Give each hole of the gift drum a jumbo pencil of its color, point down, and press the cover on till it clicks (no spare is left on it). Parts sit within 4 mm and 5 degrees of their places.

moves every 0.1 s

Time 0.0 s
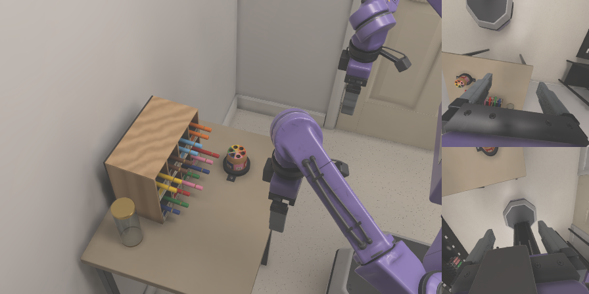C549 R578700459500600500535500594094e620649532 L531701383500600500465500406094e581679323

hold
R500498500 L500498500
R500492500e500493500 L500492500e500493500
R500484500e500484500 L500484500e500484500
R500476500e500476500 L500475500e500476500
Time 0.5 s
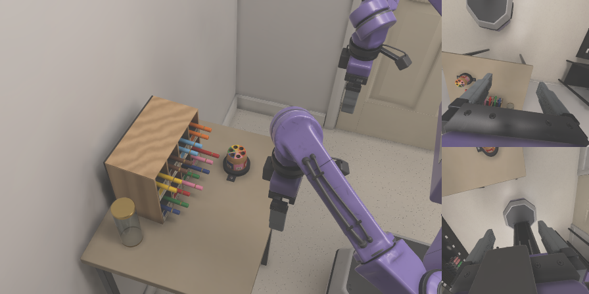C549 R578698459500600500535500594094e620648532 L531699383500600500465500406094e581678323

R501469500e501471499 L501469500e499471501
R501468500e501471499 L501467500e499471501
R501469500e501472499 L500470500e499472501
R500473500e500473500 L500473500e500473500
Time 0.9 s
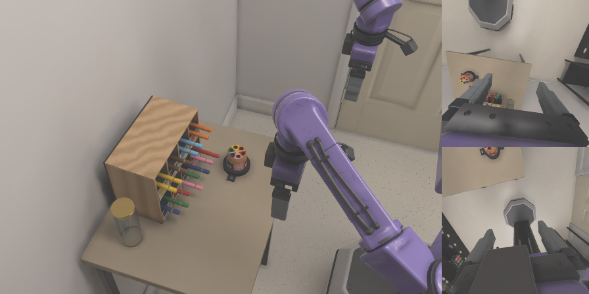C549 R578687459500600500535500594094e620638532 L531689383500600500465500406094e580668324

R500473500e500473500 L500473500e500473500
R500473500e500473500 L500473500e500473500
R500474500e500474500 L500474500e500474500
R500475500e500474500 L500475501e500474500
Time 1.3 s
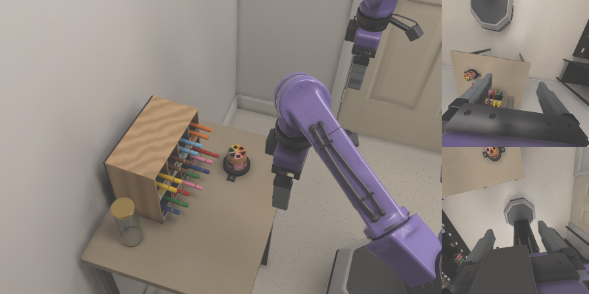C549 R578679459500600500535500594094e620629532 L531680382500600500465500406094e580659324

R500475500e500474500 L500474501e500474500
R500476500e500474501 L500475501e500474500
R500479500e499476502 L500479500e501476499
Re498484502 L501487500e501483498
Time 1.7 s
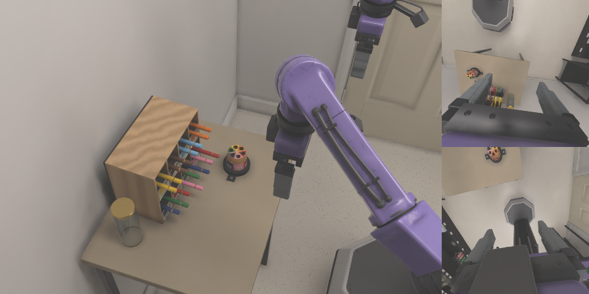C549 R578671459500600500535500594094e620621532 L531672383500600500465500406094e580651324

R500494501
hold
hold
R500499500
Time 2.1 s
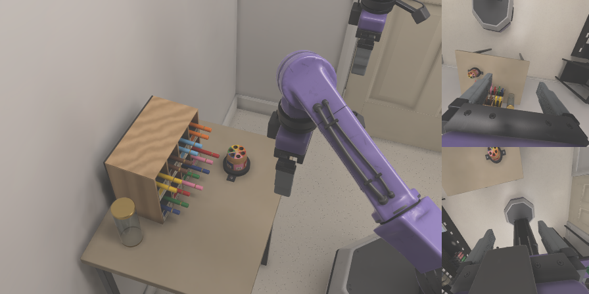C549 R578669459500600500535500594094e619619532 L531671383500600500465500406094e581649323

L500499500
hold
L499501500499501501460
L496505500497505502460
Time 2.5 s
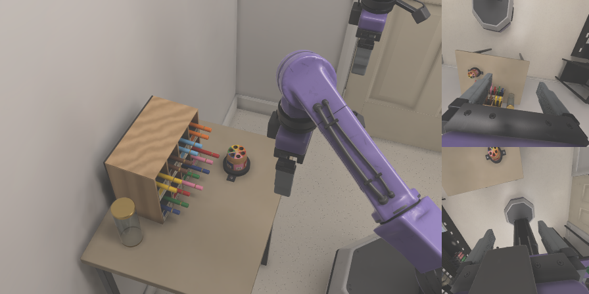C549 R578669459500600500535500594094e619619532 L531671383500600500465500406089e581649323

L493511501494509504460
L490516502491514507460
L489519503489517508500
L488519503488519509500
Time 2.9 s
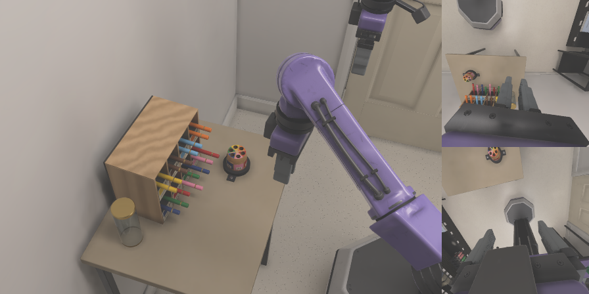C549 R578669459500600500535500594094e619619532 L528675383493599492453490412018e580649324

L487519502488520509500
L487519502488520510500
L487518502488520510500
L487517503487520510500
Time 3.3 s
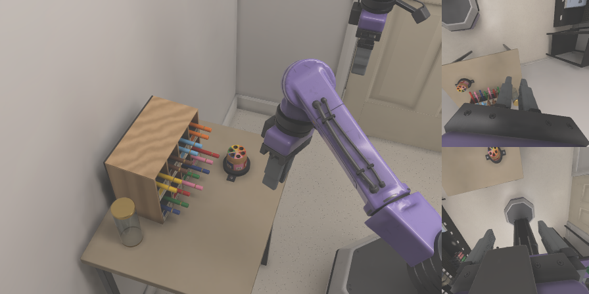C549 R578669459500600500535500594094e619619532 L524682384479596481437472427018e578649325

L487516504487520509500
L487516504487520509500
L487515504487520509500
L487515504488520510500
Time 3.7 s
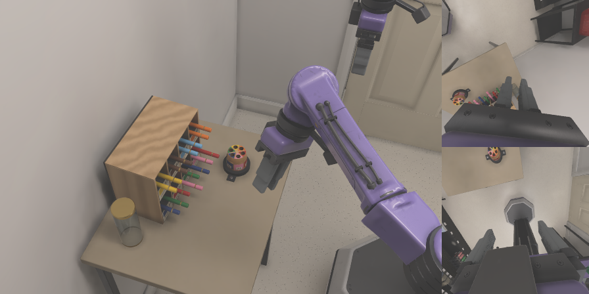C549 R578669459500600500535500594094e619619532 L520687385464590474426456449018e578650326

L486514505488520510500
L486514505488520509500
L486513506487520509500
L486513507487520509500
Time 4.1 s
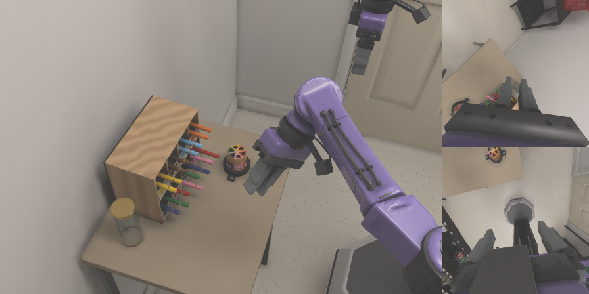C549 R578669459500600500535500594094e619619532 L515692386449581472423442473018e577652326

L485513508487520509500
L485513508487519509500
L485513509487519509500
L485512511487519509500
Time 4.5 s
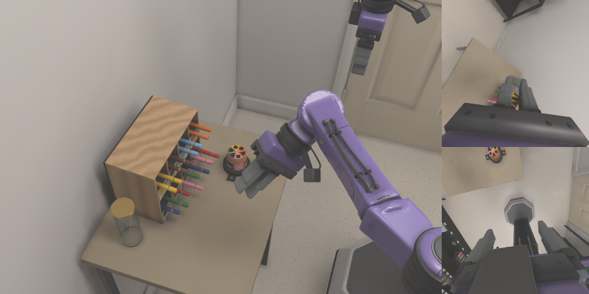C549 R578669459500600500535500594094e619619532 L510696389435571473426432500018e577653326

L486512513486519509500
L486512515486519509500
L487513518485519510500
L487514520485518509500
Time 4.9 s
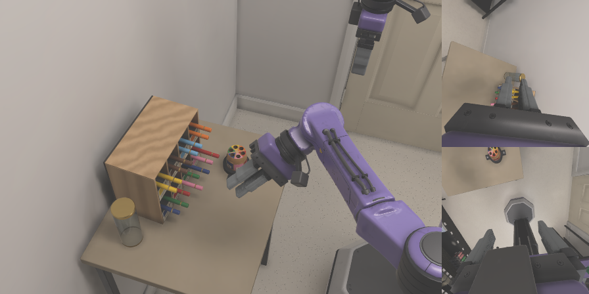C549 R578669459500600500535500594094e619619532 L505700394423560478437427526018e575655328

L488515523484518510500
L489515525484517510500
L491517528484517510500
L493517530484516510500e482508520
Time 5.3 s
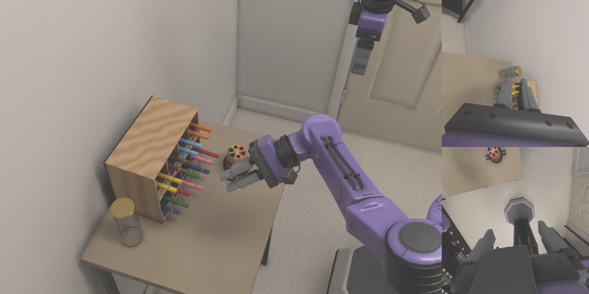C549 R578669459500600500535500594094e619619532 L501705402413547485453428551018e570656332

L494518532483516510500e481509524
Re500501500 L495518534483515511500e481510527
L495519536483515511500
L496520538483515511500
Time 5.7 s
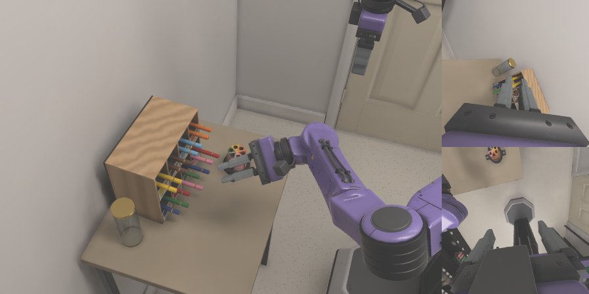C549 R578669459500600500535500594094e619619532 L499711413406534492471436571018e564659341

L497521540483515511500
L499521541482515511500
L499521541482515511500
L500521542482515511500
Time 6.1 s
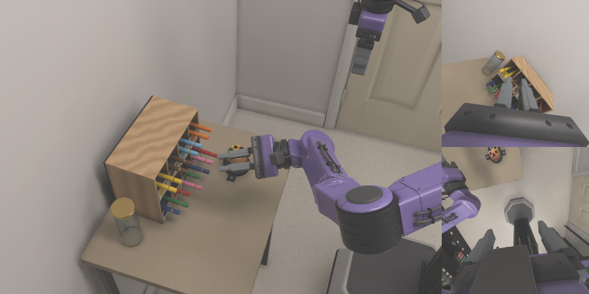C549 R578669459500600500535500594094e619619532 L498718426402521503492449586018e558662353

L499522542483514511500
L500522543483514511500
L500522543483514511500
L500521543483515511500
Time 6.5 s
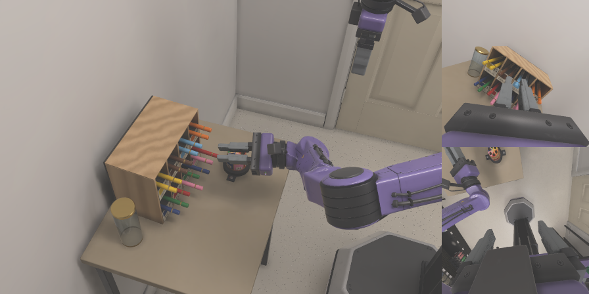C549 R578669459500600500535500594094e619619532 L498726440402510516512468594018e555667366

L500520541483515511500
L499519539483515511500
L498517535483514510500
L497513528486512508500
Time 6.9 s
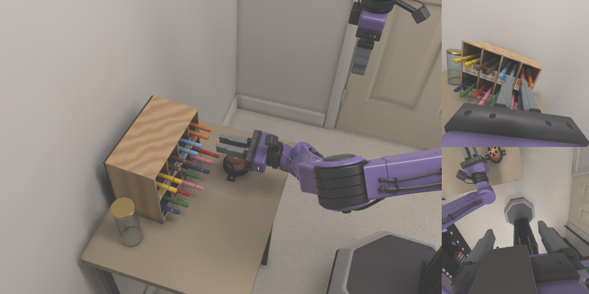C549 R578669459500600500535500594094e619619532 L497732453405502531530489595018e554672377

L497509520489509506500
hold
L499502504
L500500501499501500500
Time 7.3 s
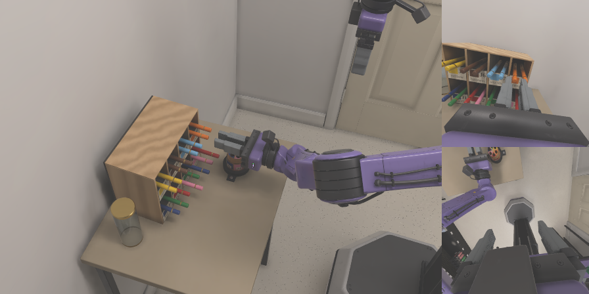C549 R578669459500600500535500594094e619619532 L497735458408500538538500592018e554673381

L500500500
hold
hold
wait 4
L498500501
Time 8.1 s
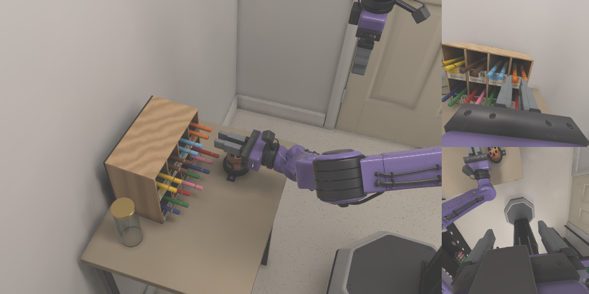C549 R578669459500600500535500594094e619619532 L497735458408500539539500592018e554673381

L490503504
L481506508
L475506510
L476504510500500500500
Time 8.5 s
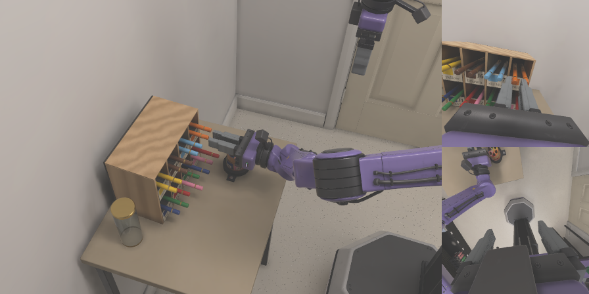C549 R578669459500600500535500594094e619619532 L492736460408500538538500592018e555674383

L483501507
hold
hold
hold
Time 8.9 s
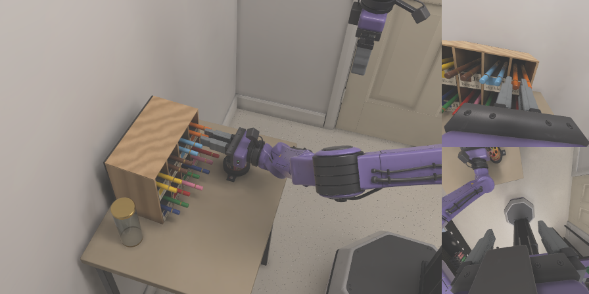C549 R578669459500600500535500594094e619619532 L487736462408500539539500592018e555676385

hold
hold
L500500500500500500482
hold
hold
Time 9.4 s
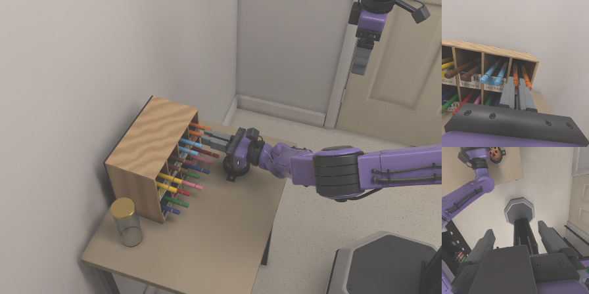C549 R578669459500600500535500594094e619619532 L487736462408500539539500592010e555676385

hold
L501500500
L503500499
L510500496
L520500492
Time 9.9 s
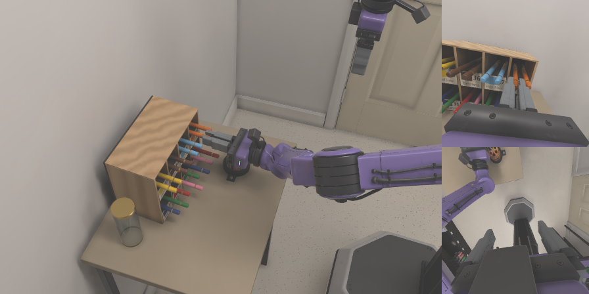C549 R578669459500600500535500594094e619619532 L489736461408500539539500592010e555675385

L533500486
L547500480
L557499476e499496478
L562499474
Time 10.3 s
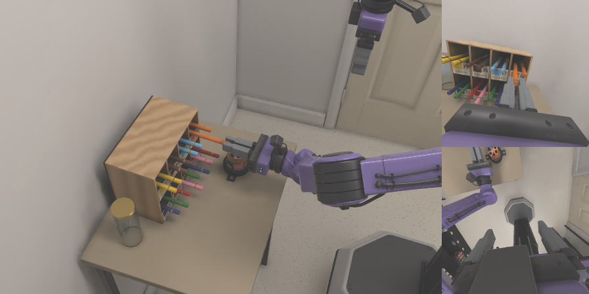C549 R578669459500600500535500594094e619619532 L504736455408501539539500592010e554673379

L558500476
L550500479500500499500
L538500484499499496500
L527499487497498491500
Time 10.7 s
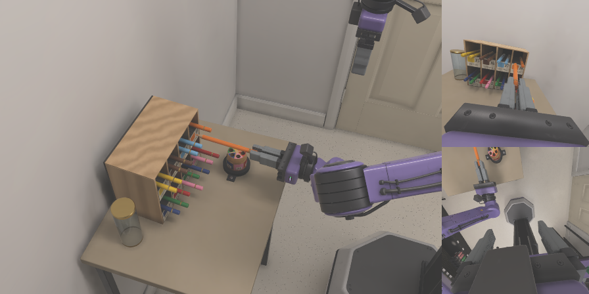C549 R578669459500600500535500594094e619619532 L520736448408503538538500592010e554672374

L518498490495497486500
L511497491493497482500
L506495492493496479500
L502493493492496478500
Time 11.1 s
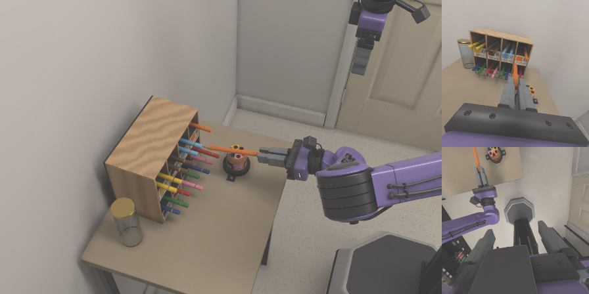C549 R578669459500600500535500594094e619619532 L524735445409525534535499594010e554667368

L500492495492496477500
L498491497492497477500
L495489499493497477500
L493487500493497477500
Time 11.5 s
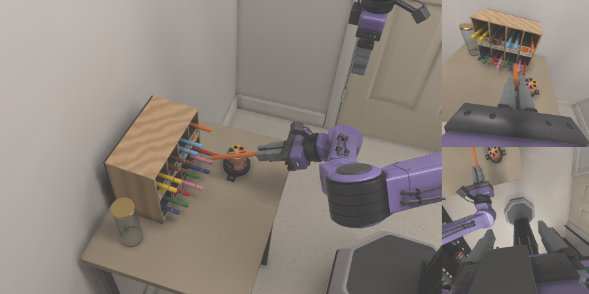C549 R578669459500600500535500594094e619619532 L523732444418550527531500595010e555659361

L490484502493497477500
L488481504494497476500
L485476510494498476500
L481471516495499475500
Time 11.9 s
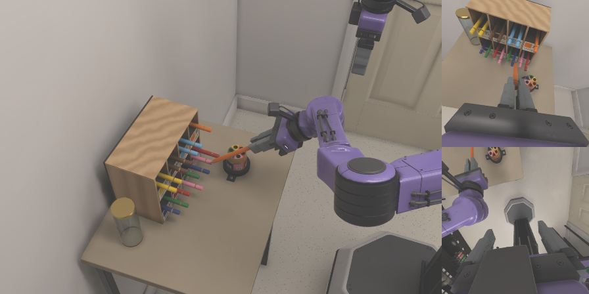C549 R578669459500600500535500594094e619619532 L519726446433572520528499596010e556652358

L480469522495501476500
L481470526496501476500
L486475528495502476500
L491482527494502476500
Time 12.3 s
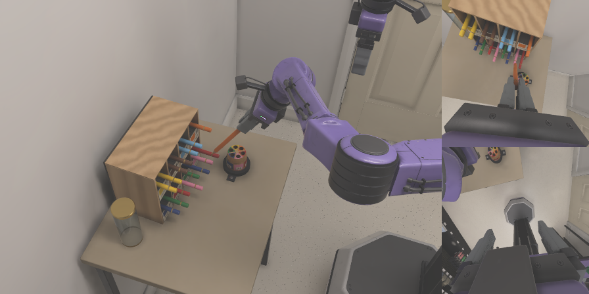C549 R578669459500600500535500594094e619619532 L513717454455588516528497596010e555646365

L496487525493502476500
L500492524493501477500
L502494523492501478500
L504496524491501478500
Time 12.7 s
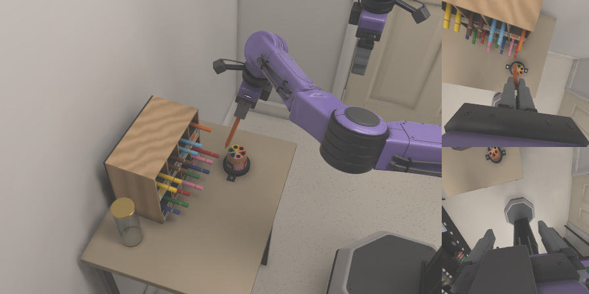C549 R578669459500600500535500594094e619619532 L512714462480598508529498596010e554645379

L505497525492502480500
L505498525493501484500
L504499520496501489500
L502499512
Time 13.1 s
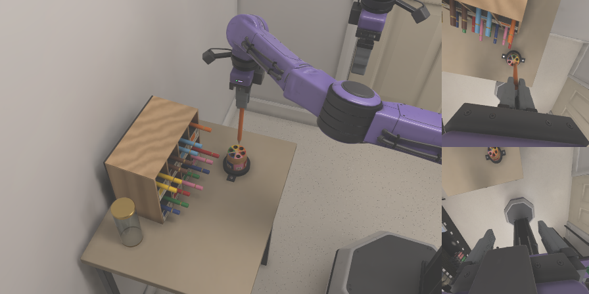C549 R578669459500600500535500594094e619619532 L514713470499600500530500595010e555647396

hold
hold
hold
hold
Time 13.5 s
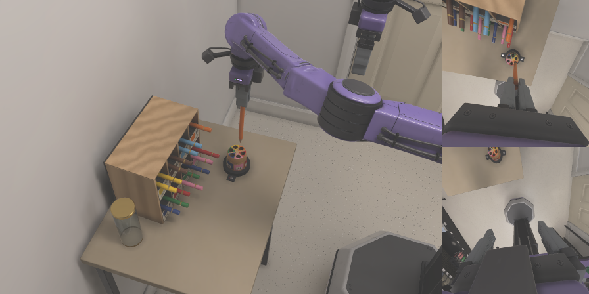C549 R578669459500600500535500594094e619619532 L514713470500600501531500595010e556647398

hold
hold
L500500500
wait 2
L501511500499500499500
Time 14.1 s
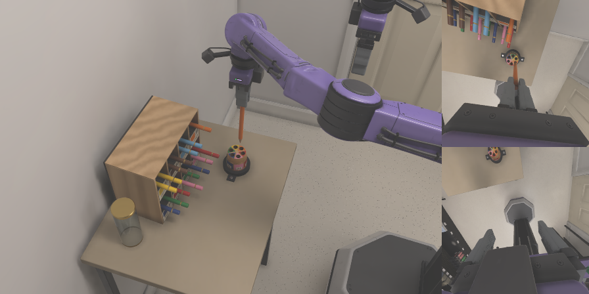C549 R578669459500600500535500594094e619619532 L514713470499600501531500595010e556647398

L502521500498500498500
L502529500
L501531500
L500532500
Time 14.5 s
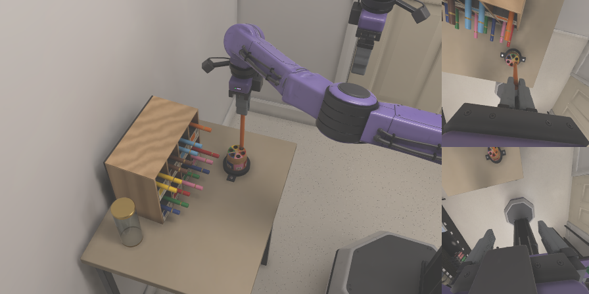C549 R578669459500600500535500594094e619619532 L514722470501600499531501595010e556651400

L500533499
L500532500
L500529500
L501519500
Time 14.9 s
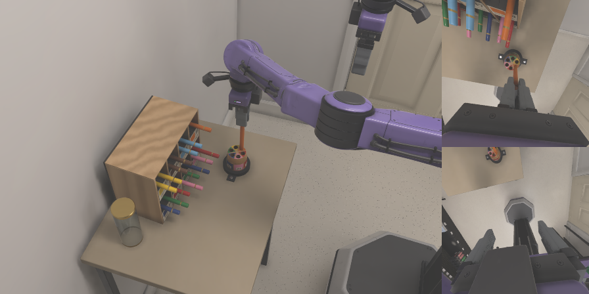C549 R578669459500600500535500594094e619619532 L514733470501600499531501595010e556657401

L501510500
hold
hold
L500501500500500499500
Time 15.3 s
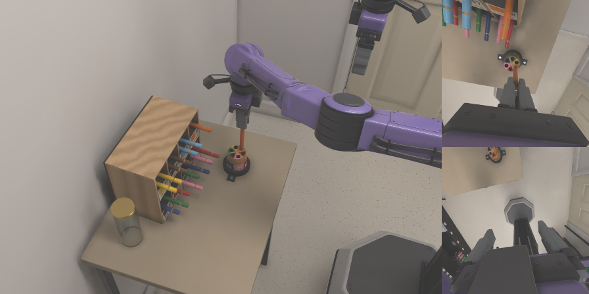C549 R578669459500600500535500594094e619619532 L514734470501600499531501595010e556658401

hold
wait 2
L500500500500500500500
hold
hold
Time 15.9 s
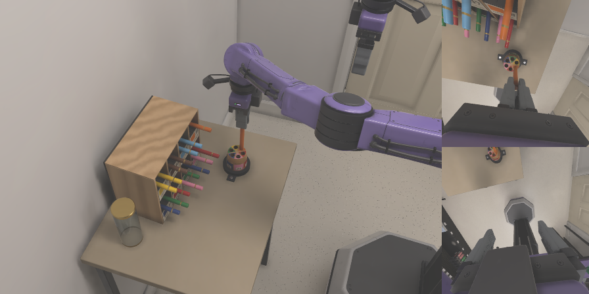C549 R578669459500600500535500594094e619619532 L514734470501600499531501595010e556658402

hold
L500500500500500500510
L500500500500500500508
hold
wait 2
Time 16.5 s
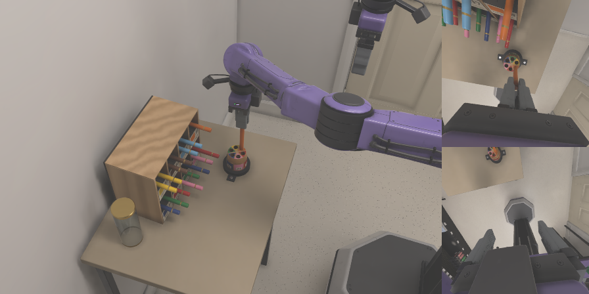C549 R578669459500600500535500594094e619619532 L514734470502600499531501595011e556658402

hold
hold
hold
L500496500
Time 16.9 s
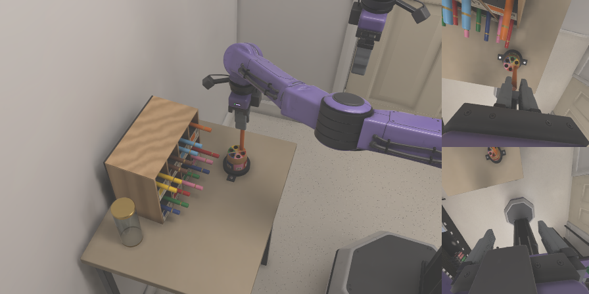C549 R578669459500600500535500594094e619619532 L514734470502600499531501595018e556658402

L500486500
L499477499501500503500
L497475498503500509500
L493478496506500515500
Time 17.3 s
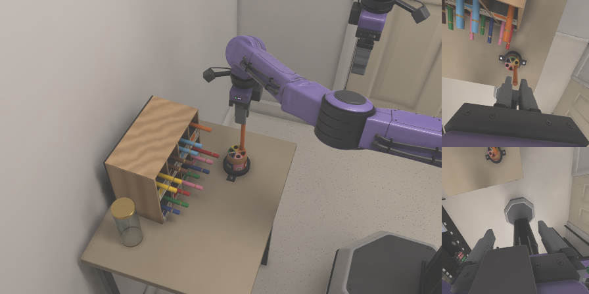C549 R578669459500600500535500594094e619619532 L513727470496600500531501595018e555655399

L489483492507501519500
L485488488508501521500
L483492482508501522500
L481498477509501523500
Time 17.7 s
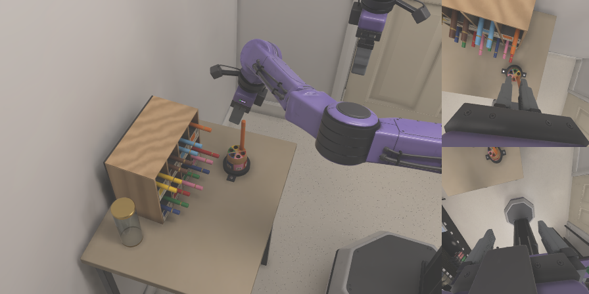C549 R578669459500600500535500594094e619619532 L508723466473596509531500595018e554650387

L479502470509501523500
L477507464508501523500
L476511457508500522500
L475516452508500522500
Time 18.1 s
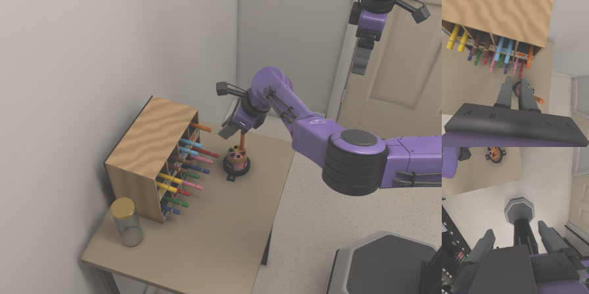C549 R578669459500600500535500594094e619619532 L501726454449584518532499595018e554650371

L475519449508501523500
L476520450508501523500
L477519454508501523500
L478517459508501523500
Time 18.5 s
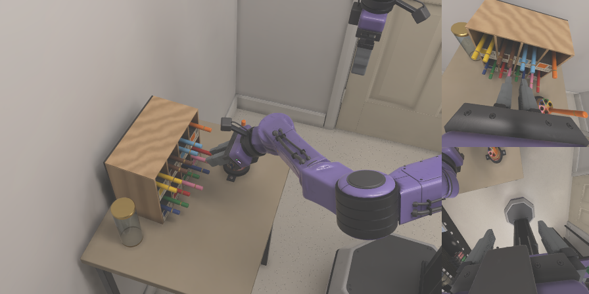C549 R578669459500600500535500594094e619619532 L492732437430566526533498594018e557656355

L480514465507501523500
L482511470507502524500
L484508475508502524500
L485506479508502524500
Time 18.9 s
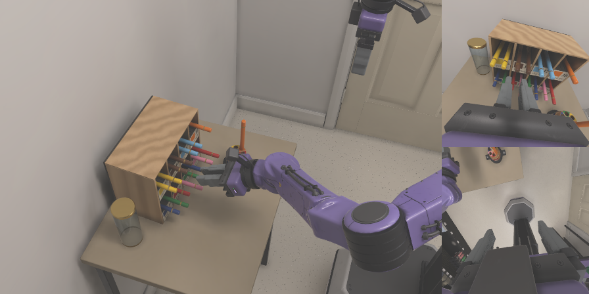C549 R578669459500600500535500594094e619619532 L486736428416543532535499594018e561666346

L486504484508502524500
L486502487508501523500
L487501490508502523500
L488499494508502522500
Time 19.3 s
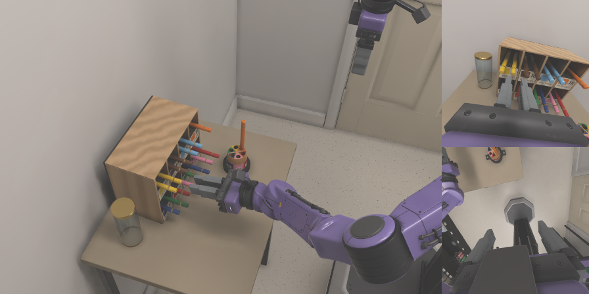C549 R578669459500600500535500594094e619619532 L482737423408517536537500593018e564674345

L489499497507502519500
L491498500505501514500
hold
hold
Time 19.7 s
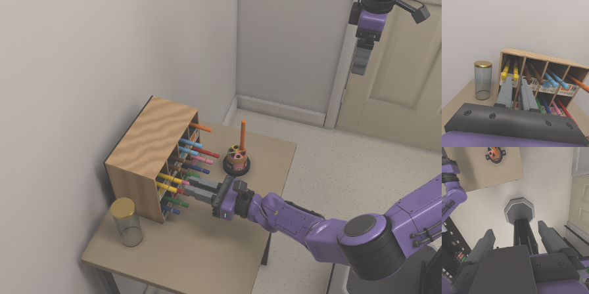C549 R578669459500600500535500594094e619619532 L479737422407501538538500593018e563680349

hold
hold
L493500503500501500500e499504504
L486500506e497505509
L481500508e496504512
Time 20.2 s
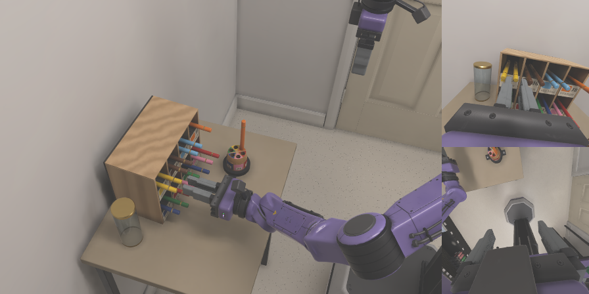C549 R578669459500600500535500594094e619619532 L477737423408501538538500592018e563681350

L482500508e495503513
L488499505
L494499503
hold
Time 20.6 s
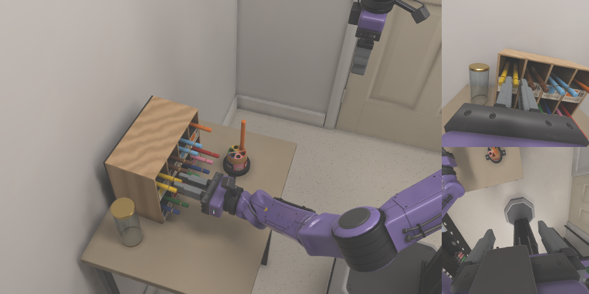C549 R578669459500600500535500594094e619619532 L472737425408501538538500592018e562681354

hold
hold
hold
L500500500500500500482
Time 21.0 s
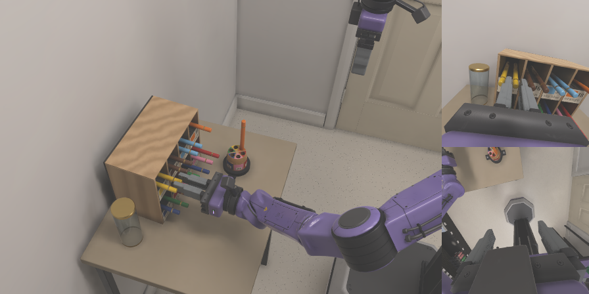C549 R578669459500600500535500594094e619619532 L472736425408501538538500592016e562681354

hold
L500500500
hold
L501500500
L503500499
L510500496
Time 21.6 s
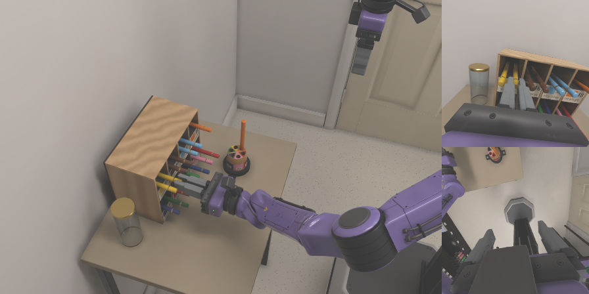C549 R578669459500600500535500594094e619619532 L472737425408501538538500592010e562681354

L520500492
L534500486
L548500480
L558500476
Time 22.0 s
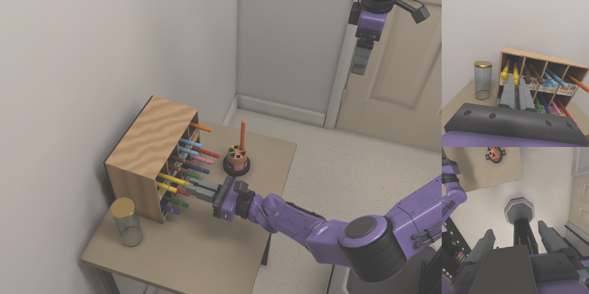C549 R578669459500600500535500594094e619619532 L481737421408501538538500592010e564680347

L563499474e524495461
L559499476500500500500
L549499480500500499500
L537499486498500496500
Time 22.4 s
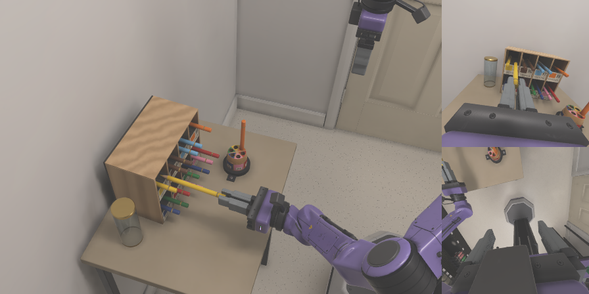C549 R578669459500600500535500594094e619619532 L501737413408502538538500592010e572678335

L526499493496500492500
L519497499493500487500
L514495505491500482500
L511493509490499479500
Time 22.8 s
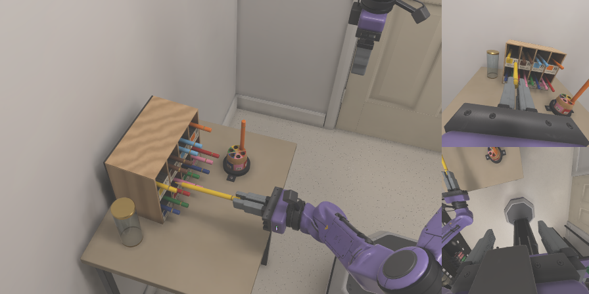C549 R578669459500600500535500594094e619619532 L508736412409516537538501593010e576673329

L508491513489499478500
L506490516489499478500
L503489518489499478500
L501488520489499478500
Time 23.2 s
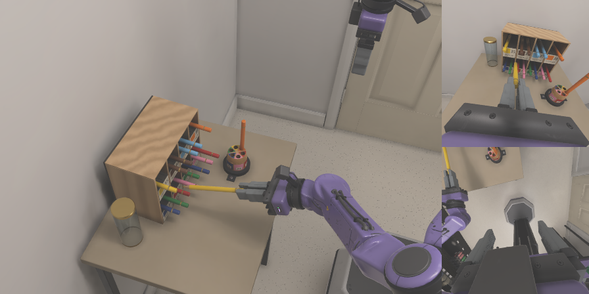C549 R578669459500600500535500594094e619619532 L510733416415542532537504593010e575667328

L499487522489499478500
L495484525489498478500
L491481530489497478500
L487478537489497477500e468480543
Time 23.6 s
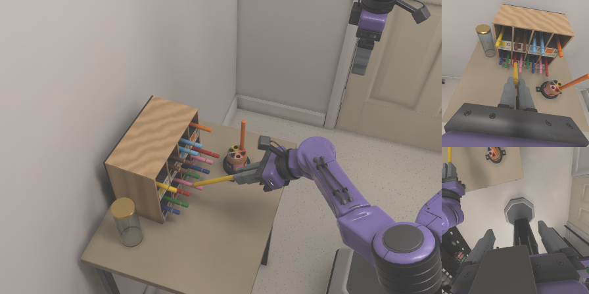C549 R578669459500600500535500594094e619619532 L509728424428565524537506593010e568661335

L483476545490497477500e467478555
L483477549491497477500e469481560
L486479548492498477500
L491482544493498477500
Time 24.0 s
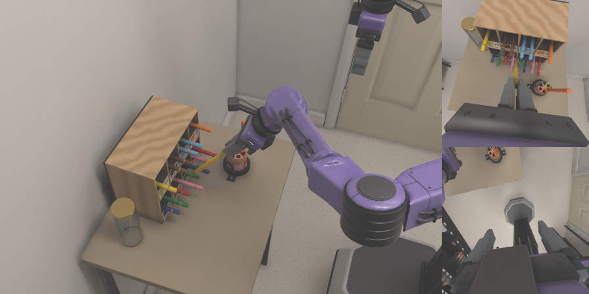C549 R578669459500600500535500594094e619619532 L503721439447584513535508593010e558654354

L497485540494499477500
L501488537494500476500
L504490536494501476500
L505490536494501476500
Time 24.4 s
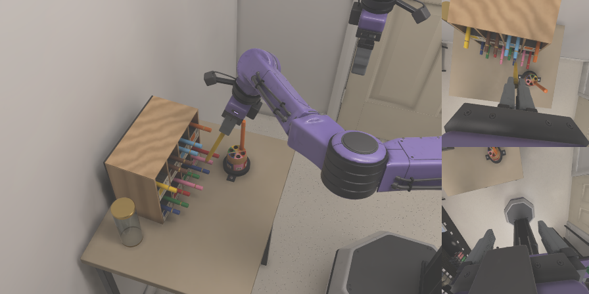C549 R578669459500600500535500594094e619619532 L503716452471596506537505593010e553651373

L507489538495500477500
L508489538496500480500
L508490536497500484500
L506492528498500490500
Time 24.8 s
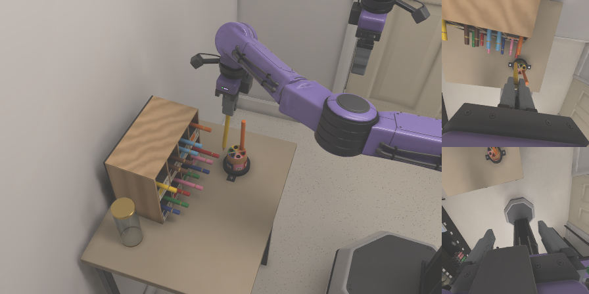C549 R578669459500600500535500594094e619619532 L505713464495600501538501593010e555651394

L503495516499500495500
hold
hold
L500500499500500500500
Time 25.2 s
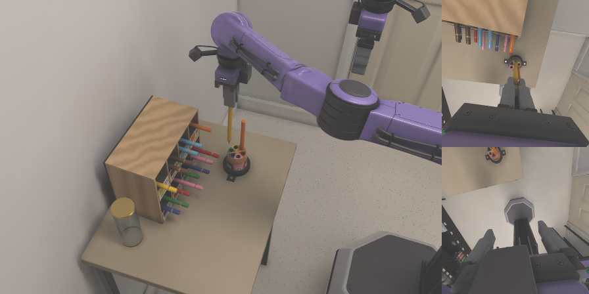C549 R578669459500600500535500594094e619619532 L506712468500600500538500592010e556651402

L500500500
hold
hold
L506506505499500498500
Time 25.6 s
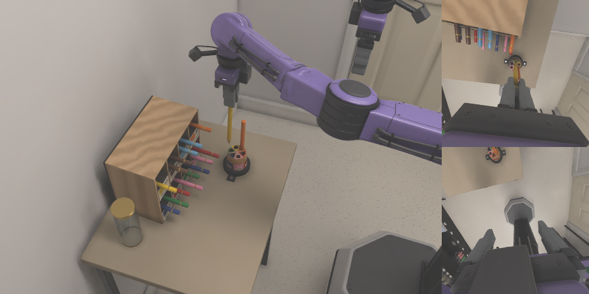C549 R578669459500600500535500594094e619619532 L506712469500600500538500592010e556651402

L512513509499500497500
L513521510
L509525507499500498500
L504528503
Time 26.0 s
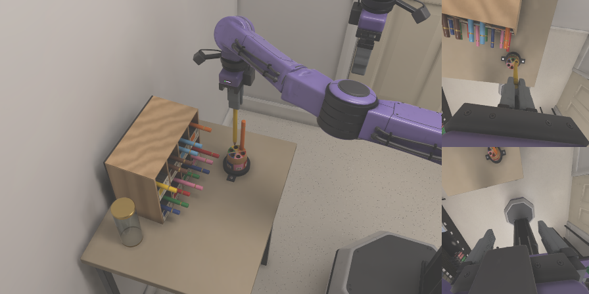C549 R578669459500600500535500594094e619619532 L510717471503600498538500592010e557654405

L501529501
L501529500
L500527500
L500519500
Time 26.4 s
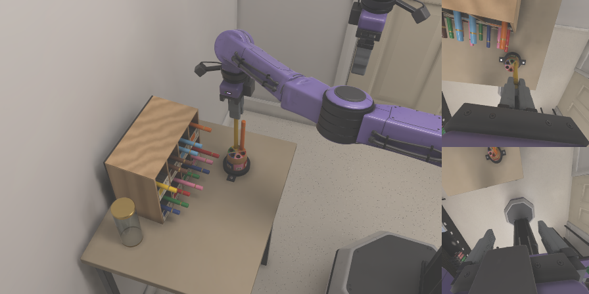C549 R578669459500600500535500594094e619619532 L510727471504600498538500592010e558659406

L500510500
hold
hold
hold
L500499500500500500510
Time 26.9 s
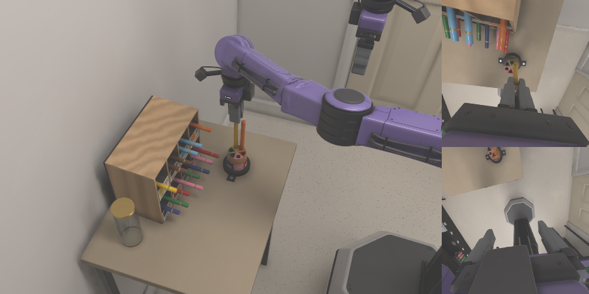C549 R578669459500600500535500594094e619619532 L510729471504600498538500592010e558661406

L500499500500500500508
hold
hold
L499496499501500502500
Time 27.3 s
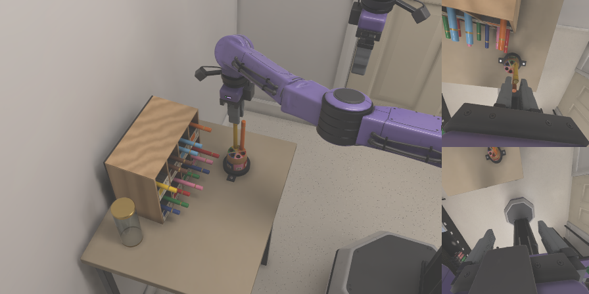C549 R578669459500600500535500594094e619619532 L510729471504600498538500592018e558660406

L498490499502500506500
L495485496504500512500
L493484491506499517500
L490488483507499521500
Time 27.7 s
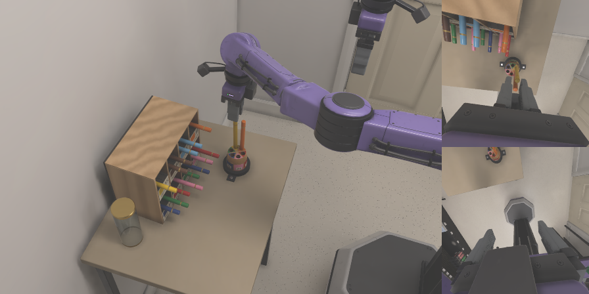C549 R578669459500600500535500594094e619619532 L508726470493600501538501593018e555657398

L489494476508499523500
L487502470508499524500
L486511466508500524500
L485520462508500524500
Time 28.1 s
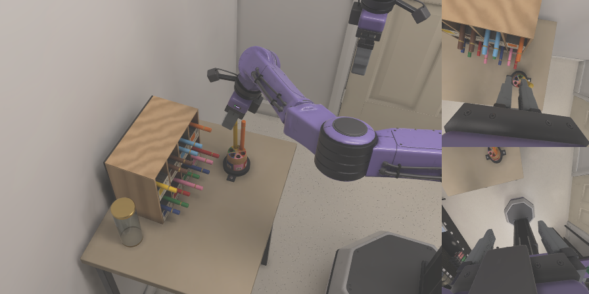C549 R578669459500600500535500594094e619619532 L504725461466594510536503593018e553655380

L485529457508500524500
Re500500501 L485537454508499524500e508524449
L485543452508500524500e511531453
L484545453508500524500
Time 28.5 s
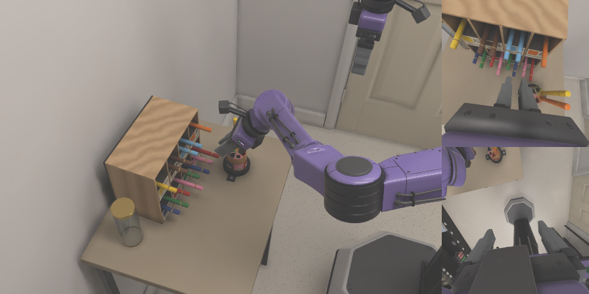C549 R578669459500600500535500594094e619619532 L499736447442580518534504594018e555661363

L484545455509500524500
L484542459509501524500
L484538464509501524500
L484533469509502524500
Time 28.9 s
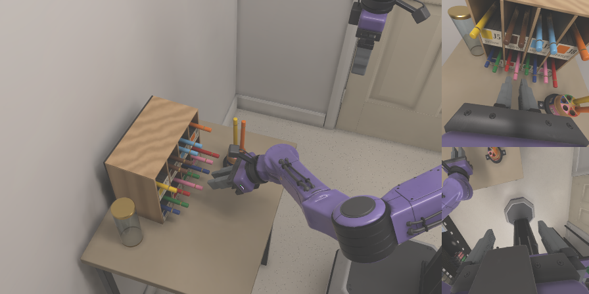C549 R578669459500600500535500594094e619619532 L493750433423559525534504594018e560673352

L484527473510502524500
L484522477511502524500
L484518481511502524500
L484514486511502524500
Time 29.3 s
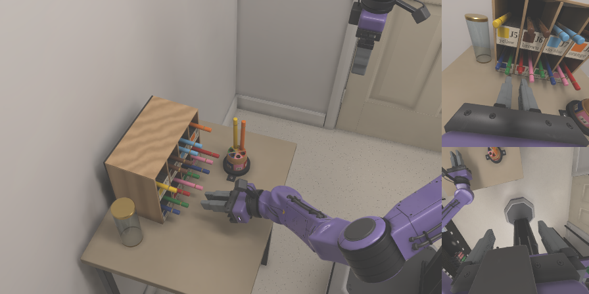C549 R578669459500600500535500594094e619619532 L488759424412534532535502594018e565685350

L484510489510503524500
L485506493510503522500
L486503497508502518500
L489500500506502512500
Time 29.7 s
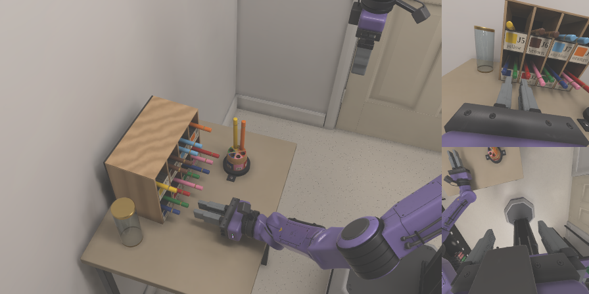C549 R578669459500600500535500594094e619619532 L483762421407507537537500593018e567694357

L493499502503501507500
hold
hold
hold
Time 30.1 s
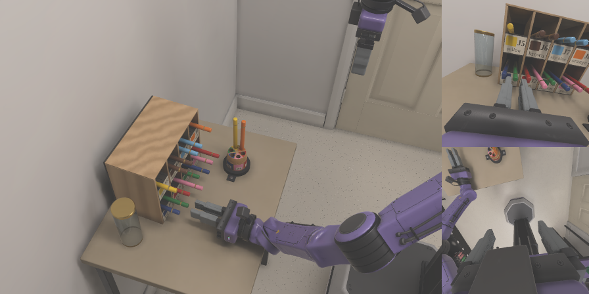C549 R578669459500600500535500594094e619619532 L481762422408501538538500592018e567697360

hold
L492499503
L485499506
L480499508
L481500508
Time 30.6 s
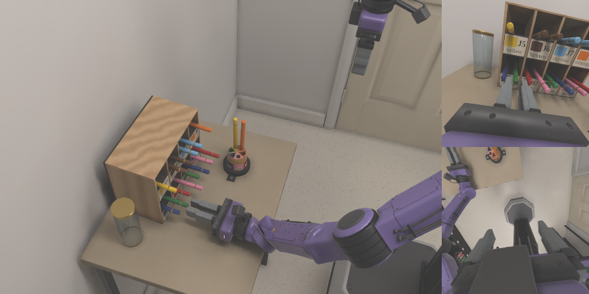C549 R578669459500600500535500594094e619619532 L477761423408500538538500592018e566697364

hold
L494500503
hold
hold
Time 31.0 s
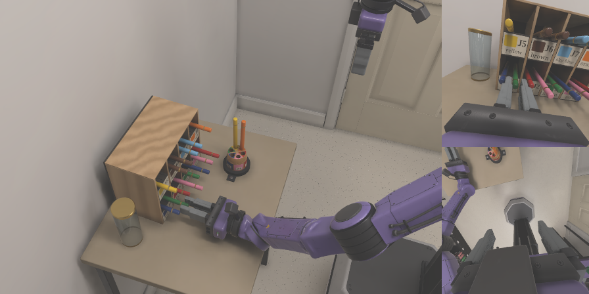C549 R578669459500600500535500594094e619619532 L474762425408501538538500592018e566698367

hold
hold
L500500500500500500482
hold
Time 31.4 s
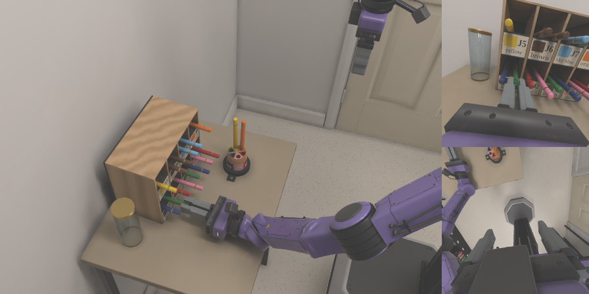C549 R578669459500600500535500594094e619619532 L474762425408501538538500592010e566698367

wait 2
L501500500
L503500499
L510500496
L521500491e504498478
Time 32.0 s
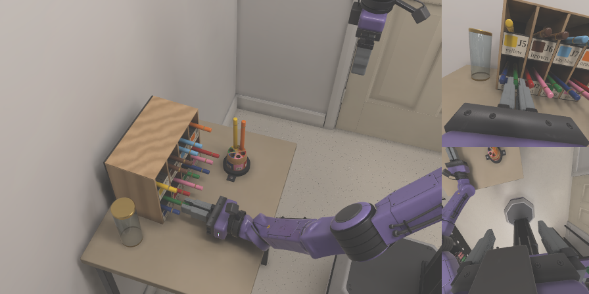C549 R578669459500600500535500594094e619619532 L475762424408501538538500592010e566698366

L536500485e507496467
L550500479e511494458
L560499475e514491455
L565499473e516492457
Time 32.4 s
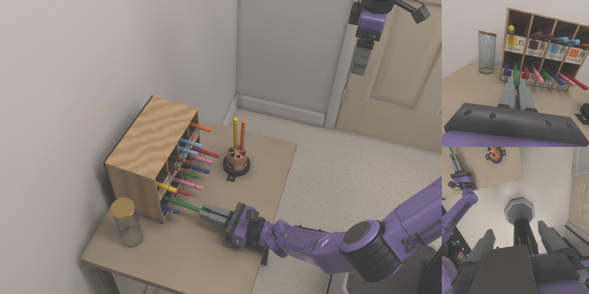C549 R578669459500600500535500594094e619619532 L489762418407501538538500593010e569696354

L562498476499500498500e516489459
L555496481497500495500
L544491488494500489500
L535484495490499485500
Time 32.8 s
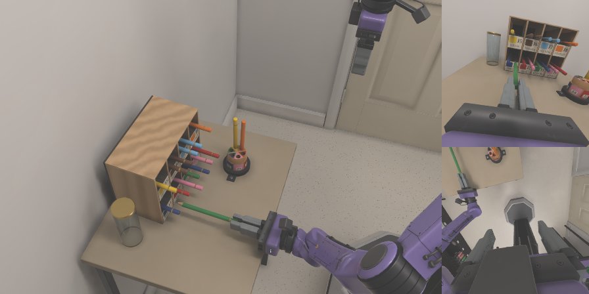C549 R578669459500600500535500594094e619619532 L508761411408507537538501593010e574691341

L526477502488499481500
L520473508487499479500
L514470512488499478500
L510468515488499478500
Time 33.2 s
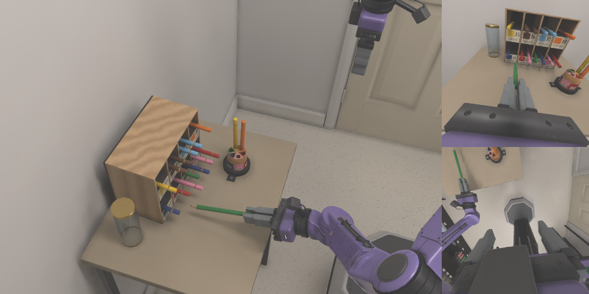C549 R578669459500600500535500594094e619619532 L515753412412533533537506593010e576680332

L507467517488499478500
L504466519488499477500
L502465521488499477500
L500464522488499477500
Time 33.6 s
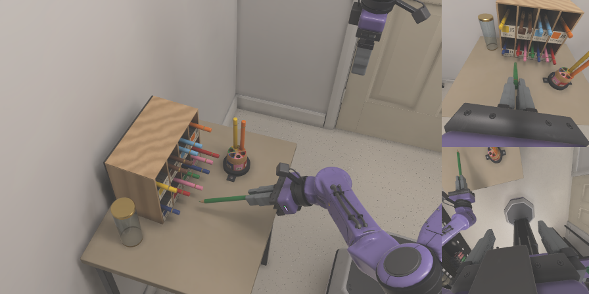C549 R578669459500600500535500594094e619619532 L517742418423558526537509592010e573671331

L498463524488498477500
L495461526489498476500e475478528
L490460530490497476500e472478536
L484459535492496475500e470477545
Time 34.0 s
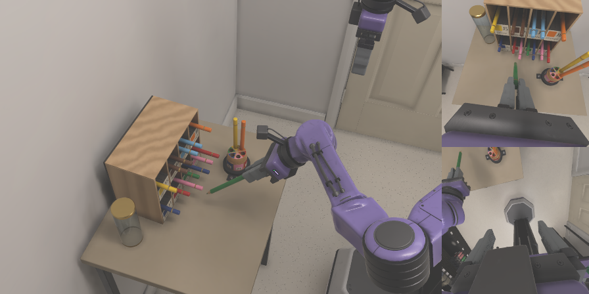C549 R578669459500600500535500594094e619619532 L515729426440579515538511592010e566664339

L479461541494495475500e469479555
L474464547496495476500
L475471551497495476500
L480478551497496476500
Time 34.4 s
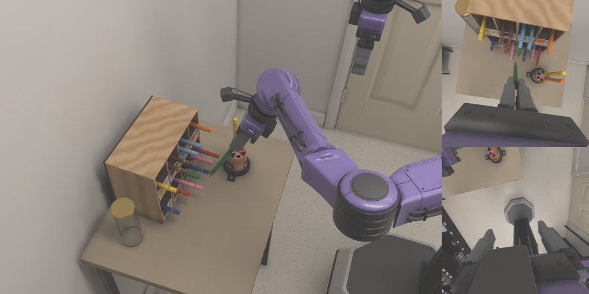C549 R578669459500600500535500594094e619619532 L507717441464593507535507593010e556657358

L487485550497497476500
L494489550496499476500
L498492548496500479500
L500494544496500483500
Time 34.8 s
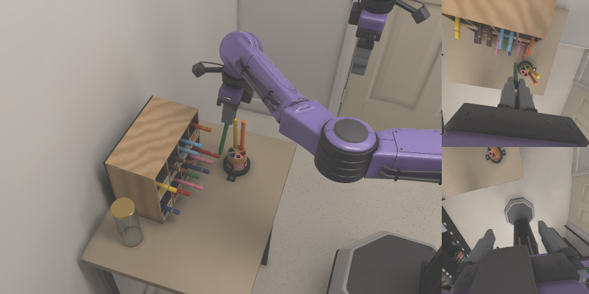C549 R578669459500600500535500594094e619619532 L504713457491600502535502594010e553654385

L501496533498500489500
L501497519499500495500
L500499507
hold
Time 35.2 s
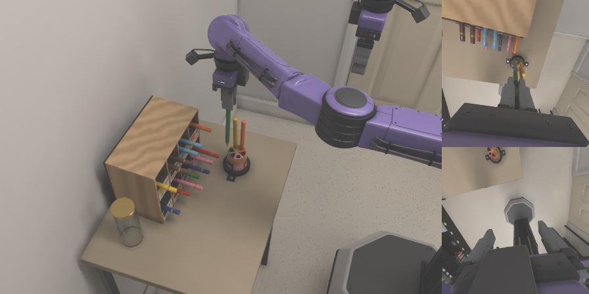C549 R578669459500600500535500594094e619619532 L505712466501600499535500594010e556654400

hold
hold
L503508505499500499500
L507516509499500497500
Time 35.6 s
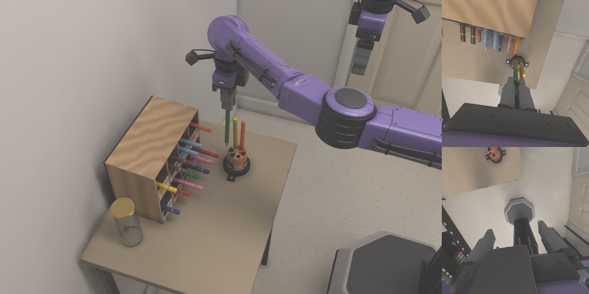C549 R578669459500600500535500594094e619619532 L505712466501600499535500594010e556654400

L508524509
L505526506
L502528502
L501528501
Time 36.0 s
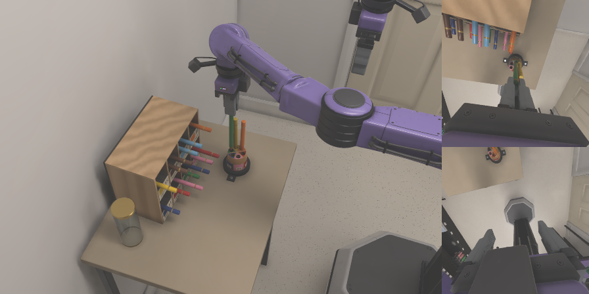C549 R578669459500600500535500594094e619619532 L507720468503600498535500594010e557659404

L501527500500500500500
L500524500
L500517500
hold
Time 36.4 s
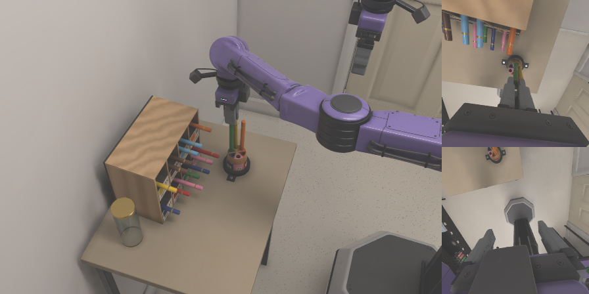C549 R578669459500600500535500594094e619619532 L507729469503600498535500594010e557663405

hold
hold
hold
L500500500500500500510
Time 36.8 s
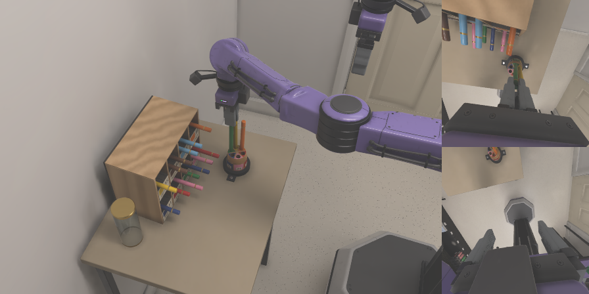C549 R578669459500600500535500594094e619619532 L507729469503600498535500594011e557663405

L500500500500500500508
hold
hold
L500496499500500502500
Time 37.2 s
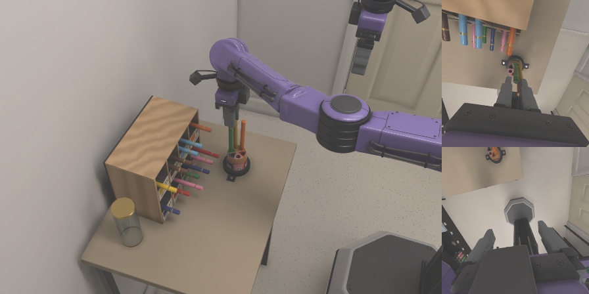C549 R578669459500600500535500594094e619619532 L507729469503600498535500594018e557663405

L498491499502500505500
L496486496504500511500
L493485492506500517500
L491488486507500521500
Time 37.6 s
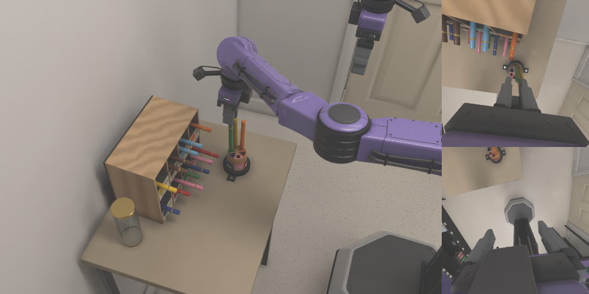C549 R578669459500600500535500594094e619619532 L505726467490599503535501594018e555661397

L490492481508500523500
L489498477509500524500
L489504474509500524500e500509444
L489513470509500524500e504515445
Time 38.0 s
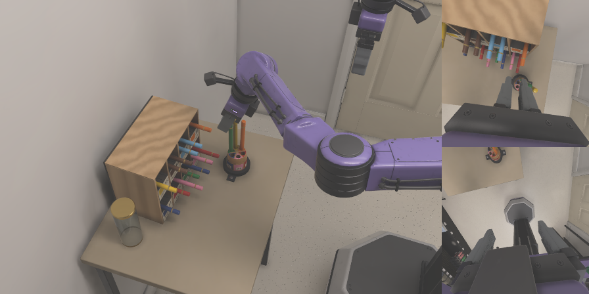C549 R578669459500600500535500594094e619619532 L501725459463592512534501594018e553661378

L489523466508500524500e508520447
L489533463508500524500
L490542461508500524500
L490547461509500523500
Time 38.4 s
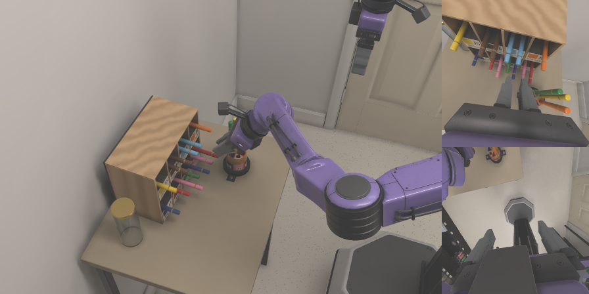C549 R578669459500600500535500594094e619619532 L497736447440577520534502594018e556668362

L491550463509500523500
L491547466509501524500
L492543470509501524500
L492536474509502524500
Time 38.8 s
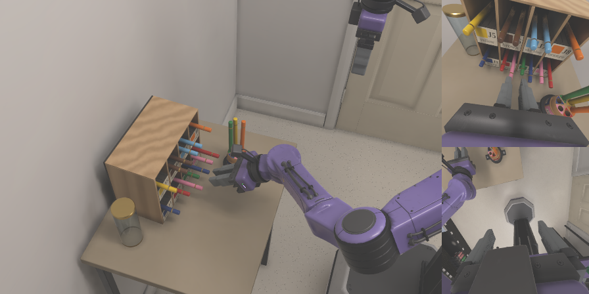C549 R578669459500600500535500594094e619619532 L494751436422556527534501594018e562679352

L492529478510502524500
L492523482510502524500
L492518485510502525500
L492514488509502525500
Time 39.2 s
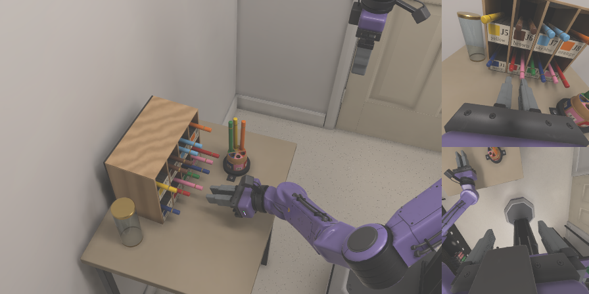C549 R578669459500600500535500594094e619619532 L491759430411530534535500593018e567690350

L491511491509502524500e512531515
L491507495508502522500
L491504499507502518500
L493501501505502513500
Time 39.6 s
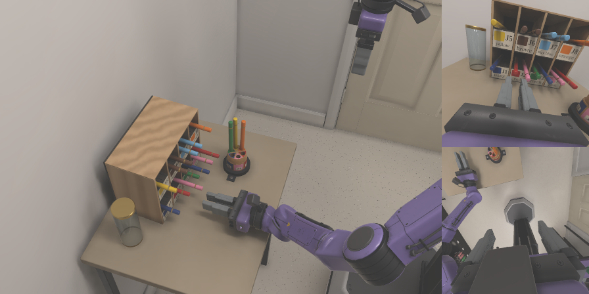C549 R578669459500600500535500594094e619619532 L488762428407505537537500593018e571699356

hold
L498499500
hold
hold
hold
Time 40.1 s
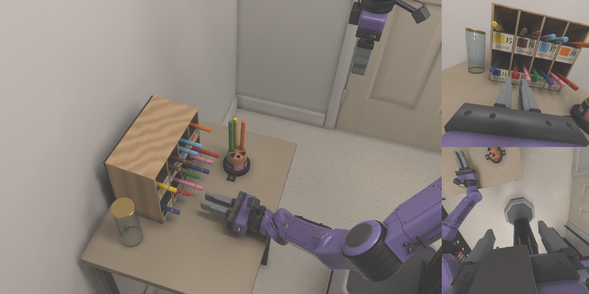C549 R578669459500600500535500594094e619619532 L487762428408501538538500592018e571701358

hold
L490500505
L481500509
L474499512
L474500511
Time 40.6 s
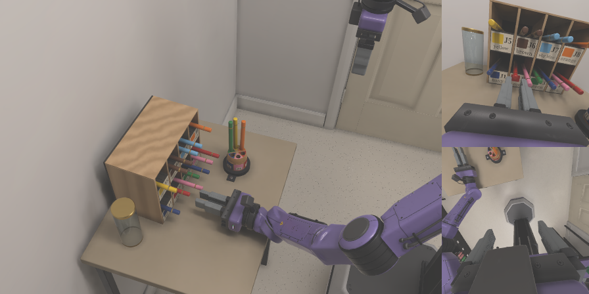C549 R578669459500600500535500594094e619619532 L483762430408501538538500592018e570701363

L476500510
L479500508
L486500506
hold
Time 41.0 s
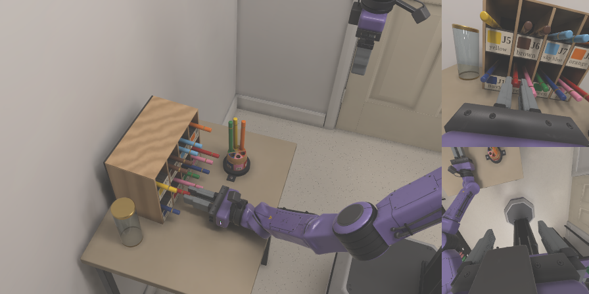C549 R578669459500600500535500594094e619619532 L475762433408501538538500592018e568702370

hold
hold
L500499500
hold
L500499500500500500482
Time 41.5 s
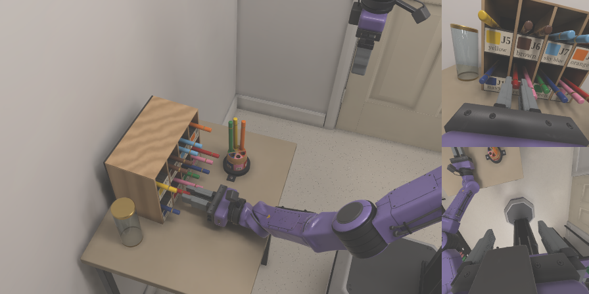C549 R578669459500600500535500594094e619619532 L475762433408501538538500592018e568702371

L500500500
hold
hold
L501500500
L503500499
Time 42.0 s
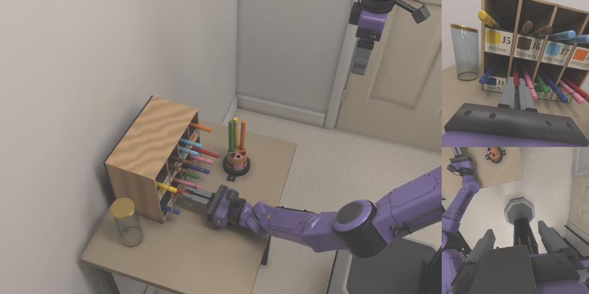C549 R578669459500600500535500594094e619619532 L475762434408501538538500592010e568702371

L510500496
L519500492e505500480
L533500486e507499468
L547500481e511498459
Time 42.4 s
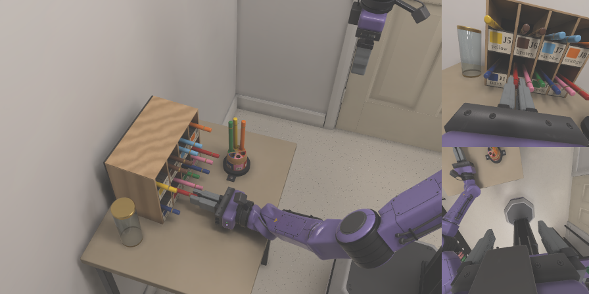C549 R578669459500600500535500594094e619619532 L482762431408502538538500592010e569702365

L557500476e514496454
L562499474
L560499475
L554499479500499499500
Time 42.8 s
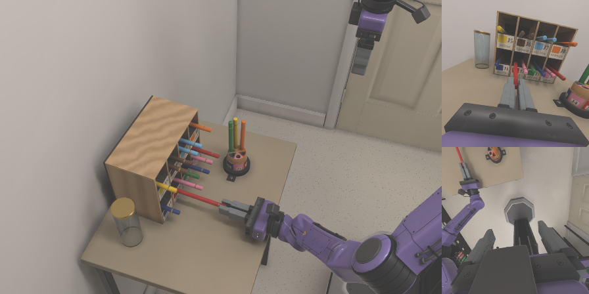C549 R578669459500600500535500594094e619619532 L501761422408502538538500592010e574700350

L543497483499498495500
L532492489497496489500
L523486494495496483500
L517480499494495480500
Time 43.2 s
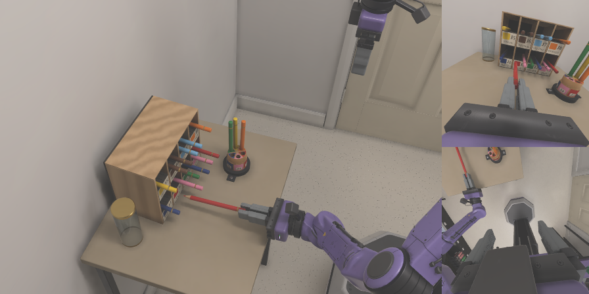C549 R578669459500600500535500594094e619619532 L512759419407515534534499594010e577695341

L513476502493495478500
L511474504493495478500e500475482
L509472506494495477500
L508471507494495477500
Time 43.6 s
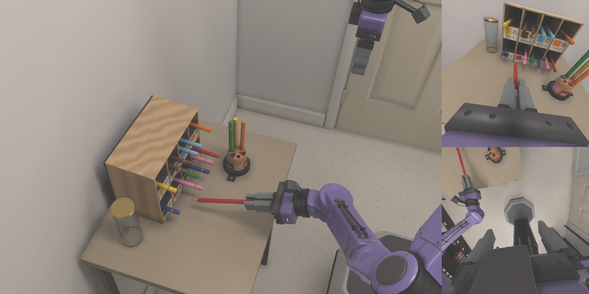C549 R578669459500600500535500594094e619619532 L516750420412541526528498596010e576686334

L507470509494495477500
L506470510493496477500
L504470512494496477500
L503469514494496477500
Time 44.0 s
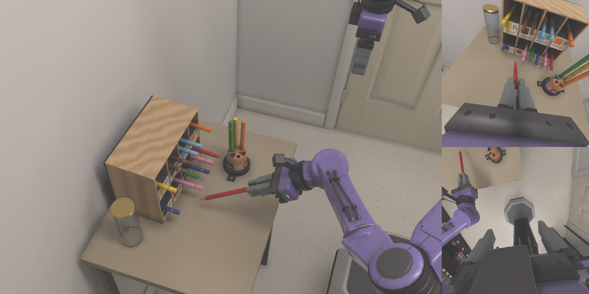C549 R578669459500600500535500594094e619619532 L517740423425563519523499597010e573679334

L501468518494496476500
L500466521494497476500
L497466527495498476500
L494466532496499476500
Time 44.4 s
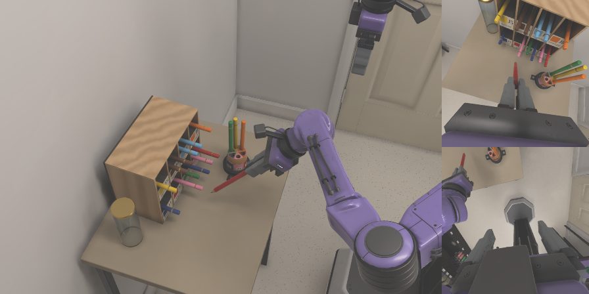C549 R578669459500600500535500594094e619619532 L517729430444582512519499598010e566673341

L491468539497499476500e473488546
L489470544497500475500e474489552
L490475546497500475500
L493478544496500476500
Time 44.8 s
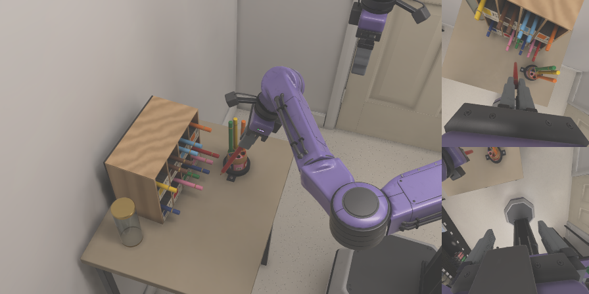C549 R578669459500600500535500594094e619619532 L514720444469595508519498598010e557669357

L497480542496499477500
L502482539495499478500
L504483537495498481500
L504485534495499485500
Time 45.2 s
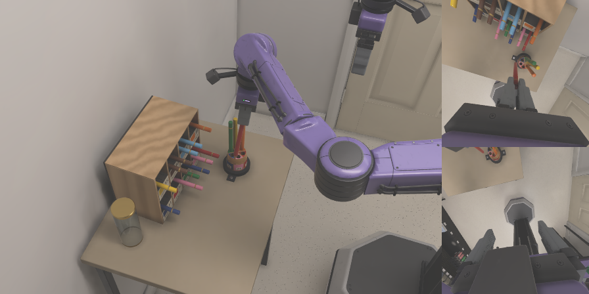C549 R578669459500600500535500594094e619619532 L514714457494600502517499598010e553663378

L503489526497499490500
L502494515
hold
hold
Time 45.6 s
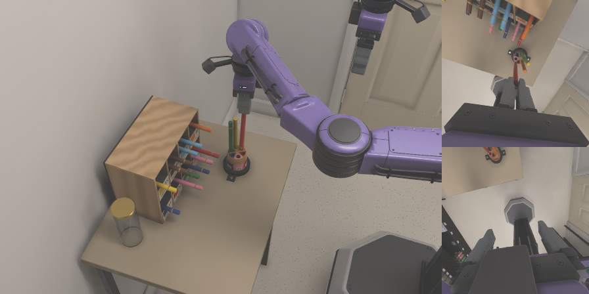C549 R578669459500600500535500594094e619619532 L515712462500600500517500599010e553661388

L500499499500500500500
hold
hold
L501508506499500498500
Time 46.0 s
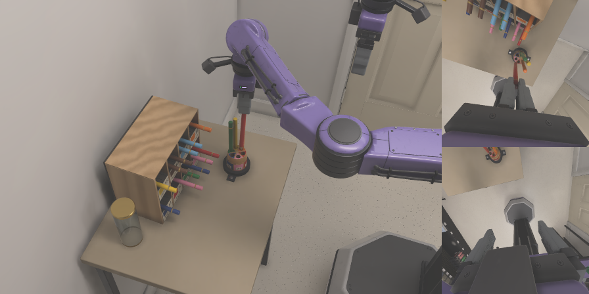C549 R578669459500600500535500594094e619619532 L515712462500600500517500599010e553661388

L501516511499500497500
L502524511499500496500
L501527509
L501528504
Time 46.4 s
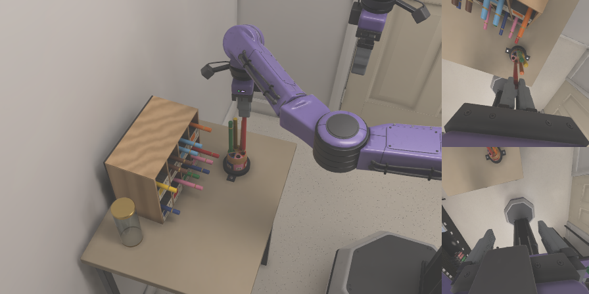C549 R578669459500600500535500594094e619619532 L515719466504600498517501599010e554663393

L500528501
L500527499
L500525500
L501517500
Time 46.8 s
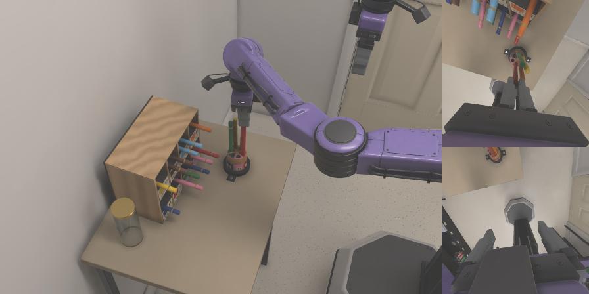C549 R578669459500600500535500594094e619619532 L515728466504600499517501599010e555668394

hold
L500502500
L500500500
hold
hold
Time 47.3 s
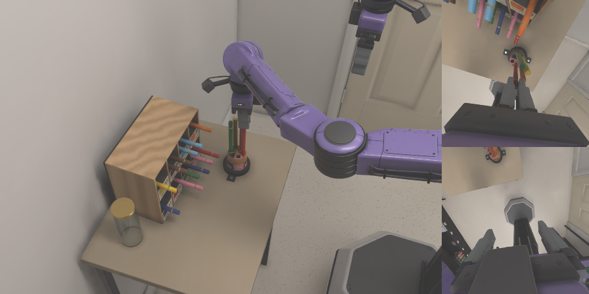C549 R578669459500600500535500594094e619619532 L515729466504600499517501599010e555669394

L500500500500500500510
L500500500500500500508
hold
hold
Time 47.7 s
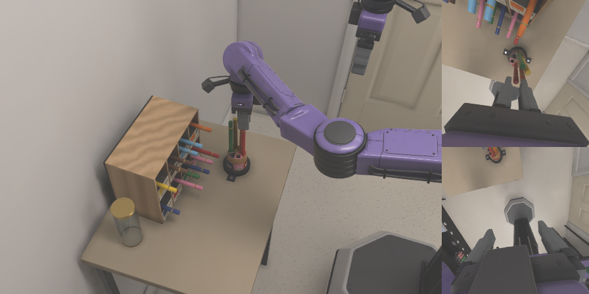C549 R578669459500600500535500594094e619619532 L515729466504600499517501599018e555669394

L499497499501500502500
L498492499501500505500
L495488496502500511500
L490486492503500516500
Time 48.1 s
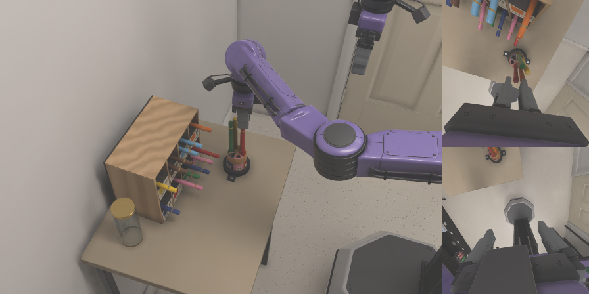C549 R578669459500600500535500594094e619619532 L514728466499600500517500599018e554668392

L486489486504501520500
L482492481505501522500e498504461
L481498476505501523500e501510457
L479503472505501524500e504512454
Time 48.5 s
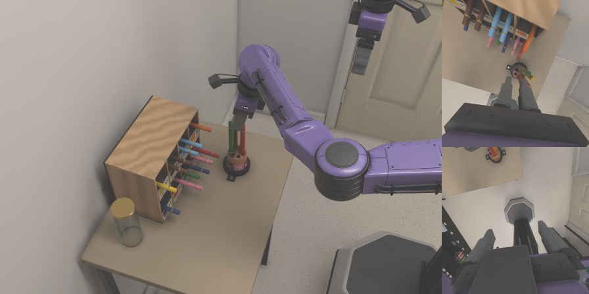C549 R578669459500600500535500594094e619619532 L509725460476597505517500598018e554669380

L478511468504501524500
L478518464504501524500
L478527462504501523500
L478533459504501523500
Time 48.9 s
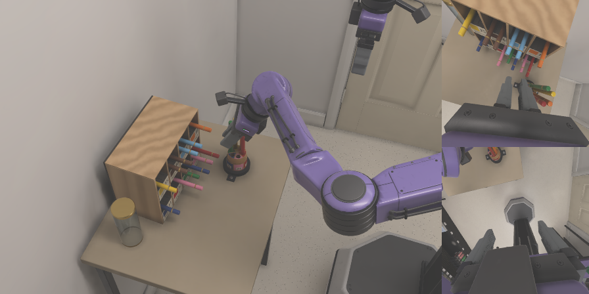C549 R578669459500600500535500594094e619619532 L502729449450586510519499598018e556674365

L478539458504502523500
L479542457504502524500
L479543459504502524500
L480542461504503523500
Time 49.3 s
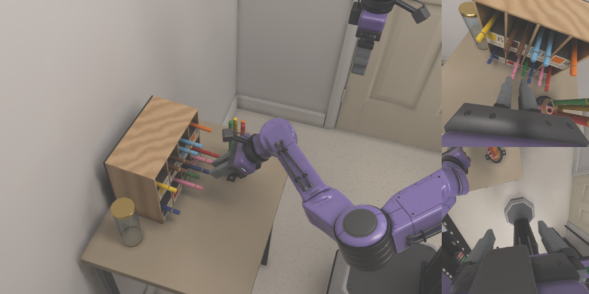C549 R578669459500600500535500594094e619619532 L494743435430570515520500598018e562681352

L480539464505503523500
L481535467506504523500e522528484
L482530471506505523500
L482524475506505523500
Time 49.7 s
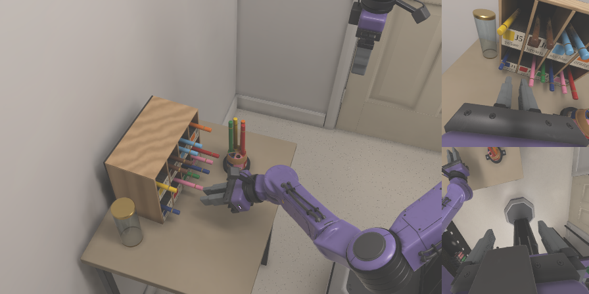C549 R578669459500600500535500594094e619619532 L488755424415548521524500597018e569690346

L482519479506506523500
L483515483507506523500
L483512486507506522500
L483508490507507521500
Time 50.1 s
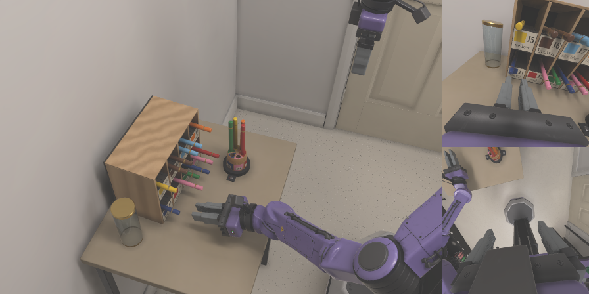C549 R578669459500600500535500594094e619619532 L482760418408523530531500595018e574697348

L483505494507506519500
L485502498506506516500
L489500501504504512500
L493498502
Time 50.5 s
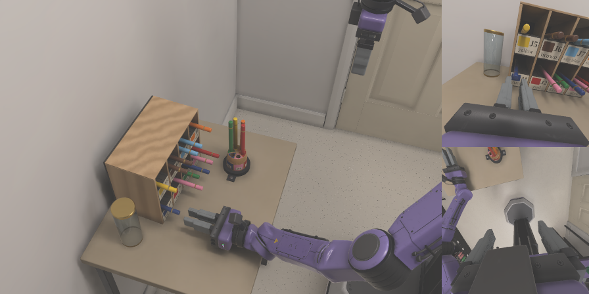C549 R578669459500600500535500594094e619619532 L476762416407503537537500593018e573702355

hold
hold
hold
L493499503
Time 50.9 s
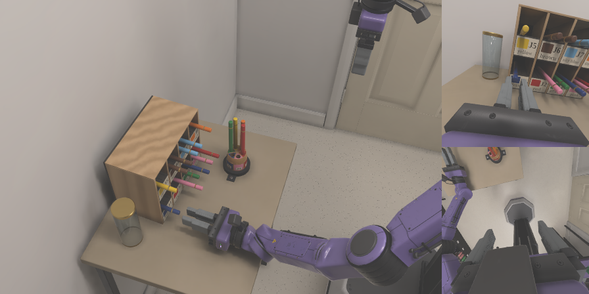C549 R578669459500600500535500594094e619619532 L476762416407501538538500593018e573703357

L485500506
L481500508
L482500508
L488500505
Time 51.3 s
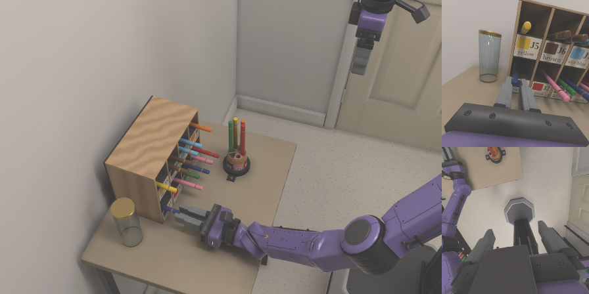C549 R578669459500600500535500594094e619619532 L470762419407500538538500593018e571704363

hold
hold
hold
hold
hold
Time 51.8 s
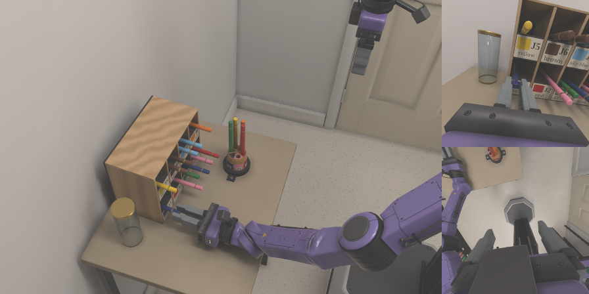C549 R578669459500600500535500594094e619619532 L469762419407501538538500593018e571704364

L500500500500500500482
hold
hold
hold
L501500499e503502498
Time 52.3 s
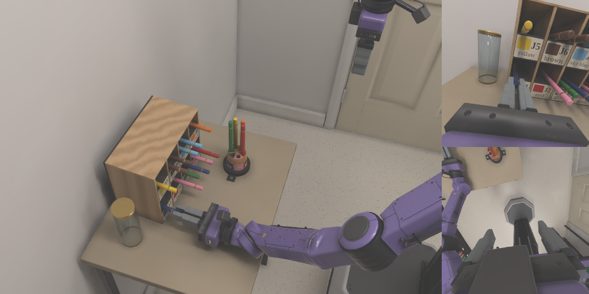C549 R578669459500600500535500594094e619619532 L469762419407501538538500593010e571704365

L503500499
L510500496
L521500491
L536500485
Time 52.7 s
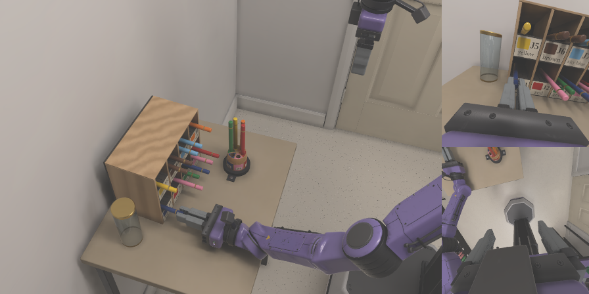C549 R578669459500600500535500594094e619619532 L473762417407501537537500593010e572704361

L551500479e518494451
L561499475e523491448
L566499473e525490450
L561498476500501499500e522487457
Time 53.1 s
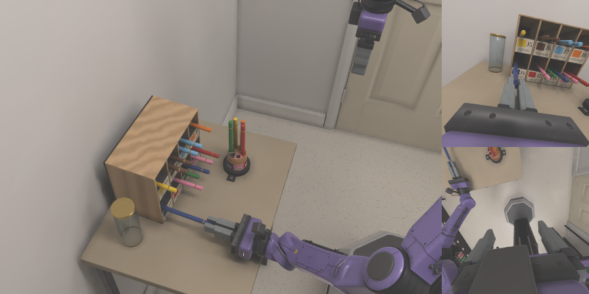C549 R578669459500600500535500594094e619619532 L492762409407501537537500593010e579701345

L552498481499500496500
L539494489497499491500
L530488497495497486500
L523481505493496481500
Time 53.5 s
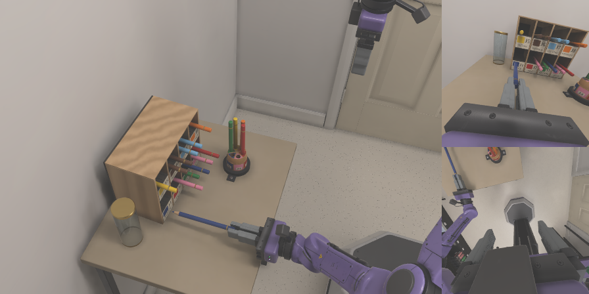C549 R578669459500600500535500594094e619619532 L506760405407513535536500593010e583695333

L519476511493496478500
L517472515492496476500
L515471517492496476500
L514469519492497476500
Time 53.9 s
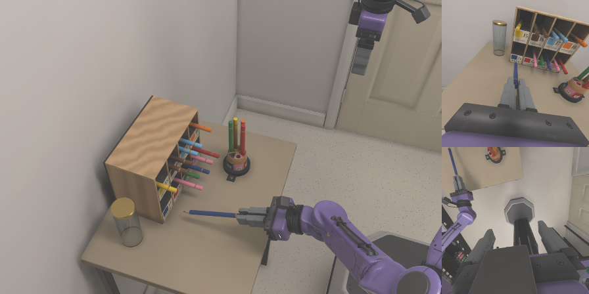C549 R578669459500600500535500594094e619619532 L511750410413540528531500595010e583685327

L512468520492497476500
L510467522492497475500
L508465524492497475500
L506464528491497475500e475491520
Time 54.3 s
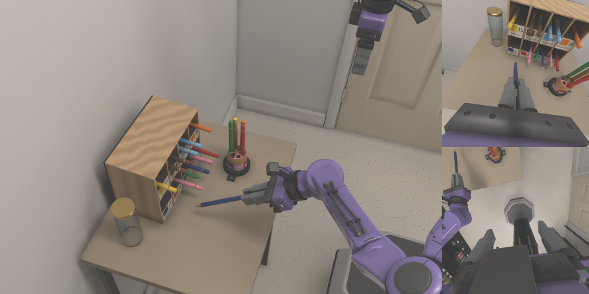C549 R578669459500600500535500594094e619619532 L514739417426564521527500596010e578679328

L502462532491498475500e470494529
L497461537491499475500
L491460542492500475500
L487462546493500475500
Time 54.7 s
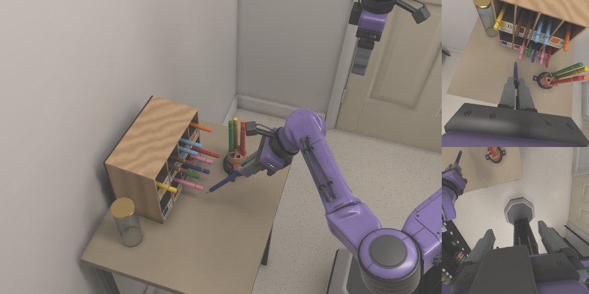C549 R578669459500600500535500594094e619619532 L513727429447584512526503596010e568676340

L485466548494500475500
L487472547494500475500
L490477544494500475500
L493481542494500475500
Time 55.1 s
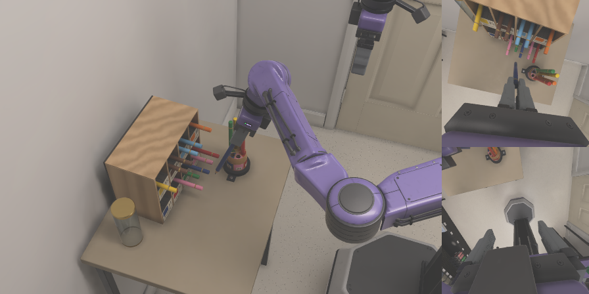C549 R578669459500600500535500594094e619619532 L509718444473596505527502596010e556671361

L495483542495500476500
L496485542496499479500
L496487540497499483500
L497490531497499489500
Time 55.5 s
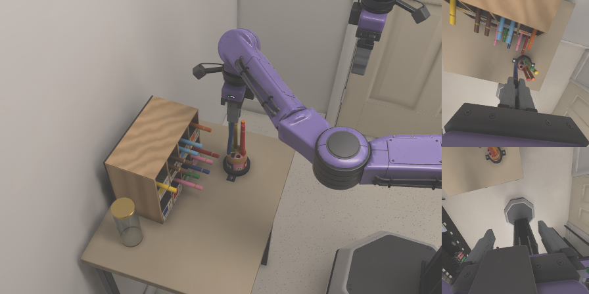C549 R578669459500600500535500594094e619619532 L507713458498600500527500596010e553664384

L498494518
hold
hold
hold
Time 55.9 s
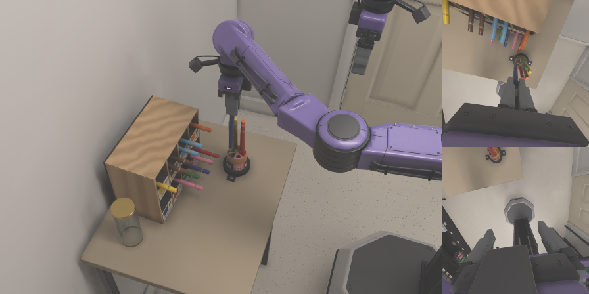C549 R578669459500600500535500594094e619619532 L507712461500600499527501596010e554662392

hold
L501508506500500498500
L502516511499500497500
L502524512499500496500
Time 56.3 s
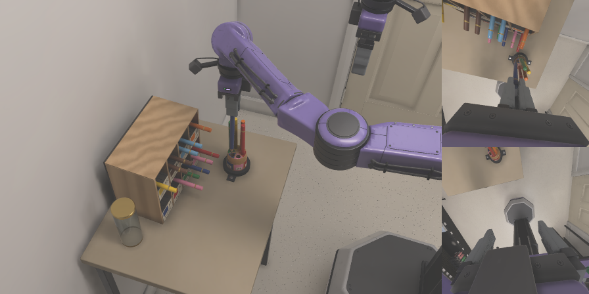C549 R578669459500600500535500594094e619619532 L507715463503600499527501596010e554663394

L501527508
L500528503
L500528501
L500527499
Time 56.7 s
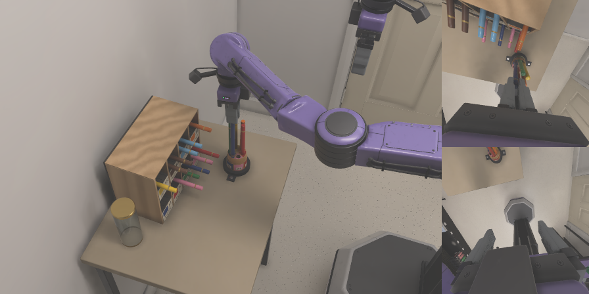C549 R578669459500600500535500594094e619619532 L507724464504600498527501596010e556667398

L501525500
L501517500
hold
L500502500
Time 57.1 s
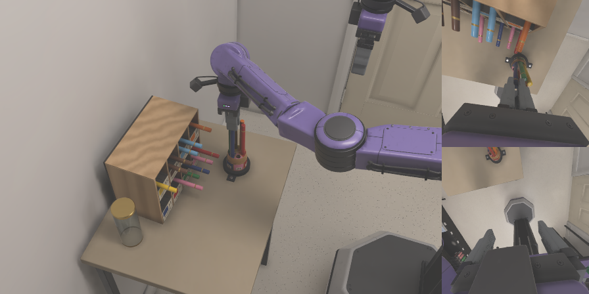C549 R578669459500600500535500594094e619619532 L508729464504600498527501596010e556670399

hold
hold
L500500500500500500510
L500500500500500500508
hold
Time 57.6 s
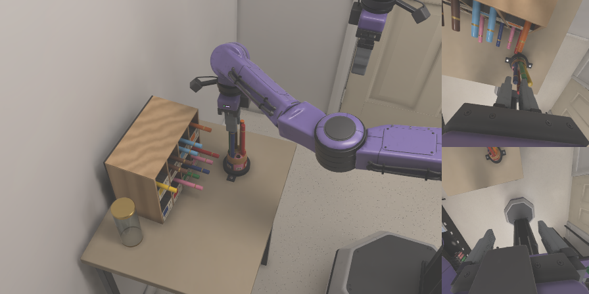C549 R578669459500600500535500594094e619619532 L508729464504600498527501596018e556670399

hold
L500497500500500502500
L498491499502500506500
L495487498503500512500e496504475
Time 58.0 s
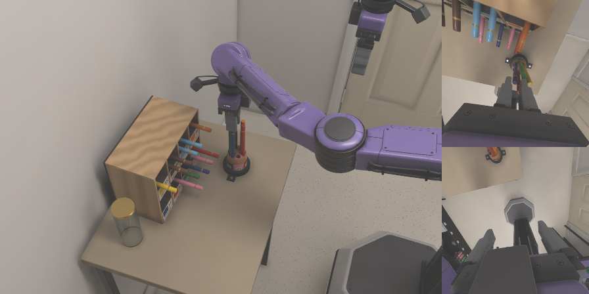C549 R578669459500600500535500594094e619619532 L508729464502600499527501596018e556670397

L492486494505501518500e495506462
L490488490507501521500e496509456
L488490487508501523500e498509453
L487494484508501524500e501511453
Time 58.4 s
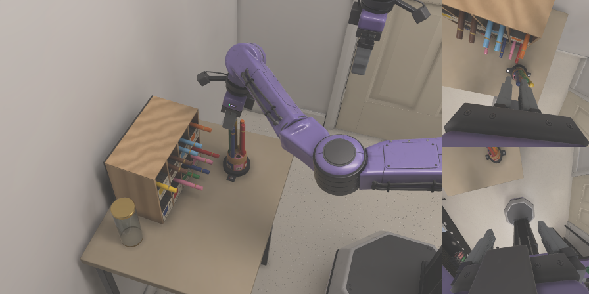C549 R578669459500600500535500594094e619619532 L504724462480598506527500596018e554672384

L488500482507501524500e504514455
L488507479507502525500
L489516476507502524500
L489528473507502524500
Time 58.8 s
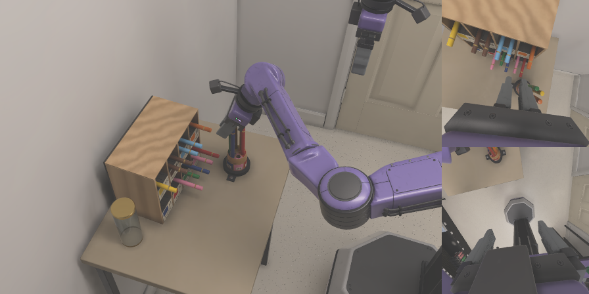C549 R578669459500600500535500594094e619619532 L500726455454588514529500596018e556677369

L491540471508501524500
L492549470508501524500
L494554471508502525500
L495553473508502525500e528535473
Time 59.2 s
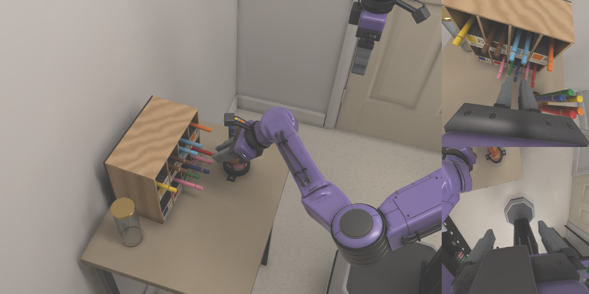C549 R578669459500600500535500594094e619619532 L497740446432570522530499595018e563687356

L496549477508503525500e529536481
L496541481508503524500
L495533484508503524500
L495526487508503524500
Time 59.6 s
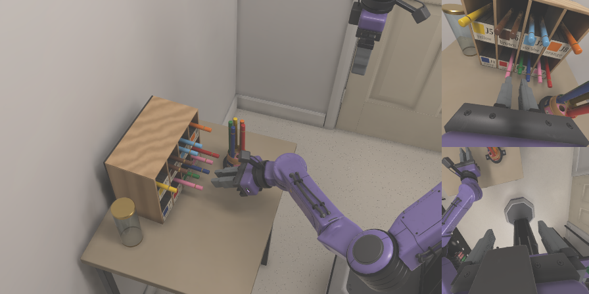C549 R578669459500600500535500594094e619619532 L495755439417547529533499594018e572698351

L494520490509503524500
L493515492509502524500
L492511494509502524500
L492507497508502522500
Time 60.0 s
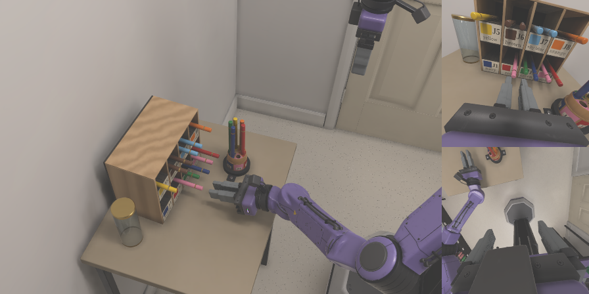C549 R578669459500600500535500594094e619619532 L493761435408520535536499593018e578706353

L491504500507503519500
L493501502505502513500
hold
L498499501501501503500
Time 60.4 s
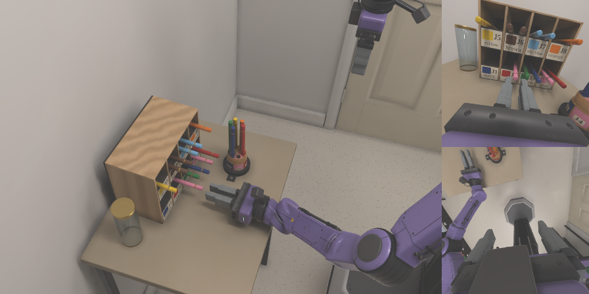C549 R578669459500600500535500594094e619619532 L490762435407502538538499593018e578709359

hold
hold
hold
L492500503
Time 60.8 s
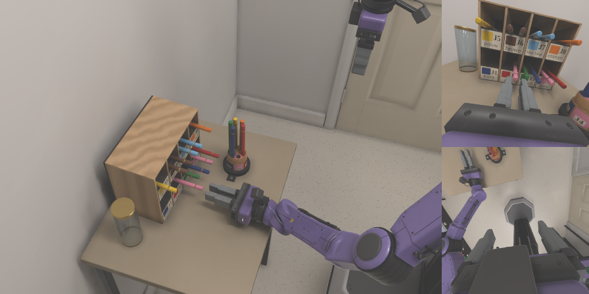C549 R578669459500600500535500594094e619619532 L490762435408501539538500592018e578709360

L485499507500499500500
L480499509
L480499509
hold
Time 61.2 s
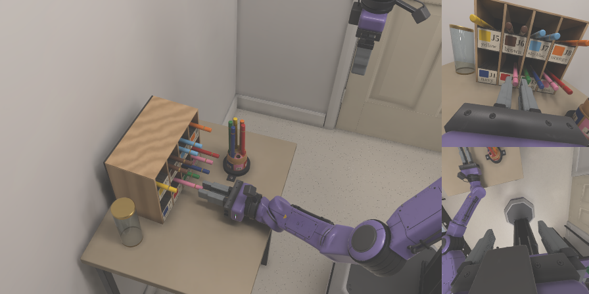C549 R578669459500600500535500594094e619619532 L485762438407501538538500593018e576709365

L493500503
hold
hold
hold
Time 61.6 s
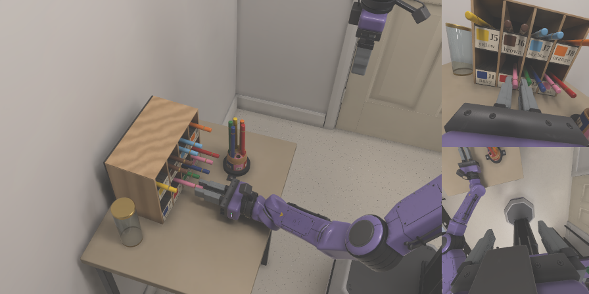C549 R578669459500600500535500594094e619619532 L483762439407501538538500593018e575709367

hold
L500500499500500500482
Le503503499
hold
hold
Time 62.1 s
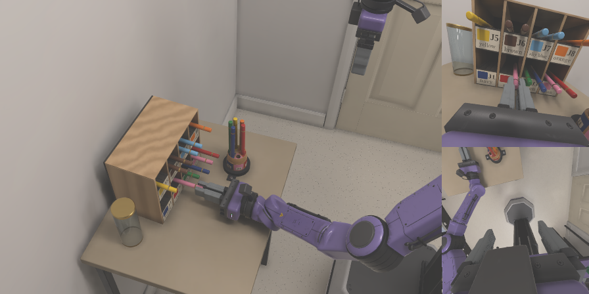C549 R578669459500600500535500594094e619619532 L483762438407501538538500593010e576710366

L501499500
L503499500
L509500497
L520500492
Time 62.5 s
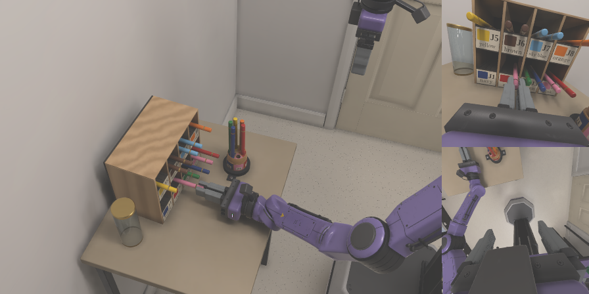C549 R578669459500600500535500594094e619619532 L484762438407501538538500593010e576710365

L534500486
L549500480
L558499477e521498457
L561500475e523498458
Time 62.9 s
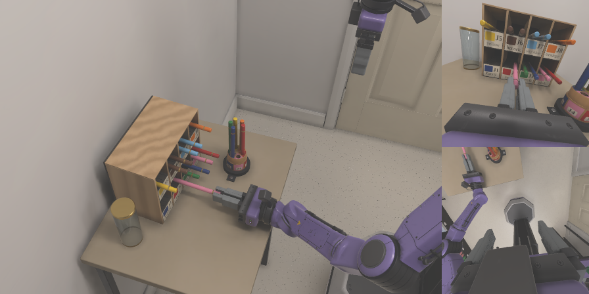C549 R578669459500600500535500594094e619619532 L497762432407501538538500593010e581709354

L554498478499499498500e521495462
L543495483497499494500e515490467
L531490490495498487500
L522484496493497482500
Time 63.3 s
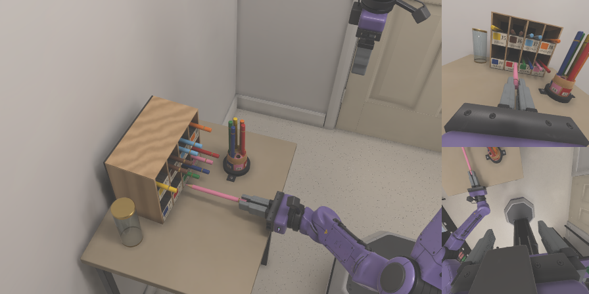C549 R578669459500600500535500594094e619619532 L513761426407508536537500593010e586706342

L516479501492496479500
L511475504492496478500
L508473506492496477500
L505472507492497477500
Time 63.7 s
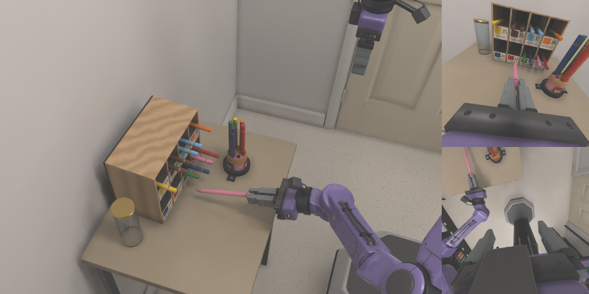C549 R578669459500600500535500594094e619619532 L518753427411533530532500595010e584699336

L504471509492497477500
L502470510492497477500
L501469511491497476500
L498467513491497476500e476486516
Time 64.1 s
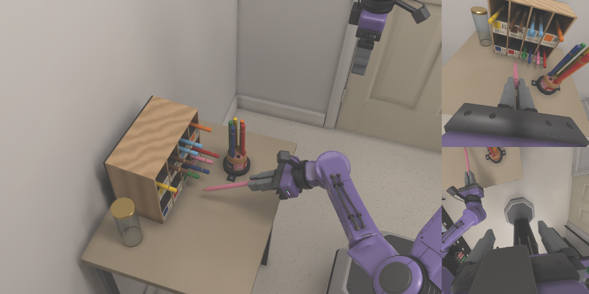C549 R578669459500600500535500594094e619619532 L518743429422558523529501596010e578692337

L496466516492498476500
L493465520492498476500
L490465523493499476500
L488465527493500476500
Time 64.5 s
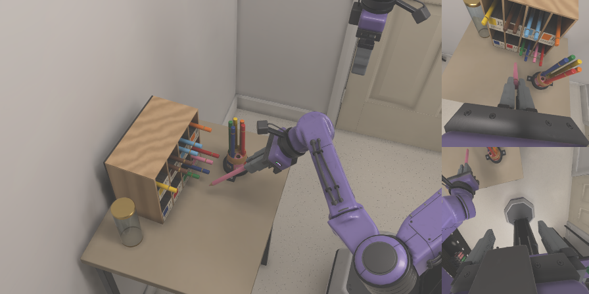C549 R578669459500600500535500594094e619619532 L516732435440578515527503596010e569688345

L488469528494500476500
L490473528494500476500
L494477526495499476500
L497479525495499476500
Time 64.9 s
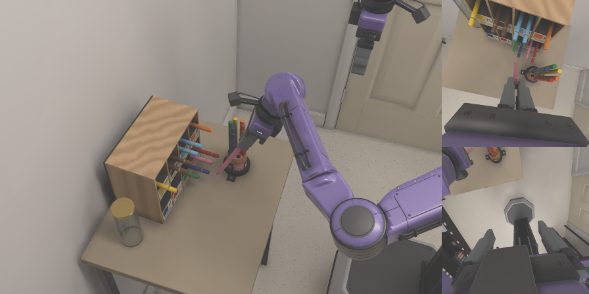C549 R578669459500600500535500594094e619619532 L513723444464593508527502596010e559681361

L499480525495499476500
L499479526495499477500
L500479527495499479500
L500479526496499483500
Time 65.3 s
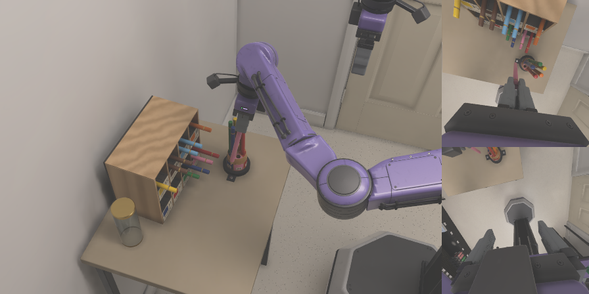C549 R578669459500600500535500594094e619619532 L512716453490599502527500596010e554673377

L500484521497499488500
L500490513
L500496505
hold
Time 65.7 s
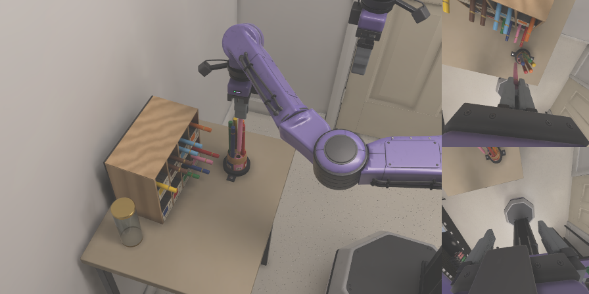C549 R578669459500600500535500594094e619619532 L513712458501600499526500597010e554668387

hold
hold
L499507507500500499500
L498514514499500498500
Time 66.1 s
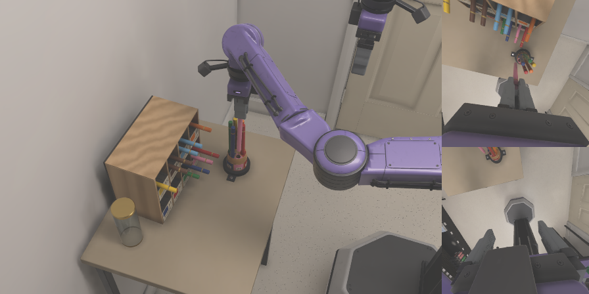C549 R578669459500600500535500594094e619619532 L512712458501600500526500597010e554668387

L498522516
L498526512499500499500
L499529506e505518509
L500529502
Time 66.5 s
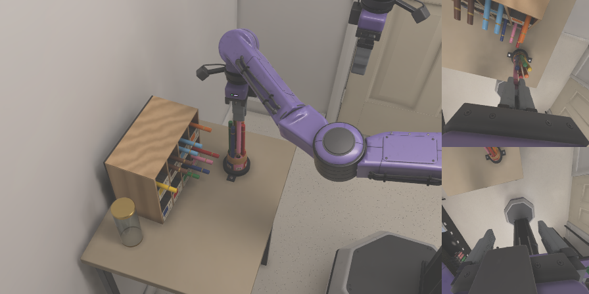C549 R578669459500600500535500594094e619619532 L512720463503600498526501597010e555671393

L501528500
L500526500
L500518500
hold
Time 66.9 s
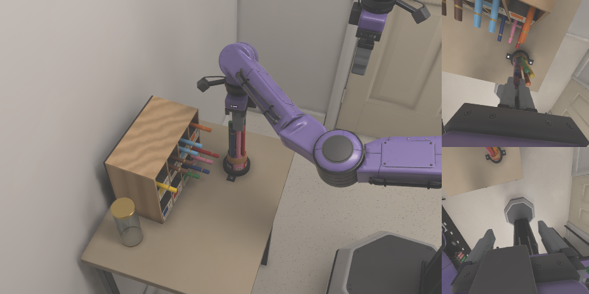C549 R578669459500600500535500594094e619619532 L512729463503600499526501597010e557676394

hold
hold
hold
hold
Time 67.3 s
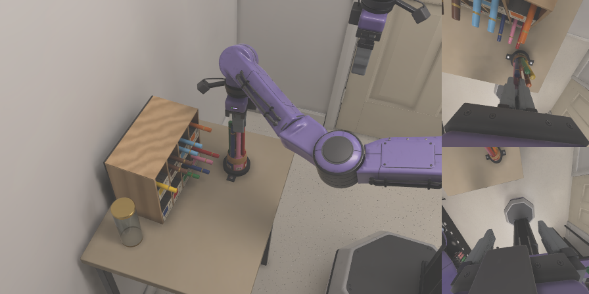C549 R578669459500600500535500594094e619619532 L512729463503600499526501597010e557677394

L500500500500500499540
L500500501500500499540
L500500501500500500540
L501499500500500500540
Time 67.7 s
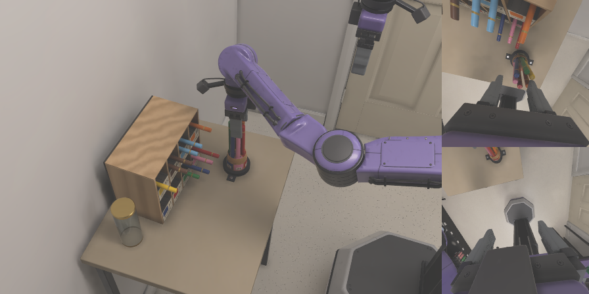C549 R578669459500600500535500594094e619619532 L512729463503600499526500597067e557677394

L500499499500500500532
hold
L500500500
L499496496500499500500
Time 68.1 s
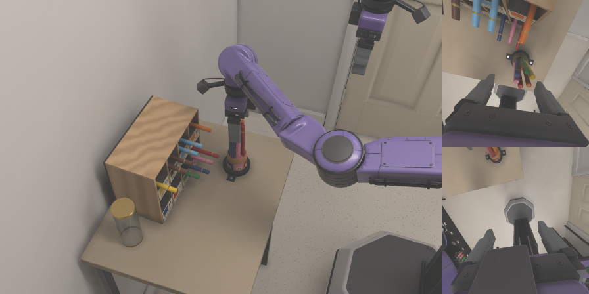C549 R578669459500600500535500594094e619619532 L512729463503600499526500597084e557677394

L497490489500497500500
L493486475500494500500
L490486460500490500500
L486488446500488499500
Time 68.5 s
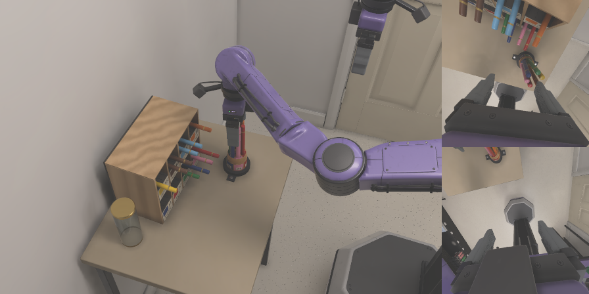C549 R578669459500600500535500594094e619619532 L509725454503600499519500598084e555675388

L484490438500486499500
L483492435499485499500
L483493434499484499500
L483493434499484499500e506499457
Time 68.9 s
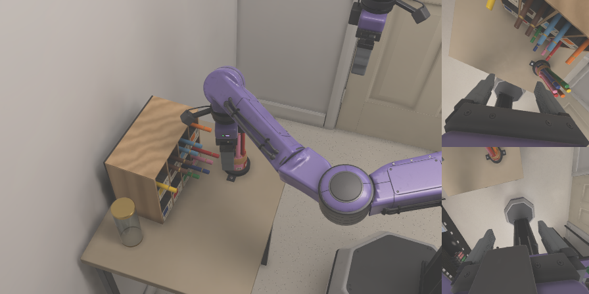C549 R578669459500600500535500594094e619619532 L504723433504600499501501600084e555674372

L483493434499484499500
L483494434499484499500
L483494434499483499500
L483494434499483500500
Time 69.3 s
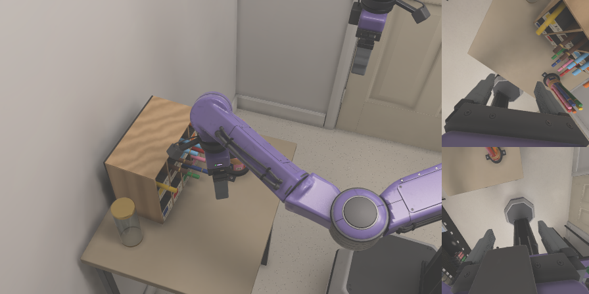C549 R578669459500600500535500594094e619619532 L498721411505600500483501598084e558674359

L483494434499483500500
L483494434498482501500
L483495433498481501500
L484495433498479502500e511498477
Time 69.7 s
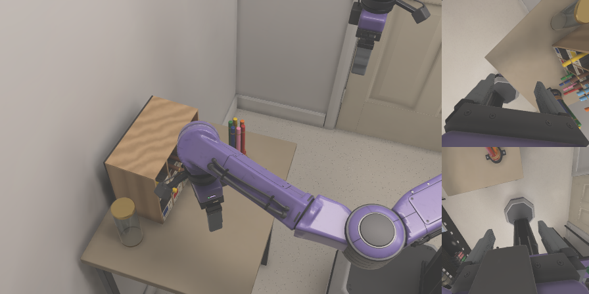C549 R578669459500600500535500594094e619619532 L492719389505600499463502593084e561671349

L485496433499479502500
L487496433499479502500
L489497434500480503500
L491497441500484503500
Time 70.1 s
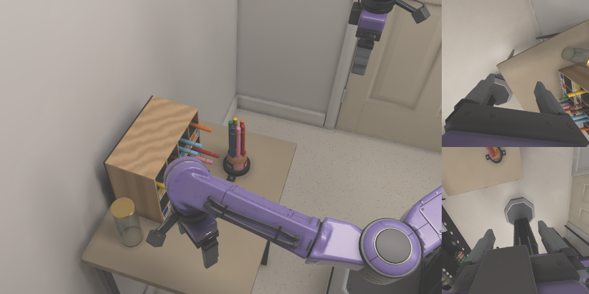C549 R578669459500600500535500594094e619619532 L487718368502600500442501581084e565670342

L494497452500488502500
L496498468500493501500
L498499483
hold
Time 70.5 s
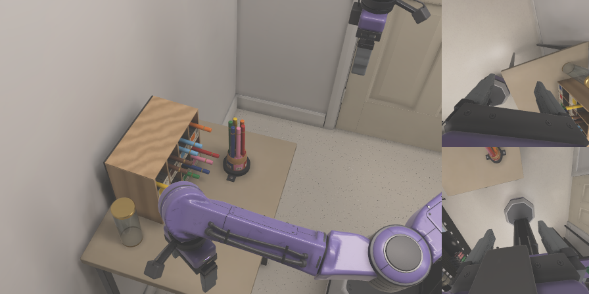C549 R578669459500600500535500594094e619619532 L486717357501600500435500576084e567669338

hold
hold
hold
B501500499
B510500493
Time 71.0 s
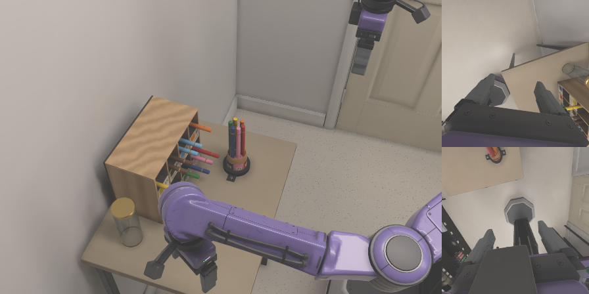C549 R578669459500600500535500594094e619619532 L486717357501600500435500576084e567669338

B524500483
B541499471
L494503505 B553498462
B560498457
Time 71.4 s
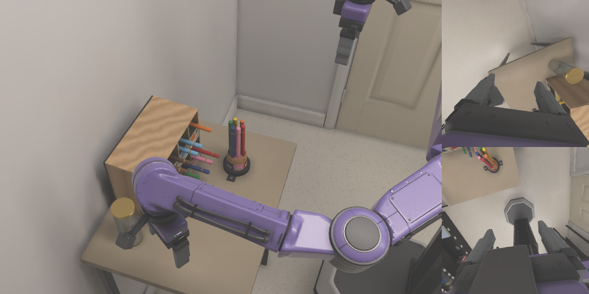C549 R568669469500600500541500591094e613619540 L469717374500600501440500580084e548669350

B560498458
R502499501 L501499501 B554498462
B542499469
B527499481
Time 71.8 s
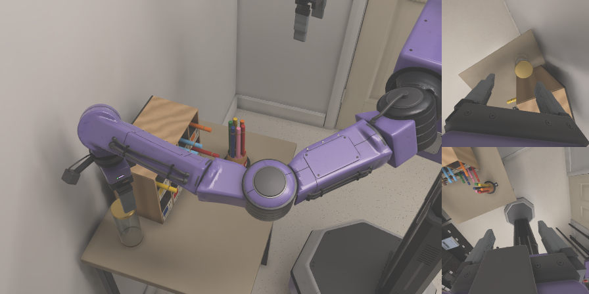C549 R551669490501600499551500586094e606619554 L442718406501600500449501586084e520669372

L504497497
L504497495
hold
hold
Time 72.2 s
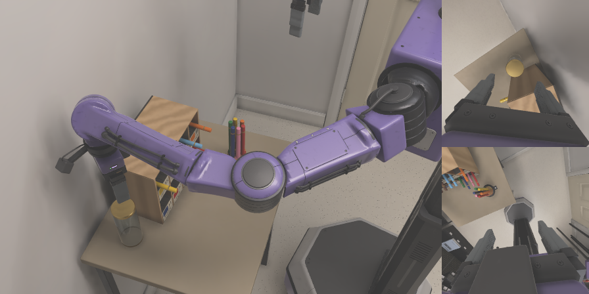C549 R551669491500600500552500585094e605619555 L441717408501600500450500587084e516669375

R499501501
hold
L499501502
hold
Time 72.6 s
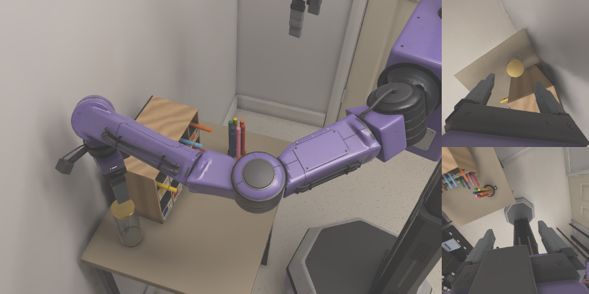C549 R550669492500600500552500585094e605619555 L440717408501600500451501587084e517669374

hold
hold
hold
hold
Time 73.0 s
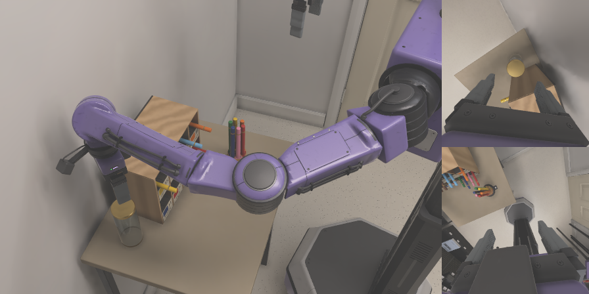C549 R550669491500600500552500585094e604619555 L440717408501600500450500587084e517669374

hold
hold
L501514500500500500490
L500531500
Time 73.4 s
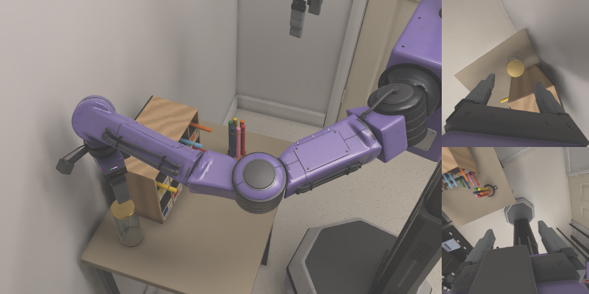C549 R550669491500600500552500585094e605619555 L440717408501600500450500587074e517669374

L500551500
L499561500
L500565501
L500563500
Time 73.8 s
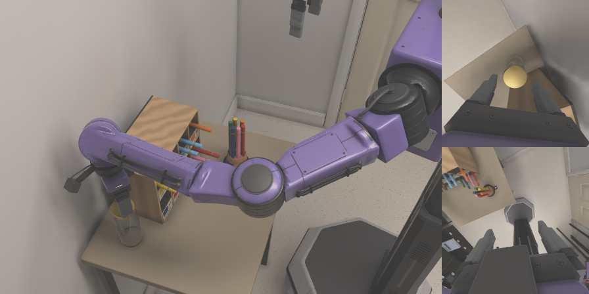C549 R550669491500600500552500585094e605619555 L440736408501600500450501587074e517676376

L501560500
L501556500
L501547500
L500535500
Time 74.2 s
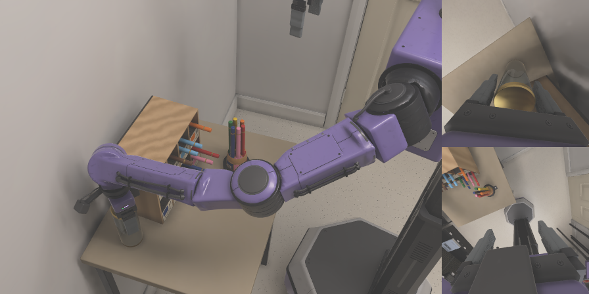C549 R550669491500600500552500585094e605619555 L440755408501600500450501587074e517683382

L500520500
L500509500
hold
hold
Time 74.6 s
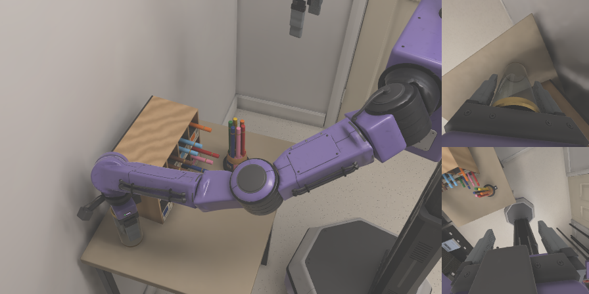C549 R550669491500600500552500585094e605619555 L440760408501600500450500587074e517685384

hold
L500500500500500500496
hold
L500500500500500500496
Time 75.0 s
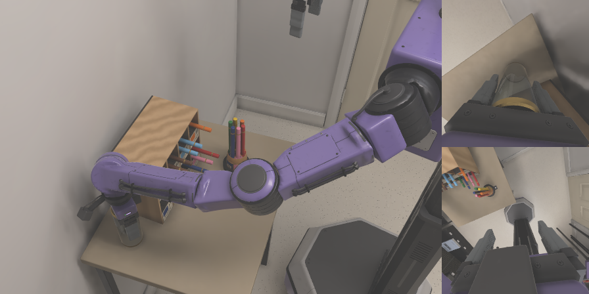C549 R550669491500600500552500585094e605619555 L440760408501600500450500587068e517685384

L500499500500500500496
L500499500500500500496
L500499500500500500496
L501500500500500500496
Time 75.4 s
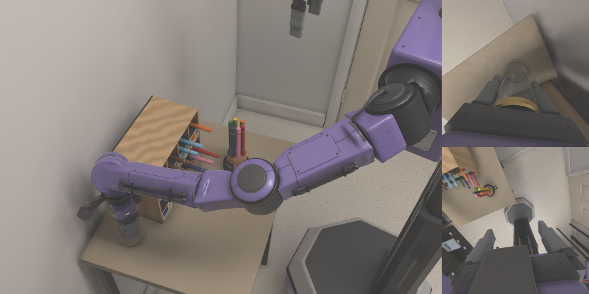C549 R550669491500600500552500585094e605619555 L440760408501600500450500587060e517685384

L500500500500500500496
L501500500500500500496
hold
hold
L500499500500500500496
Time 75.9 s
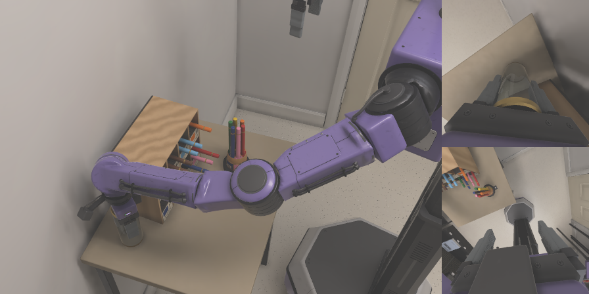C549 R550669491500600500552500585094e605619555 L440760408501600500450500587059e518685383

L501495499
L503485496500501500500
L506472493500502500500
L512458487500504500500
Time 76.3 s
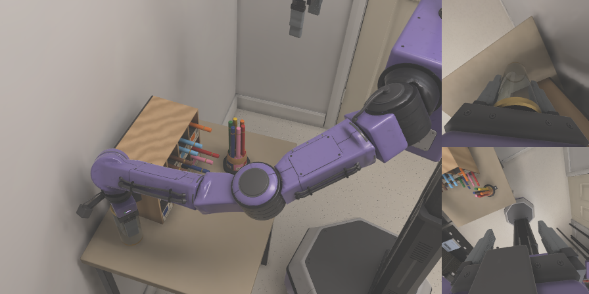C549 R550669491500600500552500585094e605619555 L441755407501600500452500588059e518683380

L520447482500504500500
L527441480500505500500
L534439482500505499500
L539441490
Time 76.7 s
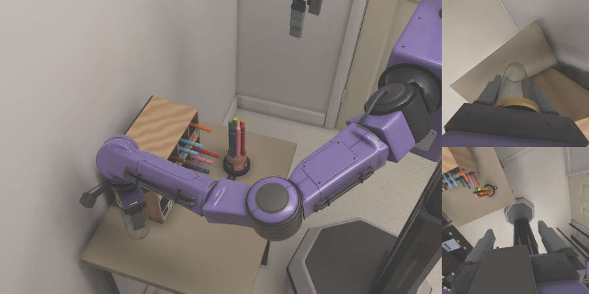C549 R550669491500600500552500585094e604619555 L450736401500600500456500590059e523674364

L543443498500503499500
L546449512500502499500
L548455523
L548463536
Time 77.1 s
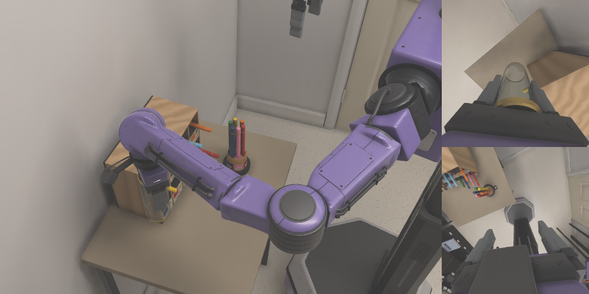C549 R550669491500600500552500585094e604619555 L465719405500600500458500591059e530665354

L547470544
L545476551500499499500
L544481554501498499500
L543485557501498499500
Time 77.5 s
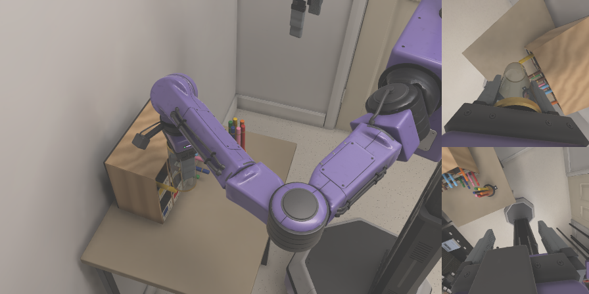C549 R550669491500600500552500585094e604619555 L480711420500600500457500590059e530663353

L541487559501498499500
L540490560
L539492561500499500500e476514533
L539495561e475517540
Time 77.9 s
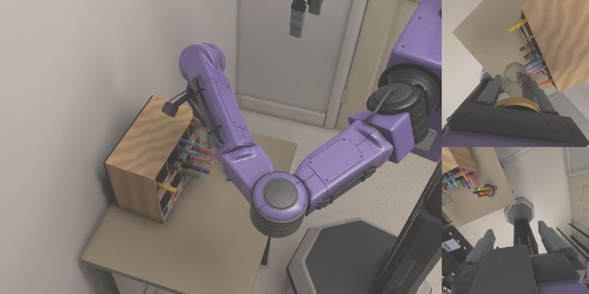C549 R550669491500600500552500585094e604619555 L493708440501600500456501590059e524666361

L539497561
L539500560500501500500
L538502558500502500500
L533504549501503500500
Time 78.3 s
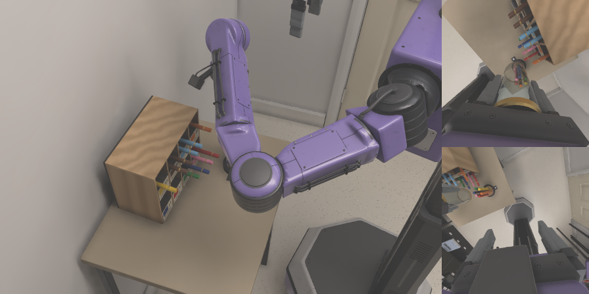C549 R550669491500600500552500585094e605619555 L506708459501600499457501590059e516672377

L526505539
L516504523
hold
hold
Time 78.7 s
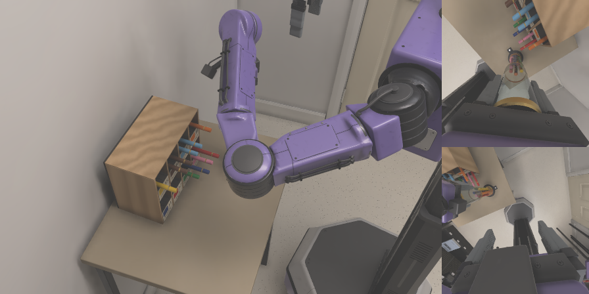C549 R550669491500600500552500585094e605619555 L511710467501600500458500591059e513674386

hold
hold
hold
hold
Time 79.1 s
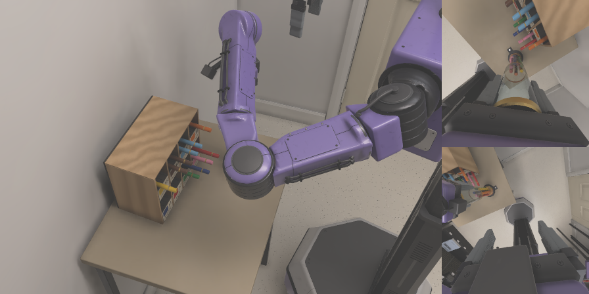C549 R550669491500600500552500585094e605619555 L511710467501600500458500591059e513674386

hold
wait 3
L500507500
L499515500499500501500
L499522499
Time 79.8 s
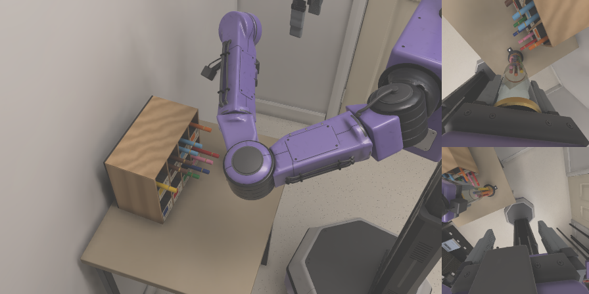C549 R550669491500600500552500585094e605619555 L511711467501600500458500591059e514675385

L499525499
L500532499
L500540500
L501549500501500500500e510525496
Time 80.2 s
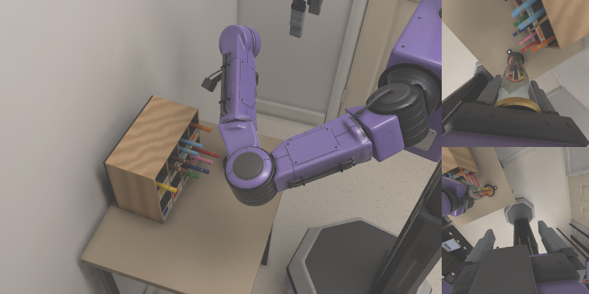C549 R550669491500600500552500585094e605619555 L511721467500600499458501591059e515679385

L500554500e511526495
L500551498502500499500e512525494
L499544497e511520493
L499530496502500499500
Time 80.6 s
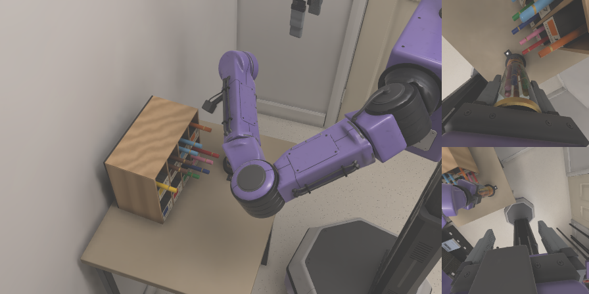C549 R550669491500600500552500585094e605619555 L510738467501600501458500591059e519687383

L499519497502500499500
L499510498503500499500
L499506499
L501503500502500499500
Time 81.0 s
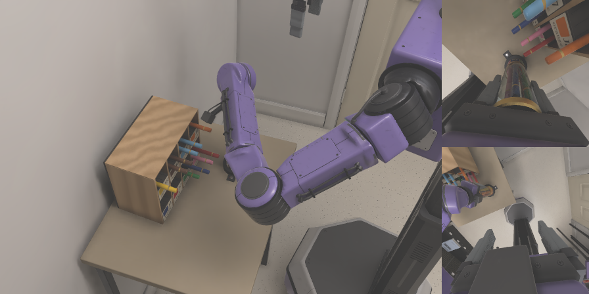C549 R550669491500600500552500585094e604619555 L510744466502600503458498591059e520689381

L502502500502500499500
L503501501
L503501501502500499500
L502501502
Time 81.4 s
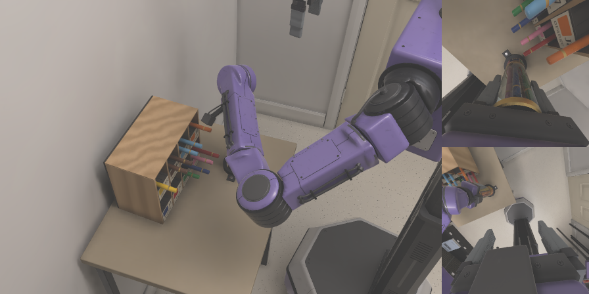C549 R550669491500600500552500585094e604619555 L511744466502600505458496591059e521690380

L502501503501500500500
L501501504499500501500
L501502504498500502500
L500503502496500502500
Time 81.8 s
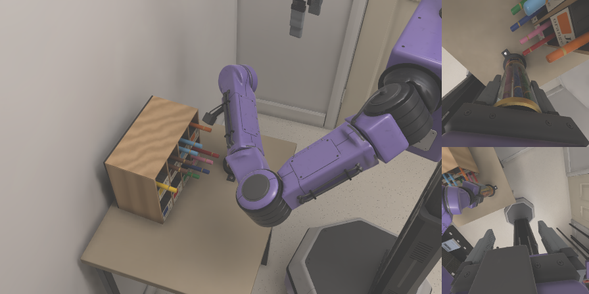C549 R550669491500600500552500585094e604619555 L511744467501600505458496591059e521690381

L500504501495500501500
L500504500496500501500
hold
hold
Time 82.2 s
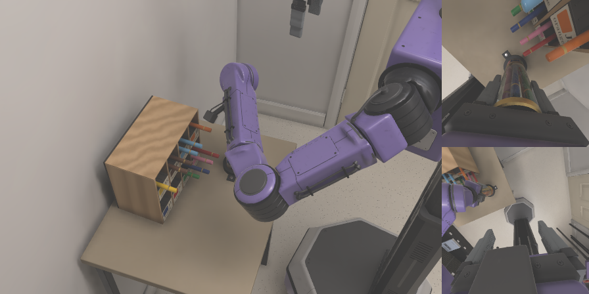C549 R550669491500600500552500585094e605619555 L511746467500600500458500591059e520690384

hold
hold
L500504500499500500500
L500509500
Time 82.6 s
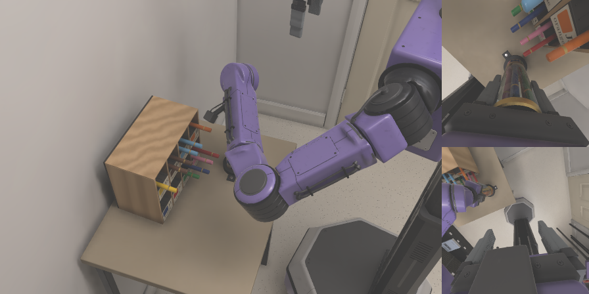C549 R550669491500600500552500585094e605619555 L511746467500600500458500591059e520690384

L500513500
L500514500
L500512500
L500512499
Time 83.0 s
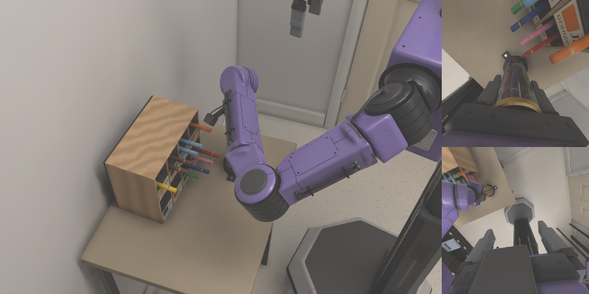C549 R551669491500600500552500585094e604619555 L511749467500600500458500591059e520691384

L500512499
L500512499
hold
hold
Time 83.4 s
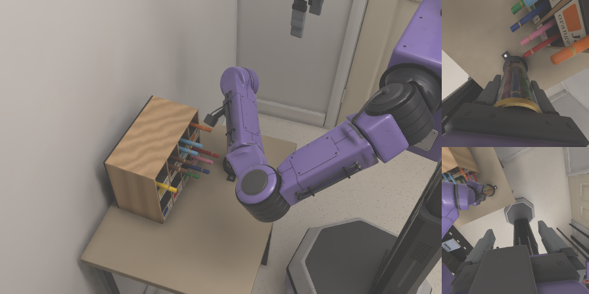C549 R551669491500600500552500585094e604619555 L511749467499600500458500591059e520691384

hold
hold
hold
L500507500500500499525
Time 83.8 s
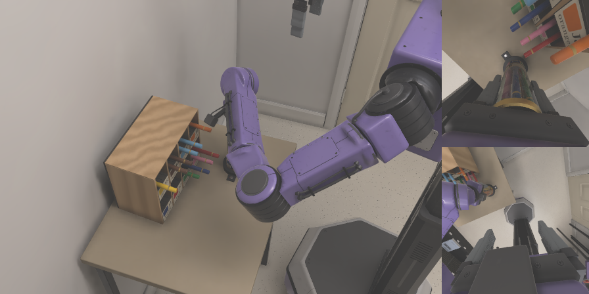C549 R551669491500600500552500585094e604619555 L511749467499600500458500591059e520691384

L500504500
L500501500
L500496499
L500484499
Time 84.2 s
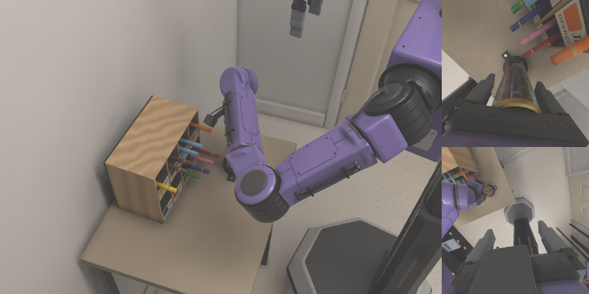C549 R550669491500600500552500585094e605619555 L511749467500600500458500591084e520691384

L500469500
L500452500
L501441500
L500434500e488473503
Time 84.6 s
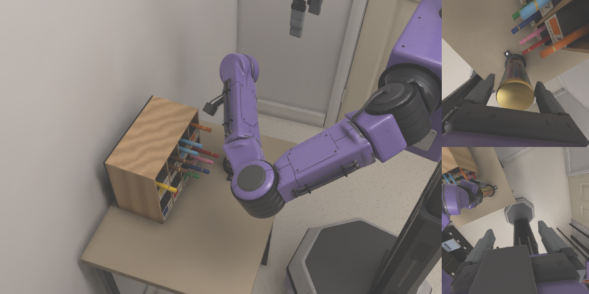C549 R550669491500600500552500585094e605619555 L511736467500600500458500591084e518685384

L500433501e489475504
L500439501
L501450500
L501468500
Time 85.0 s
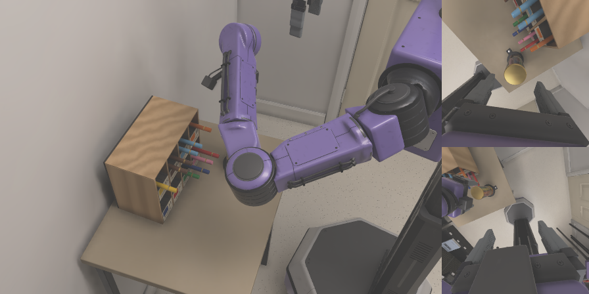C549 R550669491500600500552500585094e605619555 L511716467500600500458500591084e514677385

L501484500
L500495500
hold
hold
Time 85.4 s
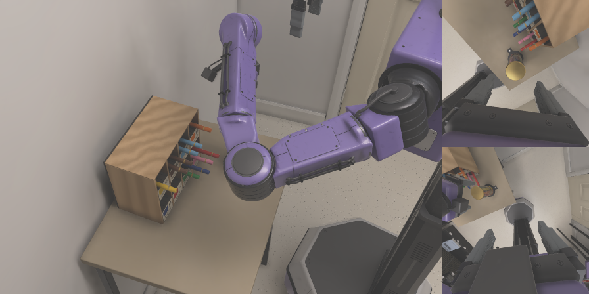C549 R550669491500600500552500585094e605619555 L511712467500600500458500591084e514675385

hold
hold
hold
hold
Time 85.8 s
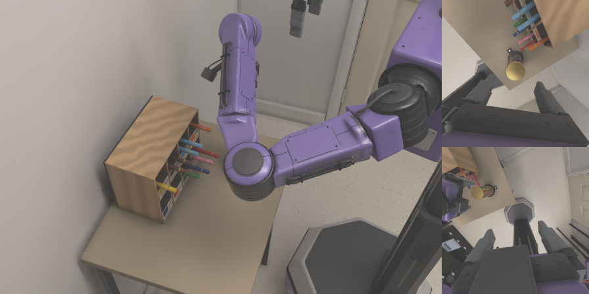C549 R550669491500600500552500585094e605619555 L511712467500600500458500591084e514675385

hold
hold
hold
hold
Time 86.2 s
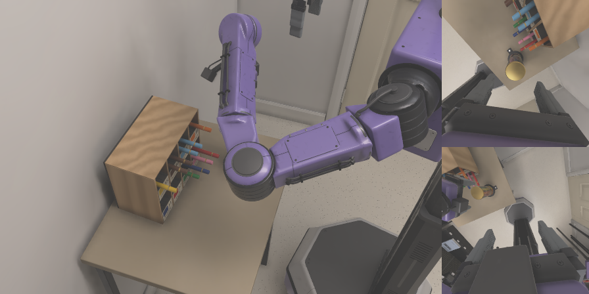C549 R550669491500600500552500585094e605619555 L511712467500600500458500591084e514675385

done
